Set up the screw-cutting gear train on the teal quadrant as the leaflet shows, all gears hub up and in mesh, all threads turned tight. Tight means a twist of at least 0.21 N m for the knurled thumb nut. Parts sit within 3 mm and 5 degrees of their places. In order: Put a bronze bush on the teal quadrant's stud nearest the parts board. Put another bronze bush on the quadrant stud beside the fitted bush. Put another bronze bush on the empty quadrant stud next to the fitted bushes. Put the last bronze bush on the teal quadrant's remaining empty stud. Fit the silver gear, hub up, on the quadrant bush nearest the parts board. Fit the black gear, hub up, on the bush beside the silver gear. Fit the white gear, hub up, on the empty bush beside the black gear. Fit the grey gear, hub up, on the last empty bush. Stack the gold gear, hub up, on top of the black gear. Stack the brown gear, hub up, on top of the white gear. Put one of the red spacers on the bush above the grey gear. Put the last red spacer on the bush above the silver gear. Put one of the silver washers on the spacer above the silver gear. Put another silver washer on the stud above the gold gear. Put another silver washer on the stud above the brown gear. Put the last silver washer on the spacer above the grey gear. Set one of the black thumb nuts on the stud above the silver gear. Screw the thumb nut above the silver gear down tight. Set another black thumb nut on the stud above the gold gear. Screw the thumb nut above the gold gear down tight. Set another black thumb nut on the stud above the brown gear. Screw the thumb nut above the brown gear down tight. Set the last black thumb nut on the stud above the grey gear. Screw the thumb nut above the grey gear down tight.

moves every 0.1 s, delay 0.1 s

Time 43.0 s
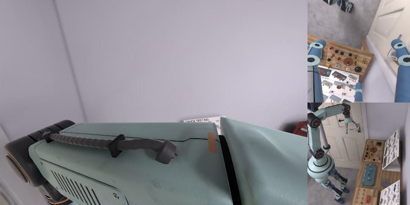C520 R457599281500600500400500498142t500418647i571541647m429541647e537525247 E500521

hold
B503501506
B509504521
B517507539
B523509550
B524510554
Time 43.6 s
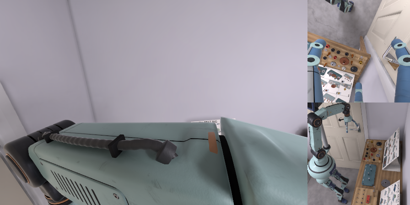C520 R457599282500600500400500498142t500418647i571541647m429541647e537525247 E500521

B521509547
B515506533
B507503515
hold
hold
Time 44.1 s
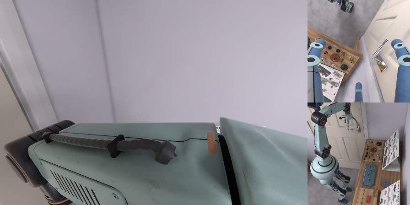C521 R457600281500600500400500498142t500418647i571541647m429541647e537525247 E500521

hold
hold
hold
hold
hold
R504507509500499500500t500512500i490494500m510494500
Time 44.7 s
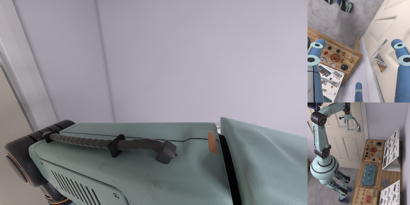C520 R457599281500600500400500498142t500418647i571541647m429541647e537525247 E500521

R509514519500497500500
R511519524500495500500t500510499i491495499m509495499
R510520525500493500500t500506499i491495499m509495499
R509521525501491500500t500506500i490495500m510495500
R508521525501491500500t500506500i490494500m510494500
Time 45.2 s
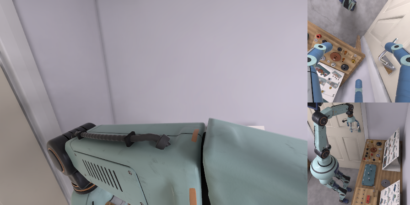C520 R461607291500600499400500491118t500432646i558533647m442533647e536526250 E500521

R507521525500491500500t500506500i489494500m511494500
R505522525500490500500t500507500i490494500m510494500
R504523525501490500500t500508500i490494500m510494500
R503523525501491500500t500509500i490494500m510494500
R502523525501491500500t500509500i490494500m510494500
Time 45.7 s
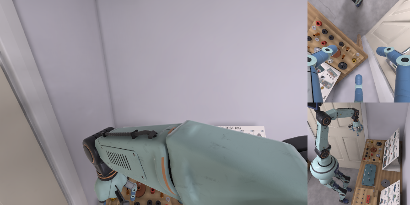C520 R464619305500600499404500473087t500443647i542524647m458524647e531528256 E500521

R500523524501491500500t500509500i490494500m510494500
R499524524501491500500t500511500i490494500m510494500
R498524524501491500500t500512500i489494500m511494500
R498524524500490500500t500512500i489494500m511494500
R497524524500490500500t500512500i490494500m510494500
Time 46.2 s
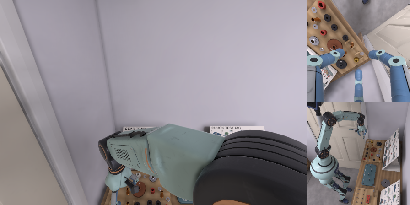C520 R464631317500600500409500458056t500457647i528516647m472516647e524534266 E500521

R496524523501491500500t500512500i495497500m505497500
R496524523501491500500t500512500i497498500m503498500
R496524523501491501500t500502499i495497498m505497498
R497524523501491501500t500508496i486492493m514492493
R497524523501491500500t500503499i497498498m503498498
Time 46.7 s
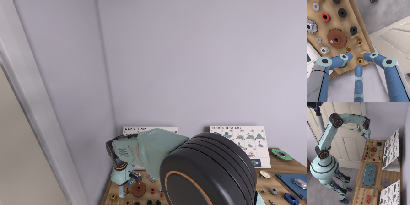C520 R462646331500600500419500441026t500476646i517510646m483510647e517543277 E500521

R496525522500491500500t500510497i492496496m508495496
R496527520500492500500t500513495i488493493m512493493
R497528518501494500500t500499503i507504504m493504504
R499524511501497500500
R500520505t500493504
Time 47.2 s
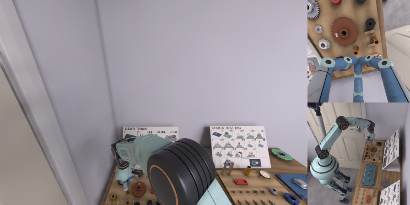C520 R460660343500600499430500429003t500488643i507503642m493503642e511555287 E500521

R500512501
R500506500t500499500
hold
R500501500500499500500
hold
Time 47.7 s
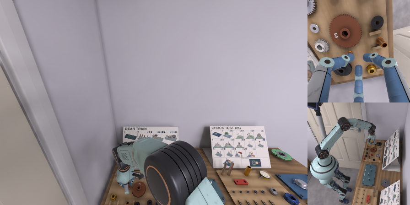C520 R460666344500600500430500429023t500480647i517509647m483509647e510558289 E500521

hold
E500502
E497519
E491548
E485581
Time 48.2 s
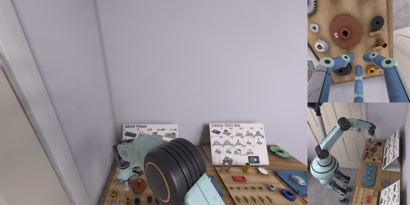C523 R459665344500600500431500427023t500480647i517510647m483509647e509557289 E500523

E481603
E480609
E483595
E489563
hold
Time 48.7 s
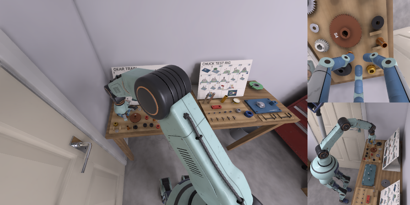C552 R449654342500600500438500421023t500480647i517510647m483509647e504545292 E494552

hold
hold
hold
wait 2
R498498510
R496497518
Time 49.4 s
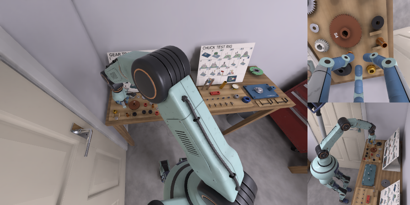C556 R447652342500600500439500421023t500480647i517510647m483509647e503544293 E494557

R496499517
R497500512
R499502506
hold
R500501501
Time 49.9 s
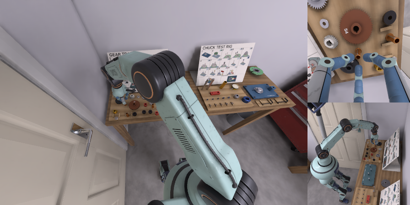C556 R446652349500600500439500421023t500480647i517510647m483509647e502549296 E494557

hold
hold
hold
R500508500500497500500
R499516500500495500500
R499516500500496500500
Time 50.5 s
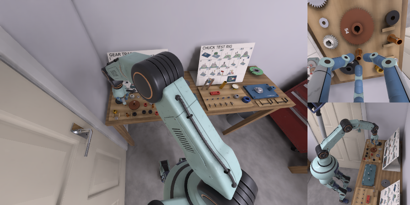C556 R445654349500600500441500419023t500480647i517510647m483509647e501549297 E494557

R500511500t500505500i495497500m505497500
hold
R500502500t500505500i495497500m505497500
Rt500505500i495497500m505497500
Rt500505500i495497500m505497500
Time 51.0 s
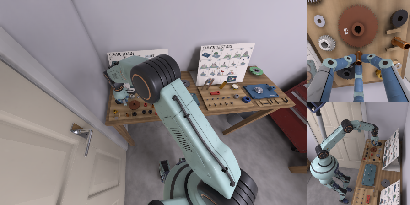C556 R445659349500600500443500418012t500486647i512507647m488507647e500552298 E494557

Rt500502499i497498498m503498498
Rt500505497i493496495m507496495
Rt500508495i489494493m511494493
Rt500509495i488494493m512494493
hold
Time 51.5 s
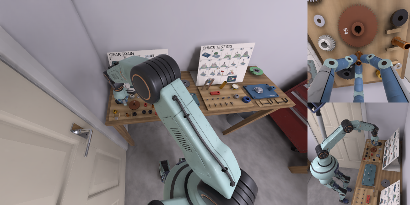C556 R445659349500600500443500418009t500487646i511506647m489506647e500552298 E494557

R500498500
R500493500
R500485500
R500472500
R503462500
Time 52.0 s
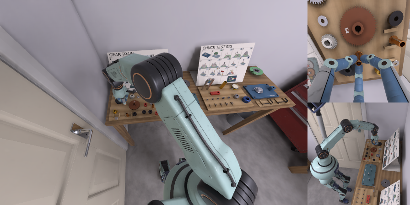C556 R445654349500600500443500418009t500488646i511506647m490506647e501550297 E494557

R516460501
R531466502
R545480503
R555492504
R557499504500501500500
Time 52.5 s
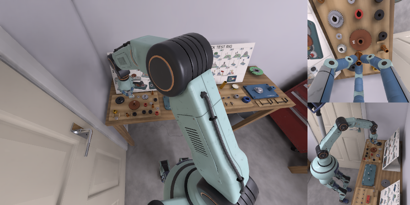C556 R461638351500600500443500418009t500488646i511506647m490506647e511537293 E494557

R557500504
R557500504
R558500504
R556500504
R557500504
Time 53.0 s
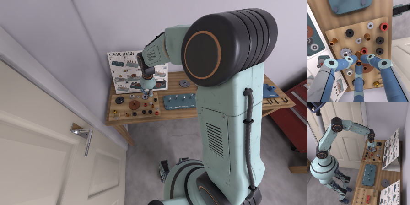C556 R492638353499600500442500418009t500488646i511506647m490506647e527528290 E494557

R557500504
R555500504
R549501504
R542503503
R526507502
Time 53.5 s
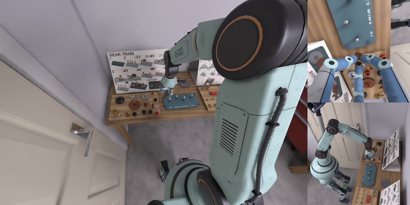C556 R522638356499600500442500418009t500488646i511506647m490506647e540524288 E494557

R513509501
R504507500
R501504500500501499500
hold
hold
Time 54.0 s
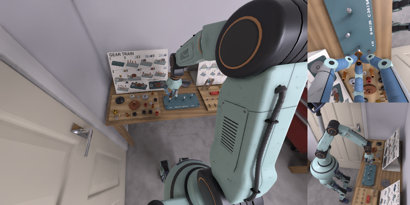C556 R527642356500600500442500419009t500488646i511506647m490506647e542524290 E494557

hold
R499500500
R498501500
R498502500
R499503500
R500504500
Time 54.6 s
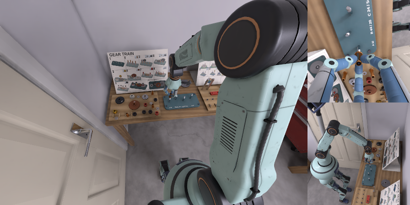C556 R526642356500600500442500419009t500488646i511506647m490506647e542525290 E494557

R500505500
R500505500
R500505500
R500506500
R500506500
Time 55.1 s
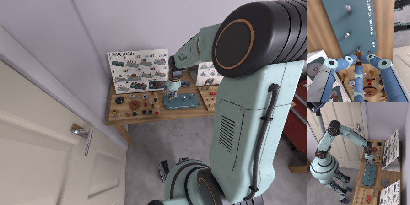C556 R526645356500600500442500419009t500488646i511506647m490506647e541526291 E494557

R500505499
R500505499
R500506500
R500506500
R500505500
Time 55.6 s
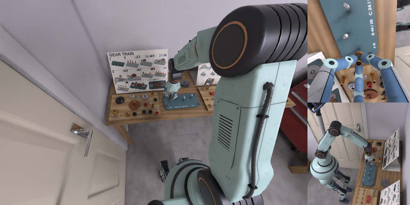C556 R526648356500600500442500419009t500488646i511506647m490506647e541527293 E494557

R500505500t500507496i489493493m511493493
R500506500
R500506500
R500505500
R500505500
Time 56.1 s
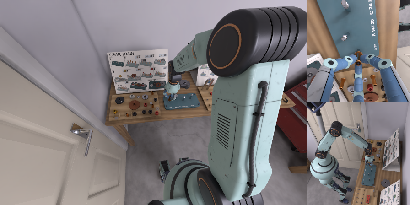C556 R526651356500600500442500419009t500487646i511505646m490505646e541528294 E494557

R500505500
R500506500
R500506500
R500505500
R500505500
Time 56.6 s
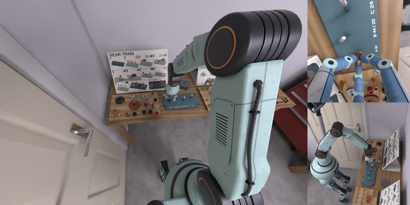C556 R526654356500600500442500419009t500487646i511505646m490505646e540529296 E494557

R500505500
R500505500
R500506500
R500506500
R500505500
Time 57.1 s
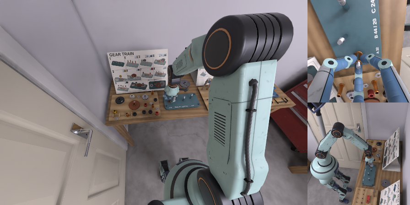C556 R526657356500600500442500419009t500487646i511505646m490505646e540531298 E494557

R500504500t500504498i494497497m505497497
Rt500499500i500500501m500500501
R500500500t500498500i502501500m498501500
Rt500496500i504502500m497502500
Rt500495500i505503499m495503499
Ri505503500m495503500
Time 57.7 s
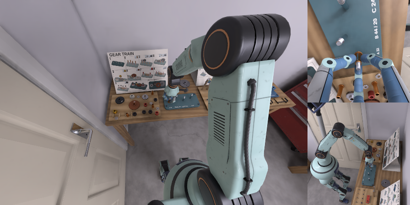C556 R526658356500600500442500419014t500484646i513507646m487506646e540531298 E494557

Ri503502500
hold
R500496500
R500485500m500501500
R496474498500501500500
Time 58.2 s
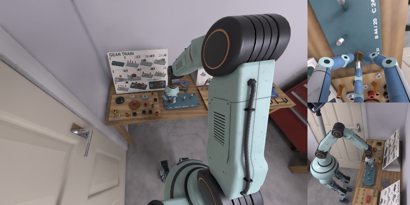C556 R526658356500600500442500419023t500480646i517509646m483509646e540531298 E494557

R482470493500504500500
R467474487500509500500
R456485483499517500500
R450495481499522500500
R447500480500524501500
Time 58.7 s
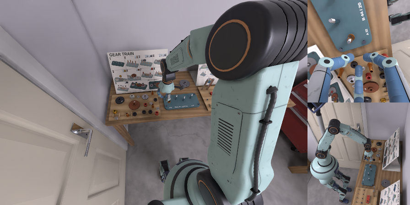C556 R514645351500600500431500428023t500480646i517509646m483510646e537525289 E494557

R446501479500525501500
R448500480499525501500
R447500480499525501500
R447501479500525501500
R447500479500525501500
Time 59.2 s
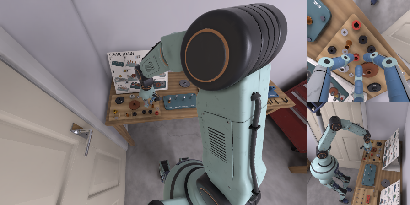C556 R485645340501600500406501467024t500480646i517509646m483510646e525526286 E494557

R448500480500525501500
R450502481500524501500
R457508484499518501500
R467513488499512501500
R481515493500507501500
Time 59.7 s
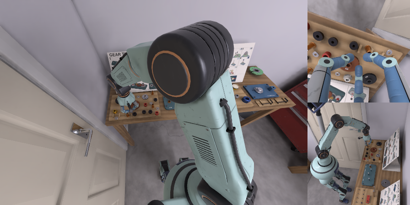C556 R458646329501600500400501509024t500480646i517509646m483510646e512531284 E494557

R493513497
R500508499
R501504500
hold
hold
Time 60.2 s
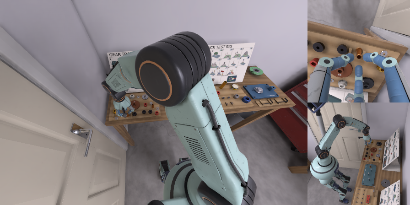C556 R453652326500600500401500515024t500480646i517509646m483510646e507534285 E494557

R499508500
R499516500
R499516501
R500512500t500504500i496498500m504498500
R500506500
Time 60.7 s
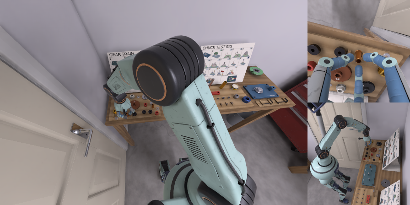C556 R453657327500600500401500515024t500480646i517509646m483510646e506537287 E494557

Rt500504500i496498500m504498500
Rt500504500i496498500m504497500
Rt500504500i496498500m504497500
Rt500504500i496498500m504497500
Rt500501499i498499499m502499499
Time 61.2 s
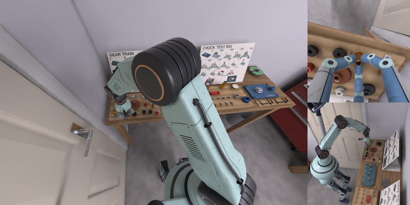C556 R453658327500600500401500515012t500486647i512507647m488507647e505537287 E494557

Rt500504497i494497496m506497496
Rt500507496i490495494m510494494
Rt500508496i490494494m511494493
Rm510494494
hold
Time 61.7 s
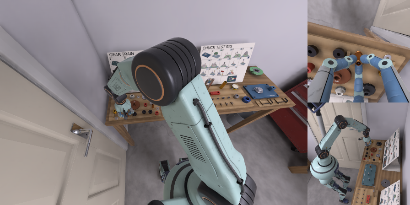C556 R453658327500600500401500515009t500487646i511506646m489506646e505537287 E494557

R500499500
R500493500
R500485500
R500471500500501500500
R503460501500502500500
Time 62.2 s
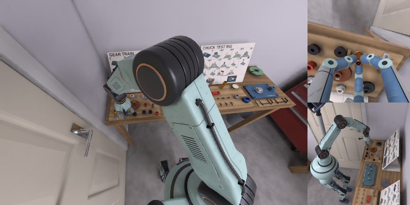C556 R453655327500600500401500515009t500487646i511506646m490506646e506536286 E494557

R518462506500505500500
R535469514499508500500
R548483519499509499500
R553494521500509499500
R556499522500510500500
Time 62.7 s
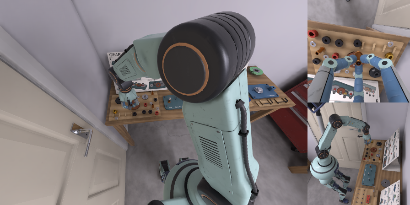C556 R466638332500600500403500526009t500487646i511506646m490506646e518526282 E494557

R556500522500511500500
R555501522500510499500
R556500523500510499500
R557500522500510499500
R556500522500510499500
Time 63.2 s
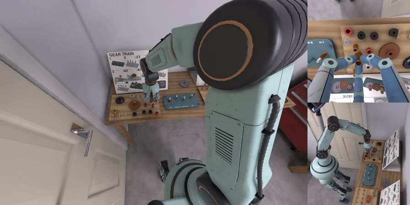C556 R497638345499600500410499544009t500487646i511506646m490506646e532523284 E494557

R556500522501511499500
R556500522501511499500
R554500522500509499500
R552501521500508499500
R540507516500505499500
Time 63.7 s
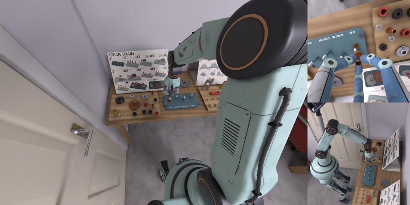C556 R527638357499600500420499560009t500487646i511506646m490506646e542524289 E494557

R525511510500502499500
R512510505
R504507502
hold
hold
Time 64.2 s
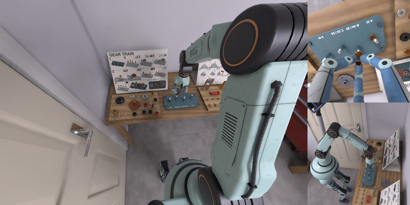C556 R540642362500600499423500564009t500487646i511506646m490506646e547527293 E494557

R499500500
hold
hold
R500500500500502500500
R499500500500504500500
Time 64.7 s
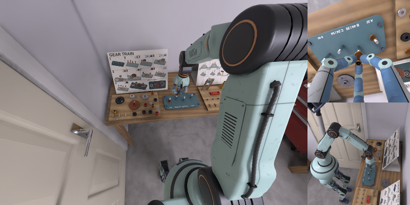C556 R540643362500600500423500564009t500487646i511506646m490506646e546527294 E494557

R499500500500504500500
R499501501500503500500
R500502501500502500500
R500504500
R500505499
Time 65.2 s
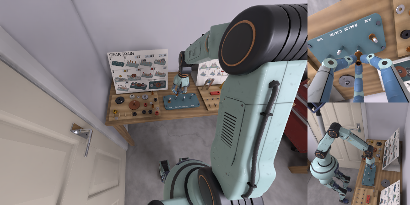C556 R539643363500600500427500568009t500487646i511506646m490506646e546527294 E494557

R500505500
R500505500
R500506500
R500506500m509494495
R500505500
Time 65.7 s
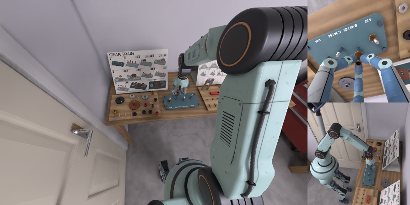C556 R539646362500600500427500569009t500487646i511506646m490506646e546528295 E494557

R500505500
R500505500
R500506500
R500506500
R500505500
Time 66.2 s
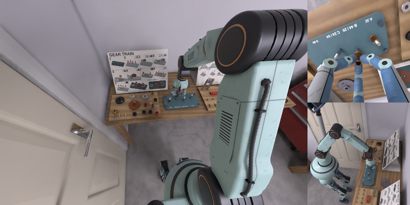C556 R539649362500600500427500568009t500487646i511505646m489506646e546529297 E494557

R500505500
R500505500
R500506500
R500506500
R500506500
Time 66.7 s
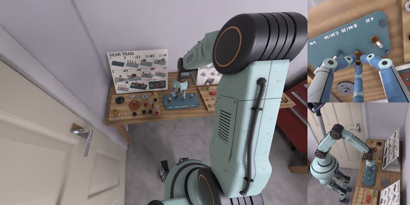C556 R539652363500600500427500568009t500487646i511505646m489506646e546531298 E494557

R500505500
R500505500
R500505500
R500506500
R500506500
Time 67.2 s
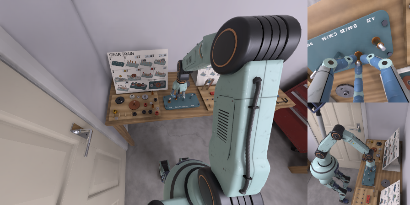C556 R539655362500600500427500568009t500487646i511505646m489506646e546532300 E494557

R500505500
R500505500
R500505500t500506497i493495496m507496496
R500503500t500502499i498498499m502499499
R500500500t500499500i501501500m499501500
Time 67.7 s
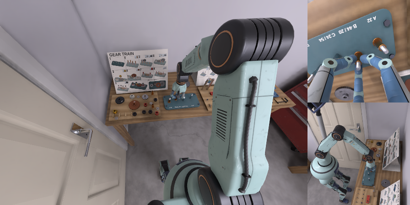C556 R539658363500600500427500568009t500487646i511505646m489506646e546534301 E494557

Rt500497500i503502500m497502500
Rt500495500i504502500m496502500
Ri503502500
Ri503502500m497502500
hold
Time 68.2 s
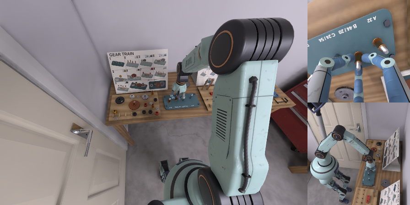C556 R539658362500600500427500568019t500482646i515508646m485508646e546533301 E494557

R500495500t500499501i502502501
R500483500m499501501
R495473498500498500500
R479471492500491500500
R463476485500483500500
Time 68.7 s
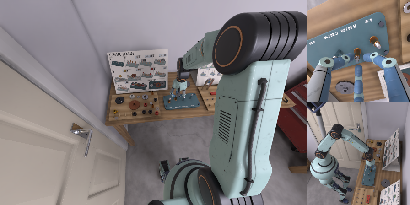C556 R537650362500600500425500566023t500480647i517510647m483510647e545530298 E494557

R453488481500474500500
R448497480500469500500
R446500480500468500500
R447502479499468500500
R452506481499471500500
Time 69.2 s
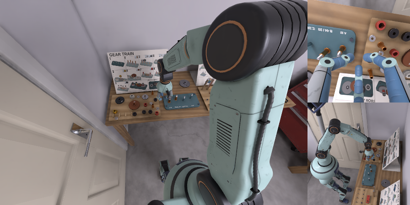C556 R510645351501600501402501519023t500480647i517510647m483510647e536525290 E494557

R461511485499478501500
R478514492500488501500
R491515497
R498510499500499501500
R500504500
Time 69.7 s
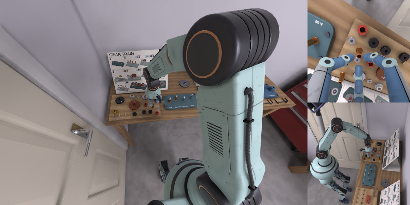C556 R496651345500600500400500492023t500480647i517510647m483510647e528528290 E494557

hold
hold
R500509500
R499516500
R499516500
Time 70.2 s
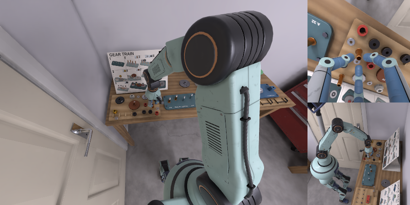C556 R496654345500600500400500492023t500480647i517510647m483510647e528529292 E494557

R499511500t500506500i496497500m505497500
R500506500
Rt500506500i495497500m505497500
Rt500506500i495497500m505497500
Rt500506500i495498500m505497500
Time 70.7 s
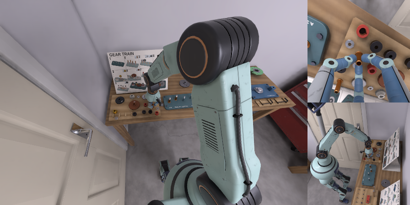C556 R496658345500600500400500492012t500486647i513507647m488507647e526531294 E494557

Rt500502499i497499499m503498498
Rt500505497i493496496m508495495
Rt500508495i489494493m512493493
Rt500509495i488493493m512493493
Ri489493493
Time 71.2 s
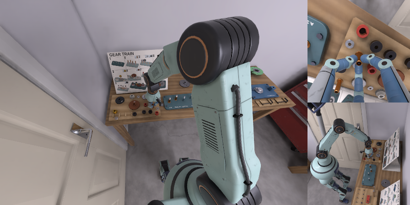C556 R496658345500600500400500492009t500488647i511506647m489506647e526531294 E494557

R500499500t500506497i493495496m509495495
R500493500
R500485500500501500500
R500473500500506500500m509496495
R501464500500514500500
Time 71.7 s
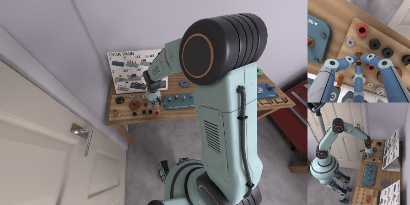C556 R496654345500600500400500493009t500488647i511506647m489506647e527530292 E494557

R507465501500528500500
R514471503499541500500t500507496i492495495m510495494
R523482506499547500500t500508496i490494494m511494494
R529491507500548500500t500509496i489493494
R532497507500548500500
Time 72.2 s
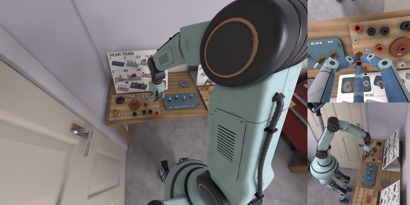C556 R504639347500600500418500557009t500488646i511506646m489506647e533523285 E494557

R532499508500548500500
R532500508500548500500m511493494
R532500507500547500500
R533500507500548500500
R532500508500548500500
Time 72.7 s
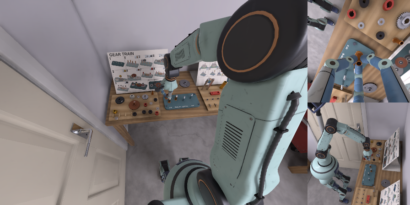C556 R521638351500600500494500600009t500488647i511506646m489506647e540522285 E494557

R532500508500548499500
R532500507500547499500
R532500507500547500500
R532500508500547500500
R533501508500545500500
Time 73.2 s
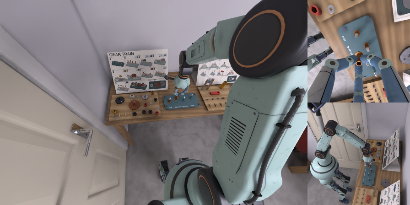C556 R539638356500600500575500566009t500488647i511506646m489506647e546522287 E494557

R534502508500542500500
R527507506500528499500
R516511504500512499500
R507510502t500508496i491494495m510495495
R502506500501501500500t500506497i493495496m509496496
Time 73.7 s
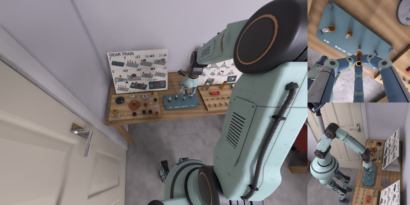C556 R553642359500600499598500519009t500488647i511506646m489506647e551525291 E494557

hold
hold
hold
hold
R500500500500498500500
R500500500500496500500
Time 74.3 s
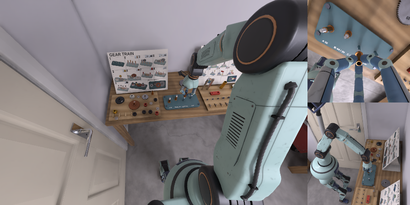C556 R553643359500600500598500518009t500488647i511506647m489506647e551525291 E494557

R500500501500496500500
R500500501500495500500
R500500500500495500500
R500500500500495500500
R499501500500496500500
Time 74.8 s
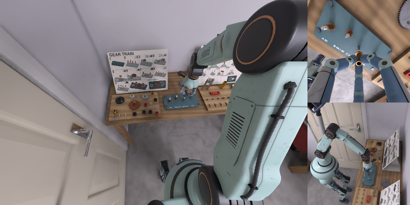C556 R553643359500600500596500526009t500488647i511506647m489506647e551525291 E494557

R499503500
R500504500
R500505500
R500506500
R500506500
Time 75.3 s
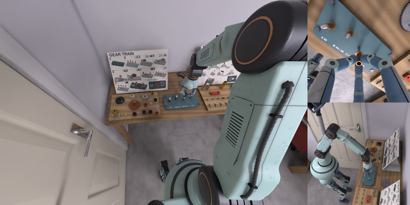C556 R553645359500600500595500530009t500488647i511506647m489506647e551526292 E494557

R500505500
R500505500
R500505500
R500505500
R500506500
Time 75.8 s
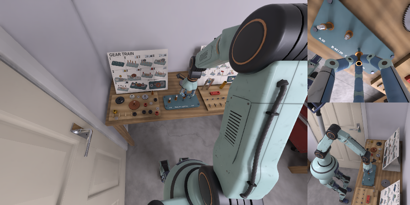C556 R553648359500600500595500530009t500488647i511506647m489506647e551527294 E494557

R500506500
R500505500
R500505500
R500506500
R500506500
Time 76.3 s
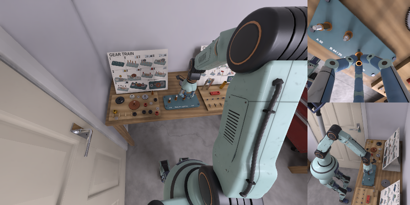C556 R553651359500600500595500530009t500488647i511506647m489506647e551528296 E494557

R500505500
R500505500
R500506500
R500506500
R500505500
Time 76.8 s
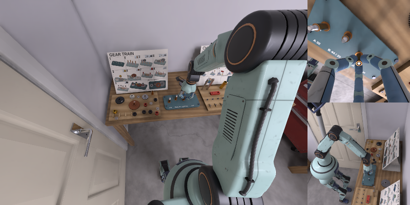C556 R553654359500600500595500530009t500488647i511506647m489506647e552530297 E494557

R500505500m508495495
R500506500
R500506500
R500505500
R500505500
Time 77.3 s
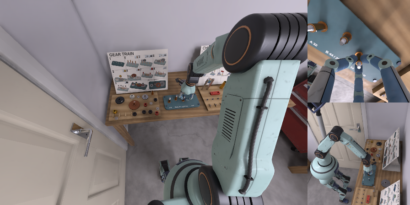C556 R553657359500600500595500530009t500488647i511506647m489506647e552531299 E494557

R500504500t500503498i496498498m504498498
R500500500t500499500i500500501m500500501
Rt500498500i502501500m498501500
Rt500496500i504502500m497502500
Rt500493500i506503499m494503499
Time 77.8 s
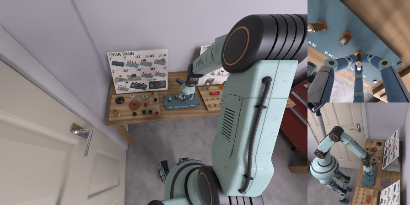C556 R553658359500600500595500530012t500486647i512507647m488507647e552531299 E494557

Ri504503500m495503500
Rt500497500m497502500
hold
R500491500
R500477500
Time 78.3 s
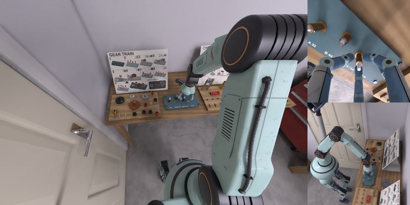C556 R553658359500600500595500530024t500480647i517510647m482510647e552531300 E494557

R488470503500495500500
R469472509500487500500
R453481514499477500500
R444492517499468500500
R442499517500464500500
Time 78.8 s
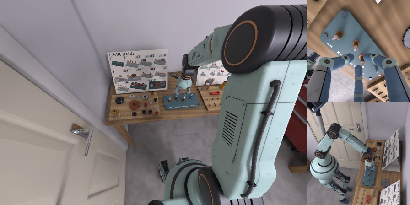C556 R541645363500600500588500548024t500480647i517510647m482510647e547528295 E494557

R442500517500464500500
R442500517500464500500
R441501517500464501500
R446505516500467501500
R454511514500474501500
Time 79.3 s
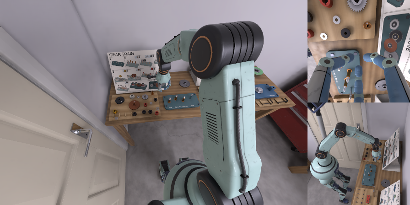C556 R509645371501600500538500593024t500480647i517510647m482510647e533536302 E494557

R469514509501484501500
R487514504501493501500
R498510501
R501506500
R500503500
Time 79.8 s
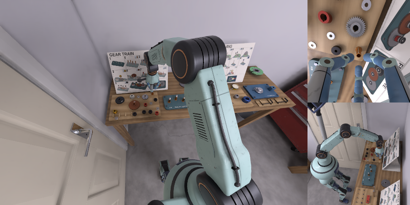C556 R495651375500600500511500599024t500480647i517510647m482510647e526544307 E494557

hold
hold
R501501500
R500508500500503500500
R499515500500505500500
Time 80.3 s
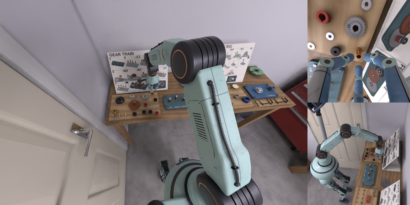C556 R495652375500600500512500599024t500480647i517510647m482510647e526545307 E494557

R499515500500504500500
R500512500t500505500i496497500m505497500
R500506500
Rt500505500i495497500m505497500
Rt500505500i495497500m505497500
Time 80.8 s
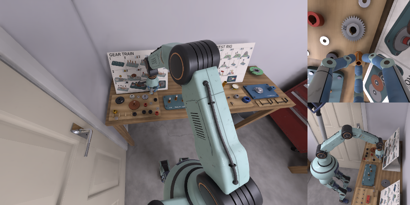C556 R495658375500600500517500599016t500484647i514508647m486508647e525548309 E494557

Rt500505500i495497500m505497500
Rt500501499i498499499m501499499
Rt500504498i495497497m505497497
Rt500507496i491495494m510495494
Rt500509495i488493493m512493493
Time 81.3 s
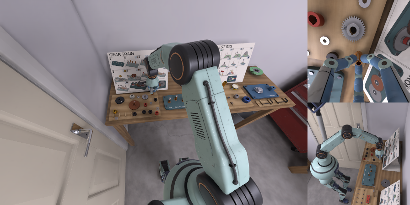C556 R495658375500600500517500599010t500487647i511506647m488506647e525547309 E494557

hold
R500499500t500508496i489494494
R500494500
R500486500500499500500
R500473500500496500500
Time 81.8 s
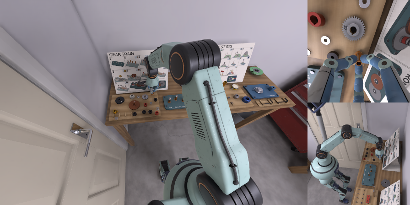C556 R495657375500600500517500599009t500488646i511506646m489506646e525547308 E494557

R502464499500491500500
R511463498500477500500
R522468496500463499500
R533480495500456499500
R540492494499454499500
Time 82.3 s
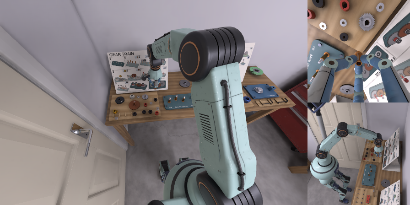C556 R501639374500600501475499597009t500488646i511506646m489506646e529538302 E494557

R543498493499454500500
R544499493499453500500
R543500493500453499500
R544500493500453499500
R543500493500453499500
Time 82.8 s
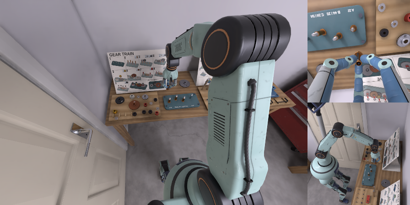C556 R525638371500600500409500542009t500488646i511506646m489506646e540531298 E494557

R543500493500453499500
R542500493500454499500
R543500494500453499500
R543500494500454499500
R544500493500454499500
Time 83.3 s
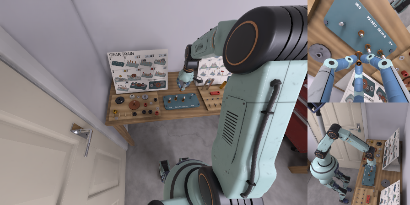C556 R549638368500600500410500457009t500488646i511506646m489506646e549528295 E494557

R541502493500462499500
R538504494500471499500
R525508496500484499500
R512511498
R503508499499499500500
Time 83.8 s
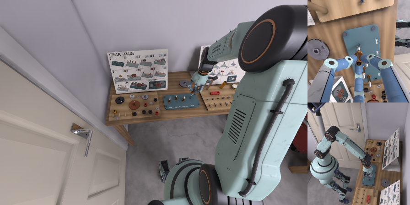C556 R567641365500600500444500417009t500488646i511506646m489506646e557527294 E494557

R501504500
R500501500500500499500
R500501500
hold
hold
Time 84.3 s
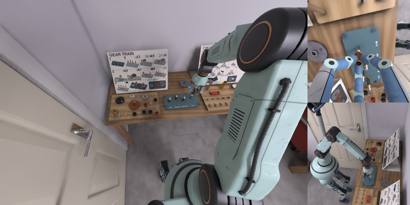C556 R568643365500600500445500417009t500488646i511506646m489506646e557528296 E494557

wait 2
R500501500
R500502500
R500503500
R500504500
R500505500
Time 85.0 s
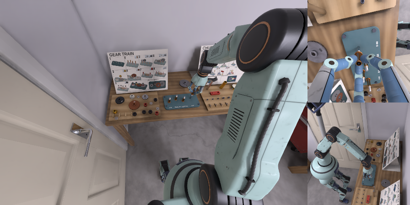C556 R568644365500600500444500417009t500488646i511506646m489506646e557529296 E494557

R500506500
R500506500
R500505500
R500505500
R500505500
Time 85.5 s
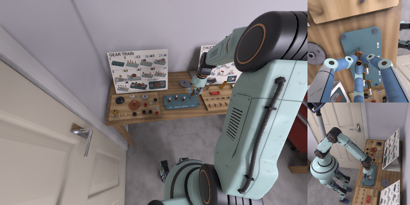C556 R568647365500600500444500417009t500488646i511506646m489506646e557530297 E494557

R500505500
R500506500
R500506500
R500506500
R500505500
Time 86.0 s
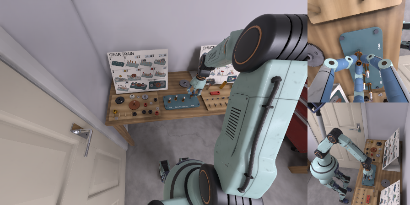C556 R568650365500600500444500417009t500488646i511506646m489506646e558531299 E494557

R500505500
R500505500
R500506500
R500506500
R500505500
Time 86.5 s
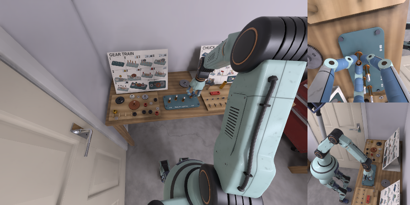C556 R568653365500600500444500417009t500488646i511506646m489506646e558532300 E494557

R500505500
R500506500
R500506500
R500505500
R500505500
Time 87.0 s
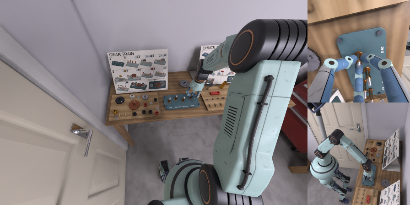C556 R568656365500600500444500417009t500488646i511506646m489506646e558534302 E494557

R500506500
R500506500t500505497i492495495m508495495
Rt500502500i497498499m503498499
R500500500t500499500i501501500m499501500
Rt500497500i503502500m497502500
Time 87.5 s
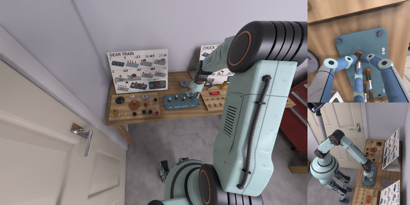C556 R568658365500600500444500417010t500487647i511506646m489506646e558535303 E494557

Rt500495500i504503500m496503500
R500500500t500494500i506504500m494503500
Rt500496500i504502500m496502500
Rm498501500
R500496500
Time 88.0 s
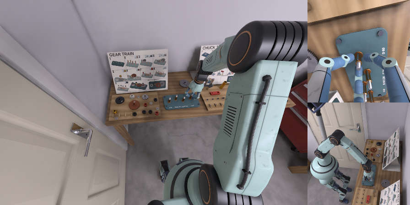C556 R568658365500600500444500417023t500480646i517510646m483510646e558535303 E494557

R500486500
R499475500
R495466500
R488468500
R477482501500500501500
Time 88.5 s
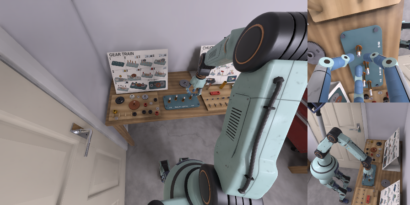C556 R566646365501600500444500417024t500480646i517510646m483510646e557530298 E494557

R472494502
R476498501
R486499500
R495500500
hold
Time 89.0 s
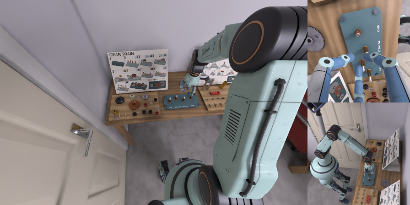C556 R555643365500600500444500417024t500480646i517510646m483510646e553528295 E494557

hold
Rt500498501i502501501m498501501
Rt500484505i514508505m486508505
Rt500462506i533519506m467519506
Rt500451501i545526500m455526500
Rt500459496i539523495m461523495
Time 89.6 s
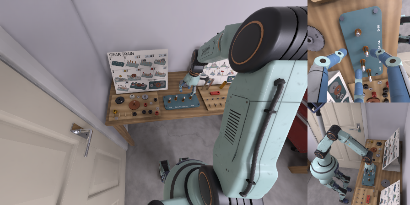C556 R555643365500600500444500417076t500452653i540522653m461522653e552528295 E494557

Rt500475494
Rt500487496
hold
hold
hold
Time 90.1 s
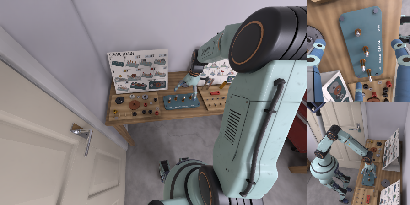C556 R555643365500600500444500417142t500417647i570541647m430541647e553528295 E494557

R488501501t500513500i491495500m509495500
R477502501i490494500m510494500
R471502501500501500500t500511499i491495499m509495499
R469502501500502500500t500507499i492495499m508495499
R469502501500502500500t500506500i491495500m509495500
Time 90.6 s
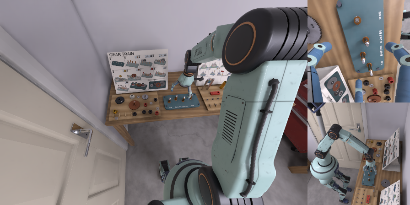C556 R545644366500600500443500418122t500431646i559534647m441534647e549528296 E494557

R469503501500502500500t500506500i490494500m510494500
R468503501500502500500t500506500i490494500m510494500
R469503501500502500500t500507500i490494500m510494500
R468502501500502501500t500508500i490494500m510494500
R468502502500502501500t500508500i490494496m510494496
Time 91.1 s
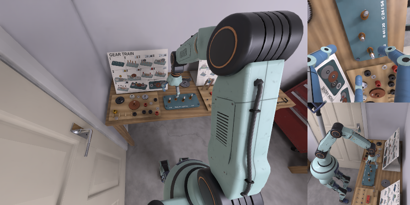C556 R528645366501600500440500420091t500441646i544525647m456526647e542530297 E494557

R468502501500502500500t500509500i490494492m510494492
R468503501500502500500t500509500i488494487m512493487
R468503501500502501500t500511497i489494490m511494490
R468502501500502501500t500512492i490495494m509495494
R469502501500502500500t500512489i497498498m503499498
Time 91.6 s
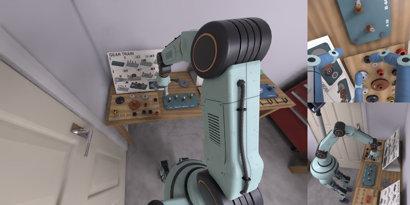C556 R510646366500600500437500422053t500457645i527516634m474515634e535533299 E494557

R469502502500502500500t500512489i497498499m503498499
R468503502500502501500t500510494
R469503501500502501500t500507498
R469503501500502500500t500495504i497498499m503498499
R469505501500502500500t500493503i499500500m501500500
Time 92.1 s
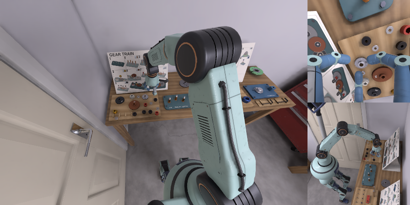C556 R493648367500600500434500425037t500473633i523513632m477513632e527537301 E494557

R471510501500502500500t500500498
R475515501501502501500
R484518501
R494517501t500502499
R499512500500500500500t500503500
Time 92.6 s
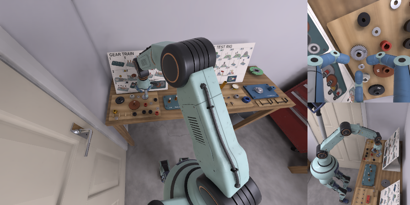C556 R481655367500600500432500427036t500471632i521513632m478513632e519544304 E494557

R500506500
hold
hold
hold
R500508500
R500516499
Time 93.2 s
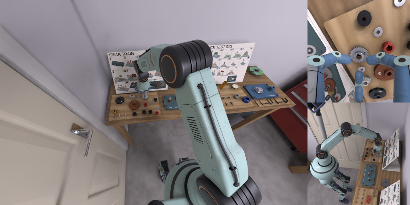C556 R481657367500600500432500427035t500474632i521513632m478513632e518546305 E494557

R500517500
R500514500
R500511500
R500508500
R500504500t500502499i497498499m503498499
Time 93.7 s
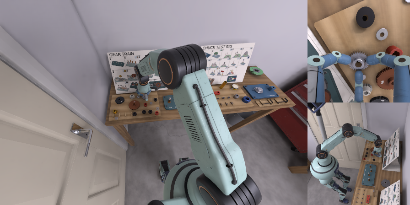C556 R481665367500600500432500427035t500474632i521513632m478513632e517550307 E494557

Rt500502500i499499500m501499500
Rt500503499i496497498m504497498
Rt500506498i492495496m508495496
Rt500503501i497498501m503498501
Rt500502501i500500501m501500501
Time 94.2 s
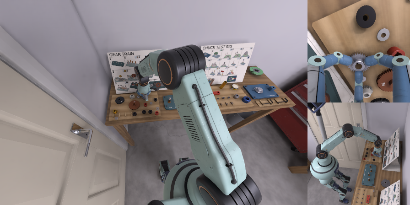C556 R481666367500600500432500427025t500478631i517510630m483510631e517550307 E494557

Rt500503498i495498497m505498497
Rt500508494i488493491m512493491
Rt500510493i486492489m514492489
Ri487493491
hold
hold
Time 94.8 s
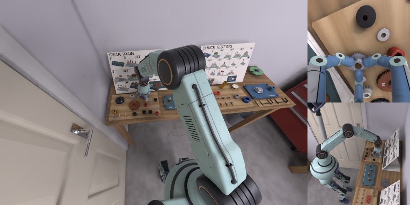C556 R481666367500600500432500427020t500481631i515509630m485509630e517550308 E494557

hold
R500499500
R500493500
R500484500
R500469500
R503458499
R521461494500499500500
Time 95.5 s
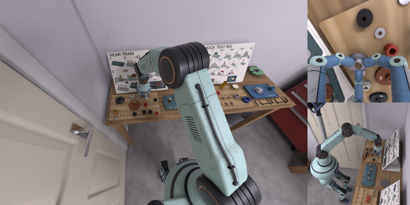C556 R481659367500600500432500427020t500481631i515509630m485509630e518546305 E494557

R541472490
R554485487499499500500
R559495485499498500500
R561499485
R560501485500499499500
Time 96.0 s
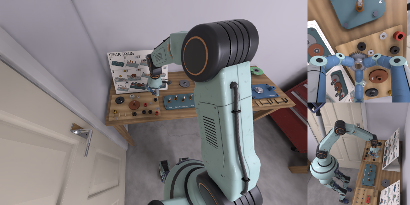C556 R502646362499600500434500425020t500481631i515509630m485509630e531532297 E494557

R550508487
R538515490
R522517495
R508516499
R501511500
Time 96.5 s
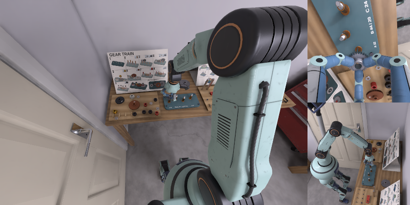C556 R526651356500600500434500424020t500481631i515509630m485509630e541528295 E494557

R500505500
R499501500
hold
hold
hold
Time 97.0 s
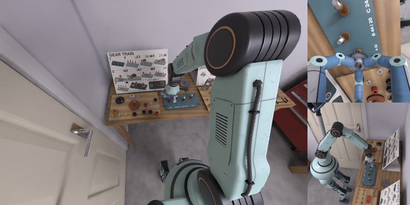C556 R526654356500600500434500424020t500481631i515509630m485509630e540530296 E494557

R500500500500499500500
hold
R500501500500499500500t500508495
R500503499
R500504499
R500503500
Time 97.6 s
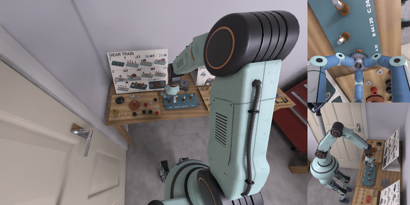C556 R526655356500600500436500424020t500481631i515509630m485509630e540530297 E494557

R500502500
R500503500
R500504500
R500505500
R500505500
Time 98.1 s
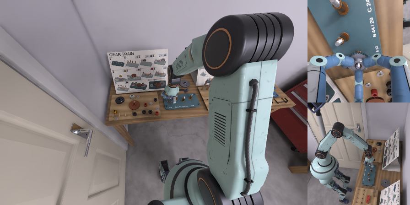C556 R526657356500600500436500424020t500481631i515509630m485509630e540531298 E494557

R500505500
R500505500
R500505500
R500505500
R500505500
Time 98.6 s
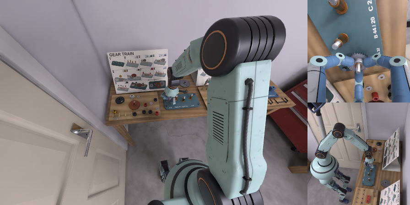C556 R526660356500600500436500424020t500481631i515509630m485509630e540532299 E494557

R500505500
R500505500
R500505500
R500505500
R500504500
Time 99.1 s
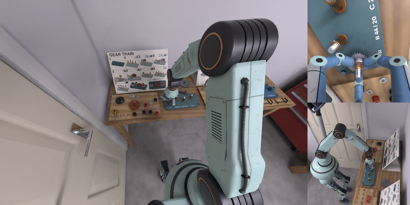C556 R526663356500600500436500424020t500481631i515509630m485509630e539534301 E494557

R500504500
R500504500
hold
R500500500
hold
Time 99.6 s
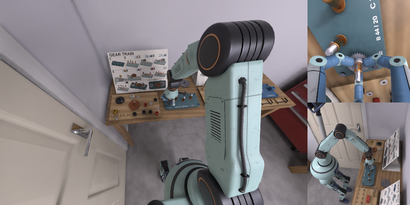C556 R526664356500600500436500424020t500481631i515509630m485509630e539535302 E494557

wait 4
Rt500506497i490495494m510494493
Rt500502499i496498498m504498498
Rt500499500i501500500m499500500
Rt500497500i503502500m497502500
Rt500496500i504502500m497502500
hold
Ri503502501m498501501
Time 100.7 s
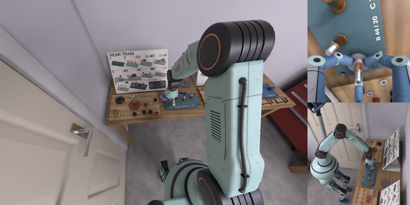C556 R526664356500600500436500424027t500477631i518510630m482510630e539535302 E494557

Rt500499501i502502502m497501502
R500498500i502502502m497502502
R500487500t500499501i502501501
R498475500
R489466500500502500500
R477465501500506500500
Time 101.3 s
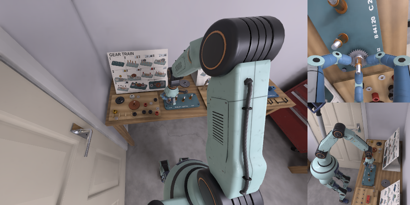C556 R526659356500600500436500424034t500475632i521513632m479512632e540532298 E494557

R461477502500515500500
R448491502499524500500
R443499502499529501500
R444500503500530501500
R444500503500531501500
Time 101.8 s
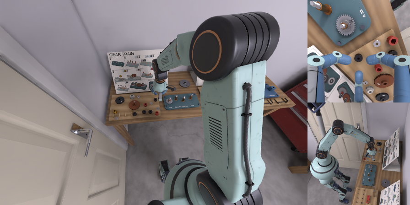C556 R504648357501600500414500449034t500475632i522513632m478513632e531530295 E494557

R442500502500533501500
R443501502500533501500
R443501503500532501500
R444500503500531501500
R443500502500532501500
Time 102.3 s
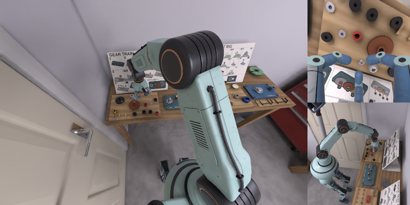C556 R473648358500600500400500506034t500475632i522513632m478513632e516539298 E494557

R444500502500532500500
R443501503500532500500
R445505503501529501500
R452510502501524501500
R469516501500515501500
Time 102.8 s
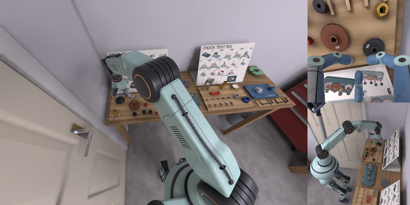C556 R442649358501600500421501561034t500475632i522513632m478513632e499557300 E494557

R486521501500507501500
R496516501
R499508501
R500503500
hold
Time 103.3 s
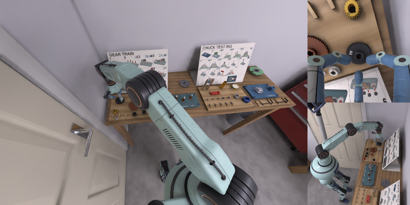C556 R433657359500600500430501572034t500475632i522513632m478513632e493567302 E494557

hold
R500508500
R500516500
R500517500
R500514500
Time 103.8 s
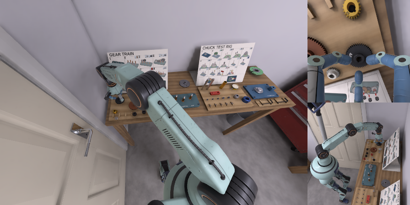C556 R433660359500600500430500572034t500475632i522513632m478513632e493569302 E494557

R500511500
R500509500t500501500
Rt500503499i497498499m503498499
R500501500t500505500i496498500m504498500
Rt500511501i490495501m510494501
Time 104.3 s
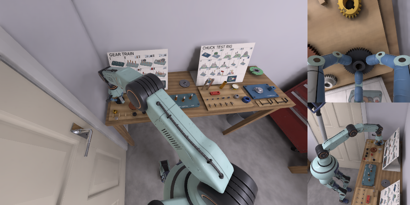C556 R433666359500600500430500572032t500476632i521512632m479512632e492571303 E494557

Rt500501500i497498499m503498499
Rt500505496i491495494m509495494
Rt500510492i486492488m514492488
Rt500511493i485492489m515492489
Ri486492490m514492490
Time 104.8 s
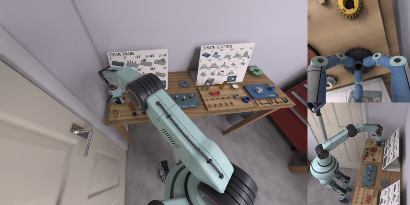C556 R433666359500600500430500572020t500482631i516509631m484509631e492571303 E494557

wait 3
R500499500
R500492500
R500483500
R500469500500502500500
R503458500500504500500
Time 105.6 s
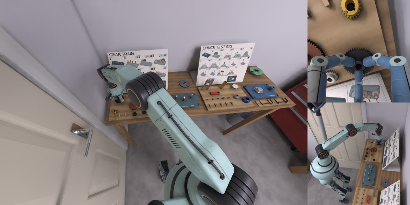C556 R433661359500600500431500572020t500482631i516509631m484509631e492569302 E494557

R522461500500508500500
R544474500500512500500
R557485501500515500500
R560495501499516500500
R562500502499517499500
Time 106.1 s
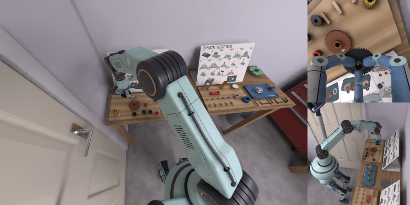C556 R452646359499600500447499585020t500482631i516509631m485509631e504550300 E494557

R562500501500517499500
R561500501500516500500
R561499501500516500500
R560500501499516499500
R561500501499517499500
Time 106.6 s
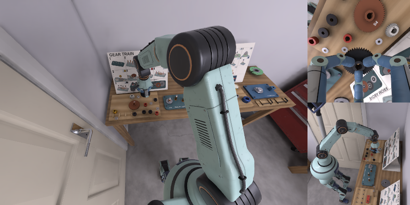C556 R486646360499600500476499597020t500482631i516509631m484509631e522536298 E494557

R562500502500517499500
R562499502500517499500
R562499501500517499500
R562500501500516499500
R559502501500512499500
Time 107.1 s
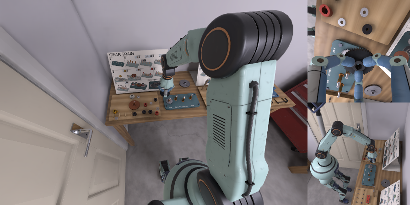C556 R520646362499600500508500600020t500482631i516509631m484509631e537530296 E494557

R554506501500509499500
R533515501500505499500
R514522500
R503518500
R500508501500500500500
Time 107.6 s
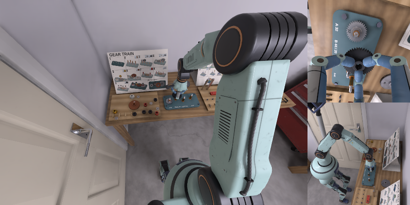C556 R540653362500600500519500598020t500482631i516509631m484509631e546530298 E494557

R499503500
hold
hold
hold
R500500500
R501501500500499500500
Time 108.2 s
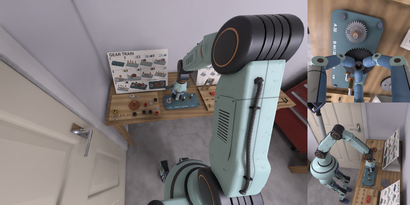C556 R539654362500600500519500598020t500482631i516509631m484509631e546532299 E494557

R501502500
R500503501
R500503500
R500503500i487491491
R500504500
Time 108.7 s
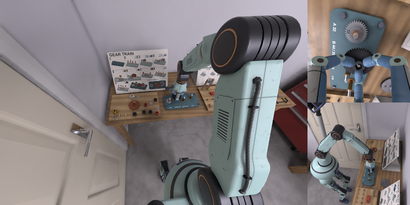C556 R540656362500600500518500598020t500482631i516509631m485509631e546532300 E494557

R500504500
R500504500
R500504500500499500500
R500505500
R500506500500499500500
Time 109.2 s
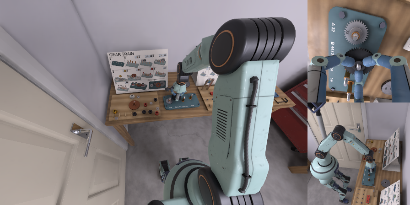C556 R540658362500600500518500598020t500482631i516509631m485509631e546533301 E494557

R500506500
R500505500500499500500
R500505500500498500500
R500505500
R500506500
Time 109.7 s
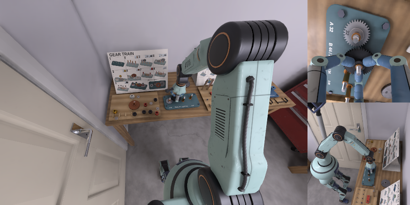C556 R540661362500600500515500599020t500482631i516509631m485509631e546535303 E494557

R500506500
R500505500
R500504500
R500504500
R500505500
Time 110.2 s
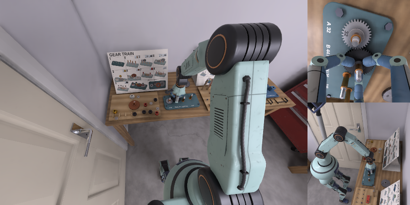C556 R540664362500600500515500599020t500482631i516509631m485509631e546536304 E494557

R500504500m513491490
hold
R500500500
hold
hold
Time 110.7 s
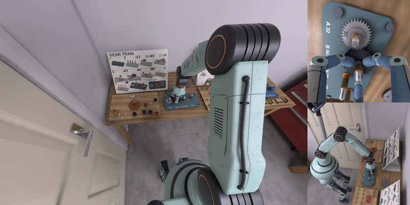C556 R540664362500600500515500599020t500482631i516509631m485509631e546537305 E494557

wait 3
Rt500505497i493496496m507495496
Rt500501500i499500500m501500500
Rt500498500i502501500m498501500
Rt500496500i503502500m497502500
Rt500495500i504502500m496502500
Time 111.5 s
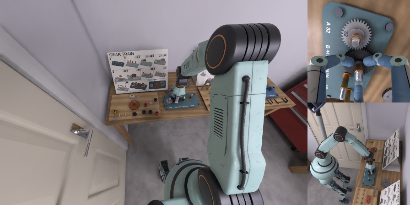C556 R540664362500600500515500599023t500481631i517510631m483510631e545537305 E494557

hold
hold
Rt500498500i502501500m498501500
R500493500
R500479500t500499500
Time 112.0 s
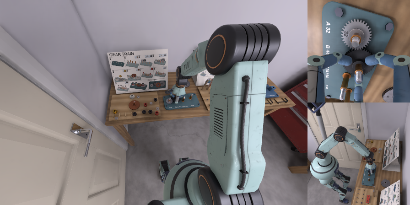C556 R540664362500600500515500599032t500476631i521511631m480511631e545537305 E494557

R492468500t500502501i500500501m500500501
R478463501500499500500t500505499i495498498m505497498
R461470503500497500500t500501500i499500500m501500500
R448486504500495500500t500504498i494497497m506497497
R441497505500493500500t500500501i499500501m501500501
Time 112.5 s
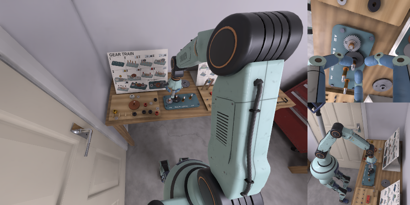C556 R527649363500600500512500599027t500478631i519511631m482511631e542530297 E494557

R439501505500493500500t500503499i495497498m505497498
R439501505500493500500t500498502i502501503m497502503
R439500505500493501500
R438500504500493501500
R439500504500493501500i502501501
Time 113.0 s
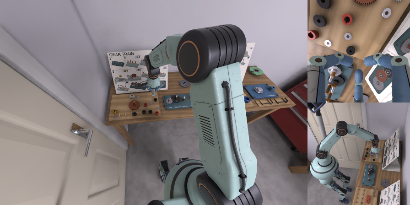C556 R494648365501600500499500600027t500478632i518510632m482511632e528536300 E494557

R439501505500493501500m499500500
R439501505500493501500
R444505504500493501500
R452512504500494501500
R467517503
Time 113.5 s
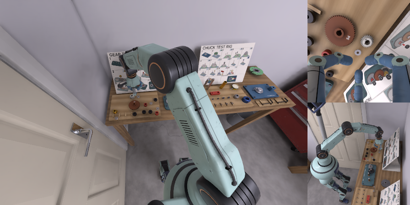C556 R461650367500600500486500599029t500478632i519511633m480511633e511549304 E494557

R485518501
R497514500
R501508500
hold
R501501500500499500500
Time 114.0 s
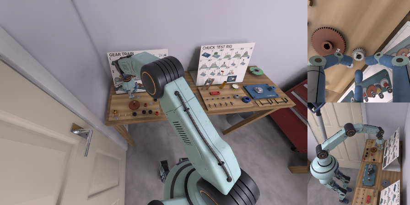C556 R455657367500600500484500599029t500478632i519511633m480511633e505558306 E494557

hold
hold
hold
R499508500
R499516500
R499518501
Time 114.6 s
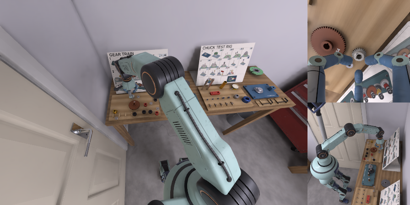C556 R455658367500600500484500599029t500478632i519511633m480511633e505558306 E494557

R500514501
R500511500
R500508500
hold
Rt500505500i495497500m504498500
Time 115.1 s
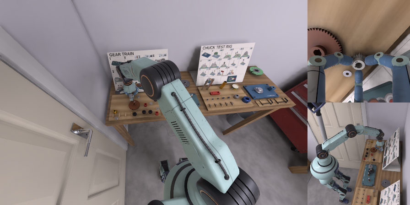C556 R455666367500600500484500599029t500478632i519511633m480511633e504562308 E494557

R500501500i496498500
Rt500505500i496498500m504498500
Rt500499500i499500500m501500500
Rt500504497i493496496m507496496
Rt500509493i487492490m513492490
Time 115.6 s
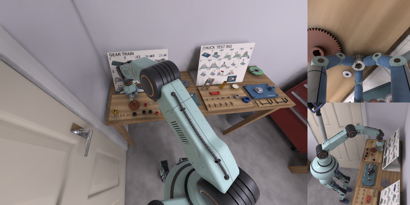C556 R455666367500600500484500599022t500481633i516510633m483510633e504562308 E494557

Rt500512492i483490487m517490487
Rm516491488
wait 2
R500499500
R500493500
R500484500
R500471500
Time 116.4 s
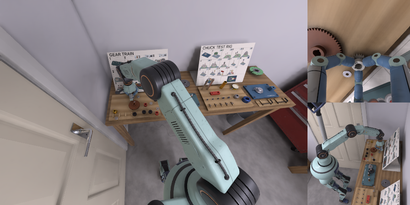C556 R455665367500600500484500599020t500482631i515509632m484509631e504562307 E494557

R503461499500499500500
R518462498500496500500
R536471496500493500500
R550483495500491500500
R556494495500491499500
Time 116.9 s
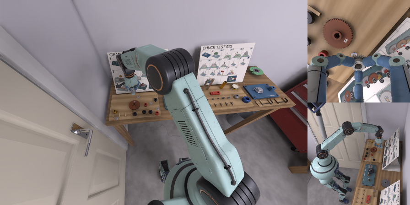C556 R463648367499600500478499598020t500482631i515509632m484509631e511548303 E494557

R557499495499491499500
R558500494499491499500
R557500494500491499500
R557500494500491499500
R558500494499490499500
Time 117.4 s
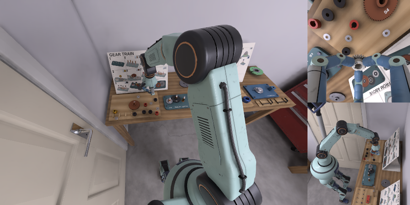C556 R494646364500600500461499592020t500482631i515509632m484509631e527535299 E494557

R557500495499491499500
R559500495500491500500
R558500494500491500500
R557499494500491499500
R557500494500491499500
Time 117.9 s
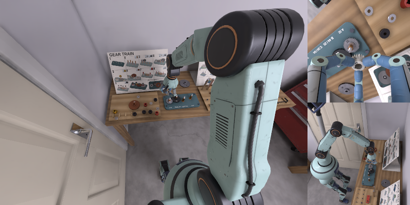C556 R526646362499600500445499584020t500482631i515509632m484509631e541528295 E494557

R554503495500493499500
R549508495500495499500
R530515497
R512521499
R502517500
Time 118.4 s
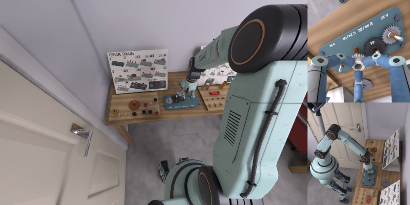C556 R552649359499600500436499577020t500482631i515509632m484509631e551528295 E494557

R500509500
hold
hold
hold
R499500501
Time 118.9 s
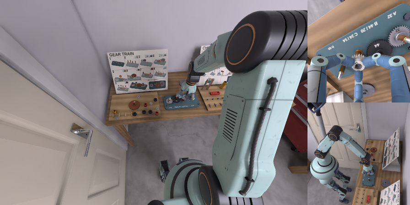C556 R553654359500600500436500577020t500482631i515509632m484509631e552530297 E494557

R499501501500499500500
R500502501
R500503501
R500504500
R500504500
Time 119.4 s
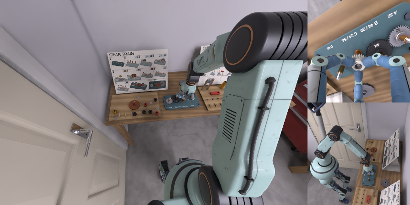C556 R553655360500600500436500576020t500482631i515509632m484509631e552530298 E494557

R500504500
R500504500
R500505500
R500505500
R500505500
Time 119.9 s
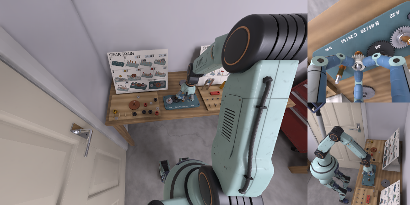C556 R553658359500600500436500576020t500482631i515509632m484509631e552531299 E494557

R500505501
R500505501
R500505500
R500506500
R500507500
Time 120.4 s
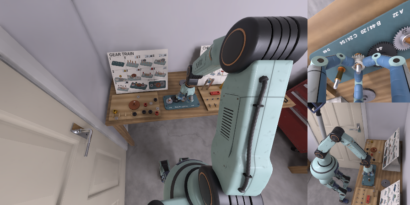C556 R553660359500600500436500576020t500482631i515509632m484509631e552533301 E494557

R500506500
R500505501
R500505501
R500505500
R500505500
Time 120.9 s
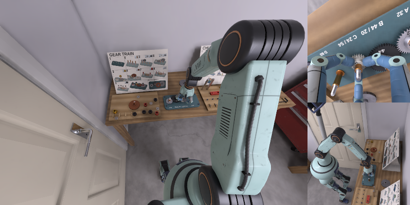C556 R553664360500600500436500576020t500482631i515508632m484509631e552534303 E494557

R500505500
R500500500
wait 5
Rt500510494i485490489m515492489
Rt500505497i492495495m508496495
Rt500499500i499500500m500500501
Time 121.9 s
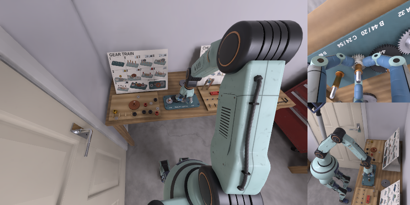C556 R553664359500600500436500576020t500482631i515508632m484509631e552535303 E494557

Rt500498500i502501500m498501500
Rt500496500i504502500m496502500
Rt500494501i506504500m495503500
Rt500494501i506504501m495503501
Ri504503501
Rt500497501m497502501
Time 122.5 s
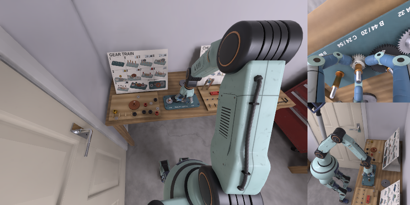C556 R553664359500600500436500576032t500476632i521512632m479511632e552535303 E494557

R500492501t500499500m499501500
R500479501t500501500
R502469507m501500500
R505464518i499500500
R509471534499501500500
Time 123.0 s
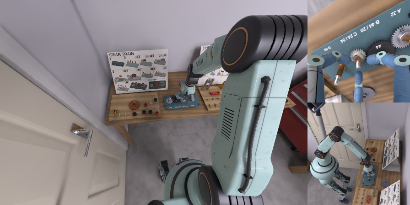C556 R553656361500600501435499576036t500474633i523513632m477513632e552531299 E494557

R512486548499502500500
R514497556
R514501556500502500500
R514502555501502500500
R514503556
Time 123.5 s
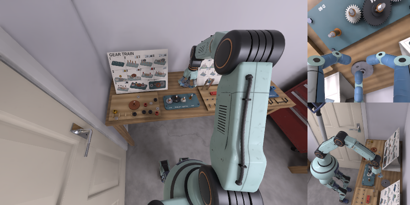C556 R559648386500600499438501578035t500474633i522513632m478513633e555543310 E494557

R512511547501501499500
R508523532501502499500
R504526516
R502519506
R501512501
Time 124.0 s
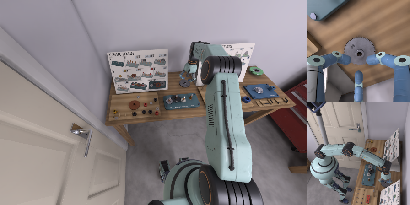C556 R564656406500600499440501580035t500475633i522513632m478513633e558567324 E494557

R500506500
hold
hold
hold
R499509500
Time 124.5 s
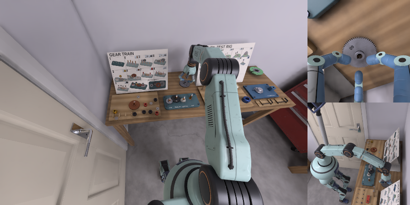C556 R564659407500600500440500580035t500475633i522513632m478513633e558569325 E494557

R499517500
R499518500
R499515500
R499511500
R499509499
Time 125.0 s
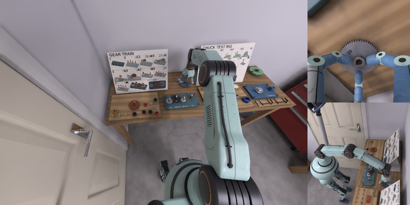C556 R564666407500600500440500580035t500475633i522513632m478513633e558572326 E494557

Rt500503499i497498498m504498498
Rt500500499i500499500m501500500
R500501501t500503499i496497498m504497498
Rt500506498i492495496m508495496
R500500500t500510495i487492492m513492492
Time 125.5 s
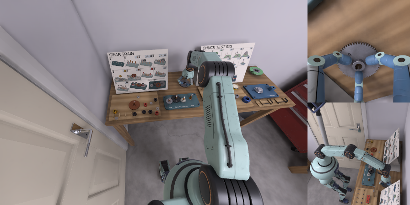C556 R564669407500600500440500580031t500476632i520512631m480512632e558573326 E494557

Rt500511494i486492491m514492490
Rm513493492
Rt500510495i487493492m514492491
hold
R500498500
R500493500i486493491
R500484500
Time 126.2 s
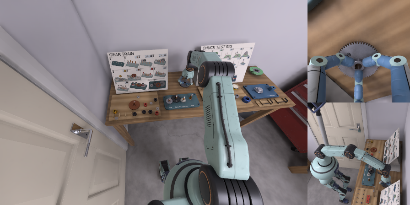C556 R564669407500600500440500580020t500481631i515508630m485509630e558573326 E494557

R500469500500501500500
R500457497500502500500
R501454485500505500500
R502461470500507500500
R504475454500508500500
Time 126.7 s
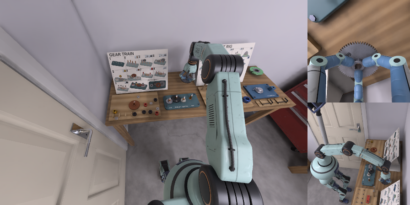C556 R564652404500600500443500582020t500481631i515509630m484509631e558562321 E494557

R505490443500508501500
R505497439499508501500
R505500440499508500500
R504507451499506500500
R503514461499504500500
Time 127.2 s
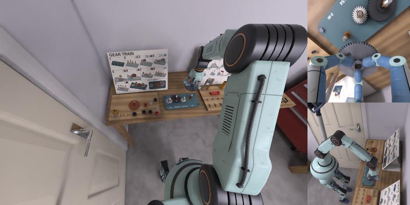C556 R567646376500600501456499590020t500481631i515509630m484509631e558535303 E494557

R502517479
R500514494
R500510500
R500504501
R500501500
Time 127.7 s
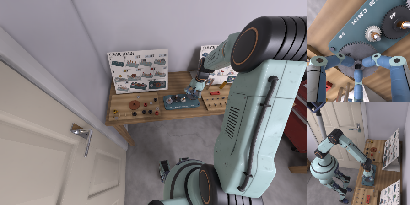C556 R568654365500600500459500591020t500481631i515509630m484509631e558533300 E494557

hold
hold
hold
R500499500500499500500m515493489
R499500500500498500500
R499501500
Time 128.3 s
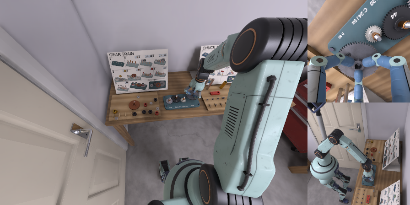C556 R568654365500600500458500591020t500481631i515509630m484509631e558533301 E494557

R500502500
R500502500
R500502500
R500502500
R500502500
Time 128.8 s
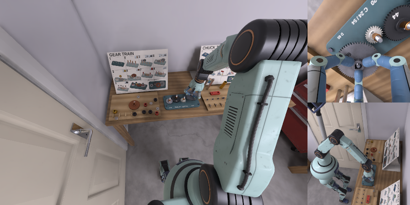C556 R567656365500600500457500590020t500481631i515509630m484509631e558534302 E494557

R500503500
R500504500500501500500
R500505500
R500504500500501500500
R500504500500501500500
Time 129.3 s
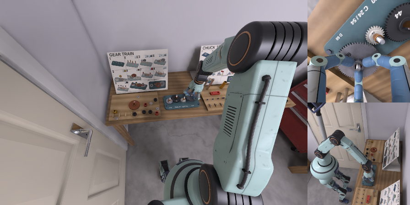C556 R567659365500600500458500591020t500481631i515509630m484509631e558535303 E494557

R500504500500501500500
R500505500500501500500
R500505500500501500500
R500504500500501500500t500509495i486493489m515493489
R500504500
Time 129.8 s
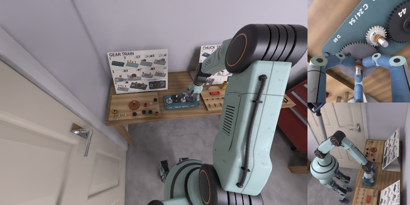C556 R567662365500600500460500592020t500481631i515509630m484509631e559537305 E494557

R500504500
R500504500
R500504500
R500503500
R500503500
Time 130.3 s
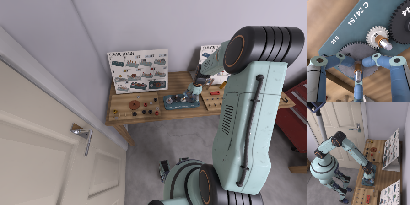C556 R568664365500600500460500592020t500481631i515509630m484509630e559538306 E494557

hold
R500499500
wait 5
R500500500t500505497i492496495m509496495
Rt500501500i499499500m501499500
Rt500498500i502501500m498501500
Rt500496500i503502500m497502500
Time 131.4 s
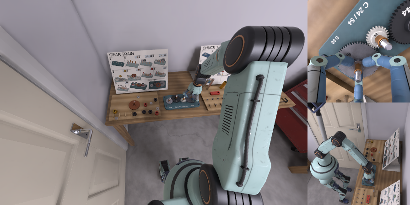C556 R567664365500600500460500592021t500481632i516509631m484509631e559538306 E494557

Rt500496500i503502500m497502500
Rt500497500
Rt500498501i503502501m498501501
Rt500498501m498501501
Ri502502502m498501501
hold
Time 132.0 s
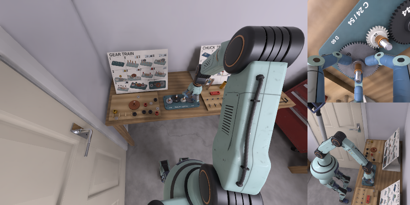C556 R567664365500600500460500592032t500476632i520512631m480512632e559538306 E494557

R500494499
R500480499i501500500
R493469498500499500500t500498500i502501500m498501500
R479465496500497500500
R464471493500491500500
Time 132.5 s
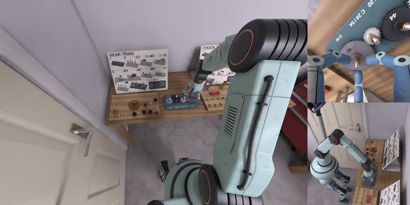C556 R565654365500600500459500591035t500474632i522513632m478512632e557534302 E494557

R451485490500483500500
R443496488499477500500
R440500488499474500500
R439500487500471500500
R440500487500470501500
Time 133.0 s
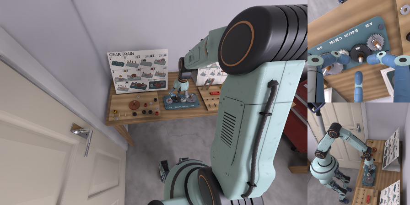C556 R537648358501600500428500569037t500473632i523513633m477513632e546527294 E494557

R440500487499470501500
R439500487499471501500
R440500487500472501500
R440501487500471501500
R441500488500471500500
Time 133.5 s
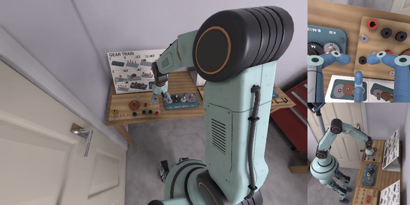C556 R503648350500600500402500520037t500473632i523513633m477513632e533527292 E494557

R440500488500471500500
R440500488500471501500
R440500487500470501500
R441500487499471501500
R440500488499471501500
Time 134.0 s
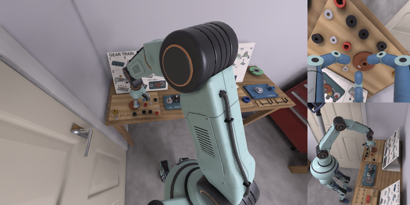C556 R470648343501600500407501464037t500473632i523513633m477513632e518532291 E494557

R441501488500472501500
R440501487500471501500
R442502488500474501500
R445507489500479501500
R457514491500486501500
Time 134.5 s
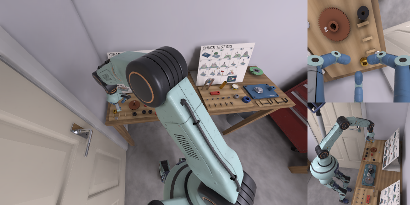C556 R438649336501600500436500423037t500473632i523513633m477513632e501543290 E494557

R478519495500493501500
R493518499
R499511500
R500505500
R500501500501500500500
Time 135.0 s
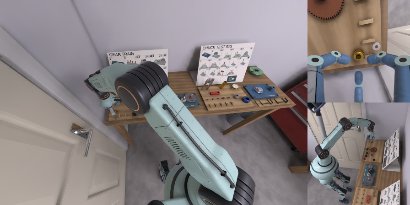C556 R429657333500600499444500417037t500473632i523514633m477513632e492552290 E494557

hold
hold
R500509500
R500517500
R500519500
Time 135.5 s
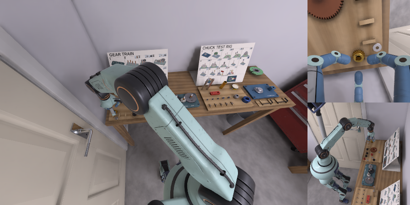C556 R429659334500600500445500417037t500473632i523514633m477513632e492553291 E494557

R500516500
R500511500
R500509500t500507500i495497500m505498500
Rt500512500i490494500m510495500
Rt500503500i497498500m503498500
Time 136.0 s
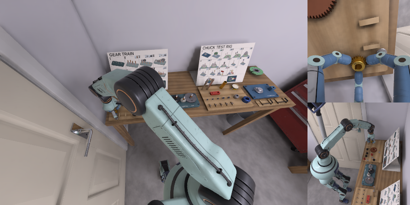C556 R429667334500600500445500417031t500477632i521512633m479512632e490557292 E494557

R500500500t500500499i498499498m502499498
Rt500501497i498498496m502499496
Rt500503498i496497497m504498497
Rt500504499
Ri495497498m505497498
R500499500t500504498i494496497m506497497
R500494500t500505498m507496497
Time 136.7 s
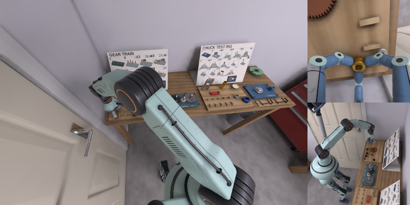C556 R429666334500600500444500417027t500479632i519511632m481511632e490557292 E494557

R500485500i493495495
R500472500500502500500t500506497i492495495m508495496
R503461500499505500500
R517461504499513500500t500507495i490494494m509494494
R534468508500522500500
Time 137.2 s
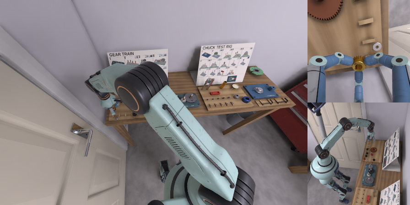C556 R430655334500600500442500419027t500479633i519511632m481511632e493551290 E494557

R547482512500528500500
R554493513500531500500
R556499514500532499500
R556500514499532499500
R556500514499532500500
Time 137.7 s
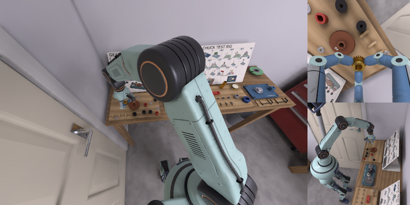C556 R455646340500600500409500459027t500479632i518511632m481511632e509537290 E494557

R558500514500533500500
R558500514500533499500
R556500514500532499500t500508496m510494494
R555499514500532499500
R557499514500533499500
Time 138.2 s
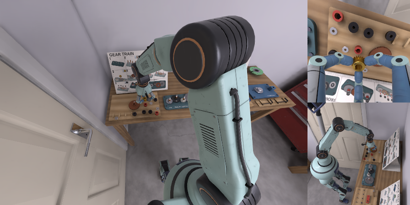C556 R485646348499600500402499519027t500479632i518511632m481511632e524530291 E494557

R556500513500532499500
R556500513500532500500
R557500514500532500500
R555500514500530499500
R553500513500526499500
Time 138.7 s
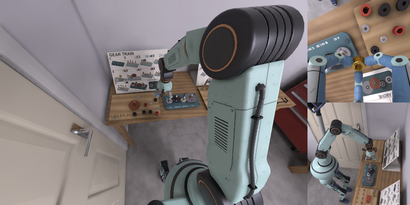C556 R517646356499600500432499573027t500479633i518511632m481511632e538527293 E494557

R548502512500520499500
R536507509500512499500
R521511505
R509510502500501499500
R502506500
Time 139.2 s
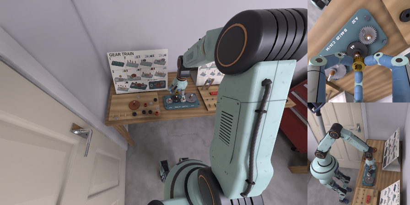C556 R539649362500600500458500591027t500479633i518511632m481511632e546529297 E494557

R499502500
hold
R500500500
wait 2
R500500500
R501501500
R501503500
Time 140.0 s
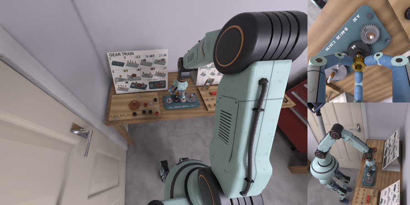C556 R539651362500600500458500591027t500479633i518511632m481511632e546530298 E494557

R500505500
R500505500
R500505500t500509495i491494495m511494493
R500505500
R500505500
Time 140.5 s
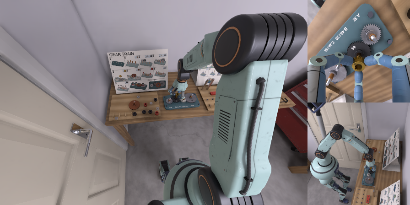C556 R540653362500600500458500591027t500479633i519511632m481511632e546531299 E494557

R500505500
R500505500
R500505500
R500504500
R500503500
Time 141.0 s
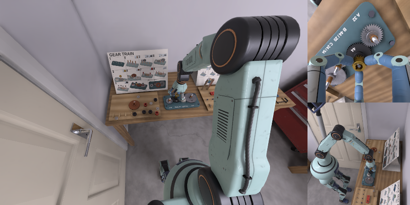C556 R540656362500600500458500591027t500479632i519511633m482511632e546532300 E494557

R500503500
R500503500
R500503501
R500504501
R500505500
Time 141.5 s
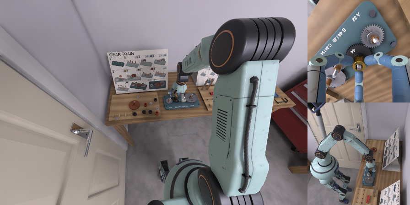C556 R540658362500600500458500591027t500479633i519511633m482511632e546533301 E494557

R500505500
R500505500i490494494m509492494
R500505500
R500505500
hold
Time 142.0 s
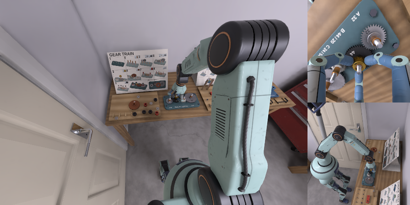C556 R540660362500600500458500591027t500479632i519511633m482511632e546535303 E494557

R500500500
hold
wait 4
Rt500505497i494496497m506495496
Rt500501499i499499499m501499499
Rt500498500i502501500m498501500
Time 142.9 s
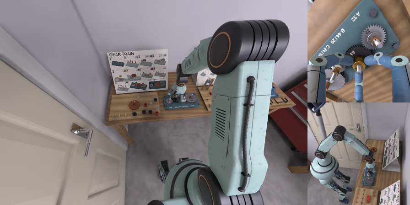C556 R540660362500600500458500591027t500479632i519511633m482511632e546534302 E494557

Rt500496500i504502500m496502500
Rt500495500i505503500m495503500
Rt500496500m497502500
hold
hold
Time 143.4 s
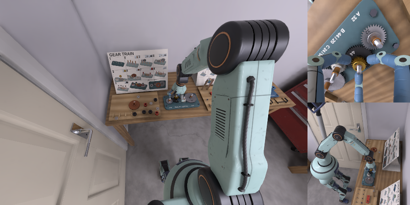C556 R540660362500600500458500591037t500474632i523513633m477514632e546535302 E494557

R500495500
R500484500
R493474499500498500500t500502500i498499500m501499500
R476474496500493500500t500504499i495497498m504497498
R460479494500486500500t500501500i499499500m501499500
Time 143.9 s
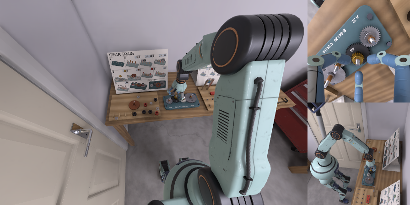C556 R537653362500600500456500590036t500474632i523513633m478513632e545531299 E494557

R449489492500477500500
R445497491500471500500i501501501
R445500491499469500500
R446500491499469501500
R443500491500468501500
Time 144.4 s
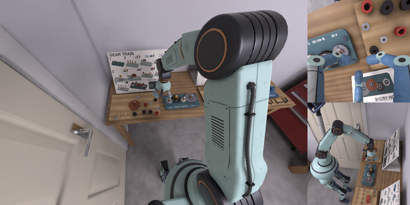C556 R509648357501600500419501559034t500475632i522513633m479512632e535529295 E494557

R444500491500469501500
R445501491500469501500
R445501491500469501500
R445501491500469500500
R448504492500472500500
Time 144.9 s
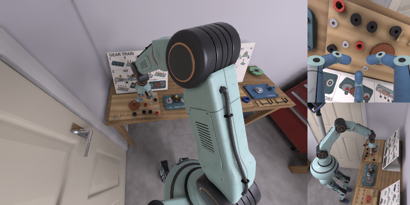C556 R478648351500600500400500503034t500475632i522513633m479512632e521534294 E494557

R457512493500479501500
R470517495500486501500
R486517498500493501500
R496514500
R501508500
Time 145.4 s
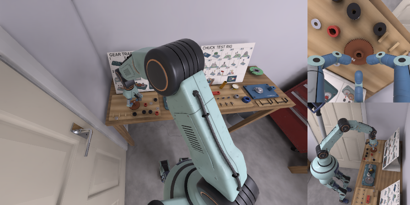C556 R462655349500600500404500473034t500475632i522513633m478512632e510542296 E494557

R501504500
hold
hold
hold
R500508500
R500516500
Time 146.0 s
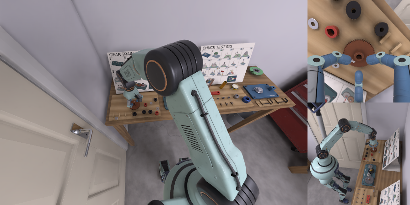C556 R462657349500600500404500474034t500475632i522513633m478512632e509543297 E494557

R500517500
R500514500
R500511499
R500508500t500501500i499499500
R499504500t500503499i497498498m503498499
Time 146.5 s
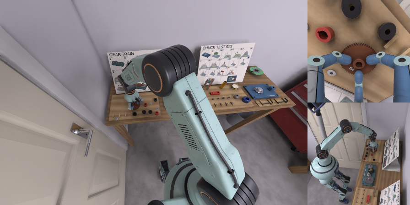C556 R462665348500600500404500474034t500475632i522513633m478512632e508546299 E494557

Rt500505500i496497500m504498500
R500501500t500506500i495497500m506497500
Rt500503498i495497497m505497497
Rt500508495i488493492m511493492
Rt500509495i487493491m513492491
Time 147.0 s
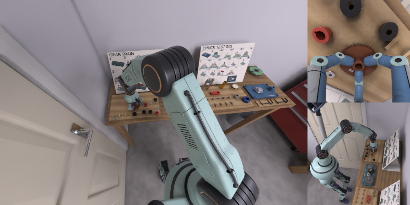C556 R462666348500600500404500474023t500481632i517510632m483510632e507547299 E494557

Ri489494493m511494493
Ri489494493m512494493
Rt500508495
R500499500t500509495i488493492m512493492
R500493500
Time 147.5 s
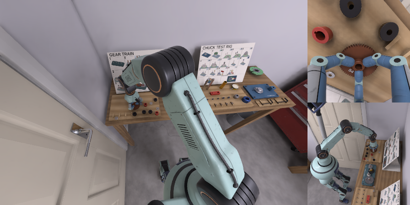C556 R462666348500600500404500474020t500482631i516509630m484509631e507547299 E494557

R500486500i487493491m513492491
R500473500500503500500t500509494
R502463500500508500500i487492491
R514462501500522500500t500510494
R527468503499536500500
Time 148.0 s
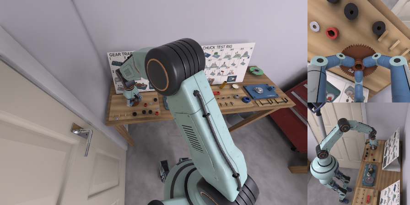C556 R463653349500600501401500484020t500482631i515509631m484509631e510541296 E494557

R538481504499543500500
R545492505500546500500
R547499505500547500500
R547500505499547499500
R547500505499547499500
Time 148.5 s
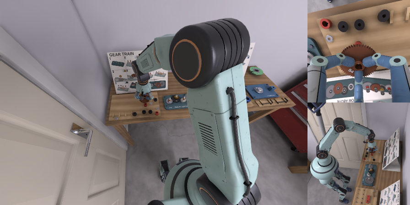C556 R485646351499600500422499562020t500482631i515509631m484509631e523532293 E494557

R548500504500547500500
R547500504500547500500
R547499505500546499500
R547499505500546499500
R547500505500547500500
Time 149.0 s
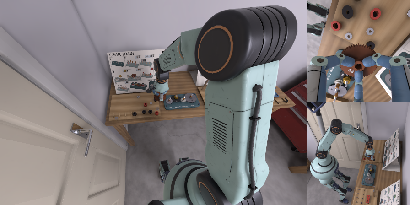C556 R511646354500600500499500600020t500482631i515509631m484509631e534527292 E494557

R547500505500547500500
R547500505500547499500
R547500505500547499500
R547500505500545500500
R549502505500539500500
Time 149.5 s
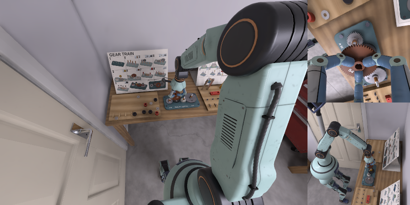C556 R537646357500600500578500563020t500482631i515509631m484509631e544526292 E494557

R547507504500530499500
R531515503500517499500
R511521501
R501517500
R500508500
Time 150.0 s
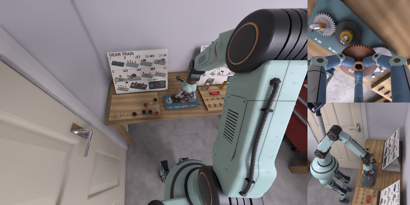C556 R553653359500600500595500531020t500482631i515509631m484509631e552529296 E494557

R500503500
hold
hold
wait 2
R500500500500501500500
R500502500
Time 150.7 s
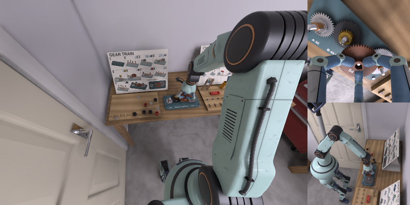C556 R553654359500600500595500531020t500482631i515509631m484509631e552530298 E494557

R500504500
R500504500
R500503500
R500503500
R500504500
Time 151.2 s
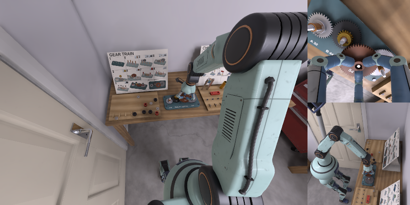C556 R553656359500600500595500530020t500482631i515509631m484509631e552531298 E494557

R500504500
R500503500
R500503500
R500504500
R500505500
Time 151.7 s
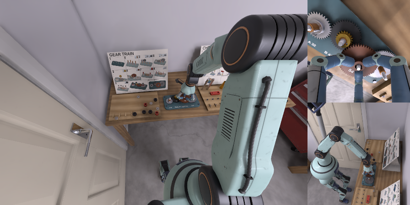C556 R553658359500600500595500530020t500482631i515509631m484509631e552532300 E494557

R500505500
R500505500
R500505500
R500504500
hold
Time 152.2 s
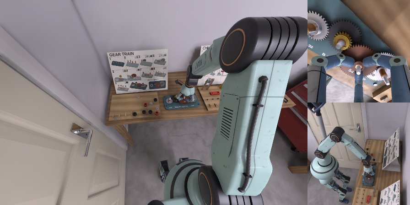C556 R553660360500600500595500530020t500482631i515509631m484509631e552533301 E494557

R500500500
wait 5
Rt500505497i493496496m507496496
Rt500501500i499500500m501500500
Rt500498500i502501500m498501500
Rt500495500i503502500m496502500
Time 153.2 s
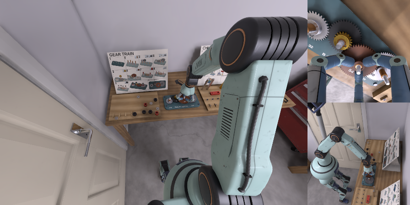C556 R553660359500600500595500530020t500482631i516509631m484509631e552533301 E494557

Rt500495500i504502500
hold
Ri502501500m498501500
Rm498501500
R500493500t500499500m499501500
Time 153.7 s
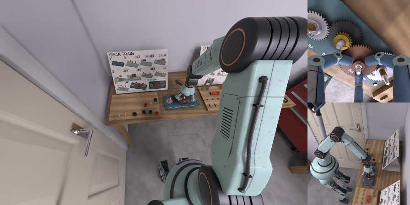C556 R553660359500600500595500530030t500477631i520511631m480511631e552533301 E494557

R500480500
R490473494t500499501i501501501m500500501
R472474485500499500500m499500501
R458482478500498500500t500499501i501501501
R451492473500497500500i501501501m499501501
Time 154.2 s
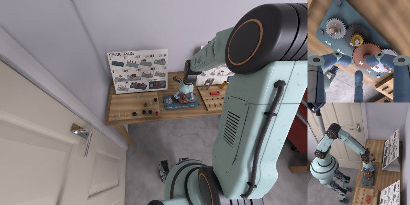C556 R545649355500600500595500531033t500475632i521512632m479512632e549527294 E494557

R449499472499497500500
R449501472499497501500
R449501472500497501500
R449501472500497501500
R453506474499497501500
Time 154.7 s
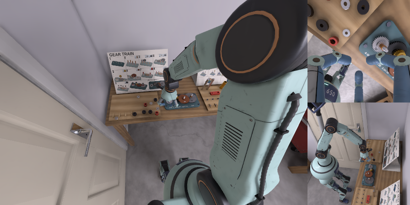C556 R517649339501600501593499537034t500475632i521513632m478513632e539521285 E494557

R463514480499497501500
R476518487
R490517495
R498512499
R501507500
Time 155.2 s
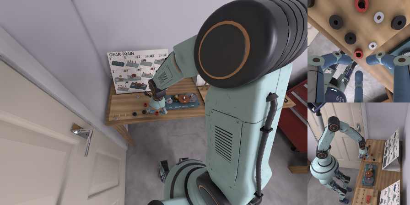C556 R504656331500600500592500540034t500475632i521513632m478513632e531524285 E494557

hold
R500501500
hold
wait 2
R499508500
R499516500
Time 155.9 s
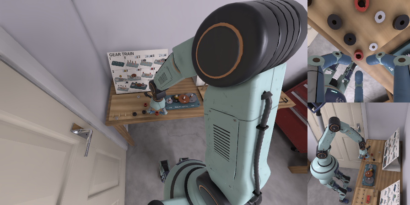C556 R504657331500600500592500540034t500475632i521513632m478513632e531524286 E494557

R499517501
R500514501
R500511500
R500508499t500506500i495497500m505497500
R499505500t500512500i490494500m510494500
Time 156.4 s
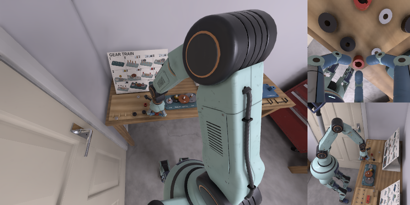C556 R503665331500600500592500540034t500475632i521513632m478513632e528529291 E494557

Rt500503500i497498500m503498500
R500500500t500501499i497498498m503498498
Rt500502497i495497495m506497495
Rt500505496i492496494m508496494
Ri493496496
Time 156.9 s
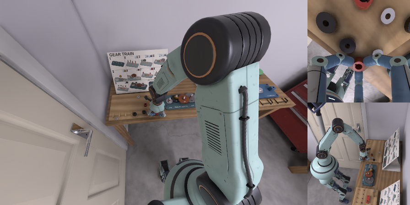C556 R503666331500600500592500540022t500481632i516509632m484509632e528529292 E494557

Rt500504498m506496496
R500498500
R500493500
R500486500500499500500
R500473500500495500500
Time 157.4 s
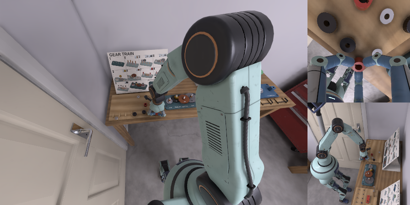C556 R503665331500600500592500540020t500482631i516509631m484509631e528528291 E494557

R502463501500488500500
R510464504500474499500
R519471509500461499500
R527482514499454500500
R532492517499452500500
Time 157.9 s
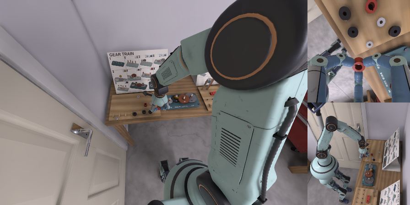C556 R507648333500600500571500571020t500482631i516509631m484509631e535520282 E494557

R534499518500452499500
R534500518501451499500
R534500517500452499500
R535500517500452499500
R535500517500451499500
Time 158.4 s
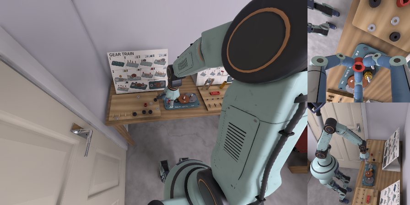C556 R525646343500600500488500599020t500482631i516509631m484509631e542521284 E494557

R534500517500451499500
R534500517500452499500
R534500517500452500500
R535500518500451500500
R534500518501452499500
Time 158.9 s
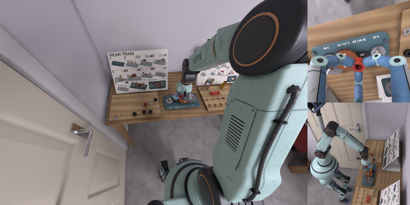C556 R544646353499600500414500550020t500482631i516509631m484509631e548524289 E494557

R534500517501452499500
R535501517500453499500
R534508517500463499500
R530515515501476499500
R517518509501489500500
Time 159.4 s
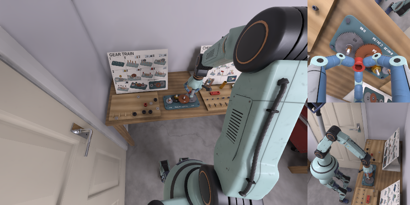C556 R563647363500600499405499469020t500482631i516509631m484509631e556529296 E494557

R506516503500496500500
R500510500
R499505500
hold
Rm506497497
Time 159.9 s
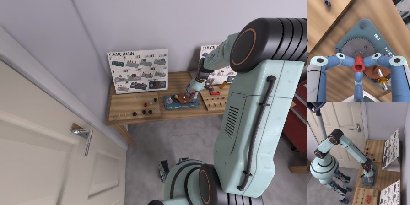C556 R568654365500600499409499459020t500482631i516509631m484509631e558533301 E494557

hold
hold
hold
R500501500500501500500
R500502500
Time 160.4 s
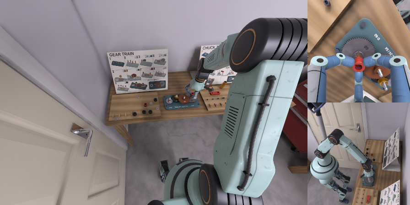C556 R568654365500600500408500460020t500482631i516509631m484509631e558533301 E494557

R500503500
R500503500
R500503500
R500503500
R500503500
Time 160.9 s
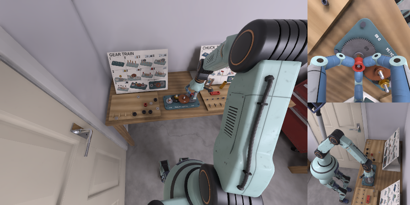C556 R568656365500600500408500460020t500482631i516509631m484509631e558534302 E494557

R500503500
R500504500
R500504500
R500504500
R500505500
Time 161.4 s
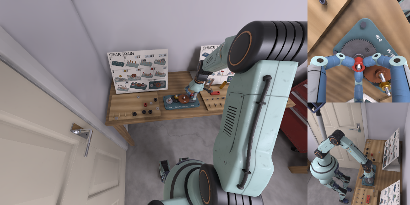C556 R568658365500600500408500460020t500482631i516509631m484509631e558535303 E494557

R500505500
R500505500
R500504500
R500504500
R500504500
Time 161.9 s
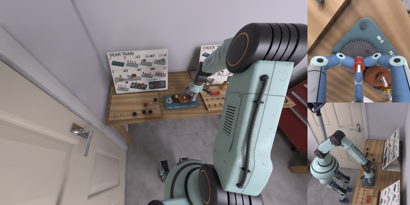C556 R568661365500600500408500460020t500482631i516509631m484509631e559536304 E494557

R500504500
hold
R500500500
hold
hold
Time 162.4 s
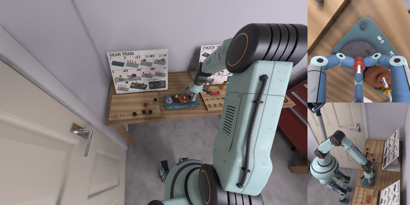C556 R568661365500600500408500460021t500482631i516509631m483509631e559536304 E494557

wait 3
Ri495497497m505498498
Rt500501499i498499499m502499499
Rt500499500i501500500m499500500
Rt500497500i502501500m497501500
Rt500495501i504502500m496502500
Rt500496500
Ri503502500
Rt500498501i502502501m499501501
R500498500i502501501m499501501
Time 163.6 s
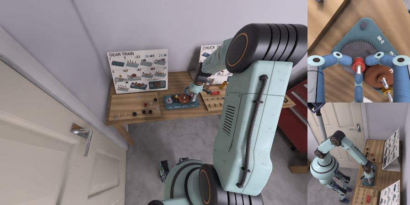C556 R568661365500600500408500460031t500477631i520511631m479511631e559536304 E494557

R500487500m499501501
R498475499500501500500t500499501
R481471497500504500500
R461475493500507500500
R448485491500511500500
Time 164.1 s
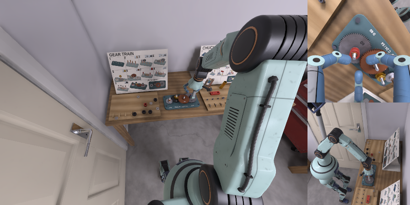C556 R562651364500600500407500464034t500474633i522512632m479512632e556532300 E494557

R443495490500516500500
R441500489500518500500i500501500
R441500489500518501500
R441500490500518501500
R441500490499518501500
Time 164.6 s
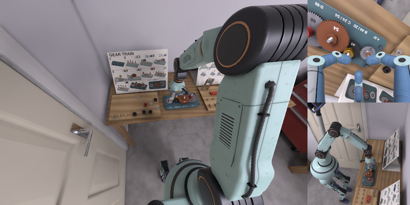C556 R530648358501600501400501494034t500474633i522513632m479512632e544527294 E494557

R441501489499518501500
R440501489500518501500
R439500489500519501500
R441501490500518501500
R449508491500515501500
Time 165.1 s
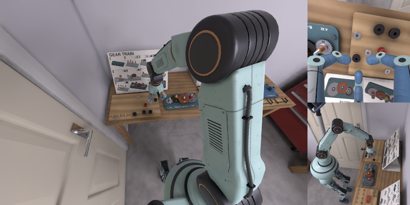C556 R498648351501600500404501529034t500474633i522513632m479512632e530529293 E494557

R458515493500511501500
R475518496500507501500
R491517499
R499512500
R501506500
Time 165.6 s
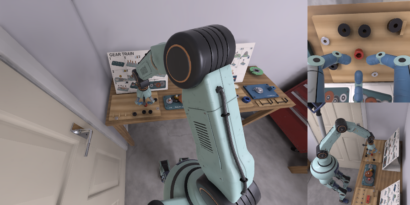C556 R483656348501600500409501542034t500474633i522513632m479512632e520535295 E494557

hold
hold
hold
R500509500
R500517500
R499519500
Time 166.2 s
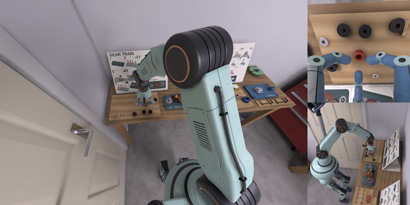C556 R483658349500600500409500542034t500474633i522513632m479512632e520536296 E494557

R499516500
R500512500
R500509500t500506500i495497500m505497500
Rt500512500i490494500m510494500
R500501500t500506500i495497500m505497500
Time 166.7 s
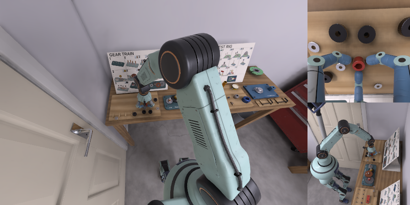C556 R482666348500600500409500542032t500476633i521512632m479512633e518540300 E494557

Rt500501498i498498498m503499498
Rt500502496i495497495m506497495
Rt500505496i492495494m508495494
Rm507496495
Ri493497496
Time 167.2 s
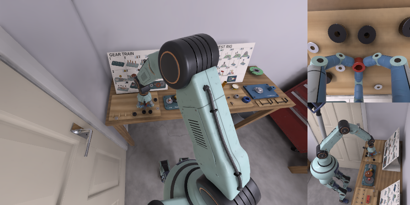C556 R482667348500600500409500542021t500482631i516509631m484509632e517540300 E494557

R500499499
R500493500
R500485500
R500471500
R503460500
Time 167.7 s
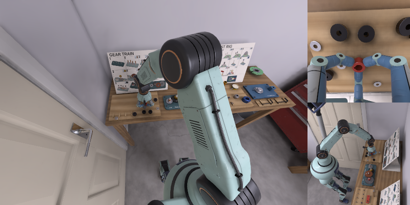C556 R482663348500600500409500542020t500482631i516509631m484508631e518539298 E494557

R520461503
R539471506499499500500
R552484509
R558495510500499500500
R560500510
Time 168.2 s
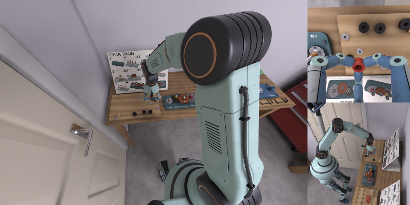C556 R497647351500600500409500541020t500482631i516509631m484508631e529529292 E494557

R557501510500499499500
R549508508
R537515506
R521518504
R507517501
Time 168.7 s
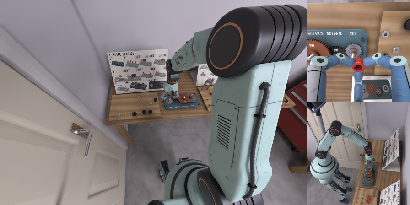C556 R525650356499600500408499540020t500482631i516509631m484508631e540528294 E494557

R500511500
R499505500
hold
hold
R500500500
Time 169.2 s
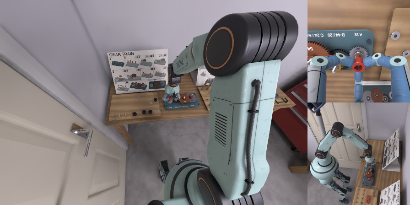C556 R526655356500600500408500540020t500482631i516509631m484508631e540530297 E494557

R501501500500501500500
R501501501500502500500
R500502501
R500502500
R500503500
R500503500
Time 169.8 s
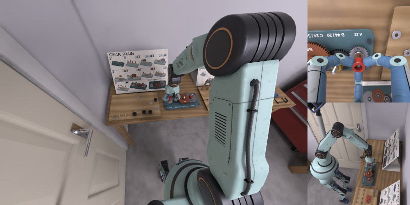C556 R527656356500600500409500542020t500482631i516509631m484508631e540530297 E494557

R500503500
R500503500
R500504500
R500504500
R500504500
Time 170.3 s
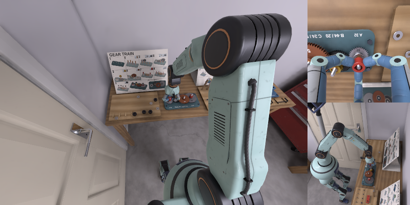C556 R527658357500600500409500542020t500482631i516509631m484508631e540531298 E494557

R500504500
R500504500
R500504500
R500505500
R500505500
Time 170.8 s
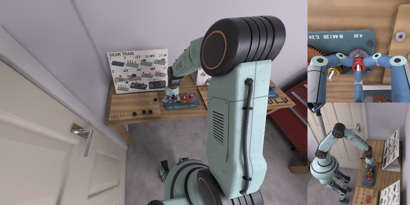C556 R527660356500600500409500542020t500482631i516509631m484508631e540532299 E494557

R500504500
R500504500
hold
R500500500
hold
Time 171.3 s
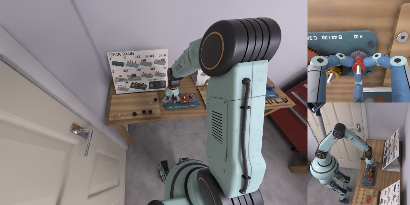C556 R527661357500600500409500542020t500482631i516509631m484508631e540533301 E494557

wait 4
Rt500503499i495497497m505497497
Rt500501500i498499499m502499499
Rt500499500i501500500m499500500
Rt500497500i502502500m498501500
Rt500495500i504502500m496502500
Ri503502500m497502500
Rm497502500
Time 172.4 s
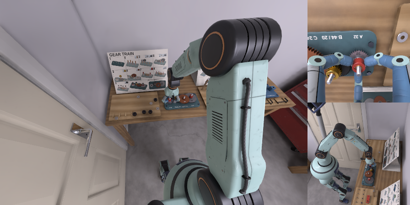C556 R527661356500600500409500542028t500478631i519511631m481510631e540533300 E494557

Rt500498501i502501501m498502501
R500498500
R500488500m499501501
R499477499500501500500t500501501
R487471492500507500500i500500501m500500501
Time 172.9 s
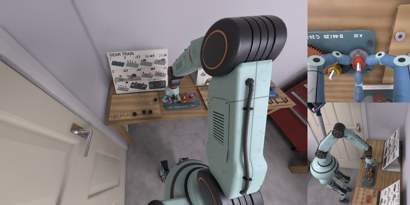C556 R527658356500600500409500542033t500475632i521512632m479512632e540532299 E494557

R473473482500514500500t500501500
R462485475500520500500m501500500
R456498471499526500500
R465514477499526500500
R477525485500522501500
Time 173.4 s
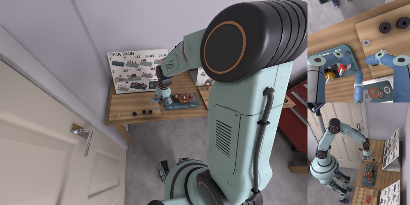C556 R510650345501600500429500570032t500476633i521512633m479512633e535525289 E494557

R489526493500514501500
R496520498
R500511500
R501505500
R500502500
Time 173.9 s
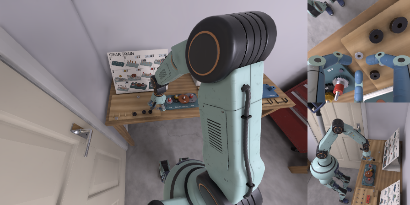C556 R505660342500600500442500581032t500476633i521512633m479512633e530529293 E494557

R500501500500501500500
hold
hold
R500509499
R499518499
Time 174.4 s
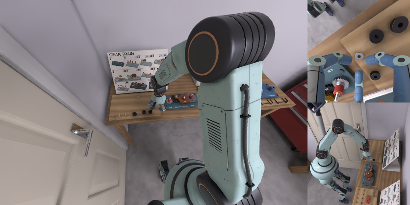C556 R505661342500600500443500582032t500476633i521512633m479512633e530530294 E494557

R499518500
R499513500
R500507500
R500502500
Rt500505500i495497500m505497500
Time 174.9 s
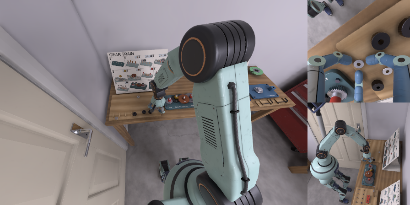C556 R505668342500600500443500582032t500476632i521512632m479512632e528534298 E494557

Rt500511500i490494500m510494500
Rt500511500i490494500m510494500
Rt500500499i498499499m502499499
Rt500501498i497498497m503498497
hold
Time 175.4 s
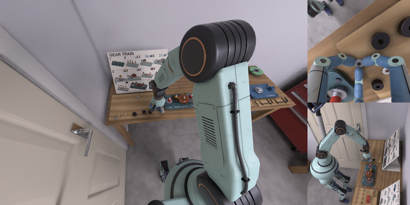C556 R505668342500600500443500582017t500484632i515508633m486508633e528533297 E494557

Rt500502499i496498498m504498498
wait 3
R500500500
R500495500
R500488500
R500476500
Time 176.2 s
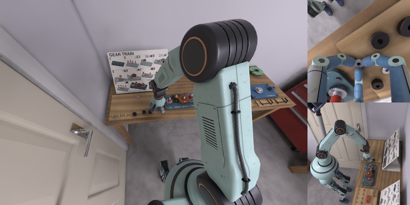C556 R505666342500600500443500582016t500484632i514508632m486508632e528533297 E494557

R501467501500501500500
R509461505500504500500
R519464512500506500500
R531476520499507500500
R539491526499508500500
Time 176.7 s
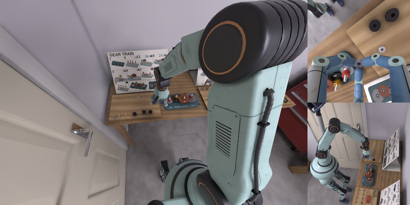C556 R510648346500600501448499585016t500484632i514508632m486508632e534525289 E494557

R539500526500507500500
R531505520500504499500
R519509511500502499500
R509510506
R502508502
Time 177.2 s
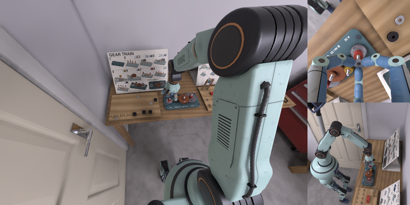C556 R526650356500600499456500590016t500484632i514508632m486508632e541527294 E494557

R500504500
hold
hold
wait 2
R500501500
R500502500
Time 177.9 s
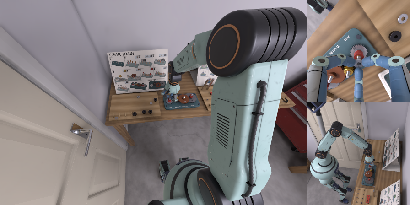C556 R527652356500600500456500590016t500484632i514508632m486508632e541528295 E494557

R500503500
R500504500
R500504500
R500505500
R500505500
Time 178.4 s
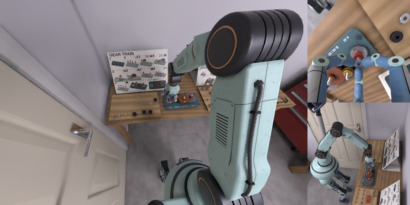C556 R527654356500600500456500590016t500484632i514508632m486508632e540529296 E494557

R500505500
R500504500t500503498i497498498m503497498
R500504500
R500505500
R500505500m503498498
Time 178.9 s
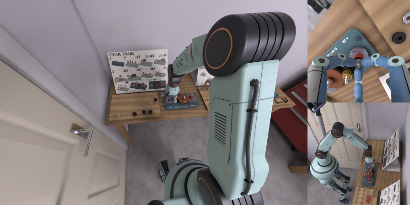C556 R527656356500600500456500590016t500484631i514508632m486507632e540530297 E494557

R500505500
hold
R500500500
hold
R500500500
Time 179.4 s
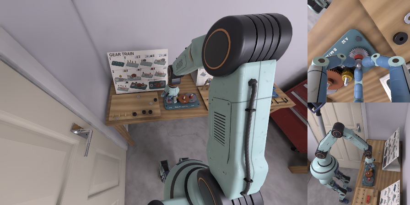C556 R527657356500600500456500590016t500484631i514508632m486508632e540531298 E494557

hold
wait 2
Rt500502499i498498499m503499499
Rt500501500i499499500m501500500
Rt500499500i501501500m499501500
Rt500496500i503502500m497502500
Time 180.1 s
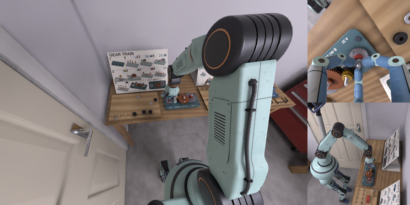C556 R527657356500600500456500590016t500484632i514508632m486508632e540531298 E494557

Rt500494500i505503500m494503500
Rt500494500i505503500m494503500
hold
Rt500498501
R499497500i501501501
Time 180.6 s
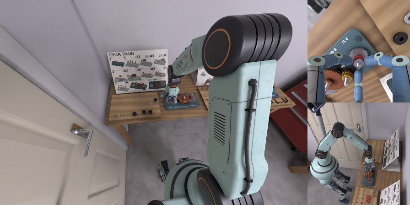C556 R527657356500600500456500590030t500477632i519511632m480511632e540531298 E494557

R497485500
R489476499500498500500
R469479497500491500500
R449489496500484500500
R440496496500481500500
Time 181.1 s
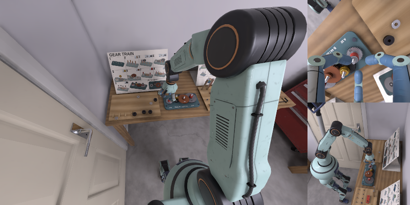C556 R520650356500600500450500587032t500476633i520512633m479512632e538528294 E494557

R441503496500481500500
R454516496500483501500
R470526498500485501500
R486526499500491501500
R496520500
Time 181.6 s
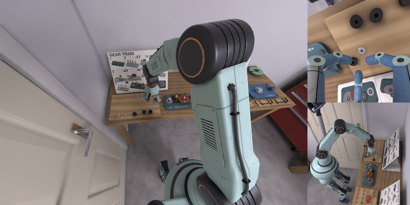C556 R494655353501600500425500566032t500476633i520512633m479512632e526534297 E494557

R501511500
R501504500500500500500
hold
R500501500
hold
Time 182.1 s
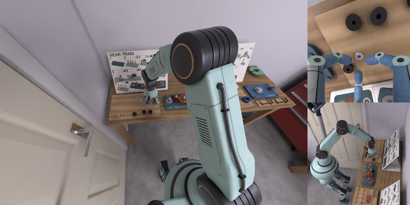C556 R493660353500600500423500564032t500476633i520512633m479512632e524537299 E494557

hold
R500510500
R499519499
R499518500
R499512500
R500506500
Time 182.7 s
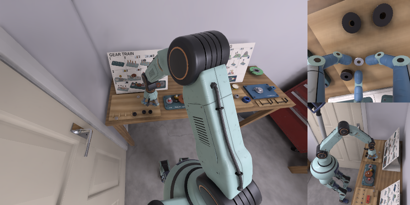C556 R493666353500600500423500564032t500476633i520512633m479512632e523540302 E494557

Rt500507500i495497500m505498501
Rt500512500i490494500m510495500
Rt500511500m510495500
Rt500500499i498498498m503498498
Rt500501497i496498496m504498496
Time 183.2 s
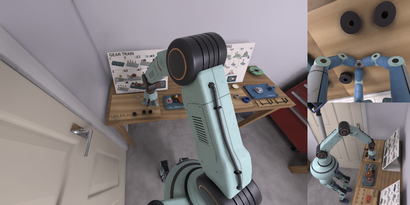C556 R492668353500600500423500564016t500485633i514508633m485509633e522541302 E494557

hold
Rt500502499i497499498m503499498
Rm503499499
R500499500
R500494500
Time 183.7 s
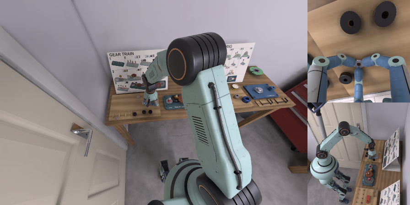C556 R492668353500600500423500564016t500484631i514508632m486508632e522541302 E494557

R500485500
R500470500500501500500i497498499
R503459500500504500500
R518460503500508500500
R536470507500512500500
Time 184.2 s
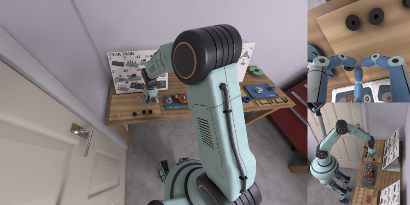C556 R493656353500600500425500566016t500484632i513508632m486508632e525534297 E494557

R550483510499514500500
R557494510499514500500
R559499511500514500500m503498498
R559500511500514499500
R555502510500512499500
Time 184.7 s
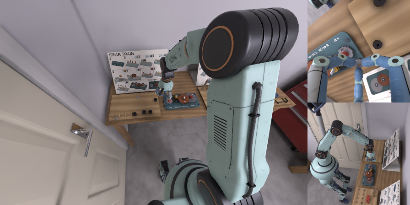C556 R519647358499600500443500582016t500484632i513508632m486508632e538528294 E494557

R546504508500509499500
R530508505500506499500i498497498
R513511502
R504510501
R500505501
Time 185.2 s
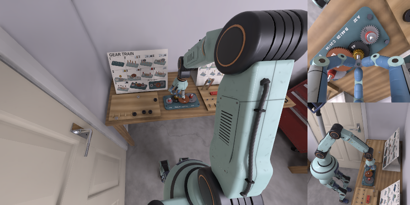C556 R539650362500600500456500590016t500484632i514507632m486508632e546530297 E494557

hold
hold
hold
R499500499
R499501499
R500502500
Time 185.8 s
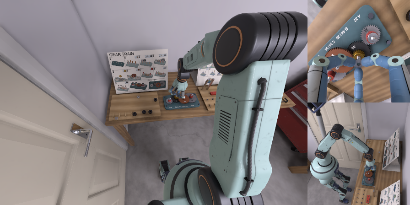C556 R539652362500600500456500590016t500484632i514507632m486508632e546530298 E494557

R500504500
R500504500
R500505500
R500505500
R500505500
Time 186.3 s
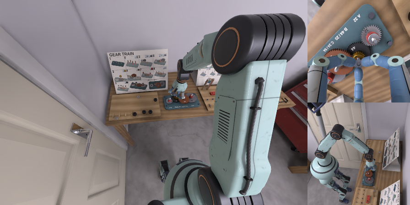C556 R539654362500600500456500590016t500484632i514507632m486508632e546531299 E494557

R500504500
R500504500
R500505500
R500505500
R500505500
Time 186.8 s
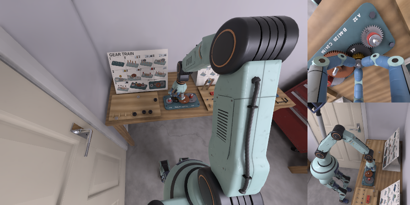C556 R539657362500600500456500590016t500484632i514507632m486508632e546532300 E494557

R500504500
R500500500i497499499m502498499
hold
hold
hold
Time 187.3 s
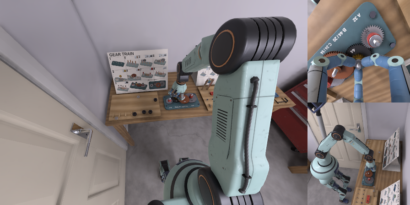C556 R539657362500600500456500590016t500484632i514507632m486508632e546533301 E494557

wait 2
Ri497499498
Rt500501499i499500499m501499499
Rt500499500i501500500m499500500
Rt500497500i502501500m498501500
Rt500495500i504502500m496503500
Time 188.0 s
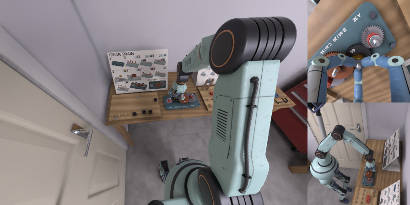C556 R539657362500600500456500590017t500483632i514507632m485507632e546533301 E494557

Rt500494500i506504500m495504500
Ri505504501
Rt500497501m497502501
hold
R498492500
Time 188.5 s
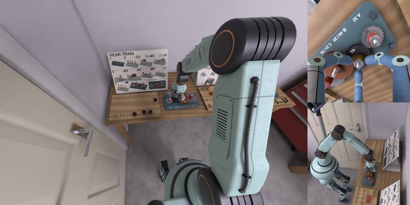C556 R539657362500600500456500590031t500477632i520511633m480511632e546533301 E494557

R496479500
R481476501500501500500
R460484503500504500500
R446492505500506500500
R440497507500507500500
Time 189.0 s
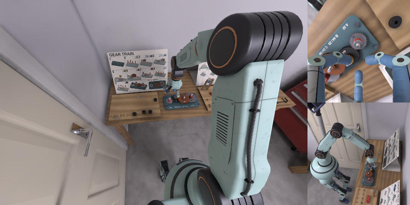C556 R527649363500600500459500591032t500476633i520512633m479512633e542530297 E494557

R441500506500507501500
R442501506500507501500
R441500505500508501500
R441500506500508501500
R440500506500507501500
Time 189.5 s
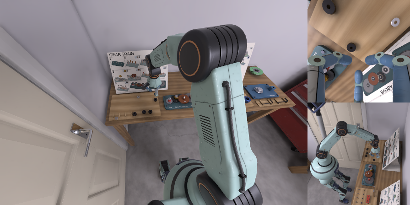C556 R495648366500600500473500596032t500476633i520512633m479512633e528536300 E494557

R440502506500507501500
R449510505501507501500
R463522504501506500500
R478526502
R492523501500501501500
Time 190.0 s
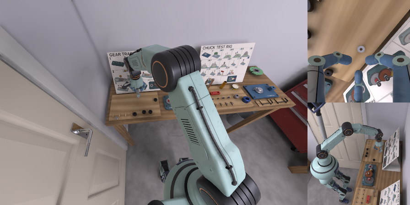C556 R468655368501600500485500599032t500476633i520512633m479512633e513549305 E494557

R500516501
R501509500
hold
hold
hold
R500510500
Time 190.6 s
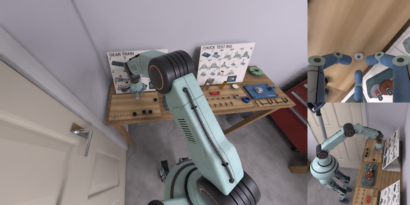C556 R467660368500600500485500599032t500476633i520512633m479512633e511554307 E494557

R500519500
R500519500
R500513500
R500506500
Rt500507500i495497500m505497500
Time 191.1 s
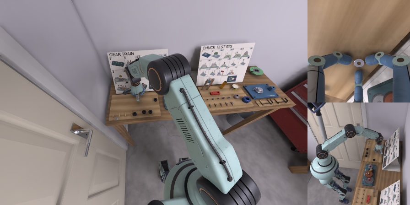C556 R467668368500600500485500599032t500476633i520512633m479512633e510557308 E494557

Rt500512500i490494500m510494500
Rt500501499i499499499m501499499
Rt500502499i496498498m504498498
Rt500502498i496498497m504498497
hold
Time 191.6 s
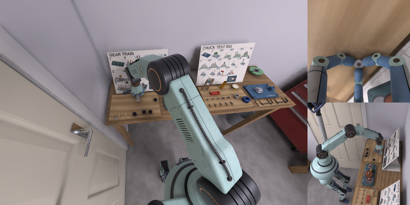C556 R467668368500600500485500599019t500482632i515509632m484509632e510557308 E494557

hold
hold
R500499500
R500494500
R500485500
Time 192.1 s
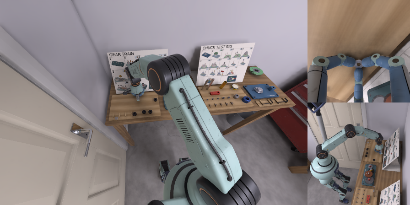C556 R467668368500600500485500599016t500484632i513508631m486508631e510557308 E494557

R500470500
R503459500500498500500
R518460498500495500500
R536470496500493500500
R550482494500491500500
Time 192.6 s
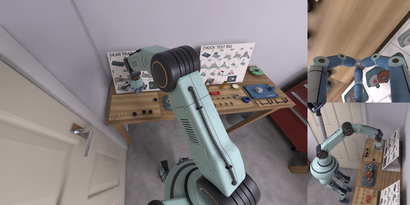C556 R471652368500600500482500598016t500484632i513508631m486508631e514548304 E494557

R557494493499491499500
R559499493499491499500
R560500493500491499500
R559500493500491500500
R560500493499490499500
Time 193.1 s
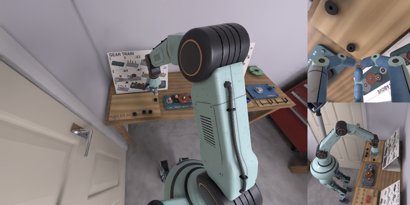C556 R500647364500600501465499594016t500484632i513508631m486508631e530534299 E494557

R560500493499490499500
R559500493500491499500
R560500493500491499500
R559500493500491499500
R552502494500493499500
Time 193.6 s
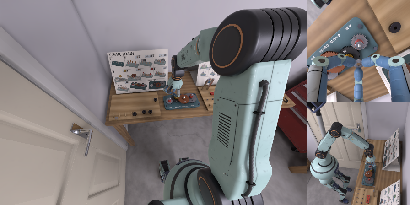C556 R533647361499600500449500586016t500484632i513508631m486508631e544528295 E494557

R543505495500495499500
R527508498
R512510499
R503509499
R500505500
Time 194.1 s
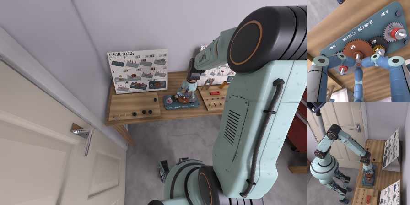C556 R553650359500600500442500582016t500484632i513508631m486508631e551528295 E494557

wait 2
R500500500
hold
R500501499
R499503499
R499504500
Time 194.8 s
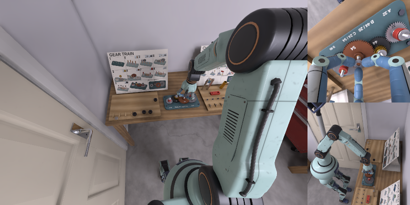C556 R553652359500600500442500582016t500484632i513508631m486508631e551529296 E494557

R500504500
R500504500
R500505500
R500505500
R500499500
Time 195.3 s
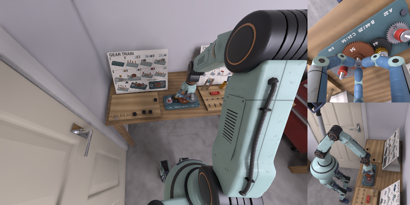C556 R553654359500600501442500582016t500484632i513508631m486508631e551529297 E494557

Ri498497499m504499498
hold
hold
hold
Ri497498498
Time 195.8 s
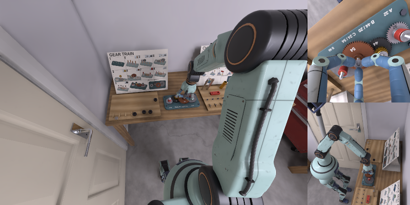C556 R553654359500600500442500582016t500484632i514507632m486508631e551529297 E494557

hold
R500499500
R500500500
R500502500
R500504500i497499498
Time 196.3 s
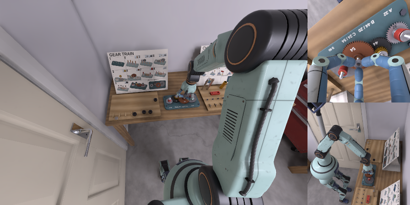C556 R553653359500600500442500582016t500484632i514507632m486508631e551529297 E494557

R500505500
R500505500
R500504500
R500504500
R500505500
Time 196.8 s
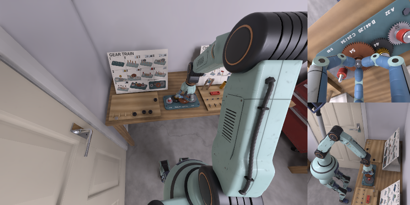C556 R553656359500600500442500582016t500484632i514507632m486508631e551530298 E494557

R500505500
R500504500
R500504500
R500500500
Ri496499498m503497499
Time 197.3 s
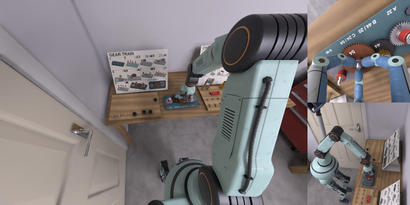C556 R553658359500600501442500582016t500484631i514507631m486509631e551531299 E494557

hold
hold
hold
hold
Rt500501500i498499499m502499499
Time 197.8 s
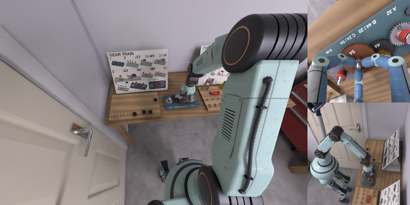C556 R553657359500600500442500582016t500484632i513508631m486508632e552531299 E494557

Rt500501500i500499500m500500501
Rt500498500i502501500m498501500
Rt500495500i504502500m496502500
Rt500493500i506503500m494503500
Ri505503501
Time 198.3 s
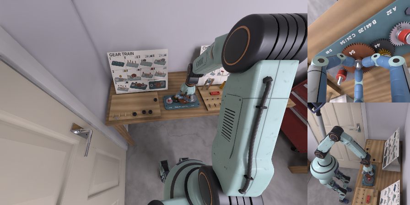C556 R553657359500600500442500582020t500482632i515509631m484509632e551531299 E494557

Rt500497501
hold
R499493500i501501501m499501501
R497480499
R485476495500499500500
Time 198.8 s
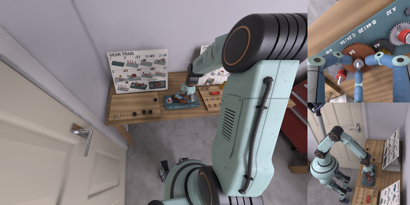C556 R553656359500600500442500582031t500476633i520511632m480512632e551531298 E494557

R465482489500497500500
R450491485499495500500
R444497484499493500500
R443500484500492501500
R444500483500492501500
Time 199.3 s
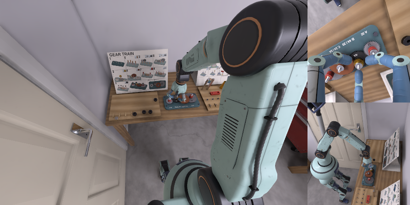C556 R533648353501600500437500577031t500476633i520512633m479512633e544525291 E494557

R443500483499492501500
R443500483499492501500
R444500483500492501500
R444500483500491501500
R443501483500491501500
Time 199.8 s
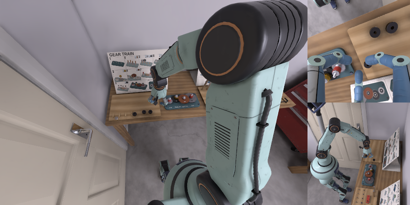C556 R502648343500600500426500567031t500476633i520512633m479512633e532525288 E494557

R443501483500492500500
R444500484500492501500
R444500484499492501500
R444500484499492501500
R444500483500491501500
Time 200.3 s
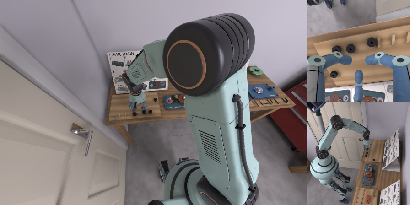C556 R472648334501600500416500554031t500476633i520512633m479512633e518529286 E494557

R444501483500492501500
R444501483500492501500
R449506485500493501500
R457517487500494501500
R471525492500496501500
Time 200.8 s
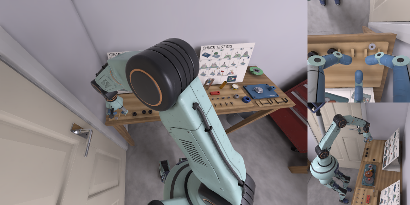C556 R442649324501600500409500541031t500476633i520512633m479512633e502537284 E494557

R487526497500498501500
R498519500500499501500
R501511500
R501505500
R500502500500500500500
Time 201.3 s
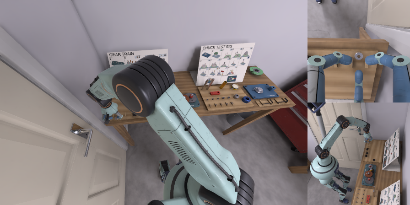C556 R434660322500600500407500537031t500476633i520512633m479512633e494545286 E494557

hold
hold
hold
R499509499t500498500i502501500m498501500
R498518497
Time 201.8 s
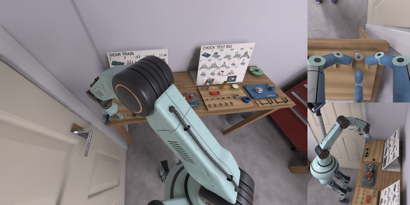C556 R434661322500600500407500537032t500476633i520512633m479512633e494546286 E494557

R498518498t500499500
R499512499
R500507500
Rt500507500i495497500m505497500
Rt500513500i490494500m510494500
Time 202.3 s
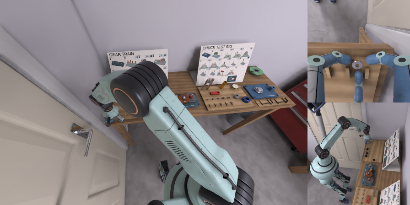C556 R433668321500600500407500537034t500475633i522513632m478513633e491549287 E494557

Ri490494500m510494500
Rt500499499i499499499m501499499
Rt500499498i499499498m503498497
Ri499500498m503497497
Rt500501500m502498499
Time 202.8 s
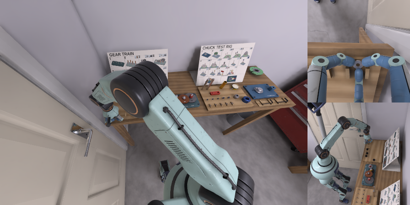C556 R433668321500600500407500537018t500483631i514508631m485509631e491549287 E494557

Ri499500500
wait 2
R500499500t500502500
R500493500
R500484500i499499500
R500470500m502499500
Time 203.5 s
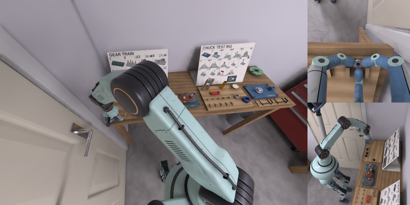C556 R433667321500600500407500537017t500483632i513508631m485509632e492549287 E494557

R503459501500502500500t500502499i498499499
R519460505500504500500i497498498m503498499
R536471511500506500500
R548484516499508500500t500503498i496498498m504498498
R555494517499509499500
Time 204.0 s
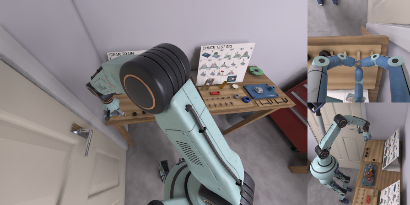C556 R441649324499600501409499542016t500484632i513508632m486508632e502537284 E494557

R557499517500509499500i496497497
R557500518500509499500
R557500518500509499500
R557500518500509499500
R557500518500510499500
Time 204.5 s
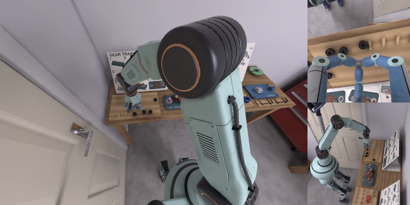C556 R472647334499600500418500557016t500484632i513508632m486509633e518528286 E494557

R557500517500510499500
R557500517500509499500
R556500517500509499500
R557500518500509499500
R557500518500509499500
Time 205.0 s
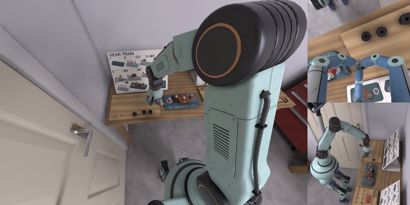C556 R503647344499600500429500571016t500484632i513508632m486509633e532525287 E494557

R556500518501509499500
R556500518501510499500
R556500518500510499500
R556500518500509499500
R556500518500509499500
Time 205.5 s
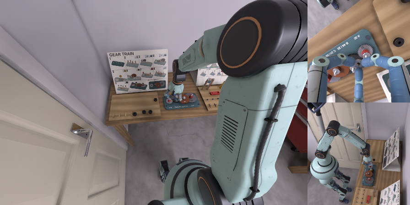C556 R534647354500600500443500582016t500484632i513508632m486509633e544525291 E494557

R556500517500508499500
R553501517501507499500
R547503515500505499500
R534507511
R518512506
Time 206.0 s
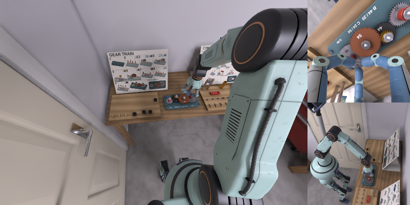C556 R563648363500600500455500589016t500484632i513508632m486509633e556529297 E494557

R507510502
R501505501501500500500
R500502500
hold
hold
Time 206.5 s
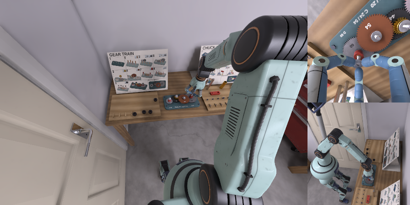C556 R568652365500600500455500589016t500484632i513508632m486509633e558532300 E494557

hold
R499500500t500503499i495497497
R498501500
R498502499
R499504499
R500505500
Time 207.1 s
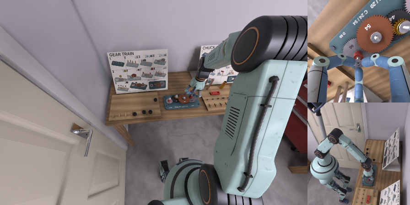C556 R567652365500600500455500590016t500484633i513508632m486508633e558532300 E494557

R500505500
R500500500
hold
hold
hold
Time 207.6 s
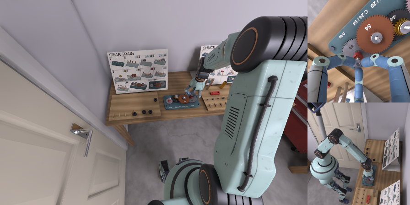C556 R567653365500600500455500589016t500484633i513507632m486509633e558532300 E494557

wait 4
R500499500
R500501500
R500504500
R500506500
R500506500
R500505500
R500505500
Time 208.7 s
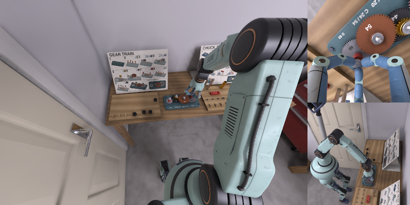C556 R567655365500600500455500589016t500484633i513507632m486509633e558533301 E494557

R500506500
R500506500
hold
R500500500
hold
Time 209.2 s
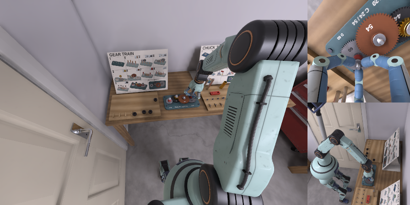C556 R567657365500600500455500589016t500484633i513507632m486509632e558534302 E494557

hold
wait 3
Rt500502499i496499498m503499499
Rt500501500i499500500m501500500
Rt500499500i501501500m499501500
Rt500496500i503502500m497502500
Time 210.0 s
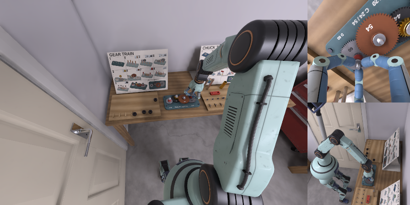C556 R567657365500600500455500589016t500484633i513507632m486509633e558534302 E494557

Rt500493500i506503500m495503500
Rt500494500i507504501m495502500
hold
hold
hold
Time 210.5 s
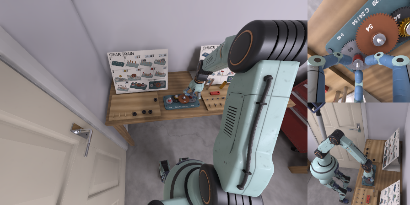C556 R567657365500600500455500589031t500476633i520512633m480512633e558534302 E494557

hold
R500496500
R500483500
R496471500
R484468498
R473472498
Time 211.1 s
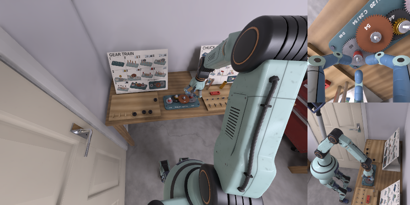C556 R567652365500600500455500590031t500476633i521512633m480512633e557531299 E494557

R471484498
R477496499
R488501499
R497501500
hold
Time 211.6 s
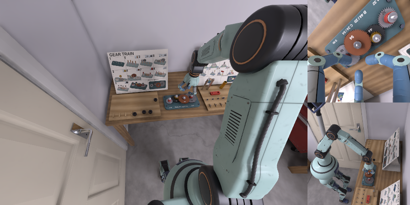C556 R555643364500600500455500589031t500476633i521512633m480512633e552527294 E494557

R500500500
Rt500499500m499500500
Rt500492507i507504507m492504507
Rt500476514i523514515m476514515
Rt500455514i537521514m463522514
Rt500455506i540523506m460523506
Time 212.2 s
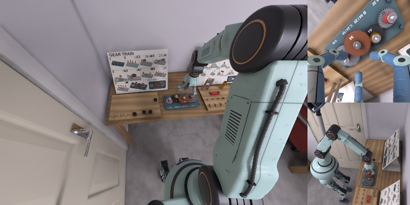C556 R555643364500600500455500589067t500459645i536521645m464521645e552527294 E494557

Ri527516499
Rt500485497i514508497m486508497
hold
hold
hold
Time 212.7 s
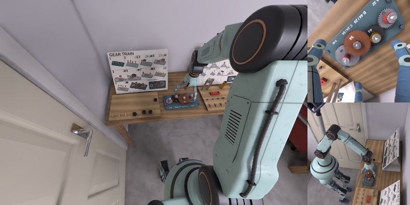C556 R555643364500600500455500589142t500418647i570540647m430540647e552527294 E494557

R489500499500498500500t500507501i494496500m506497500
R478501499500495500500t500514500i489494500m511494500
R474501499500492500500t500512500i490494500m510494500
R473501499500490500500t500508500i490495500m509495500
R473501498500488500500t500505500i490494500m510494500
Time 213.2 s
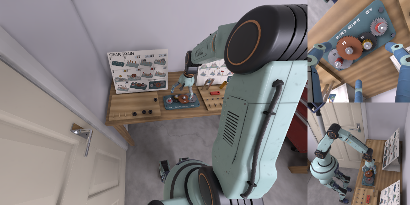C556 R546643363500600500448500585121t500431647i559534647m440534647e549527294 E494557

R473501498500487500500t500505500i490494500m510494500
R473501499500487500500t500506500i490494500m510494500
R473501499500487500500t500507500i490494500m510494500
R473501498500487500500t500508500i490494500m510494500
R473501498500488501500t500509500i490494500m510494500
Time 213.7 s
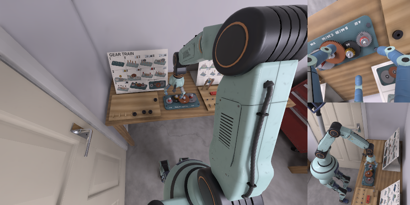C556 R531644362501600500429500570091t500441647i544525647m456526647e543528294 E494557

R473501498500488501500t500509500i490494500m510494500
R474501498500487500500t500509500i489494500m511494500
R474501499500487500500t500509500i489494500m511494500
R472501499500487500500t500512500i490495500m510494500
R473502498500488500500t500512500i495497500m505497500
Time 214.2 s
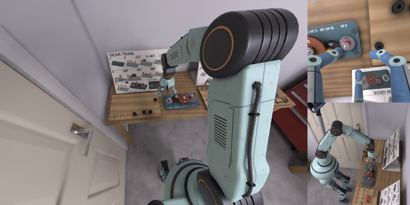C556 R516644361500600500414500551057t500455647i528516647m471517647e537529295 E494557

R474503498500488501500t500513500i497498500m504498500
R474506499500487501500t500502499i497498499m503498499
R476509499500487500500t500504498i493496497m508496497
R483517499500489500500t500503499i498499499m502499499
R491522499500491500500t500507499i496498499m504498499
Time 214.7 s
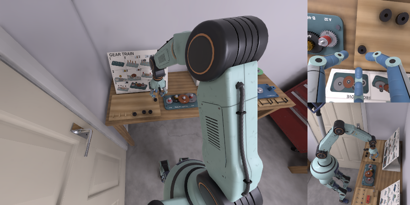C556 R502648360501600500404500529037t500468646i520512645m480512645e531532296 E494557

R497522500500495501500t500506499i496498499m504498499
R500518500500498501500
R501512500t500500502i505503502m495503502
R500505500t500499502m494503502
R500502500t500499501
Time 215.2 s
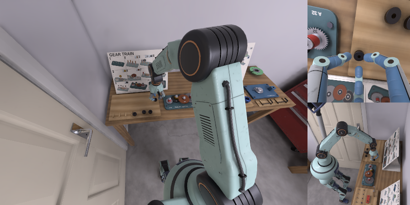C556 R501657360500600500402500522032t500473646i520512646m480512646e528536301 E494557

hold
hold
hold
R500507500
R499514500
R499514500
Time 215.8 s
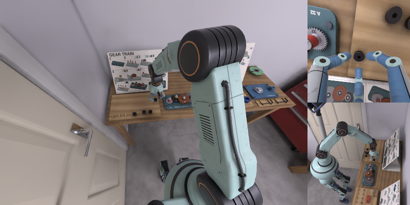C556 R501659360500600500402500522038t500473647i523514647m477513646e528537301 E494557

R499510500t500506500i494497500m505497500
R500505499t500512500i489494500m510494500
Rt500507500i495497500m505497500
R500500500t500504498i494496497m506497497
Rt500506496i490494494m510494494
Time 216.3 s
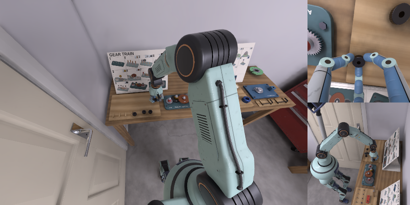C556 R501663360500600500402500522024t500480647i517510648m482510647e527540303 E494557

Rt500510495i487492492m514492492
Rt500506497i492496496m508495496
hold
R500499500
R500494500
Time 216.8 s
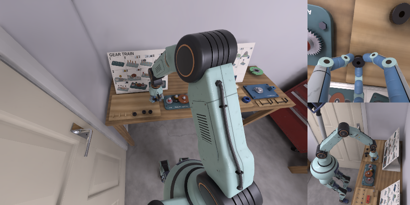C556 R501663360500600500402500522023t500480646i516509646m483510646e527540303 E494557

R500487500500499500500
R500478500500496500500
R500470500500490500500
R502468500500475500500
R505472499500462499500
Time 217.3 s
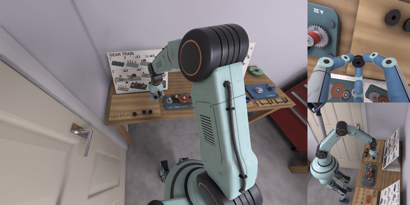C556 R501654360500600500401500515023t500480646i516509646m483510646e529535299 E494557

R512479498500456499500
R520487497500456500500t500508497i490495496m509494496
R525492496500456500500t500509496i489494494m511493494
R527496496500455499500t500510496i488494494m511492494
R528499496499454499500
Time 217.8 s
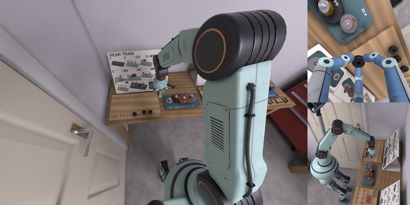C556 R509644359500600500420500440022t500480646i516509646m483509646e534529293 E494557

R528500496499454500500
R528502496500458500500m512493494
R527504496500462499500
R518507497500477499500
R510510498500490500500
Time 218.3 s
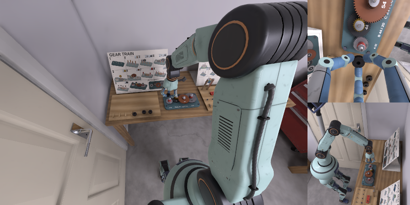C556 R524645357500600500488500401022t500481646i516510646m483509646e540526292 E494557

R503508500t500508497i491494496m510494496
R501505500t500506498i493495497m508495497
hold
Rm508495496
Rt500507497
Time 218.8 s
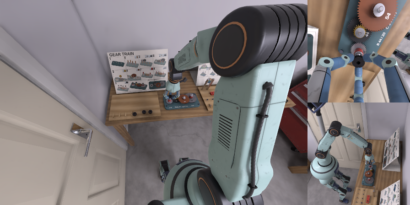C556 R527648356500600500496500400023t500480646i516509646m483509646e541527293 E494557

hold
hold
hold
R499501500
R499502500
R500503500
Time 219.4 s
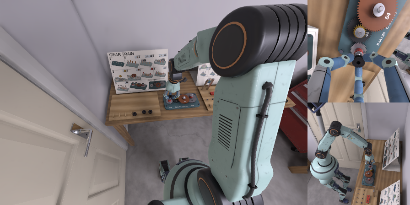C556 R526648356500600500496500400023t500480646i517509646m483509646e541527293 E494557

R500504500
R500505500
R500505500
R500505500
R500505500
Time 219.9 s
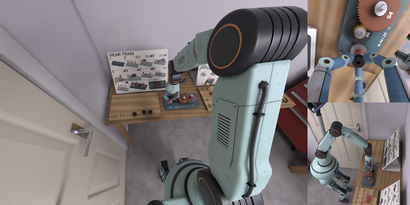C556 R526651356500600500496500400023t500480646i517509646m483509646e541528295 E494557

R500505500
R500500500t500508497i490495496m508493496
Ri490495495
Rt500508496
Rm509493495
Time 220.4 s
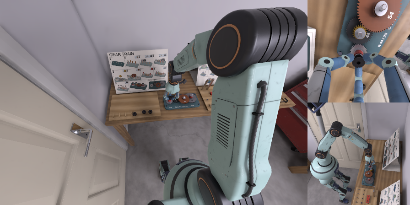C556 R527651356500600500496500400022t500480646i516509646m483509646e541528295 E494557

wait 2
R500500500500525500500t500506498i492496497m507495497
R500500500500550500500i493497497m506495497
R500500500500558500500i492497497m507494497
R500500500500559500500t500508497i491496496m508493496
R500500500500558500500t500509496i490495495m509493495
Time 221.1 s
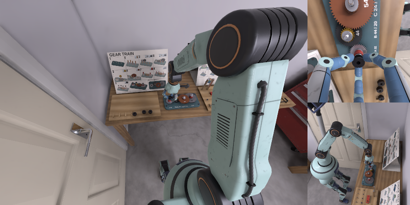C556 R527651356500600500441500419023t500480646i517509646m483509646e541528295 E494557

R500500500500558500500i489495495m510492494
R500500500500559500500
R500500500500559500500
R500500500500559500500
R500500500500559500500
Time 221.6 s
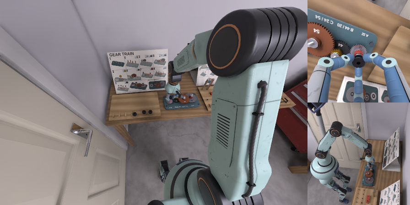C556 R527651356500600500401500516022t500481646i516509646m483509646e541528295 E494557

R500500500500558500500
R500500500500558501500
R500500500500560501500
R500500500500560500500
R500500500500559500500
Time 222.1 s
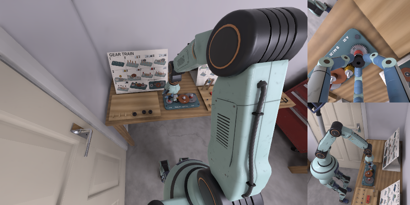C556 R526651356500600500471500596022t500481646i516509646m483509646e541528295 E494557

R500500500500559500500
R500500500500559500500i490494495
R500500499500559500500
R500500499500560500500
R500500500501559500500
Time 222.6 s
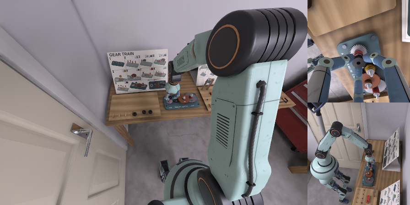C556 R526652356500600500574500568022t500481646i516509646m483509646e541529295 E494557

R500500500501559500500
R500500499500558501500
R500500500500559501500
R500500500500559500500t500506497i492496496m507495496
R499500500500560500500t500502499i497499499m503498499
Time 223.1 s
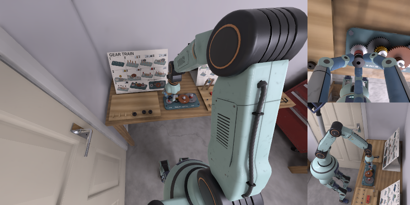C556 R527652356500600500593500464022t500481646i516509646m483509646e541528295 E494557

R499500500500555500500t500499500i501501500m499500500
R500500500500534500500t500497500i502502500m497501500
R500500500500509500500
R500500500500477500500i501501500
R500500500500452500500i502501500
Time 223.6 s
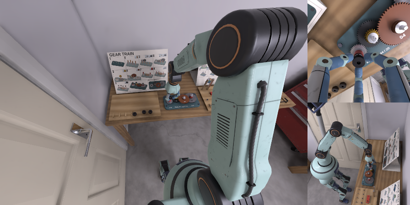C556 R527652356500600500544500410028t500478646i519511646m481510646e541528295 E494557

R500500500500443499500t500499500m499501500
R500500500500441499500t500499501m499501501
R500500500500440500500t500498501i501501500m499501501
R500500500500441500500m499501501
R500500500500442500500
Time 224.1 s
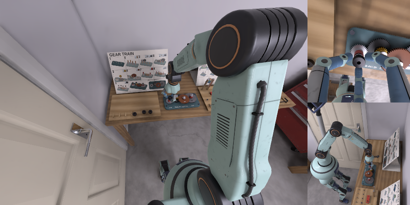C556 R527652356500600500600500491032t500476646i521512646m479512646e541528295 E494557

R500500500500442500500
R500500500500440500500
R500500500500440500500
R500500500500441499500
R500500500500441499500
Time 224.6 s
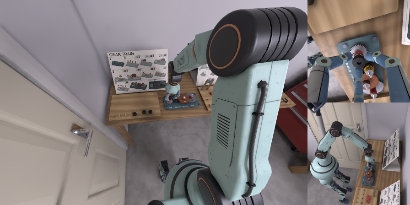C556 R526652356500600500551500586033t500475647i521512646m479512647e541528295 E494557

R500500500499441500500
R500500500499441500500
R500500500500440500500
R500500500500441500500
R500500500500441499500
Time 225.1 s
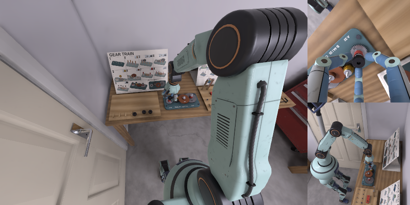C556 R526652356500600500445500584033t500475647i521512646m479512647e541528295 E494557

R500501500500442499500
R500500500500442500500
R500500500500441500500
R500500500500440500500
R500500500500441500500
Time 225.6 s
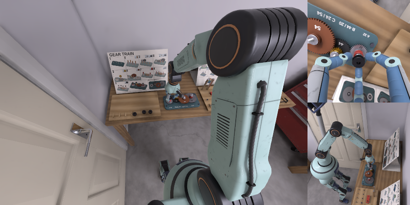C556 R526652356500600500401500487033t500475647i521512646m479512647e541528295 E494557

R500500500500441500500
R500500500500442500500t500505500i496498500m505497500
R500500500500442499500
R500500500500445499500t500505500i496498500m505497500
R500500500500466500500t500501500i496497500m501499499
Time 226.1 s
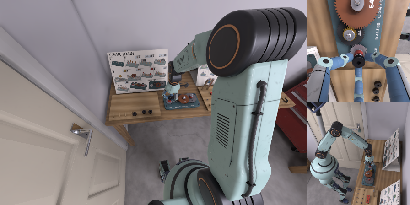C556 R526652356500600500469500405027t500479647i519511646m482510647e541529295 E494557

R500500500500487501500t500503498i497497498m506498497
Rt500507497i493495496m510496495
Ri493495496
R500500500500505500500m509496496
R500500500500525500500
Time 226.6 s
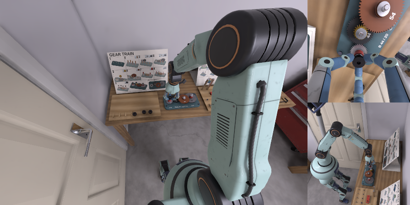C556 R526652356500600500499500400023t500480646i517511646m483509646e541529295 E494557

R500500500500547500500
R500500500500558500500i492495496m508494496
R500500500500559500500t500508496i490495495m509493495
R500500500500558500500t500509496i489494495m511493495
R500500500500559500500i489494494m511493494
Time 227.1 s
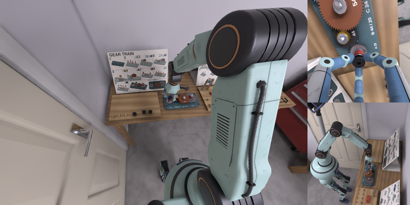C556 R526652356500600500426500432023t500481646i517510646m484509646e541529295 E494557

R500500500500560500500
R500500499500559500500
R500499499500559500500i489494495
R500499500500559501500
R500500500500560501500
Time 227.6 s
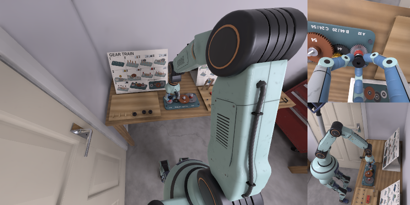C556 R527652356500600500407500536022t500481646i517510646m484509646e541529295 E494557

R500500499500560500500
R500499499500559500500
R500499500500560501500
R500500500500560501500
R499500500500560500500
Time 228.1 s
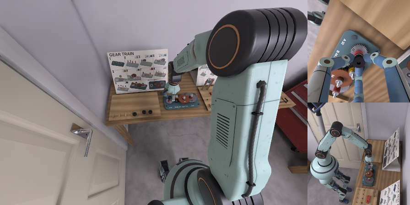C556 R527652356500600500492500600022t500481646i517510646m484509646e541529295 E494557

R499499500500559500500
R500499500500560500500
R500500500500558500500
R499500500501559500500
R499499500501560500500
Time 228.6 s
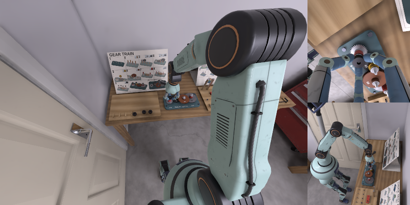C556 R527652356500600499586500550022t500481646i517510646m484509646e541529295 E494557

R500499500500560500500
R500500500500559501500
R500500500500560500500t500507497i491495496m508494496
R500499500500559500500t500502499i497498499m503498499
R500500500500555500500t500499500i501501500m499501500
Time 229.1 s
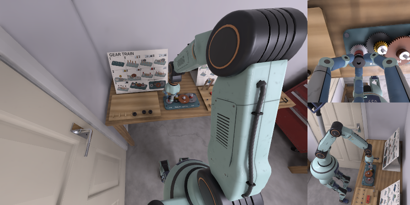C556 R527652356500600500583500444022t500481646i517510646m484509646e541529295 E494557

R500500500500535500500t500497500i503502500m497502500
R500500500500508500500t500497500
R500500500500477500500
R500500500500453500500m498501500
R500500500500443500500t500499500i501500500m498501500
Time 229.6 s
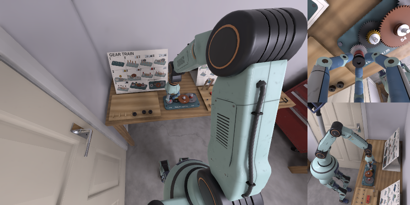C556 R526652356500600500556500417030t500477646i520512646m481512646e541529295 E494557

R500500500500441500500t500499500
R500500500500441500500
R500500500500441500500i501501500m499500500
R500500500500441500500
R500500500500442500500
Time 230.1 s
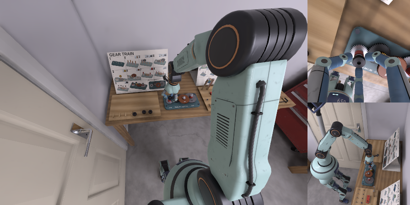C556 R526652356500600500599500514032t500476646i521512646m479512646e541529295 E494557

R500500500500441500500
R500500500500440500500
R500500500500441500500
R500500500500440500500
R500500500500441500500
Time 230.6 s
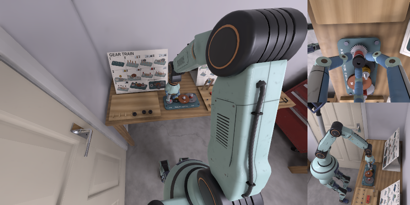C556 R526652356500600500531500595033t500476646i522513646m479512646e541529295 E494557

R500500500500441500500
R500500500500441500500
R500500500500441499500
R500500500500441499500
R500500500500442500500
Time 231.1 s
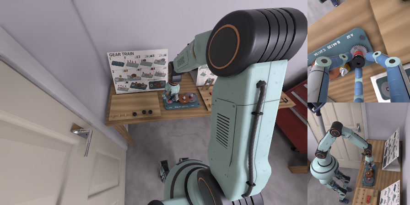C556 R526652356500600500428500569033t500476646i522513646m479512646e541529295 E494557

R500500500500442500500
R500500500500440500500
R500500500500440500500
R500500500500441499500
R500500500500442499500
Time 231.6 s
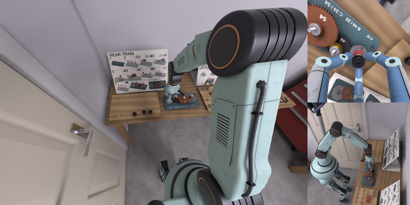C556 R526652356500600500406500465033t500476646i522513646m479512646e541529295 E494557

R500500500500441500500t500504500i496498500m504498500
R500500500500440500500
R500500500500445500500t500504500i496498500m504498500
R500500500500466500500i496498500m504498500
R500500500500488500500t500501500i499499500m501499500
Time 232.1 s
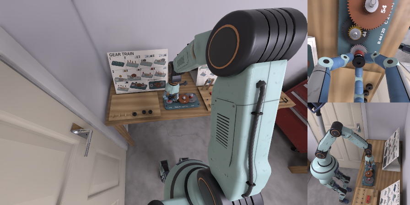C556 R526652356500600500488500401026t500479647i518511646m482511646e541529295 E494557

Rt500504498i495496497m505497497
Rt500508497i491493495m510495495
R500500500500505500500t500510496i489492494m512494494
R500500500500525500500
R500500500500547500500m510494495
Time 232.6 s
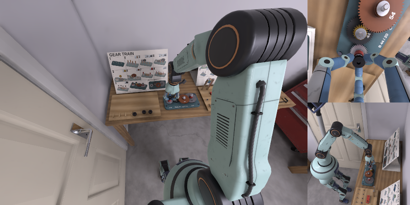C556 R526652356500600500496500400023t500481646i517510646m484510646e541529295 E494557

R500500500500557500500
R500500500500559500500i489494494
R500500500500560500500
R500500500500559500500
R500500500500560500500
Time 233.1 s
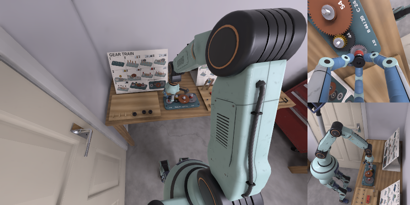C556 R526652356500600500414500450022t500481646i517510646m484510646e541529295 E494557

R500500500500559501500
R500499499500559501500
R500499499500560500500
R500500500500560500500
R500500500500559500500
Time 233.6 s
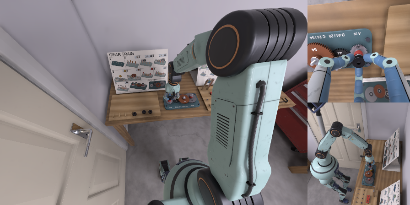C556 R526652356500600500417500556022t500481646i517510646m484510646e541529295 E494557

R500499500500558501500
R500500500500560501500
R500500500500560500500
R500499500500560500500
R500500500500559500500
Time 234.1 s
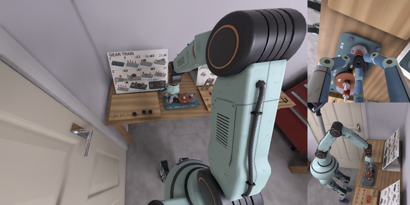C556 R527652356500600500515500599022t500481646i517510646m484510646e541529295 E494557

R500500500500560500500
R499499500501559500500
R500500500501558500500
R500500500500559501500
R500499500500559501500
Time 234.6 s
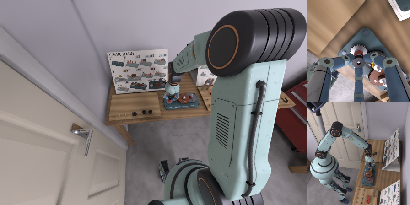C556 R527652356500600500596500529022t500481646i517510646m484510646e541529295 E494557

R500500500500560500500
R500500500500558500500t500506497i492495496m507495496
R500499500500558500500t500502499i497498499m503498499
R500500500500556500500t500499500i501501500m499501500
R500500500500534500500t500497500i503502500m497502500
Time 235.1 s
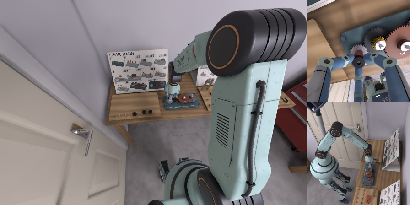C556 R527652356500600500568500426023t500480646i517510646m483510646e541529295 E494557

R500500500500508500500t500497500
R500500500500477499500
R500500500500453499500m498501500
R500500500500443500500t500499500
R500500500500441500500t500499500i501500500
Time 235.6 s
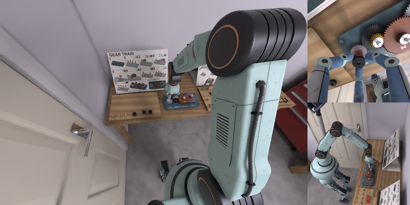C556 R527652356500600500572500431030t500477646i520512646m480512646e541529295 E494557

R500500500500441500500
R500500500500440500500m499500500
R500500500500440500500i501500500
R500500500500440500500i501500501
R500500500500441500500
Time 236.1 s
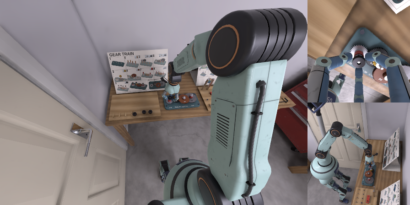C556 R526652356500600500594500535032t500476646i521512646m479512646e541529295 E494557

R500500500500441499500
R500500500500442499500
R500500500500441500500
R500500500499442500500
R500500500500441500500
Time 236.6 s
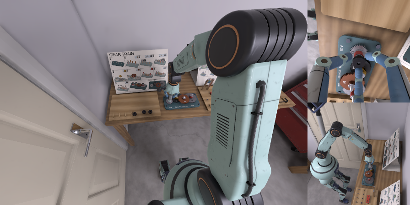C556 R527652356500600500509500600033t500476646i522512647m479512646e541529295 E494557

R500500500500441500500
R500500500500440499500
R500500500500440499500
R500500500500440500500
R500500500500441500500
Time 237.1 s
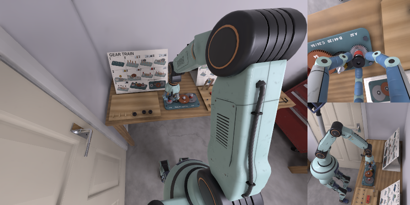C556 R526652356500600500414500552033t500476646i522512647m479512646e541529295 E494557

R500500500500441500500
R500500500500441499500
R500500500500441499500
R500500500500440500500
R500500500500440500500t500504501i495498500m503498501
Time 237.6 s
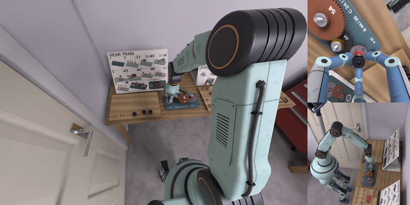C556 R527652356500600500416500446033t500476646i522512647m479512646e541529295 E494557

R500500500500442500500
R500500500500445500500t500505500i495497500m504498500
R500500500500465500500t500502499i498499499
R500500500t500505497i495496497m505497497
Rt500509496i490494495m509495495
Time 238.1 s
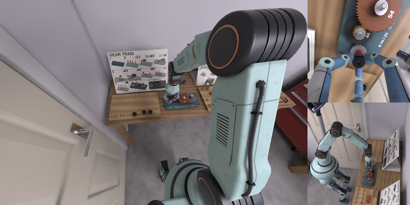C556 R526652356500600500497500400026t500479647i518511647m482511647e541529295 E494557

Rt500511495i487492493m512493494
R500499500500504500500i487492493m512493494
R500499500500525500500t500514493i483489490m516490491
R500499500500547500500i482489490m517490491
R500499500500557500500t500516493i480488489m518489490
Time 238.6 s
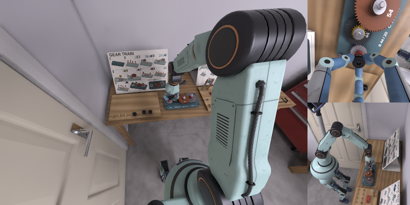C556 R527652356500600500483500402022t500481646i517510646m484510646e541529295 E494557

R500499500500558500500t500518491i478487486m520488487
R500499500500559500500t500520490i476486484m523486486
R500499500500559500500i475485483m523486485
R500499500500559500500
R500499500500560500500i476486484m522486486
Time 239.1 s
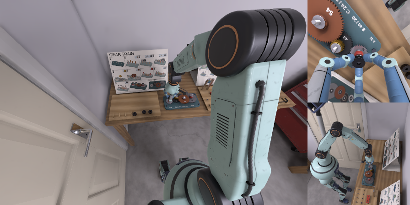C556 R527653356500600500404500470021t500482646i516509646m484510645e541529295 E494557

R500499500500560500500
R500499500500559501500
R500499500500559501500
R500499500500559500500t500519491i477486485m522487487
R500499500500559500500
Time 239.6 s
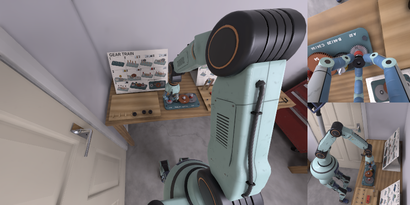C556 R527653356500600500433500574021t500482646i516510646m484509645e541529295 E494557

R500499500500558500500
R500499500500558500500
R500499500500560500500t500518491i478487486m520488487
R500499500501560500500
R500500500501559500500t500517491i479487487m520488488
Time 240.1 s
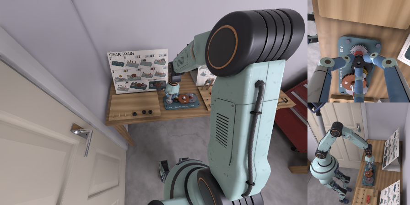C556 R527653356500600499537500593021t500481646i516510646m484509646e541529296 E494557

R500499500500559501500
R500499500500559501500
R500500500500559500500
R500499500500559500500
R500499500500560500500
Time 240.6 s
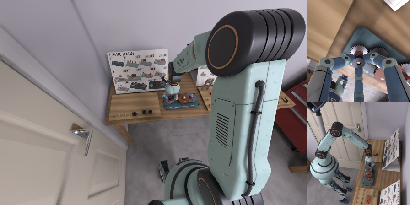C556 R527653356500600500600500508021t500481646i516510646m484510646e541529296 E494557

R500499500500560500500t500513494i483490491m515491492
R500499500500559500500t500505498i494496497m505497497
R500500500500554500500t500499500i501500500m499500500
R500500500500534500500t500497500i503501500m498501500
R500500500500508499500t500496500i503502500m497501500
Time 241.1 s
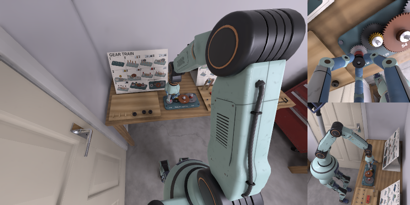C556 R527653356500600500552500415024t500480646i517510646m483511646e541529296 E494557

R500500500500479499500
R500500500500457500500t500499500
R500500500500448500500t500499500
R500500500500445500500i501500500m499501500
R500500499500446500500t500499500
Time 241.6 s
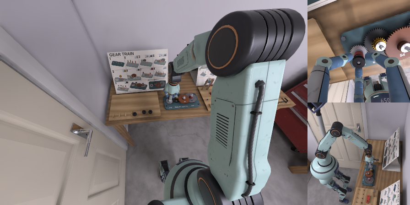C556 R527653356500600500583500445031t500477646i520512647m480512646e541529296 E494557

R500500500500447500500
R500500500500446500500
R500500500500445500500
R500500500500445500500
R500500500500446500500
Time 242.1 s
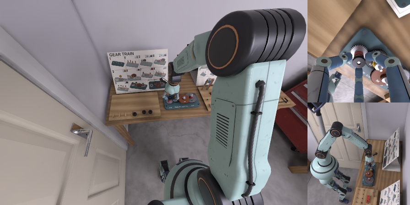C556 R526653356500600500590500543032t500476646i521512647m479512646e541529295 E494557

R500500500500446500500
R500500500500445500500
R500500500500446499500
R500500500500445499500
R500500500500446500500
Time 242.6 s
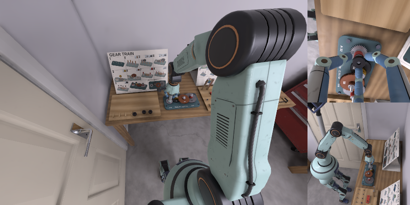C556 R526653356500600500510500600032t500476646i521512647m479512646e541529295 E494557

R500500500500447500500t500505500i496498500m503498500
R500500500500447500500
R500500500500448499500t500505500i496498500m503498500
R500500501500469499500t500501500i496498500m503498500
R500500501500488500500t500504498i494496497m505497498
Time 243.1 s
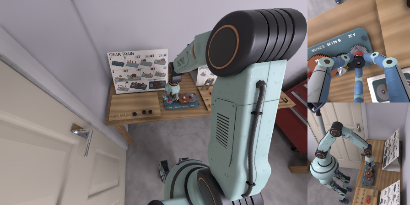C556 R527653356500600500422500562026t500480647i518511647m481511646e541529295 E494557

R500500500t500513494i484490491m515492492
Rt500521489i476485484m524487485
R500499500500504500500t500522488i475485482m525486483
R500499500500521500500t500522488i474484482m525485483
R500499500500539500500m525485483
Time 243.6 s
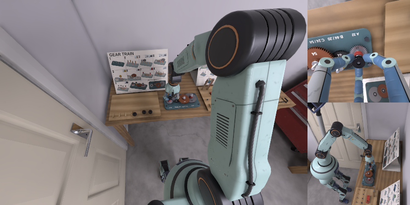C556 R527653356500600500417500555021t500481646i516509646m484510645e541529295 E494557

R500499500500547500500i474484482
R500499500500548500500
R500499500500548500500
R500499500500547501500
R500499500500537501500
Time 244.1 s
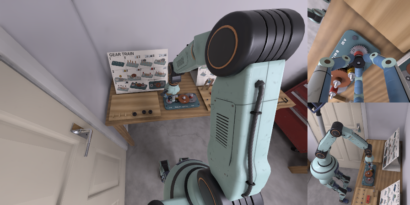C556 R527653356500600500485500599021t500482646i516509646m484509645e540529296 E494557

R500499500500527500500
R500499500500523500500
R500499500500521500500
R500499500500521500500
R500499500500521500500
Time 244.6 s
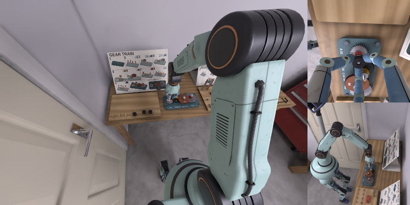C556 R526653356500600500539500592021t500482646i516509646m484509645e541529296 E494557

R500499500500521500500
R500499500500522500500
R500499500500522500500
R500499500500522500500
R500499500500522500500
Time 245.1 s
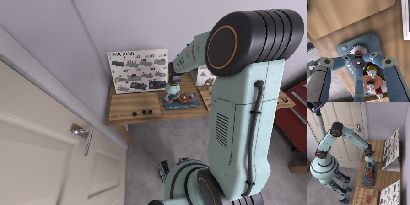C556 R526653356500600500572500569021t500481646i517507646m485511645e541529296 E494557

R500499500500521500500i472488482m523481483
R500499500501521500500i471490482m522479483
R500499500501522500500
R500499500500522500500i470492482m521478483
R500499500500521500500
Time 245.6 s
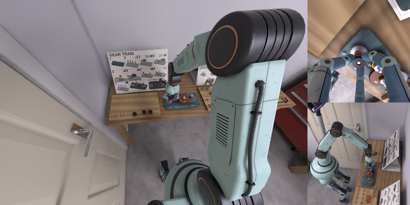C556 R526653356500600500594500534021t500482646i518505646m486513645e541529296 E494557

R500499500500522500500
R500499500500522500500i469493482m520477483
R500499500500522500500
R500499500500521500500m519476483
R500499500500516500500
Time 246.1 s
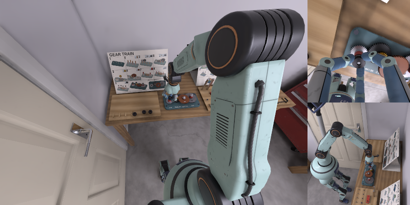C556 R526653356500600500600500494021t500482646i518505646m486513645e541529296 E494557

R500499500500511500500i468495481m519475482
R500500500500497500500
Rt501521488i468497482m518473482
hold
hold
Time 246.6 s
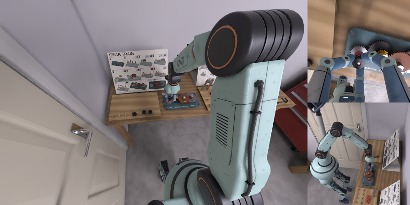C556 R526653357500600500599500485021t500482646i517505645m485512645e541529296 E494557

Rt501521488i469497482m519473482
Rt500514493i479496489m515482489
Rt500503498i495499498m503495498
R499496498t500499500i501500500m499501500
R498486498500500500500t500497500i502502500m497501500
R491478494500496500500t500495500i504504500m494502500
R475481484500486500500t500494501i504506500m494501501
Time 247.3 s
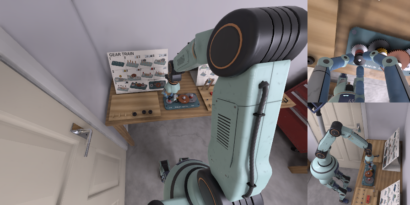C556 R526649356500600500599500486026t500479646i520507646m483514646e541528294 E494557

R460490474500476500500m496500501
R454496471500470500500m498499501
R453499471500468500500t500498500i500502500m499499500
R452502469499467500500t500499500
R457507472499469500500m499500500
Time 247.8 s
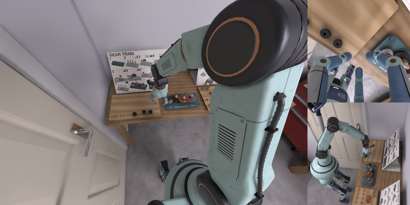C556 R504645341501600501594499535037t500473647i523513646m477514647e534523285 E494557

R470519481500473501500
R483528490500480501500
R493526496499489501500
R498518499499496501500
R500510500
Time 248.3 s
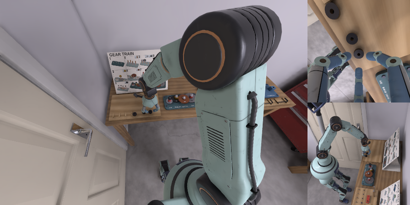C556 R492656334500600500574500567038t500473647i523513646m477514647e526526287 E494557

R501505500
hold
hold
R499507500
R499514500
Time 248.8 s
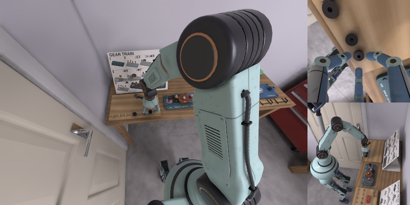C556 R492658334500600500574500567038t500473647i523513646m477514647e525528289 E494557

R499514501
R499510500t500506500i495497500m505497500
Rt500512500i490494500m510494500
R500502500t500509500i492496500m508495500
Rt500504499i495497498m505497498
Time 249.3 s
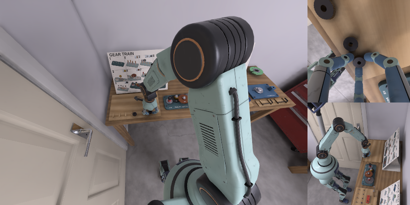C556 R492663334500600500574500567025t500481647i518510647m482511647e523531292 E494557

Rt500506496i491495495m510494494
Rt500510494i487492492m514492492
hold
Ri488493494
R500498500
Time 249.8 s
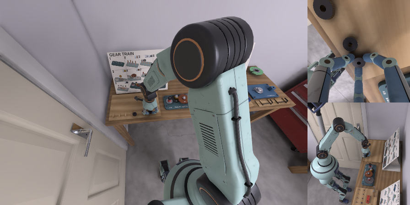C556 R492663334500600500574500567022t500481646i516509646m483509646e523531292 E494557

R500493500t500509496
R500485500500498500500
R500474499500492500500
R501465500500484500500
R504466502500471500500
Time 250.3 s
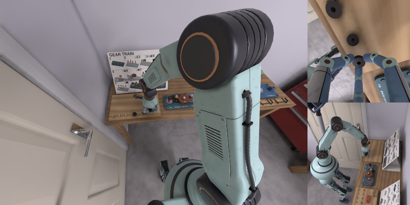C556 R492655334500600500568500573022t500481646i516509646m483509646e525527288 E494557

R508474504500459499500
R513484508500454499500
R518490511500452500500
R520494513500452500500
R521497513500452499500
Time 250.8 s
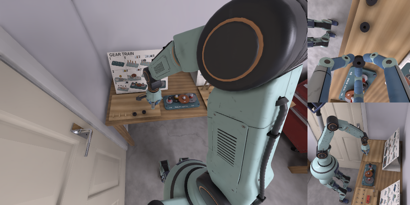C556 R499644338499600500495500600022t500481646i516509646m483509646e531522283 E494557

R521500512500452499500
R522500512500452500500
R522500512500452500500
R522500513500452499500
R521500513500453499500
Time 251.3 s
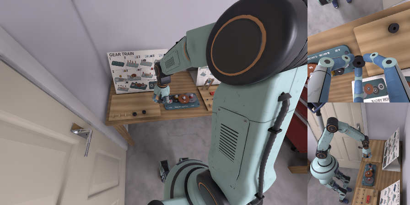C556 R510644345499600500418500558022t500481646i516510646m483509646e536522285 E494557

R521500513501452499500
R521500512501452500500
R521499512500452500500
R522499513500452499500
R522500512500452499500i489492494m514494493
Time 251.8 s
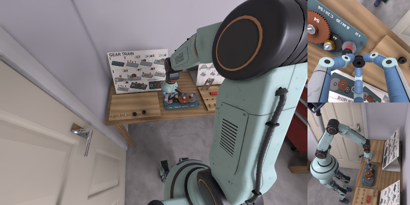C556 R522643352499600500404499471022t500481646i516510646m483509646e540524288 E494557

R521501512500452499500
R521500513501453500500
R524500514501453500500
R525502514500455500500
R520508511500470499500
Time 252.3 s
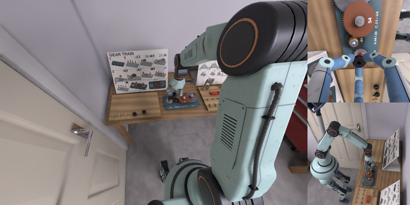C556 R534644359500600500463500407022t500481646i517509646m484510646e544526292 E494557

R514512508501485499500
R507510504500494500500t500507497i490495495m510494495
R502505501t500506498i492496496m508495496
hold
hold
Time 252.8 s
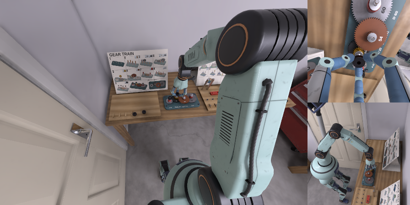C556 R539648362500600499484499401023t500481646i517509646m483510646e546529296 E494557

R500500500
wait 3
R500501501
R500502501
R500503500
R500504500
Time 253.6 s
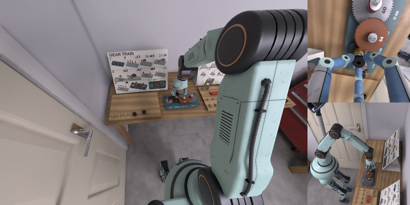C556 R539649363500600500484500401023t500481646i517509646m483510646e546529297 E494557

R500504500
R500505500
R500505500
R500505500
R500505500
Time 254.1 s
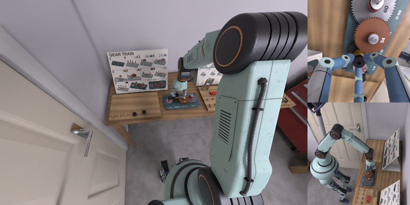C556 R539651363500600500484499401023t500481646i517509646m483510646e546530298 E494557

R500500500t500507497i491494496m510494496
Rt500508496m510494495
hold
Ri490494496
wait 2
R500500500500525500500
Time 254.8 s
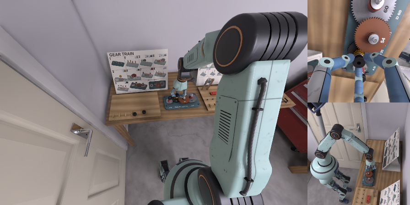C556 R539651363500600500484500401022t500481646i517509646m483510646e546530298 E494557

R500500499500550500500
R500500499500558500500
R500500499500559500500t500509496i489494494m511493494
R500500500500560500500
R500500500500558500500i489495495m511494495
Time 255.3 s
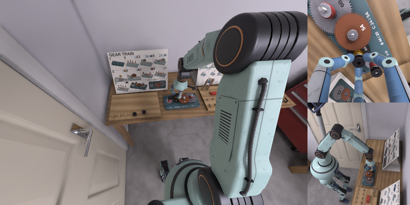C556 R539651362500600500412500453022t500481646i517509646m483509646e546530298 E494557

R500500500500560500500
R500500500500559500500
R500500500500560500500
R500500500500559500500
R500500500500558500500
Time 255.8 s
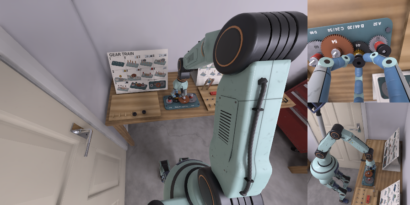C556 R540651362500600500420500559022t500481646i517509646m483510646e546530298 E494557

R500500500500559501500
R500500500500559501500
R500500500500559500500
R500500500500559500500
R500500500500559500500
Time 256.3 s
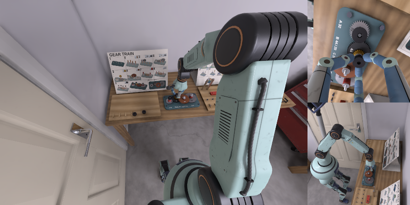C556 R539652362500600500517500599023t500481646i517509646m483510646e546530298 E494557

R500500500500559500500
R500500500500559500500
R500500500500560500500m510493495
R500500500501559500500
R500500500501559500500
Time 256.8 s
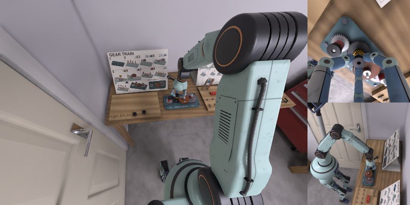C556 R539652362500600500596500527022t500481646i517509646m483510646e546530298 E494557

R500500500500559500500
R500500500500560500500
R500501500500560500500t500506497i492496496m508495496
R500501500500560501500t500502499i497498499m503498499
R500500500500555501500t500499500i501500500m499501500
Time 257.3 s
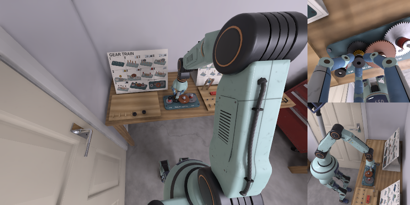C556 R539652362500600500567500426023t500481646i517509646m483510646e546530298 E494557

R500500500500535500500t500497500i503502500m497501500
R500501500500508499500
R500501500500477499500
R500500500500452500500t500499500m499501500
R500500500500442500500t500498500i501501500m499501500
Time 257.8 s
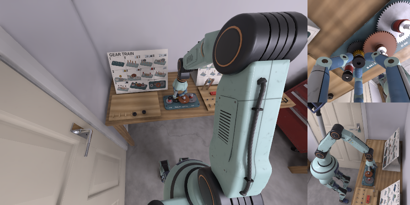C556 R539652362500600500553500415029t500478646i520511646m480511646e546530298 E494557

R500500500500441500500t500498501
R500500500500440500500
R500500500500442500500i501501501
R500500500500441500500m499501500
R500500500500440500500
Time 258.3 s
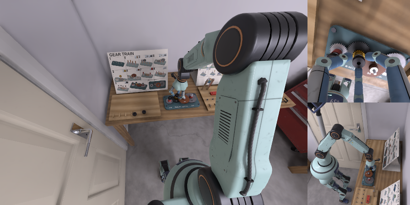C556 R539652362500600500599500511033t500475647i521512647m479512646e546530298 E494557

R500500500500441500500
R500500500500441499500
R500500500500440499500
R500500500499440500500
R500500500499440500500
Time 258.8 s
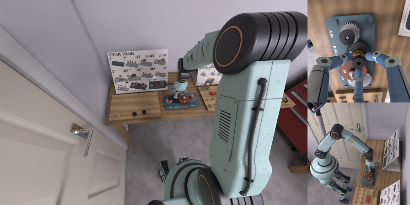C556 R539652362500600500533500594034t500475647i522512647m478512646e546530298 E494557

R500500500500441500500
R500500500500440500500
R500500500500442500500
R500500500500441500500
R500500500500440500500
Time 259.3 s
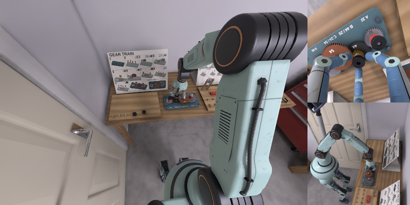C556 R539652362500600500430500571034t500475647i522512647m478512646e546530298 E494557

R500500500500441499500
R500500500500441499500
R500500500500441500500
R500500500500442500500
R500500500500440500500
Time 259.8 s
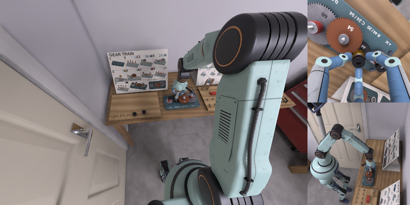C556 R539652362500600500402500479034t500475647i522512647m478512646e546530298 E494557

R500500500500441500500t500505500i495497500m503498501
R500500500500441500500
R500500500500445500500t500505500i495497500m504498500
R500500500500466500500t500504500i496498500m505497500
Rt500504498i495497497m505497498
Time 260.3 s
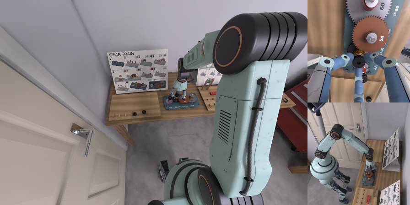C556 R539652362500600500481500402026t500480647i518511648m481511647e546531298 E494557

Rt500507496i491494494m509495495
Ri492494495m508496495
R500500500500504500500i492494496
R500499500500525500500
R500499500500547500500
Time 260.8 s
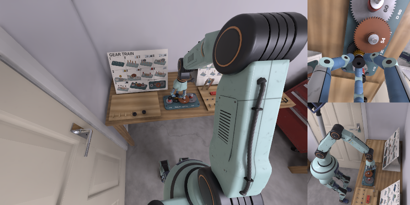C556 R539652362500600500478500402024t500480646i517509646m483510646e546531298 E494557

R500499500500557500500i490495496
R500499500500558500500t500508497i489495495m508494496
R500499500500559500500t500509496i487494494m509493495
R500499500500559500500t500510496m510492495
R500499500500559500500
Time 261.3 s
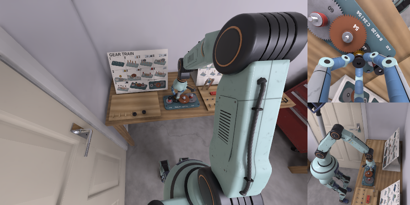C556 R539652362500600500404500473023t500481646i517509646m483511646e546531298 E494557

R500499500500559500500t500509496
R500499500500559500500i487494494
R500499500500560500500
R500499500500559500500
R500500500500559500500
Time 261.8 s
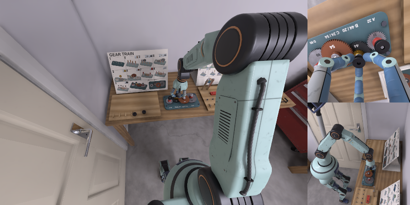C556 R540652362500600500434500575023t500481646i518509646m483510646e546531298 E494557

R500500500501559500500
R500499500501560500500
R500499500500559501500
R500499500500559501500i486495494m509491495
R500499500500559500500
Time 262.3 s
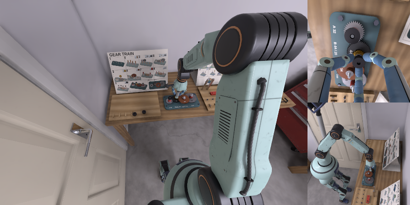C556 R539652362500600500538500593023t500481646i517509646m483510646e546531298 E494557

R500499500500560500500
R500500500500559500500
R500500499500560500500
R500499499500560500500
R500499499500559500500
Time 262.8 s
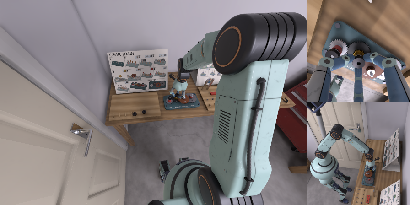C556 R539652362500600500600500505023t500481646i517510647m482509646e546531298 E494557

R500500499501559500500
R500500499501559500500t500507497i490495495m508495496
R500499499500559500500t500502499i497498499m503498499
R500499500500555500500t500499500i501501500m499500500
R500500500500535500500t500497500i502502500m497501500
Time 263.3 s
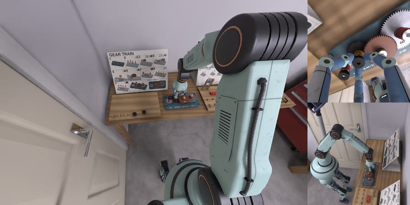C556 R539652362500600500549500413024t500480646i518509647m483510646e546530298 E494557

R500500500500508500500t500497500i502503500m496501500
R500500500500477500500i502502500m497501500
R500500500500452500500i502501500
R500500500500443500500t500499500m500501500
R500500500500441500500m500501500
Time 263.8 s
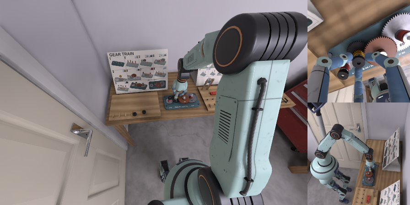C556 R539652362500600500571500429032t500476646i520512647m479511646e546530298 E494557

R500500500500440500500
R500500500500442500500
R500500500500440500500
R500500500500441499500
R500500500500442499500
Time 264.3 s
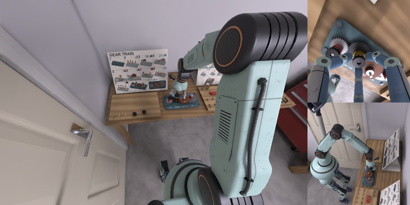C556 R539652362500600500594500533032t500476646i521512647m479512646e546530298 E494557

R500500500500441500500
R500500500499440500500
R500500500499441500500
R500500500500441500500
R500500500500441500500
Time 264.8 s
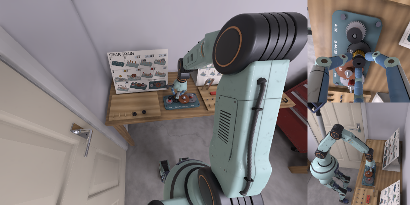C556 R539652362500600500510500599032t500476646i521512647m479512646e546531298 E494557

R500500500500442500500
R500500500500441500500
R500500500500441499500
R500500500500441499500
R500500500500441500500
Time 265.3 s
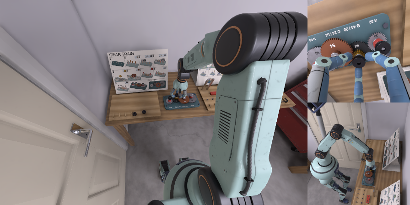C556 R539652362500600500415500553032t500476646i521512647m479512646e546530298 E494557

R500500500500441500500
R500500500500441500500
R500500500500442500500
R500500500500442499500
R500500500500442499500t500505500i495497500m504498500
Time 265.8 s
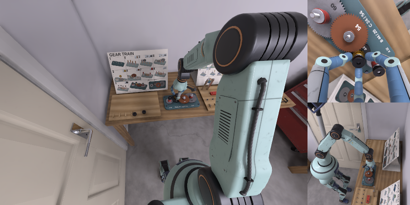C556 R540652362500600500415500447032t500476646i521512647m479512646e546531298 E494557

R500500500500440500500
R500500500500444500500t500505500i495497500m504498500
R500500500500467500500t500501500i498499499m501500500
R499500500500488500500t500504498i494496497m505497498
Rt500508496i490493494m510495495
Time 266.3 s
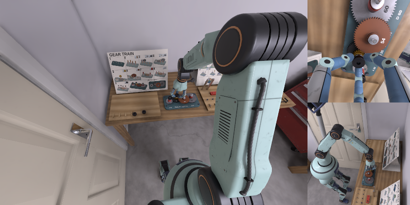C556 R539652362500600500485500401025t500479647i517510647m482510647e546531298 E494557

Rm510495495
R500499500500504500500t500506498i492494496m507496497
R500499500500525500500m507496497
R500499500500548500500
R500500500500557500500t500507497i490495495m508495496
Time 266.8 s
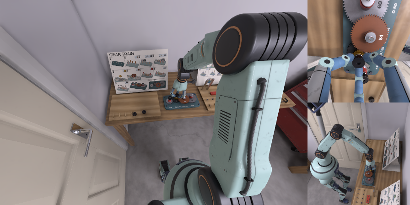C556 R539652362500600500461500408023t500480646i517509646m483510646e546531298 E494557

R500500500500559500500t500508496i489494494m509494495
R500500500500560500500t500509496i488494494m510493495
R500499500500560500500
R500499500500560500500
R500500500500559500500
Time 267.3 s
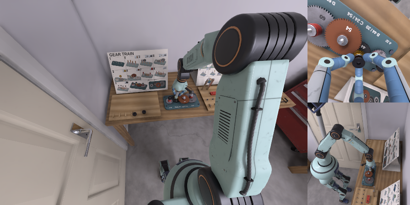C556 R539652362500600500400500494022t500481646i516509646m484510646e546531298 E494557

R500499500500560501500
R500499500500560501500
R500499500500560500500
R500499500500559500500
R500500500500560500500
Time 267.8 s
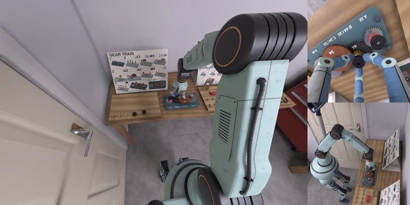C556 R539652362500600500452500587022t500481646i516509646m484510646e546531298 E494557

R500499499500559500500
R500499499500559500500
R500500500500560500500
R500499500500560500500m509492495
R500499499501559500500
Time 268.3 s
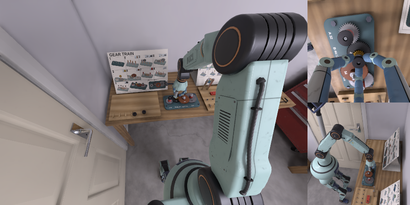C556 R539652362500600499558500582022t500481646i516509646m484510646e546531299 E494557

R500500499501560500500
R500499500500560500500
R500499500500559501500
R500500499500559500500
R500499499500560500500
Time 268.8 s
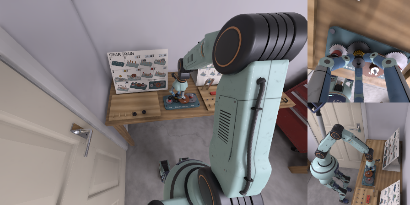C556 R539652362500600500599500483022t500481646i516509646m483509646e546531298 E494557

R500499500500559500500t500507497i491495496m507494496
R500500500500560500500t500502499i497498499m502498499
R500500500500555500500t500499500i501501500m499501500
R500499500500534500500t500497500i503502500m497502500
R500500500500507500500t500497500m497501500
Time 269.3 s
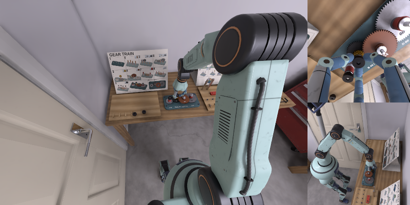C556 R540652362500600500535500406025t500479646i518510647m482511646e546531299 E494557

R500500500500477500500
R500500500500453500500i502501500
R500500500500442500500t500499500i502501500m499501500
R500500500500441500500t500499500
R500500500500441500500i501501500m499501500
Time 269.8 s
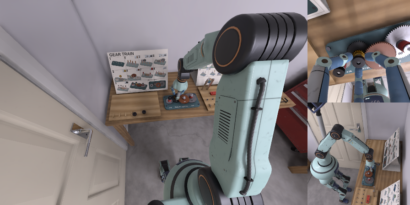C556 R540652362500600500585500447031t500476646i521512647m480512646e546531298 E494557

R500500500501441500500
R500500500500441500500
R500500500500441500500
R500500500500441500500
R500500500500441500500
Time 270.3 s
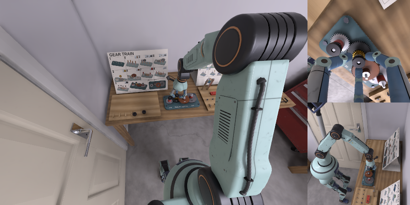C556 R539652362500600500584500554033t500476646i521512647m479512646e546531298 E494557

R500500500500441500500
R500500500500441500500
R500500500500440499500
R500500500500440499500
R500500500500442500500
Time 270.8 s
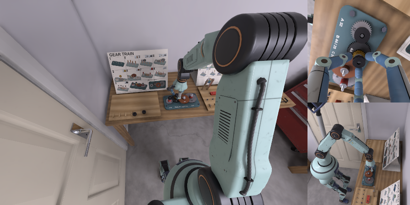C556 R539652362500600500489500599033t500476646i521512647m479512646e546531298 E494557

R500500500500440500500
R500500500500441500500
R500500500500441500500
R500500500500442499500
R500500500500441499500
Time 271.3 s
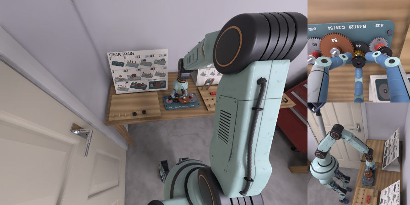C556 R540652362500600500406499533033t500476646i521512647m479512646e546531298 E494557

R499500500500441500500
R500500500500441500500
R500500500500441499500
R500500500500441499500t500504500i496498500m504498500
R500500500500441500500
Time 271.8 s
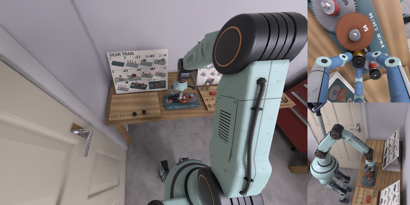C556 R539652362500600500429500429033t500476646i521512647m479512646e546531298 E494557

R500500500500445500500t500504500i496497500m504498500
R500500500500466500500t500499500i496497500m504498500
R500500500500488500500t500502499i497498499m503498499
Rt500506497i493496496m507496496
R500500500t500510496i488493493m511494494
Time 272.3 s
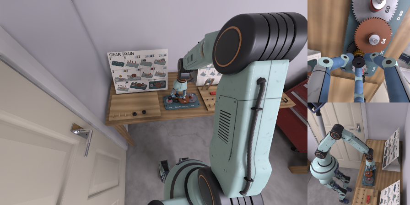C556 R539652362500600500486500401024t500479646i517510647m483510647e546531298 E494557

R500500500500504500500t500511495i486492492m513492492
R500499500500525500500t500514494i483490490m517490490
R500499500500548500500t500515493i482489489m518490489
R500499500500557500500t500516493i480489488m519489489
R500499500500559500500t500518491i477487485m522487486
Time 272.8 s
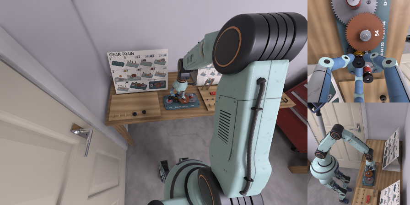C556 R539653362500600500442500418021t500481646i516509646m484510645e546531298 E494557

R500499500500560500500t500520490i475486483m524485484
R500499500500560500500t500520489i474485482m525485483
R500499500500560500500
R500499499500560501500
R500499499500559501500
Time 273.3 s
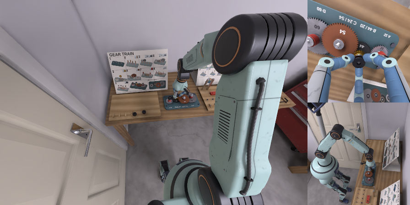C556 R539653362500600500402500517021t500482645i516509646m485510645e546531298 E494557

R500499500500559500500
R500499500500559500500
R500499500500559500500
R500499500500559500500
R500499500500560500500
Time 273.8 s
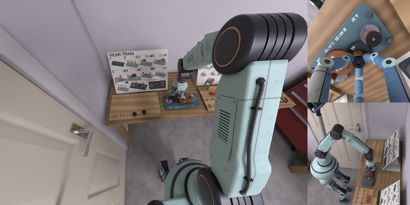C556 R539653362500600500472501596021t500482645i516509646m485510645e546531299 E494557

R500499500501560500500
R500499500501559500500
R500499500500559501500
R500499500500559501500t500520489i473486482
R500499500500558500500
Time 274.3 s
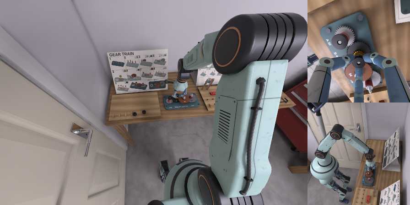C556 R539653362500600500575501566021t500482645i516509646m485510645e546531299 E494557

R500499500500559500500
R500499500500560500500
R500499500500558500500
R500499500500558500500
R500499500500559500500t500516492i479489488m520488488
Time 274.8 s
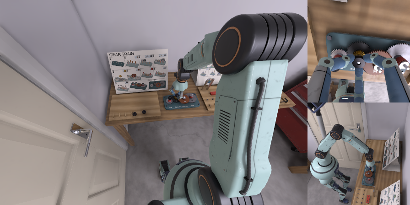C556 R539653362499600500593500462021t500482645i516510646m484509645e546531299 E494557

R500499500500560500500t500505498i493496497m507496497
R500499500500556500500t500499500i501500500m499500500
R500499500500534499500t500497500i502501500m498501500
R500500500500508499500i502501500m498501500
R500500500500479500500
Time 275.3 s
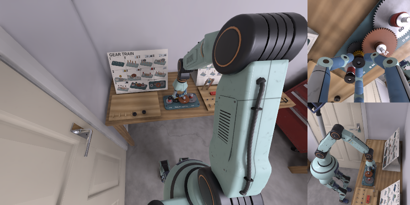C556 R539653362500600500532500405026t500479646i518511646m482511646e546531298 E494557

R500500499500457500500
R500500499500448500500t500499500i501501500m499500500
R500500500500446500500
R500500500500446500500
R500500500500446500500t500498501i501501500m499501500
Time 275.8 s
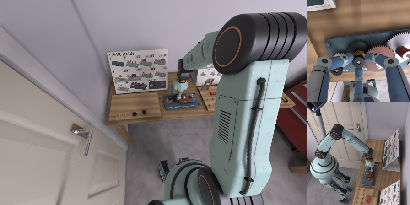C556 R539653362500600500592500460029t500478646i520512646m481511646e546531298 E494557

R500500500500446500500i501500500m498501500
R500500500500445500500i501500500
R500500500500445499500i501500500
R500500500500446499500t500499500
R500500500500446500500
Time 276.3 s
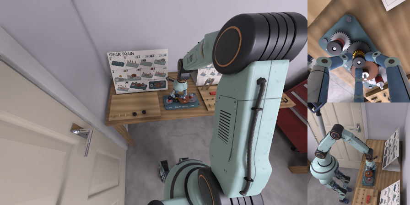C556 R539653362500600500582499558032t500476647i521512646m479512646e546531298 E494557

R500500501499445500500
R500500501499446500500
R500500500500446500500
R500500499500445500500
R500500500500446500500t500505500i496498500m503498500
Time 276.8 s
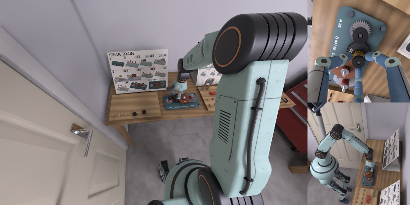C556 R539653362500600500492500600033t500475647i521512646m479512646e546531298 E494557

R500500500500446500500
R500500500500449500500t500505500i496498500m503498500
R500500500500468500500t500504500i496498500m503498500
R500500500500489499500t500504498i495497498m505498498
Rt500513494i485491492m515492492
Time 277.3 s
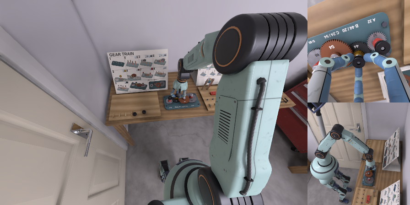C556 R539653362500600500424500565025t500480647i517511647m482510646e546531298 E494557

Rt500520489i477485484m524487485
R500500500500504500500t500521489i475484483m525486484
R500500500500521501500t500521488i475484482m526486483
R500499500500539501500i474485482m525485483
R500499500500547500500
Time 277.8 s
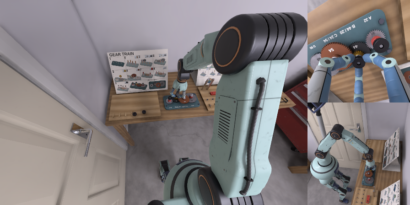C556 R539653362500600500439500579021t500482646i516509646m484510645e546531299 E494557

R500499500500549500500
R500499500500548500500
R500499500500546500500
R500499500500537500500
R500499500500528500500
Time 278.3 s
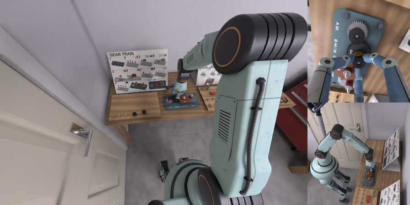C556 R539653362500600500522500598021t500482646i516510646m484510645e546531299 E494557

R500499500500523500500
R500499500500522500500
R501499500500521500500
R501499500500521500500
R500499500501521500500
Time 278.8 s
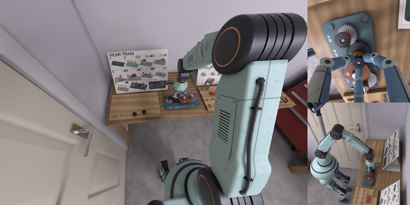C556 R539653362500600500561500580021t500482646i516509646m484510645e546531299 E494557

R500499500501522500500
R500499500500521500500
R500499500500522500500
R501499500500522500500
R501499500500521500500
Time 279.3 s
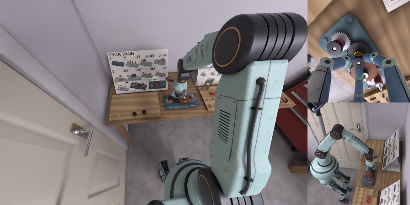C556 R539653362500600500588500548021t500482646i516509646m484510645e546531298 E494557

R500499500500521500500
R500499500500521500500
R500499500500521500500i472487481m523483483
R500499500500522500500
R500499500500522500500
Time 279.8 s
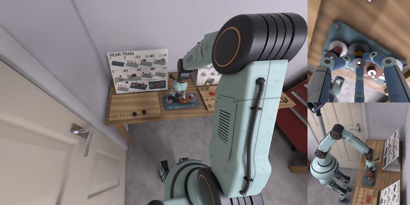C556 R539653362500600500599500510021t500482646i517507646m485512645e546531299 E494557

R501499500500521500500i471490481m522480483
R500499499500516500500i471492482m521478483
R500499499500510500500i470494483m520476483
R500499499500508500500
R500499499500508500500i469495483m519474483
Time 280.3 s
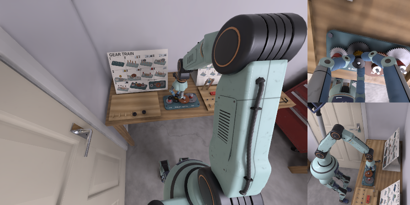C556 R539653362500600500598500481021t500482645i517505645m486514645e546531299 E494557

R500499499500507500500
R500499499500507500500i468496482m519473482
R500499499500508500500
R501499499500508500500i467497481m522479482
R501500499500508500500
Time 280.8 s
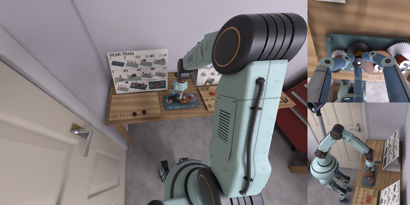C556 R539653362500600500595500468021t500482645i518505646m483508645e546531299 E494557

R500500500500499500500
R500500500500496500500
Rt501520489i471490481m523481482
hold
Ri473488482
Rt500518491i477489485m521485486
Rt500508497i489495495m509493495
R500499499t500499500i500501500m499500500
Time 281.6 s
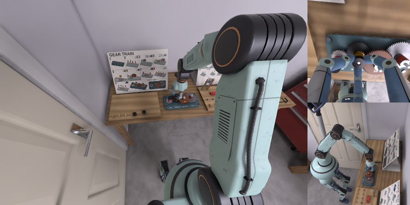C556 R539653363500600500595500468021t500482645i514511645m483508645e546531299 E494557

R498490499t500497500i502502500m497501500
R495480498500500500500t500496500i503503500m496501500
R481479491500494500500t500494500i505502499m495504500
R464486482500487500500i505501500m497504501
R452493478500482500500m498503501
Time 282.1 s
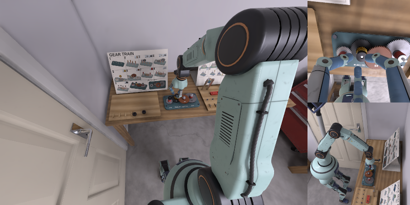C556 R536647361500600500596500471031t500477646i519514646m479510646e545528295 E494557

R449498476500479500500i502499501
R450500475500477500500t500499501
R450500475500477500500
R450500476499477501500i501500500
R449500476499477501500
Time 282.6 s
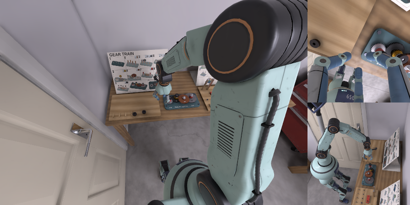C556 R509645347501600501600499510037t500473647i523514647m477513646e535524287 E494557

R450501477500477501500
R451503476500477501500
R463514482499481501500
R477526489499485500500
R489527496500491500500
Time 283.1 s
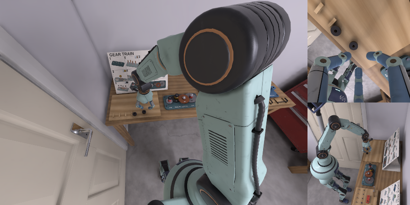C556 R484647335500600500587500550038t500473647i524514647m477513646e524525285 E494557

R496521499500496501500
R500513500
R501507500
hold
hold
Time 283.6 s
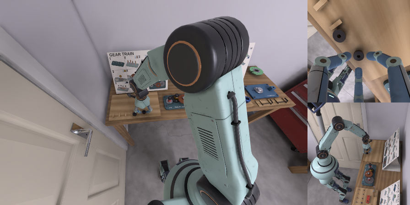C556 R481657333500600500582500557038t500473647i524514647m477513646e520530289 E494557

hold
R500507500
R499514500
R499515500
R499510500t500507500i495497500m505498500
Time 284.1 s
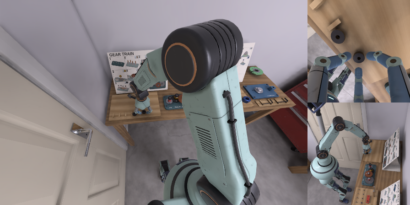C556 R481661333500600500582500557038t500473647i524514647m477513646e518532290 E494557

R500505500t500512500i490494500m510495500
Rt500506500i490494500m510495500
Rt500504500i495497500m505497500
Rt500505498i496498498m504497498
R500501500t500509495i491495494m509495494
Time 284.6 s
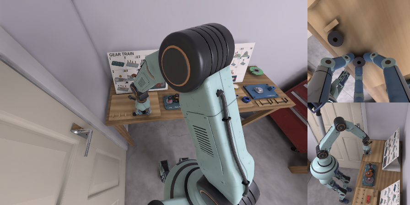C556 R481663333500600500582500557024t500480648i518510648m483510648e517533292 E494557

Rt500513494i486492492m514492492
Ri486492492m514492492
hold
hold
R500499500
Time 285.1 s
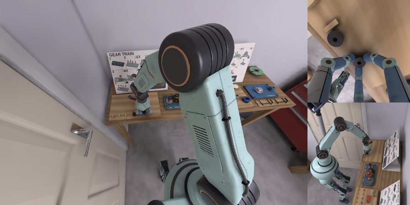C556 R481663333500600500582500557022t500482647i517510646m483510647e517533292 E494557

R500493500
R500484500500499500500
R500471500500494500500
R502462500500486500500
R510464503500471500500
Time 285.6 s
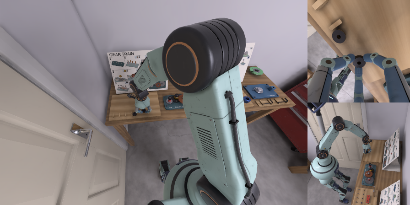C556 R481656333500600500580500560022t500482647i517510646m483510647e520530288 E494557

R519473507500458499500
R527484510500451499500
R531493510499451499500i488491493
R532498511499450500500
R532500511500449500500
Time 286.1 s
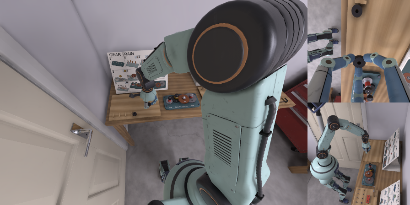C556 R492644337500600500518500598022t500482647i517510646m483510647e529523283 E494557

R533500512501449499500
R532499511500451499500
R532500511500451499500
R532500511500451499500
R533500511500449499500
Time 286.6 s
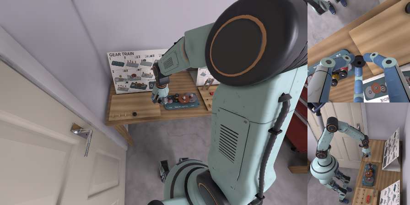C556 R509644344500600500431500572022t500482647i517510646m483510646e536522285 E494557

R532500511500450500500
R532500511500451500500
R533500511501450499500
R532500511501450499500
R532499511500450499500
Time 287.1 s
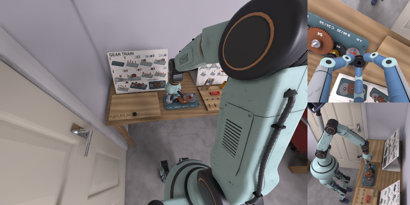C556 R527644350499600500401499486022t500482647i517510646m483510646e542522287 E494557

R532499511500450499500
R533500511500451499500
R535502512500455499500
R535504512501462500500
R526507509501475500500
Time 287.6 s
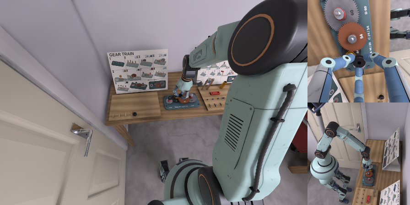C556 R545644356500600499450499413022t500482647i517510646m483510646e549524291 E494557

R514511505500490499500
R505509502
R501504501
hold
hold
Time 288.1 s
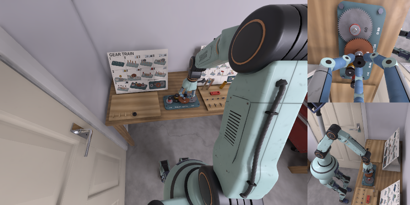C556 R553648359500600500471500404022t500482647i517509646m483510646e552527294 E494557

R500500500
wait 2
Ri487493494
R500501501
R500502501
R500503501
R500504500
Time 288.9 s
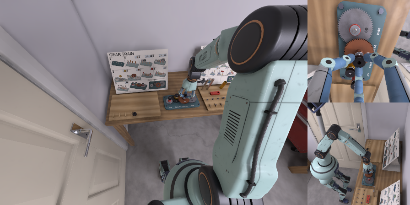C556 R553649359500600500471500404022t500482647i517510646m483510646e551528295 E494557

R500505500
R500505500
R500505500
R500505500
R500504500
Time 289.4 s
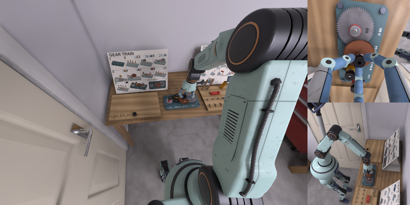C556 R553651360500600500471500404022t500482647i517510647m483510646e551529296 E494557

R500500500
Ri487491493
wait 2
R500500500
hold
R500500499500507500500
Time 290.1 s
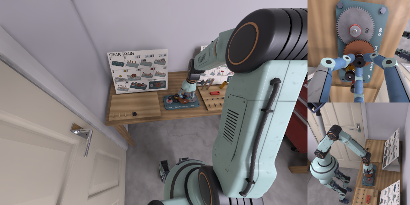C556 R553651360500600500471500404022t500482647i517510646m483510646e551529296 E494557

R500500499500529500500
R500500499500550501500t500511495i487493493
R500500499500557501500
R500500499500558500500i487494494m512492494
R499500499500559500500
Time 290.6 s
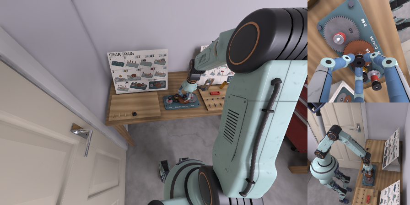C556 R553651359500600500414500449022t500482647i517509646m483510646e552529296 E494557

R499500499500559500500
R499500500500558500500
R499501500500558500500
R499500500500558501500
R500500500500559501500
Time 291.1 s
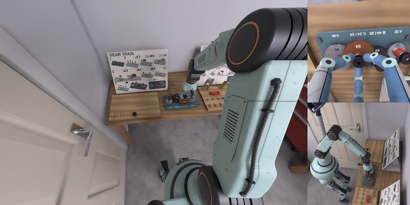C556 R553651359500600500416500554022t500482647i517510646m483509646e551529296 E494557

R500500500500559500500t500511495i489493494
R499500500500560500500
R499500501500559500500
R500500501500558500500
R500500500501559500500
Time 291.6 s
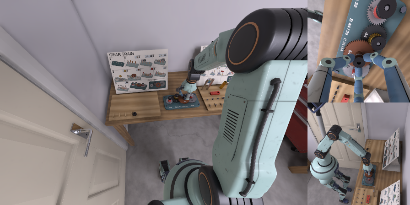C556 R553651359500600499512501599022t500482647i517509646m483510646e551529296 E494557

R500501500501558500500
R500500501500558501500
R500500501500559501500
R500501500500559500500
R500500500500558500500
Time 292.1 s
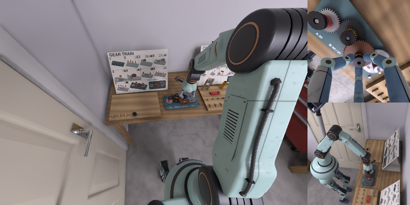C556 R553651359500600500594500533022t500482647i517509646m483510646e552529296 E494557

R501500500500559500500
R501500500500559500500
R500500500500559500500
R500501500500559500500t500507497i492496496m508495496
R501501500500558500500t500502499i498499499m502499499
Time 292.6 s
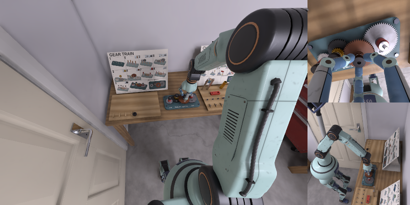C556 R553651359499600500571500429022t500482647i517509646m483510646e552529296 E494557

R501500499500551500500t500498500i501501500m499501500
R500500499500530499500t500497500i503502500m497502500
R500501500500501499500t500496500i504503500m496502500
R500501500500471500500i503502500
R500500500500450500500t500497500i501501500
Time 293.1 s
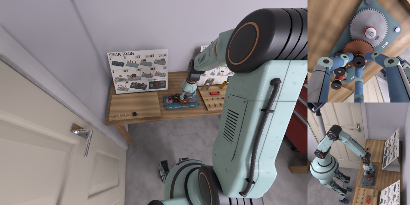C556 R553652359500600500530500405031t500477647i521512646m480512647e551529296 E494557

R500500500500443500500
R500500500500441500500
R500500500500441500500
R500500500500441500500
R500500500500440500500
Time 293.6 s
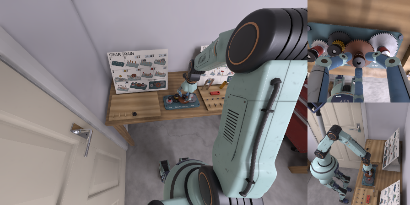C556 R553652359500600500598500482034t500475647i521512646m478512647e552529296 E494557

R500500500500441500500
R500500500500440499500
R500500500500441499500
R500500500500442500500
R500500500499440500500
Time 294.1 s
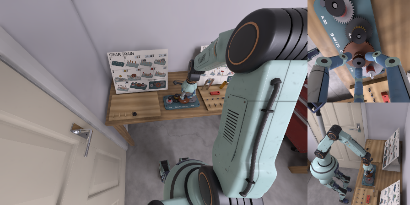C556 R553652359500600500559500580034t500475647i521512646m478512647e551529296 E494557

R500500500499440500500
R500500500500440500500
R500500500500440500500
R500500500500441500500
R500500500500441500500
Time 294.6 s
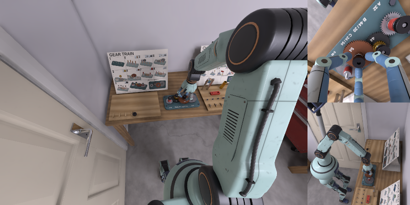C556 R553652359500600500452500588034t500475647i521512646m478512647e552529296 E494557

R500500500500441499500
R500500500500442499500
R500500500500440500500
R500500500500440500500
R500500500500442500500
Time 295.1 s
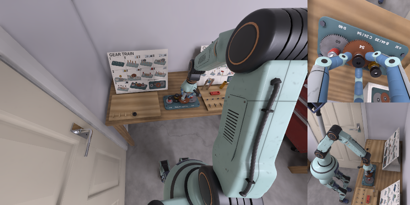C556 R553652359500600500400500495034t500475647i521512646m478512647e552529296 E494557

R500500500500441500500
R500500500500440499500t500506500i496498500m504497500
R500500500500441499500
R500500500500449500500t500506499i496498500m505498500
R500500500500470500500t500501499i496498500m504498500
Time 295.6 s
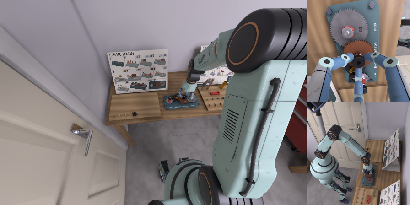C556 R553652359500600500459500409026t500479647i518511646m481510647e551529296 E494557

R500500500500491500500t500504498i497498498m504498498
Rt500508497i493495496m508496496
Rt500510496i490494495m511494494
R500500500500508500500t500510496i490494495
R500499500500530500500
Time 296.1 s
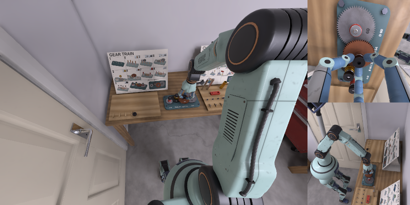C556 R553652359500600500473500404023t500481646i517510646m483510646e552529296 E494557

R500499500500550500500i490494495
R500500500500557500500t500510496i489493494m511493494
R500500499500559500500
R500499499500559500500
R500499500500559500500i489494495
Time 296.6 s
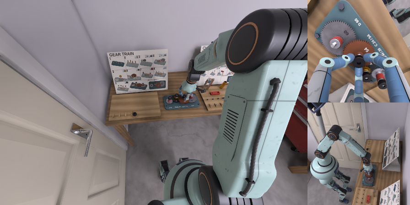C556 R553652359500600500406500467022t500481646i517510646m483510646e551529296 E494557

R500500500500559500500
R500499500501559500500
R500499500501559501500
R500500500500559501500
R500499500500559500500
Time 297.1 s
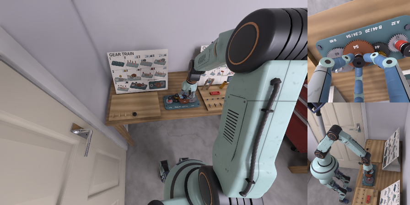C556 R553652359500600500428500570023t500481646i517510646m483510646e552529296 E494557

R499499500500560500500
R500500500500558501500
R500500500500559501500
R500499500500560500500
R500499500500560500500
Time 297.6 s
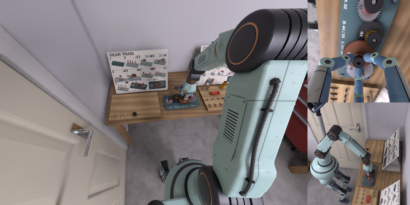C556 R553652359500600500532500595022t500481646i517510646m483510646e552529296 E494557

R500500500501558500500
R500500500501559500500
R500499500500559500500
R500499500500559500500
R500500500500560500500
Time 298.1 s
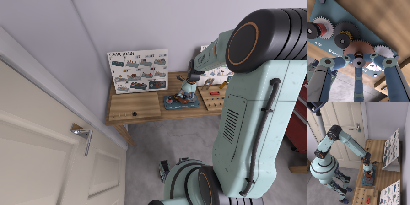C556 R553652359500600500599500513022t500481646i517510646m483510646e552529296 E494557

R500500500500560500500
R500499500500560500500
R500499500500560500500t500506497i493495496m507495496
R500500500500560500500t500501499i498499499m502499499
R500500500500552500500t500498500i501501500m499501500
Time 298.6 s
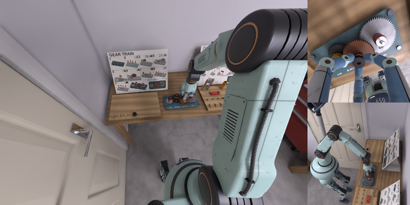C556 R553652359500600500554500416023t500481646i517510646m483510646e552529296 E494557

R500499500500529500500t500497500i503502500m497502500
R500500500500502500500t500497500i503502500m497501500
R500500500500471500500
R500500500500450500500t500498500
R500500500500441500500m499501500
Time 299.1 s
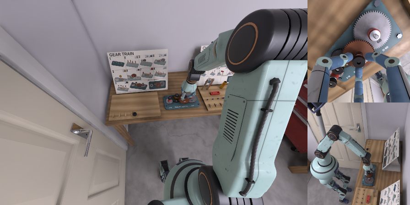C556 R553652359500600500548500412031t500477647i521512646m480511646e552529296 E494557

R500500500500441500500
R500500500500441500500
R500500500500441500500
R500500500500441500500
R500500500500440500500
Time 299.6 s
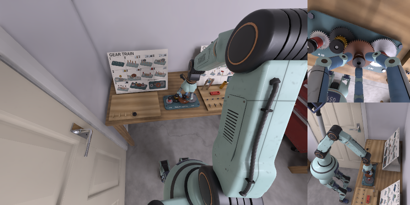C556 R553652359500600500600500493033t500476647i521512646m479512646e551529296 E494557

R500500500500440500500
R500500500500442500500
R500500500500441500500
R500500500500440500500
R500500500500442500500
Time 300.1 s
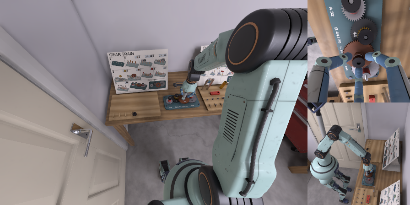C556 R553652359500600500549500587033t500476647i521512646m479512646e551529296 E494557

R500500500500441500500
R500500500500441499500
R500500500500442499500
R500500500500441500500
R500500500499441500500
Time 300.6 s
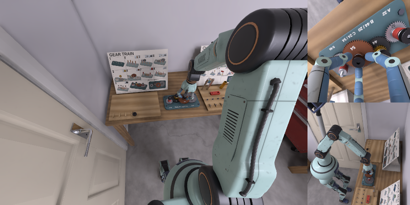C556 R553652359500600500434500575033t500476647i521512646m479512646e552529296 E494557

R500500500500441499500
R500500500500440499500
R500500499500441500500
R500500500500440500500
R500500500500441500500
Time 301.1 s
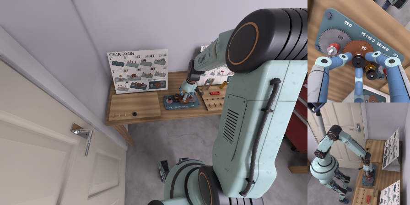C556 R553652359500600500403500474033t500476647i521512646m479512646e552529296 E494557

R500500500500440499500t500505500i496498500m504498500
R500500500500440499500
R500500500500448500500t500505500i496498500m504497500
R500500500500472500500t500501500i496498500m504497500
R500500500500491500500t500504498i497497498m504498498
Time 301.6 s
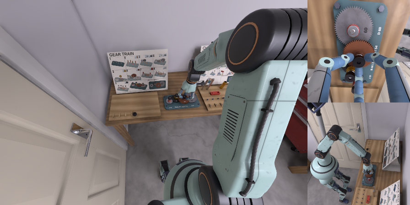C556 R553652359500600500472500404026t500479647i518511647m482510647e551529296 E494557

Rt500507497i493494496m508497496
Rt500508497m508497496
R500500500500507500500t500507497
R500500500500530500500
R500500500500550500500i492495496
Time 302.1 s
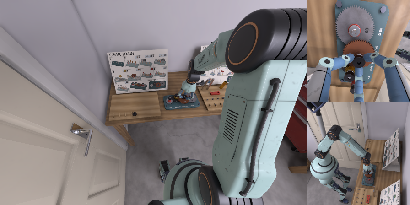C556 R553652359500600500464500407024t500481646i518510646m483510646e552529296 E494557

R500500499500557500500t500507497i491495496m508495496
R500500499500559500500t500508496i490494495m509494495
R500500500500559500500t500509496i489494494m510494495
R500500500500559501500
R500500499500559501500
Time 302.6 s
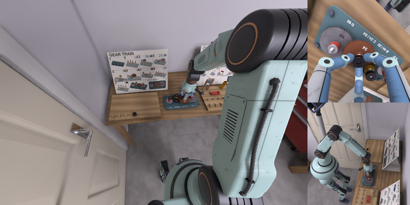C556 R553652359500600500401500487023t500480646i517510646m484510646e551529296 E494557

R500499499500560500500
R500499500500559500500i490493495
R500500500500560500500
R500500500500559500500
R500499500500559500500
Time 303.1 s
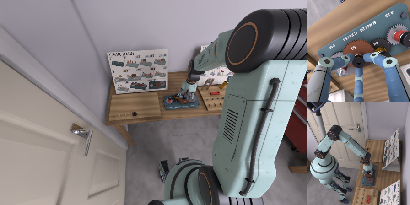C556 R553652359500600500447500585023t500481646i517510646m484510646e551529297 E494557

R500499500500559501500
R500500500501560501500
R500500500501558500500
R499499500500559500500
R499500500500559500500
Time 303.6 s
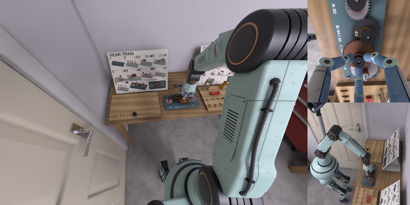C556 R553652359500600500553500585023t500481646i517510646m484510646e552529297 E494557

R500500500500559500500
R500499500500559500500
R500500500500558500500
R500500500501558500500
R500499500501559500500
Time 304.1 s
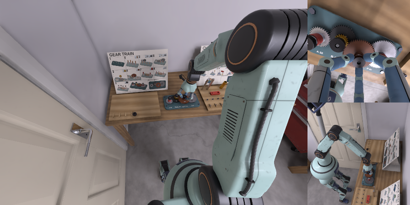C556 R553652359500600500600500490023t500481646i517510646m484510646e552529297 E494557

R500500500500560500500
R500500500500559500500t500506498i492496497m506495497
R500500500500558500500t500501499i498499499m502499499
R500500500500552500500t500498500i501501500m499501500
R500500500500529500500t500497500i503501500m497502500
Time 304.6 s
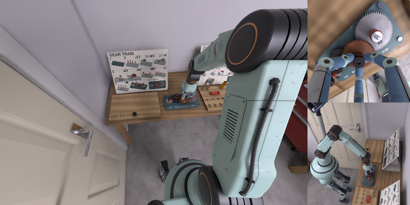C556 R553652359500600500536500407025t500479646i518510646m483510646e552529297 E494557

R500500500500502500500
R500500500500471500500
R500500500500450500500t500499500i501501500m498500500
R500500500500442500500t500499500m498500500
R500500500500440500500t500499500
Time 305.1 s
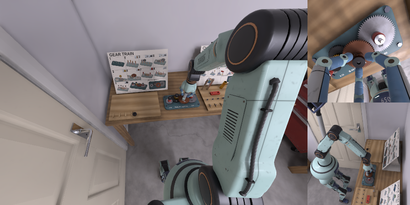C556 R553652359500600500566500425031t500477646i521511646m480512646e552529297 E494557

R500500500500441500500t500499500
R500500500500441500500
R500500500500441500500
R500500500500441500500
R500500500500441500500i501501500
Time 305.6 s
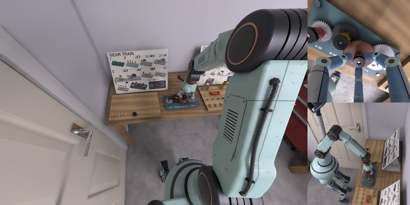C556 R553652359500600500597500526032t500476646i521512646m479512646e551529297 E494557

R500500500500440500500
R500500500500441500500
R500500500500440500500
R500500500500441499500
R500500500500442499500
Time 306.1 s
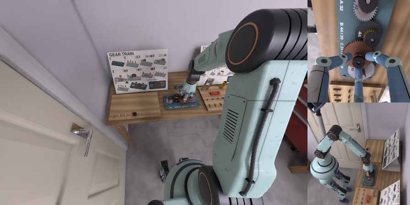C556 R553652359500600500518500598033t500476646i522512646m479512646e552529296 E494557

R500500500499441500500
R500500500499440500500
R500500500500441500500
R500500500500441500500
R500500500500441500500
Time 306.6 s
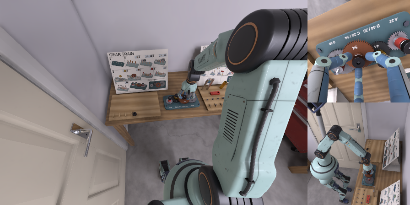C556 R553652359500600500419500559033t500476646i522513646m479512646e552529297 E494557

R500500500500441500500
R500500500500440499500
R500500500500440499500
R500500500500441500500
R500500500500441500500t500505500i496498500m503498500
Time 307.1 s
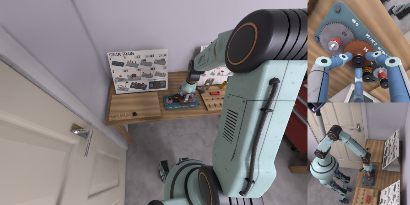C556 R553652359500600500412500453033t500476646i522513646m479512646e551529297 E494557

R500500500500441500500
R500500500500449500500t500505500m503498500
R500500500500471500500t500499500i496498500m504498500
Rt500499500
Rt500504499i498498499m502499499
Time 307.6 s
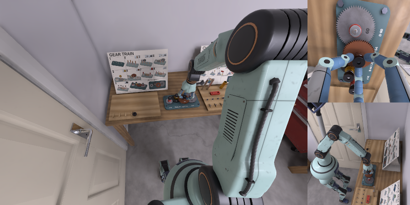C556 R553652359500600500475500403026t500479647i518511647m482510647e551529297 E494557

Rt500508497i493496496m507497496
R500500500500508500500t500513495i487492493m513494493
R500500500500530500500t500518491i479488487m521489488
R500500500500549500500t500521489i475485484m524486484
R500500499500558500500i475487484m523486485
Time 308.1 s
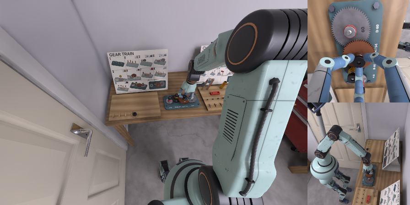C556 R553652359500600500447500415021t500481646i517509646m485510645e551529297 E494557

R500499499500560500500m522486485
R500499499500559500500
R500500499500560500500i476488485
R500500499500559500500
R500499500500559501500
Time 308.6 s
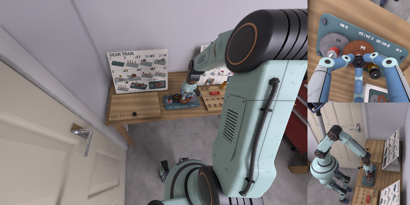C556 R553653359500600500401500510021t500482646i516509646m484509645e551529297 E494557

R500499500500559501500
R500499499500559500500
R499499500500559500500
R499499500500560500500
R500499500501560500500
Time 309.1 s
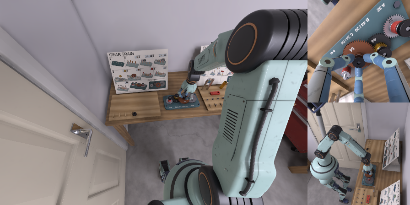C556 R553653359500600500467500594021t500482646i516510646m484509645e551529297 E494557

R500500500501558500500
R499499500500558500500
R500499500500560501500i475488485m522486486
R500500500500559501500
R500499500500560500500
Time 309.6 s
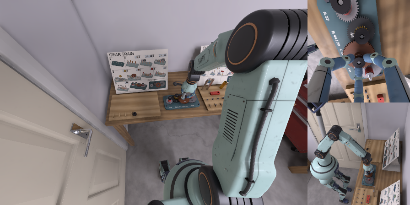C556 R553653359500600500570500572021t500482646i516510646m484509645e552529297 E494557

R500499500500560500500
R500500500501560500500
R500500500500560500500
R500499500500560500500t500519490i476489485
R500499500500558500500
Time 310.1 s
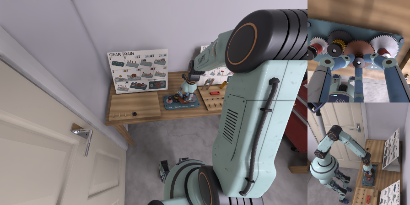C556 R553653359500600500595500468021t500482646i516510646m484509645e552529297 E494557

R500500500500559500500t500513494i484492492m515491492
R500500500500560500500t500503499i496498499m504498499
R500499500500552500500t500498500i501500500m499501500
R500500499500529500500t500497500i503502500m497501500
R500500500500503500500t500497499
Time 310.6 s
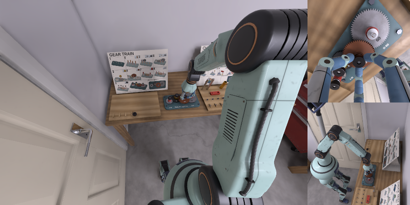C556 R553652359500600500522500403025t500480646i518511646m483511646e552529297 E494557

R500500500500474500500
R500500500500454500500t500499500m499501500
R500500500500447499500t500498501i501500500m499501500
R500500500500446499500i502500500m498501500
R500500500500445500500
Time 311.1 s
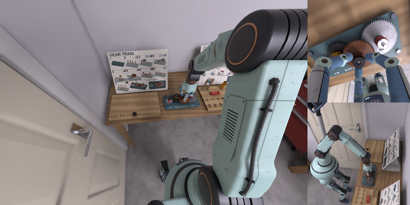C556 R553652359500600500577500436030t500476646i520512646m480511646e551529297 E494557

R500500500500445500500
R501500500500446500500
R500500500500445500500
R500500500500446500500
R500500500499446500500
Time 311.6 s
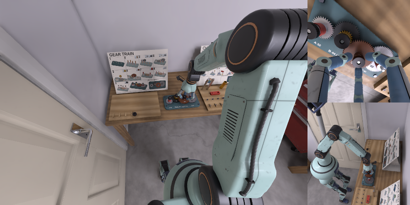C556 R553652359500600500594500534033t500476647i521512646m479512646e552529297 E494557

R500500500499445500500
R500500500500446500500
R500500500500445500500
R500500500500445500500
R500500500500446500500
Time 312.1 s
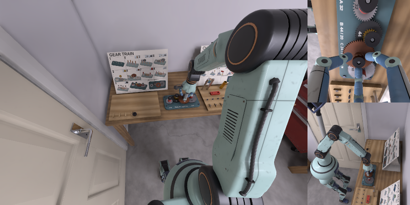C556 R553652359500600500519500598033t500476647i521512646m479512646e552529297 E494557

R500500500500446500500t500505500i497498500m503499500
R500500500500446500500
R500500500500452499500t500505500i496498501m503499501
R500500500500473499500t500500499i496498501m503498501
Rt500499500i496498500m504498500
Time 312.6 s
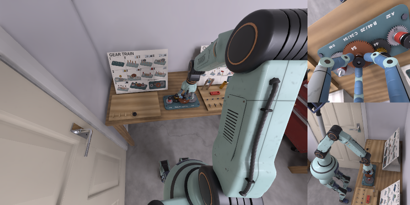C556 R553652359500600500432500574026t500480647i518511647m481511647e551529297 E494557

R500500500500499500500t500507497i493496496m507496496
Rt500516494i483490490m517491490
Rt500521490i476486484m524487485
R500500500500506500500t500522489i474485482m526485483
R500500501500525500500
R500500500500542500500m525485483
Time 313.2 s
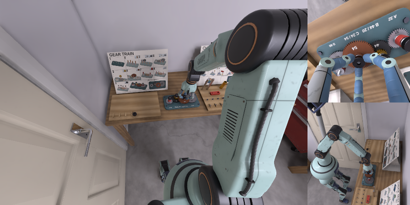C556 R553653359500600500433500574021t500482646i516510646m484510646e551529297 E494557

R500500500500548500500
R500500500501548501500
R500500500501549501500
R500500500500545500500
R500500501500535500500t500520489i475486483m524485484
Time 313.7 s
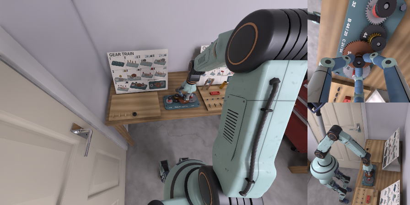C556 R553653359500600500513500599021t500482646i516509646m484510646e552529297 E494557

R500500500500526500500
R500500500500522500500
R500500500500521500500
R500499500500521500500
R500500500500522500500
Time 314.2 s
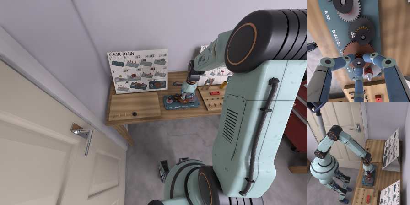C556 R553653359500600500561500579021t500482646i516509646m484510646e552529297 E494557

R500500500500521500500t500521489i474487483
R500499500501522500500
R500500500501522500500
R501500500500521500500
R501500500500521500500
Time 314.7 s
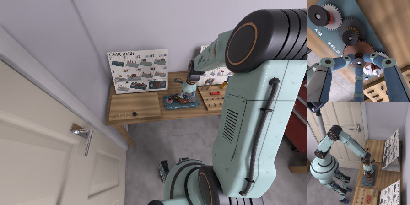C556 R553653359500600500588500548021t500482646i516509646m484510646e551529297 E494557

R500500500500521500500
R500499500500522500500
R501500500500522500500i474489484m522483484
R501500500500521500500
R500500500500521500500i472491484
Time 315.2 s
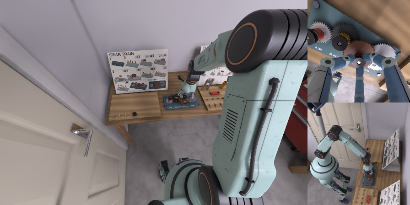C556 R553653359500600500600500509021t500482646i517508646m485511646e552529297 E494557

R501500500500522500500i471491483
R501499500500521500500
R501500500500515500500t500521488i471492483m520481485
R501500500500510500500
R500500500500499500500i470494483m519479485
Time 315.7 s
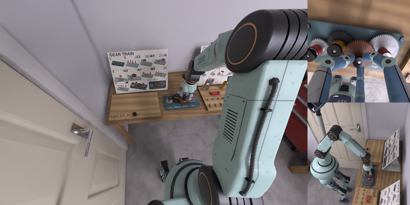C556 R553653359500600500596500473021t500482646i518507646m486513645e552529297 E494557

hold
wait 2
Rt501521489i470494483m519478485
Rt501517492i475493487m517484488
Rt500507497i490498496m506493496
R500499500t500499500i501500500m499500500
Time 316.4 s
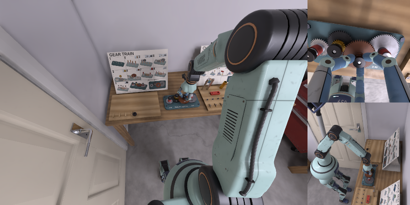C556 R553653359500600500597500475021t500482646i518508646m486512646e551529297 E494557

R498489499t500497500i502502500m498501500
R494478498500499500500t500496500i503503500m496502500
R476479492500493500500t500493500i504504499m493502500
R456489485500487500500i503503500m494500500
R445495483500482500500
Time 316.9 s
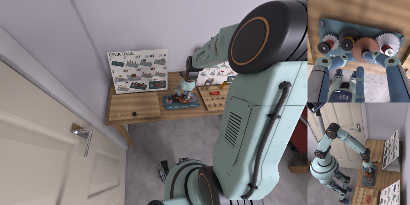C556 R545646357500600500598500482034t500476646i523512646m480515646e549526292 E494557

R444499482500479500500i500501500m498499500
R446500482500477500500i500501500
R445500482499477501500
R445500482499477501500
R445500482500477501500
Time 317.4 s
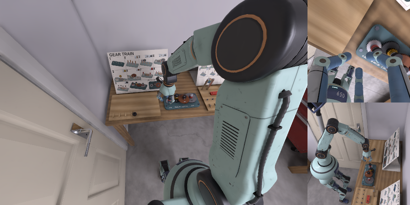C556 R515645346500600500597500523037t500474646i523513646m477514646e538523287 E494557

R445500482500477501500
R445500482499477501500
R445500482499477500500
R444501482500476500500
R445502483500477501500
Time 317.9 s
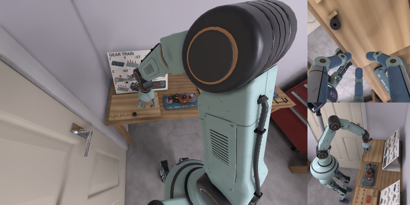C556 R485645336501600500578499562037t500474646i523513646m477514646e526524284 E494557

R447506482499478501500
R463518488499483501500
R482529494500489501500
R494527498500495501500
R499518500
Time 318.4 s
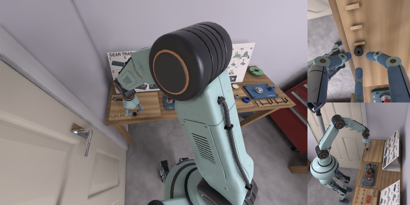C556 R465654329501600500555500584037t500474646i523513646m477514646e514531286 E494557

R501509501500500501500
R500504500
R500502500
hold
hold
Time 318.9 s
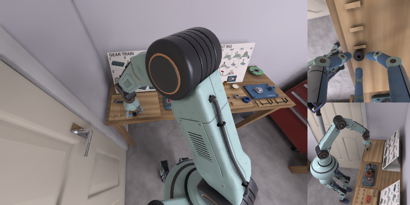C556 R465658329500600500554500584037t500474646i523513646m477514646e512533288 E494557

hold
R500507500
R499514500
R499514500
R500510500t500505500i495497500m504497500
Rt500511500i490494500m509494500
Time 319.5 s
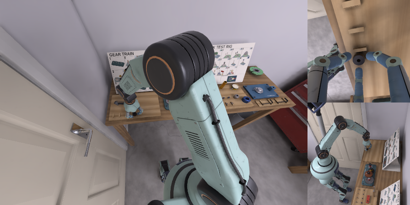C556 R465662329500600500554500584037t500474646i523513646m477514646e510536289 E494557

R500502500t500511500i490495500
Rt500502500i497498499m502499500
Rt500503497i494496496m505497497
Rt500507495i489493493m511494494
R500500500t500509495i487492493m512493493
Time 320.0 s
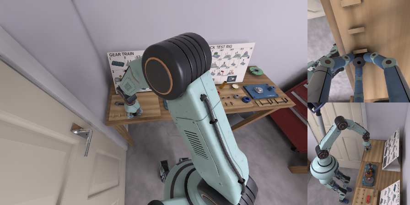C556 R465663329500600500554500584024t500480647i517510647m482510646e509536290 E494557

Ri488493494m511494494
R500498500
R500493500
R500484500500499500500
R500470500500496500500
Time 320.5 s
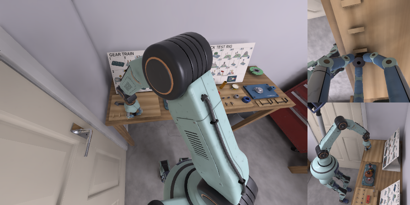C556 R465662329500600500554500584022t500481645i517509646m484509645e510536289 E494557

R503460501500490500500
R518462506500477500500
R536472512500463499500
R546486515500456499500
R549496516500453499500
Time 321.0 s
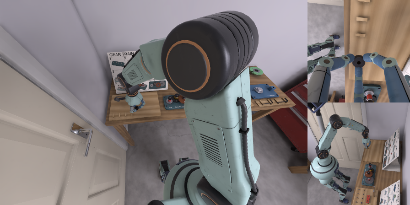C556 R473645332500600500522500597022t500481645i517509646m484509645e520526284 E494557

R551499517500451499500
R552500518500450499500
R552500518500451499500
R552500517500450499500
R551500517500451499500
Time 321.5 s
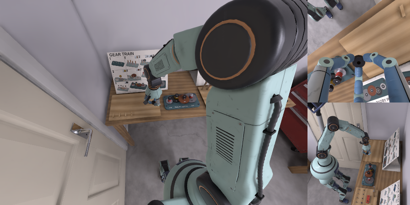C556 R500644341499600500437500578022t500481645i517509646m484509645e532523284 E494557

R551500517500451499500
R550500517500451499500
R551500518501451499500
R552500518501450499500
R551500517500451499500
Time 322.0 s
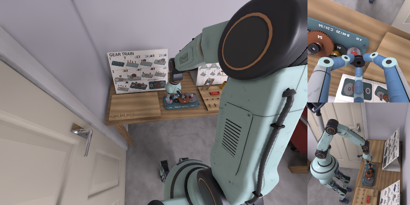C556 R528644351499600500400499496022t500481645i517509646m484509645e543523287 E494557

R550500517500452499500
R551500517501452499500
R551500517501457499500
R549502516500463499500
R536507513500477499500
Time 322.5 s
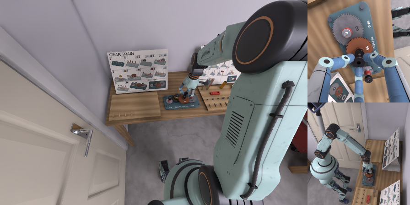C556 R556644361499600500440499420022t500481645i517509646m484509645e553526293 E494557

R523512508501490499500
R511511504
R503506501
R500502500t500508497m510493495
hold
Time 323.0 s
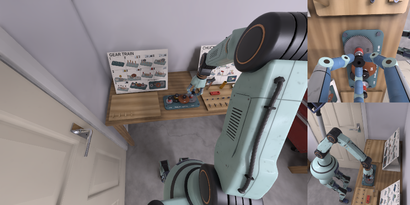C556 R568648365500600500459500409022t500481645i517509646m484509645e558530298 E494557

hold
R499500500500499500500
hold
R500501500
R500502500
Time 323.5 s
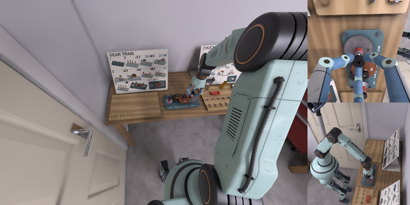C556 R567648365500600500459500409022t500481646i517509646m483509645e558530298 E494557

R500503500
R500504500
R500505500
R500505500
R500505500
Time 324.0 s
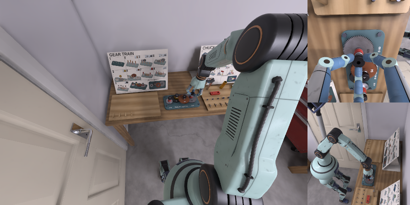C556 R568650365500600500459500409022t500481646i517509646m483509645e558531299 E494557

R500505500
R500504500
R500500500
Rt500509496i489493494m510494495
hold
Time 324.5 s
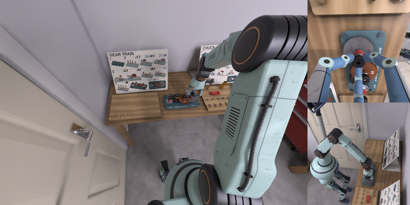C556 R568651365500600500459500409022t500481646i516509646m483509645e558532300 E494557

hold
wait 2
R499500500500525500500
R500500500500550500500i490493494m510495495
R500500500500558500500
R500500500500559500500
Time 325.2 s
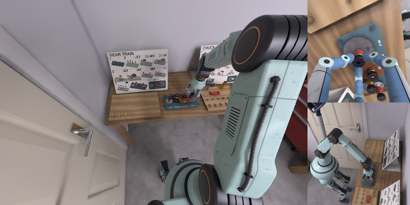C556 R568651365500600500422500438022t500481646i517508646m484510645e558532299 E494557

R500500500500558501500t500508496i490495495m508494495
R500500500500558501500
R500500500500560500500
R500500500500559500500
R500500500500558501500
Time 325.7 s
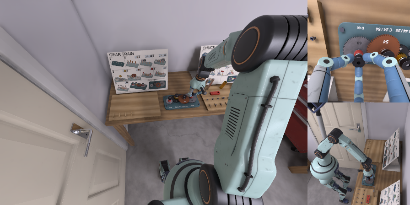C556 R568651365500600500410500543022t500481645i517508646m484509645e558532299 E494557

R500500500500558501500
R500500500500559500500
R500500500500560500500
R500500500500558500500
R500500500500558500500
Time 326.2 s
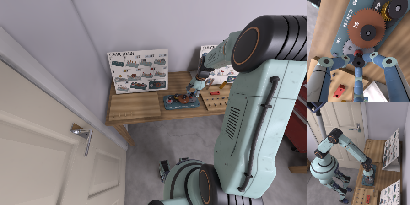C556 R568652365500600500499500600022t500481645i517509646m483509645e558532300 E494557

R500500500500559500500t500508497m508493496
R500500500501559501500
R500500500501559500500
R500500500500560500500
R500500500500559500500
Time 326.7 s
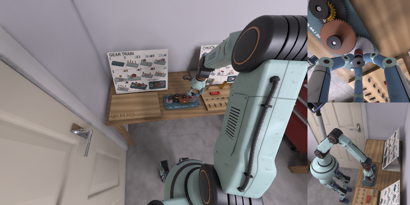C556 R568652365500600500589500545022t500481645i517509645m483509645e558532300 E494557

R500500500500559500500
R500500500500560500500
R500500500501559500500
R500500500501558500500
R500500500500558500500t500506498i492496497m506495497
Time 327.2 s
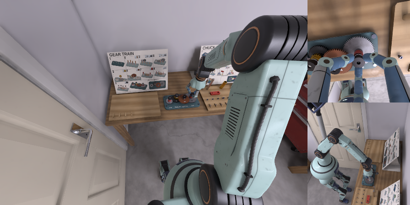C556 R568652365500600500579500439022t500481646i517509645m483509645e558532300 E494557

R500500500500559500500t500502499i497499499m502498499
R500500500500555500500t500499500i501500500m499501500
R500501500500535500500t500497500i502501500m498501500
R500501500500508500500t500498500
R500500500500477500500
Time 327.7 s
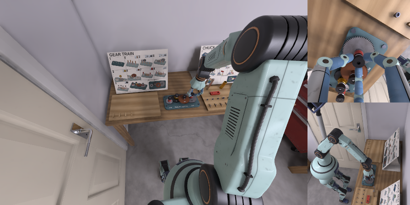C556 R568652365500600500506500400027t500478646i519509646m481510645e558532300 E494557

R500500500500453500500
R500500500500443500500t500499500i501501500m499501500
R500500500500441500500
R500500500500441500500i502502501m499501501
R500500500500440500500t500499501m499501501
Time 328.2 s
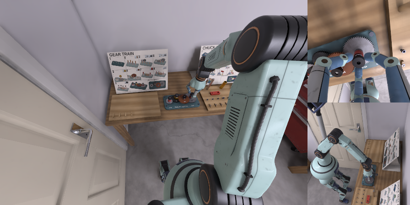C556 R568652365500600500583500444029t500477646i520511646m480511645e558532300 E494557

R500500500500441500500m499501501
R500500500500442500500t500499500
R500500500500442500500t500499500
R500500500500441499500
R500500500500441499500
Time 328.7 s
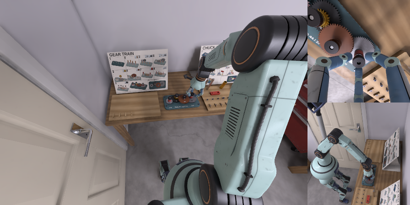C556 R568652365500600500586500551032t500475646i521512647m479512646e558532300 E494557

R500500500500442500500
R500500500499441500500
R500500500499440500500
R500500500500441500500
R500500500500441500500
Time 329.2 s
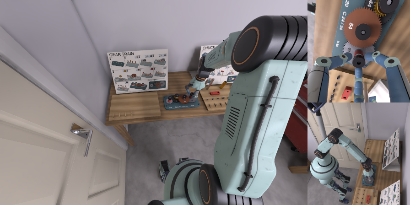C556 R568652365500600500492500600033t500475647i521512647m479512646e558532300 E494557

R500500500500441500500
R500500500500440500500
R500500500500441499500
R500500500500441499500
R500500500500441500500
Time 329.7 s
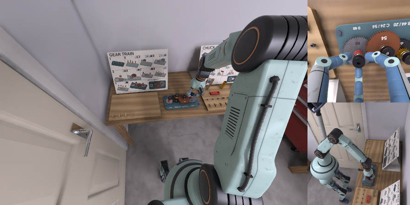C556 R568652365500600500407500536033t500475647i521512647m479512646e558532300 E494557

R500500500500441500500
R500500500500441500500
R500500500500441499500t500505500i495498500m504498500
R500500500500441499500
R500500500500444500500t500505500i495497500m504498500
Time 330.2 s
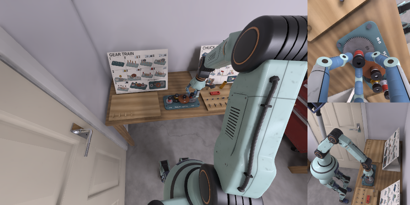C556 R568652365500600500427500432028t500478647i519511647m481511647e558532300 E494557

R500500500500466500500t500501499i498498499m502499499
R500500500500489500500t500505498i494495497m506497497
R499500500500498500500t500508496i490493494m511494494
Rt500509496i488492493m512494494
R500499500500504500500
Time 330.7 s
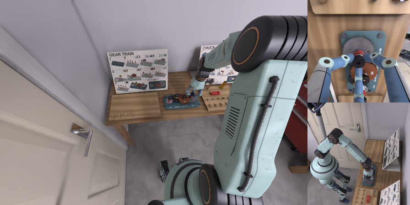C556 R568652365500600500461500408023t500480646i517510647m483509646e558532300 E494557

R500499500500525500500i489493494m510495495
R500499500500547500500
R500499500500558500500m510494495
R500499500500559500500
R500499500500560500500
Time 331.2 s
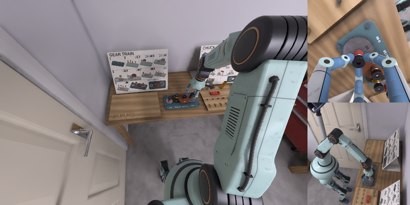C556 R568652365500600500411500455022t500481646i517509646m484510646e558532300 E494557

R500499500500559500500
R500499500500560500500
R500499500501559500500
R500499500501559500500
R500499500500559501500
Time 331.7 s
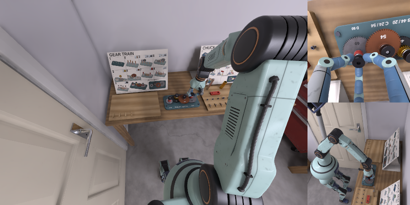C556 R568652365501600500421500561022t500481646i517509646m484510646e558532300 E494557

R500499500500560501500
R500499500500560500500
R500499499500558500500
R500499499500559500500
R500499500500560500500
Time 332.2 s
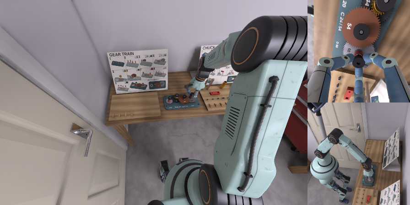C556 R568652365500600500519500598022t500481646i517509646m484510646e558532300 E494557

R500499500501560500500i488494494m509493495
R500499500501560500500
R500499500500560501500
R500499500500559501500
R500499500500560500500
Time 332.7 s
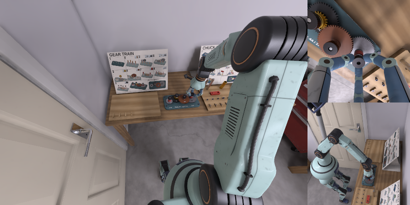C556 R568652365500600500597501525022t500481646i516510646m483509646e558532300 E494557

R499499500500559500500
R499499500500558500500
R500499500500559500500
R500499500500559500500t500506498i491495496m507495497
R500499500500560500500t500502499i497498499m503498499
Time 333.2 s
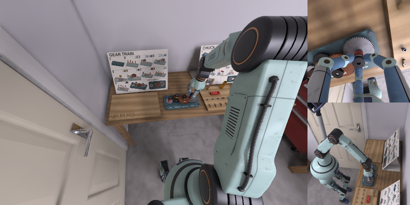C556 R568652365500600500564500423022t500481646i516510646m483510646e558532300 E494557

R500499500500555500500t500499500i501501500m499501500
R500500500500535500500t500497500i503502500m497501500
R500500500500508499500
R500500500500477499500
R499500500500453500500i502501500
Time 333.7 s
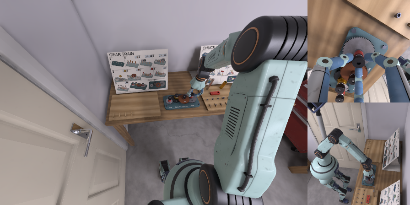C556 R568652365500600500512500401029t500478646i519512647m480511646e558532300 E494557

R500500499500442500500t500499500m499501500
R500500499500440500500t500498500
R500500500500440500500
R500500500500441500500m499501500
R500500500500441500500
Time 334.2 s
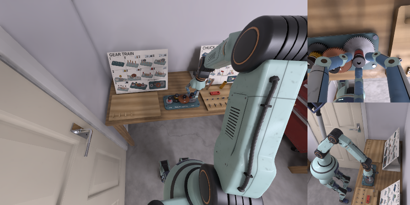C556 R568652365500600500593500464032t500476646i521512647m479512646e558532300 E494557

R500500500500440500500
R500500500500440500500
R500500500500441500500
R500500500500441499500
R500500500500440499500
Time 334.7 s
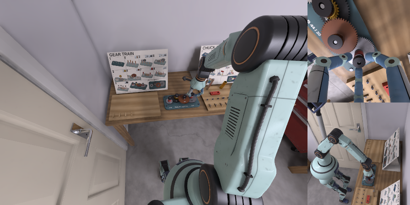C556 R568652365500600500573500568033t500476646i521512647m479512646e558532300 E494557

R500500500500440500500
R500500500499440500500
R500500500499441500500
R500500501500440500500
R500500500500441500500
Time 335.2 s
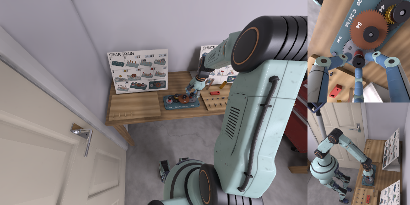C556 R568652365500600500469500595033t500476646i521512647m479512646e558532300 E494557

R500500500500442499500
R500500500500441499500
R500500500500441500500
R500500500500441500500
R500500500500441500500
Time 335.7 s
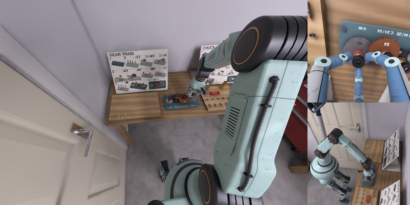C556 R568652365500600500401500514033t500476646i521512647m479512646e558532300 E494557

R500500500500441500500
R500500500500440500500t500504500i496497500m503498500
R500500500500441499500
R500500500500446499500t500504500i496497500m503498500
R500500500500466500500t500504501i496498500m504498501
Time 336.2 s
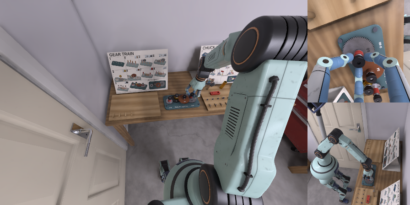C556 R568652365500600500444500417027t500479646i518510647m481511646e558532300 E494557

R500500500500488500500t500499500i500500499m504498500
Rt500502499i496498498m502499499
Rt500505497i492494496m506497496
R500500500500504500500t500507497i490493496m507496496
R500500500500525500500i491494496
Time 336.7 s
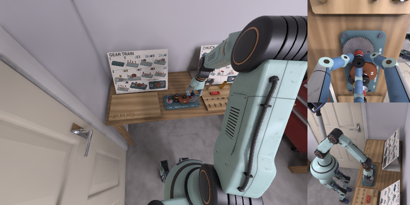C556 R568652365500600500461500408023t500480646i517510646m483510646e558532300 E494557

R500500500500547500500
R500500500500557500500t500507497m507496496
R500500500500559500500t500508497i490494495m509495496
R500500500501559500500t500509496i488493494m510494495
R500499500501559500500
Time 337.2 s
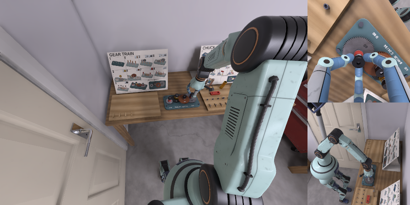C556 R568652365500600500403500476023t500480646i517509646m483510646e558532300 E494557

R500499500500559501500
R500500500500558501500
R500500500500559500500
R500499500500560500500
R500499500500560500500
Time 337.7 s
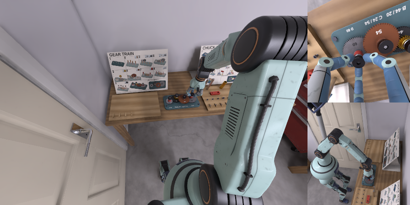C556 R568652365500600500436500577022t500480646i516509646m483510646e558532300 E494557

R500500500500559500500
R500500500500560500500
R500499500501559501500
R500499500501559500500
R500500499500559500500
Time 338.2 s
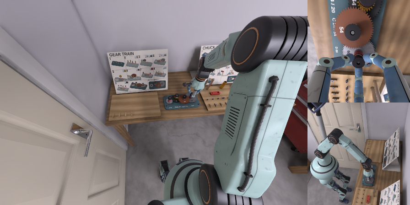C556 R568652365500600500542500591023t500480646i516509646m483510646e558532300 E494557

R500500500500558500500
R500499500500559500500
R500499499500560500500
R500500500501559500500
R500500500501560500500
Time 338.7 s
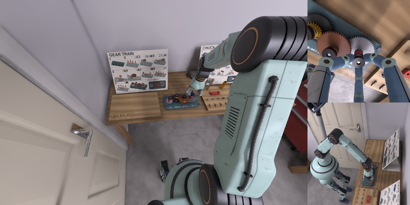C556 R568652365500600500600500503022t500481646i516509646m483510646e558532300 E494557

R500499500500559501500
R500499500500559501500
R500500500500558500500t500506498i491494496m508495497
R499500500500559500500t500502499i497498499m503498499
R499499500500555500500t500499500i501501500m499501500
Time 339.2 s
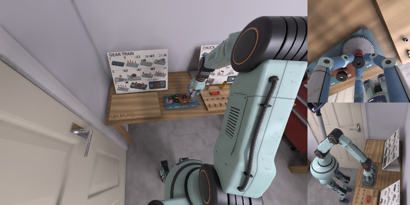C556 R568652365500600500546500411023t500480646i517510647m483510646e558532300 E494557

R500500500500535500500t500497500i502502500m497501500
R500500500500509500500m497501500
R500500500500477500500i501501500
R500500500500452500500
R500500500500442500500i502501500
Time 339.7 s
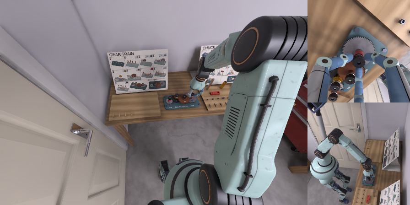C556 R568652365500600500531500405029t500477646i519511647m480511646e558532300 E494557

R500500500500441500500t500499500
R500500500500441499500m499501500
R500500500500441499500t500498500
R500500500500440500500
R500500500500440500500t500499501
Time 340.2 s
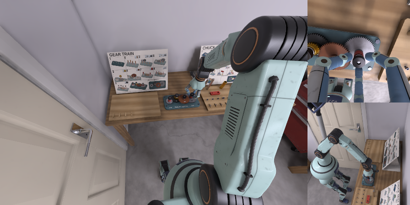C556 R568652365500600500599500487032t500476646i521512647m479512646e558532300 E494557

R500500500500441500500
R500500500500440500500
R500500500500440500500
R500500500499441500500
R500500500499441499500
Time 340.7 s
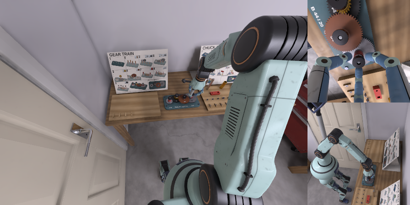C556 R568652365500600500556500583033t500475647i521512647m479512646e558532300 E494557

R500500500500440500500
R500500500500441500500
R500500500500441500500
R500500500500441500500
R500500500500441500500
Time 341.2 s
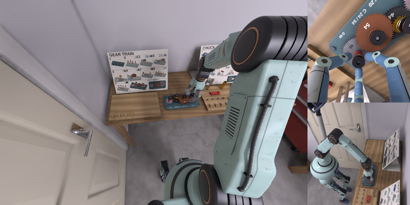C556 R567652365500600500449500586033t500475647i521512647m479512646e558532300 E494557

R500500500500440499500
R500500500500441499500
R500500500500441500500
R500500500500441500500
R500500500500440499500
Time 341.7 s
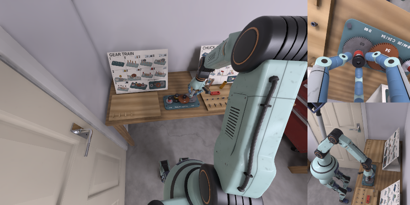C556 R568652365500600500400500491033t500475647i521512647m479512646e558532300 E494557

R500500500500441499500t500506500i495497500m504498501
R500500500500441500500
R500500500500446500500t500506500i495497500m504497500
R500500500500465500500t500502499i497498499m503498499
R500500500500488500500t500506497i493495496m507496496
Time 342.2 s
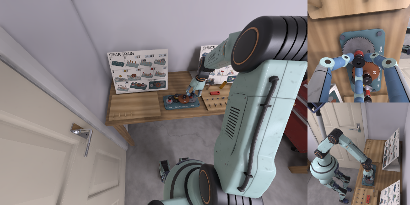C556 R568652365500600500458500409025t500480648i517511648m482511647e558532300 E494557

Rt500509495i489492493m511494494
Rt500510495i489492493m512494494
R500499500500504500500t500509496i490493494m510495495
R500499500500525500500t500511495i487491493m514492493
R500499500500547500500t500513494i485490491m515491491
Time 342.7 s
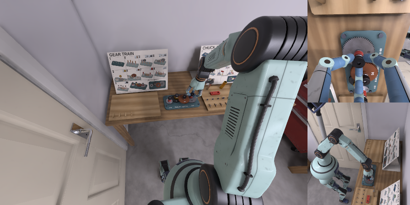C556 R568653365500600500455500411022t500481646i516510646m484511646e558532300 E494557

R500499500500557500500t500514494i483490491m516489491
R500499500500558500500t500516492i480489488m517488489
R500499500500559500500t500517492i478488487m519487488
R500499500500560500500t500518491i477488486m520486487
R500499500500559500500
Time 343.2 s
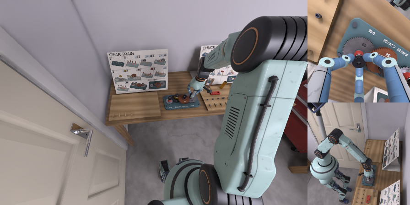C556 R568653365500600500400500498021t500481646i517509646m485510646e558532300 E494557

R500499500500559501500
R500499500500559501500
R500499500500559500500t500517491m519487488
R500499500500560500500
R500499500500559500500
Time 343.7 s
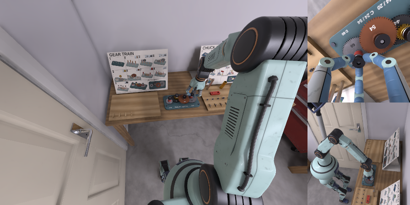C556 R568653365500600500454500589021t500481646i516509646m485510646e558532300 E494557

R500499500500559500500
R500499500501560500500
R500499500501559500500
R500499500500560500500
R500499500500559500500
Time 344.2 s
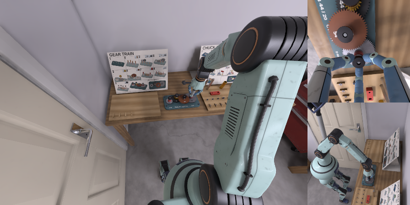C556 R568653365500600500560500580021t500481646i516509646m484510646e558532300 E494557

R500499500500558500500i477489486m519486488
R500499500501559500500
R500499500501559500500
R500499500500560500500
R500499500500559501500
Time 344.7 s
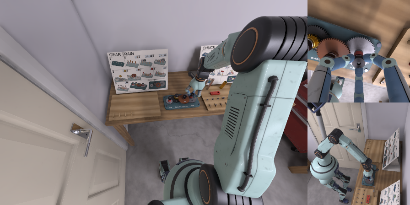C556 R568653365500600500598500481021t500482646i516510646m484510646e558532300 E494557

R500499500500559500500
R500499500500559500500t500513494i483490490m515489491
R500499500500560500500t500505498i494497497m505496497
R500499500500556500500t500499500i501501500m499501500
R500499500500535500500t500497500i502502500m498501500
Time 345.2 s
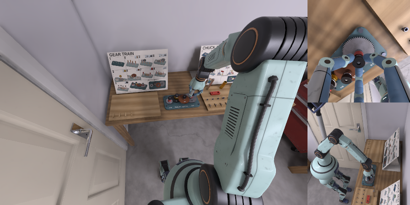C556 R568653365500600500526500403023t500481646i517510646m483511646e558533300 E494557

R500500499500508500500t500497500i503502500m497501500
R500500499500479500500
R500500500500457499500
R500500500500448499500t500498500
R499500500500445500500i501500500m499500500
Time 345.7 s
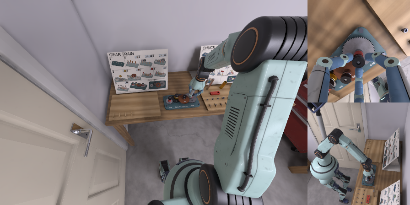C556 R568653365500600500548500412030t500477646i520512646m480512646e558532300 E494557

R500500500500446500500
R500500500500446500500i501500500
R500500500500445500500
R500500500500446500500m499501500
R500500500500445500500
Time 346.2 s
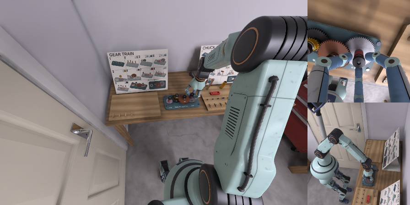C556 R568653365500600500600500496032t500476646i521512646m479512646e558532300 E494557

R500500500500445500500
R500500500500446500500
R500500500500446500500
R500500500500446499500
R500500500500445499500
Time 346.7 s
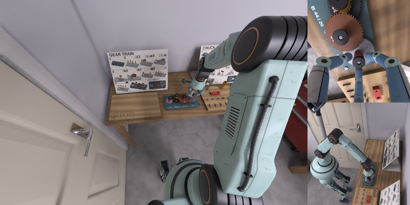C556 R568653365500600500555500584033t500476646i521512646m479513646e558532300 E494557

R500500500499446500500
R500500500499446500500t500504500i496498500m504498500
R500500500500445500500
R500500500500449500500t500504500i496498500m504497500
R500500500500469500500t500504500i496498500m504497500
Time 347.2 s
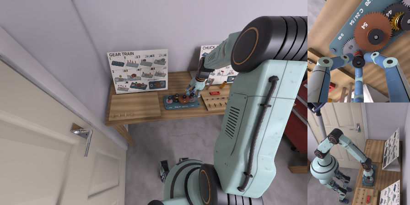C556 R568653365500600500457500590027t500479646i518511647m481511646e558532300 E494557

Rt500503499i495497498m505497498
Rt500512494i485490491m516492491
Rt500519490i477485484m525487484
R500500500500503500500t500520489i476485483m526487483
R500499500500520500500t500520488i475484482m526486482
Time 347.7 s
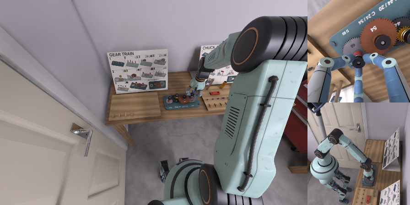C556 R568653365500600500442500581021t500482646i515509646m483509646e558532300 E494557

R500499500500539500500m526486482
R500499500500547500500t500520489i474485482
R500499500500548500500
R500499500500549500500
R500499500500547500500
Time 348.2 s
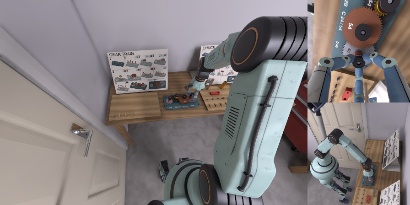C556 R568653365500600500514500599021t500482645i516509646m484510645e558532300 E494557

R500499500500537500500
R500499500500527500500
R500499500500522500500t500518491i476488485m522486486
R500499500500521500500t500514494i480490489m517489490
R500499500500522500500
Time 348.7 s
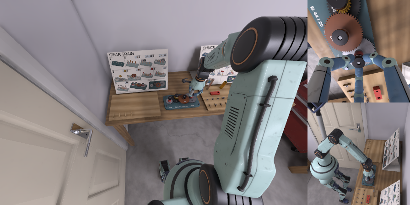C556 R568653365500600500568500574021t500482645i516509646m484510645e558533300 E494557

R500499500500521500500t500514493i481490489
R500499500500521500500
R500500500500521500500
R500500500500522500500
R500499500500522500500
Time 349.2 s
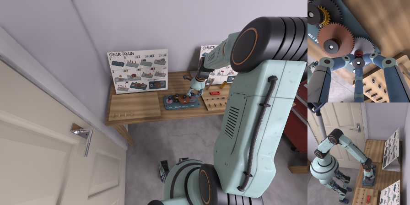C556 R568653365500600500591500541021t500481646i516509646m484510645e558533300 E494557

R500499500500521500500
R500499500501521500500
R500499500501521500500
R500499500500521500500
R500500500500522500500t500517491i477490486m519486487
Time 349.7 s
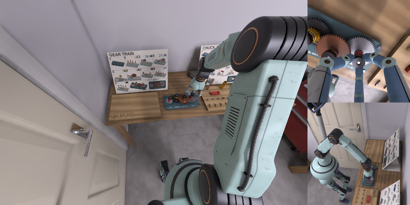C556 R568653365500600500600500501021t500481646i517508646m484511645e558532300 E494557

R500500500500522500500t500519490i474489484m522484485
R500499500500522500500t500521489i472488482m524483483
R500499500500522500500
R500499500500522500500i471489481m523482483
R500499500500521500500m522481483
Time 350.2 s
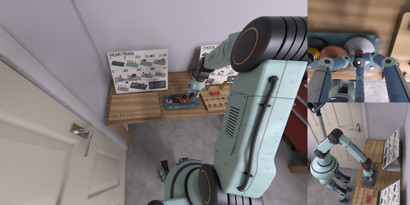C556 R568653365500600500592500461021t500482646i518507646m486512645e558532300 E494557

R500499500500516500500
R500499500500510500500i469492481m520478483
R500499499500508500500i470494482m520477483
R500499499500508500500
R500499499500508500500i469496483m519475483
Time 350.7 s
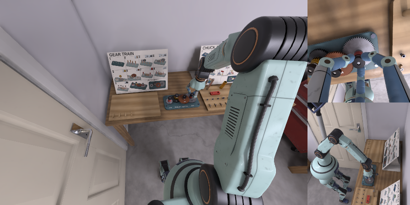C556 R568653365500600500580500440021t500482646i517504645m487514645e558532300 E494557

R500499499500507500500
R499499499500507500500i468498483m518473483
R499499499500508500500
R499499499500508500500t501521488i468499482m517471482
R500500500500499500500
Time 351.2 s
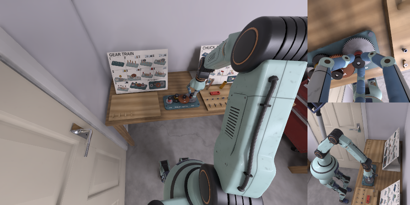C556 R568653365500600500572500430021t500482645i517504645m487514645e558532300 E494557

Rt501521488i468500482m517470481
hold
Rt501520489i469500483m518470481
hold
Rt501516492i475497487m517477486
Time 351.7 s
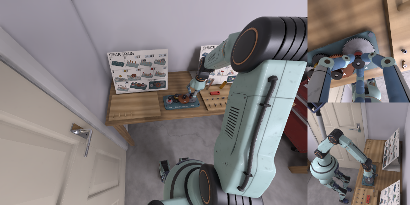C556 R568653365500600500574500432020t500482645i516505645m485513646e558533300 E494557

Rt500506498i492499497m506493497
R499498499t500499500i501500500m499501500
R499489499t500497500i502502500m497501500
R500477498t500500499i499501499m499499500
R500464493t500499499i499501499m499500499
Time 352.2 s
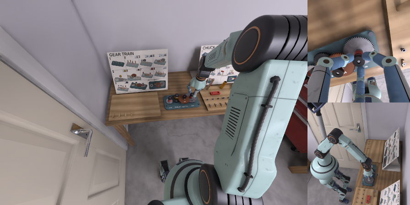C556 R568650365500600500573500432026t500480646i518506645m483515646e558532299 E494557

R501458486t500489501i510507501m490504501
R503458477499500500500t500483501i515511501m485505500
R504462470t500486501i513510501m487504501
R504467468i507507500m492502500
R503473471
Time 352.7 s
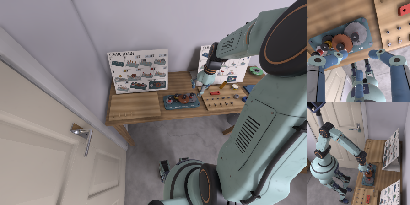C556 R569628354500600501573501432055t500464646i531516646m470519646e556520283 E494557

R502480478t500499500i501502500
R501487485
R501494493
hold
R500500500
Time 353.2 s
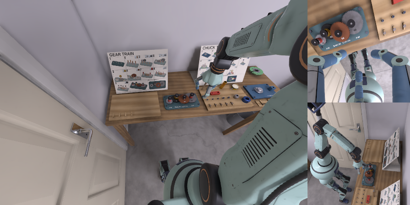C556 R570620345500600500573500432059t500462646i532519646m467519646e555514271 E494557

hold
hold
hold
hold
hold
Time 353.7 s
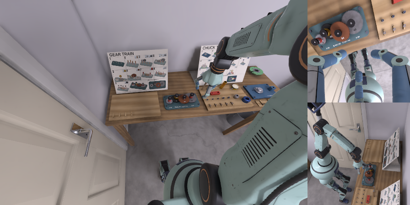C556 R570620345500600500573500432059t500462646i532519646m467519646e555514271 E494557

hold
hold
hold
hold
hold
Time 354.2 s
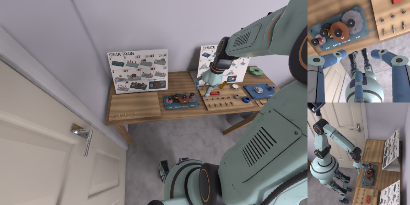C556 R570620345500600500573500432059t500462646i532519646m467519646e555514271 E494557

done
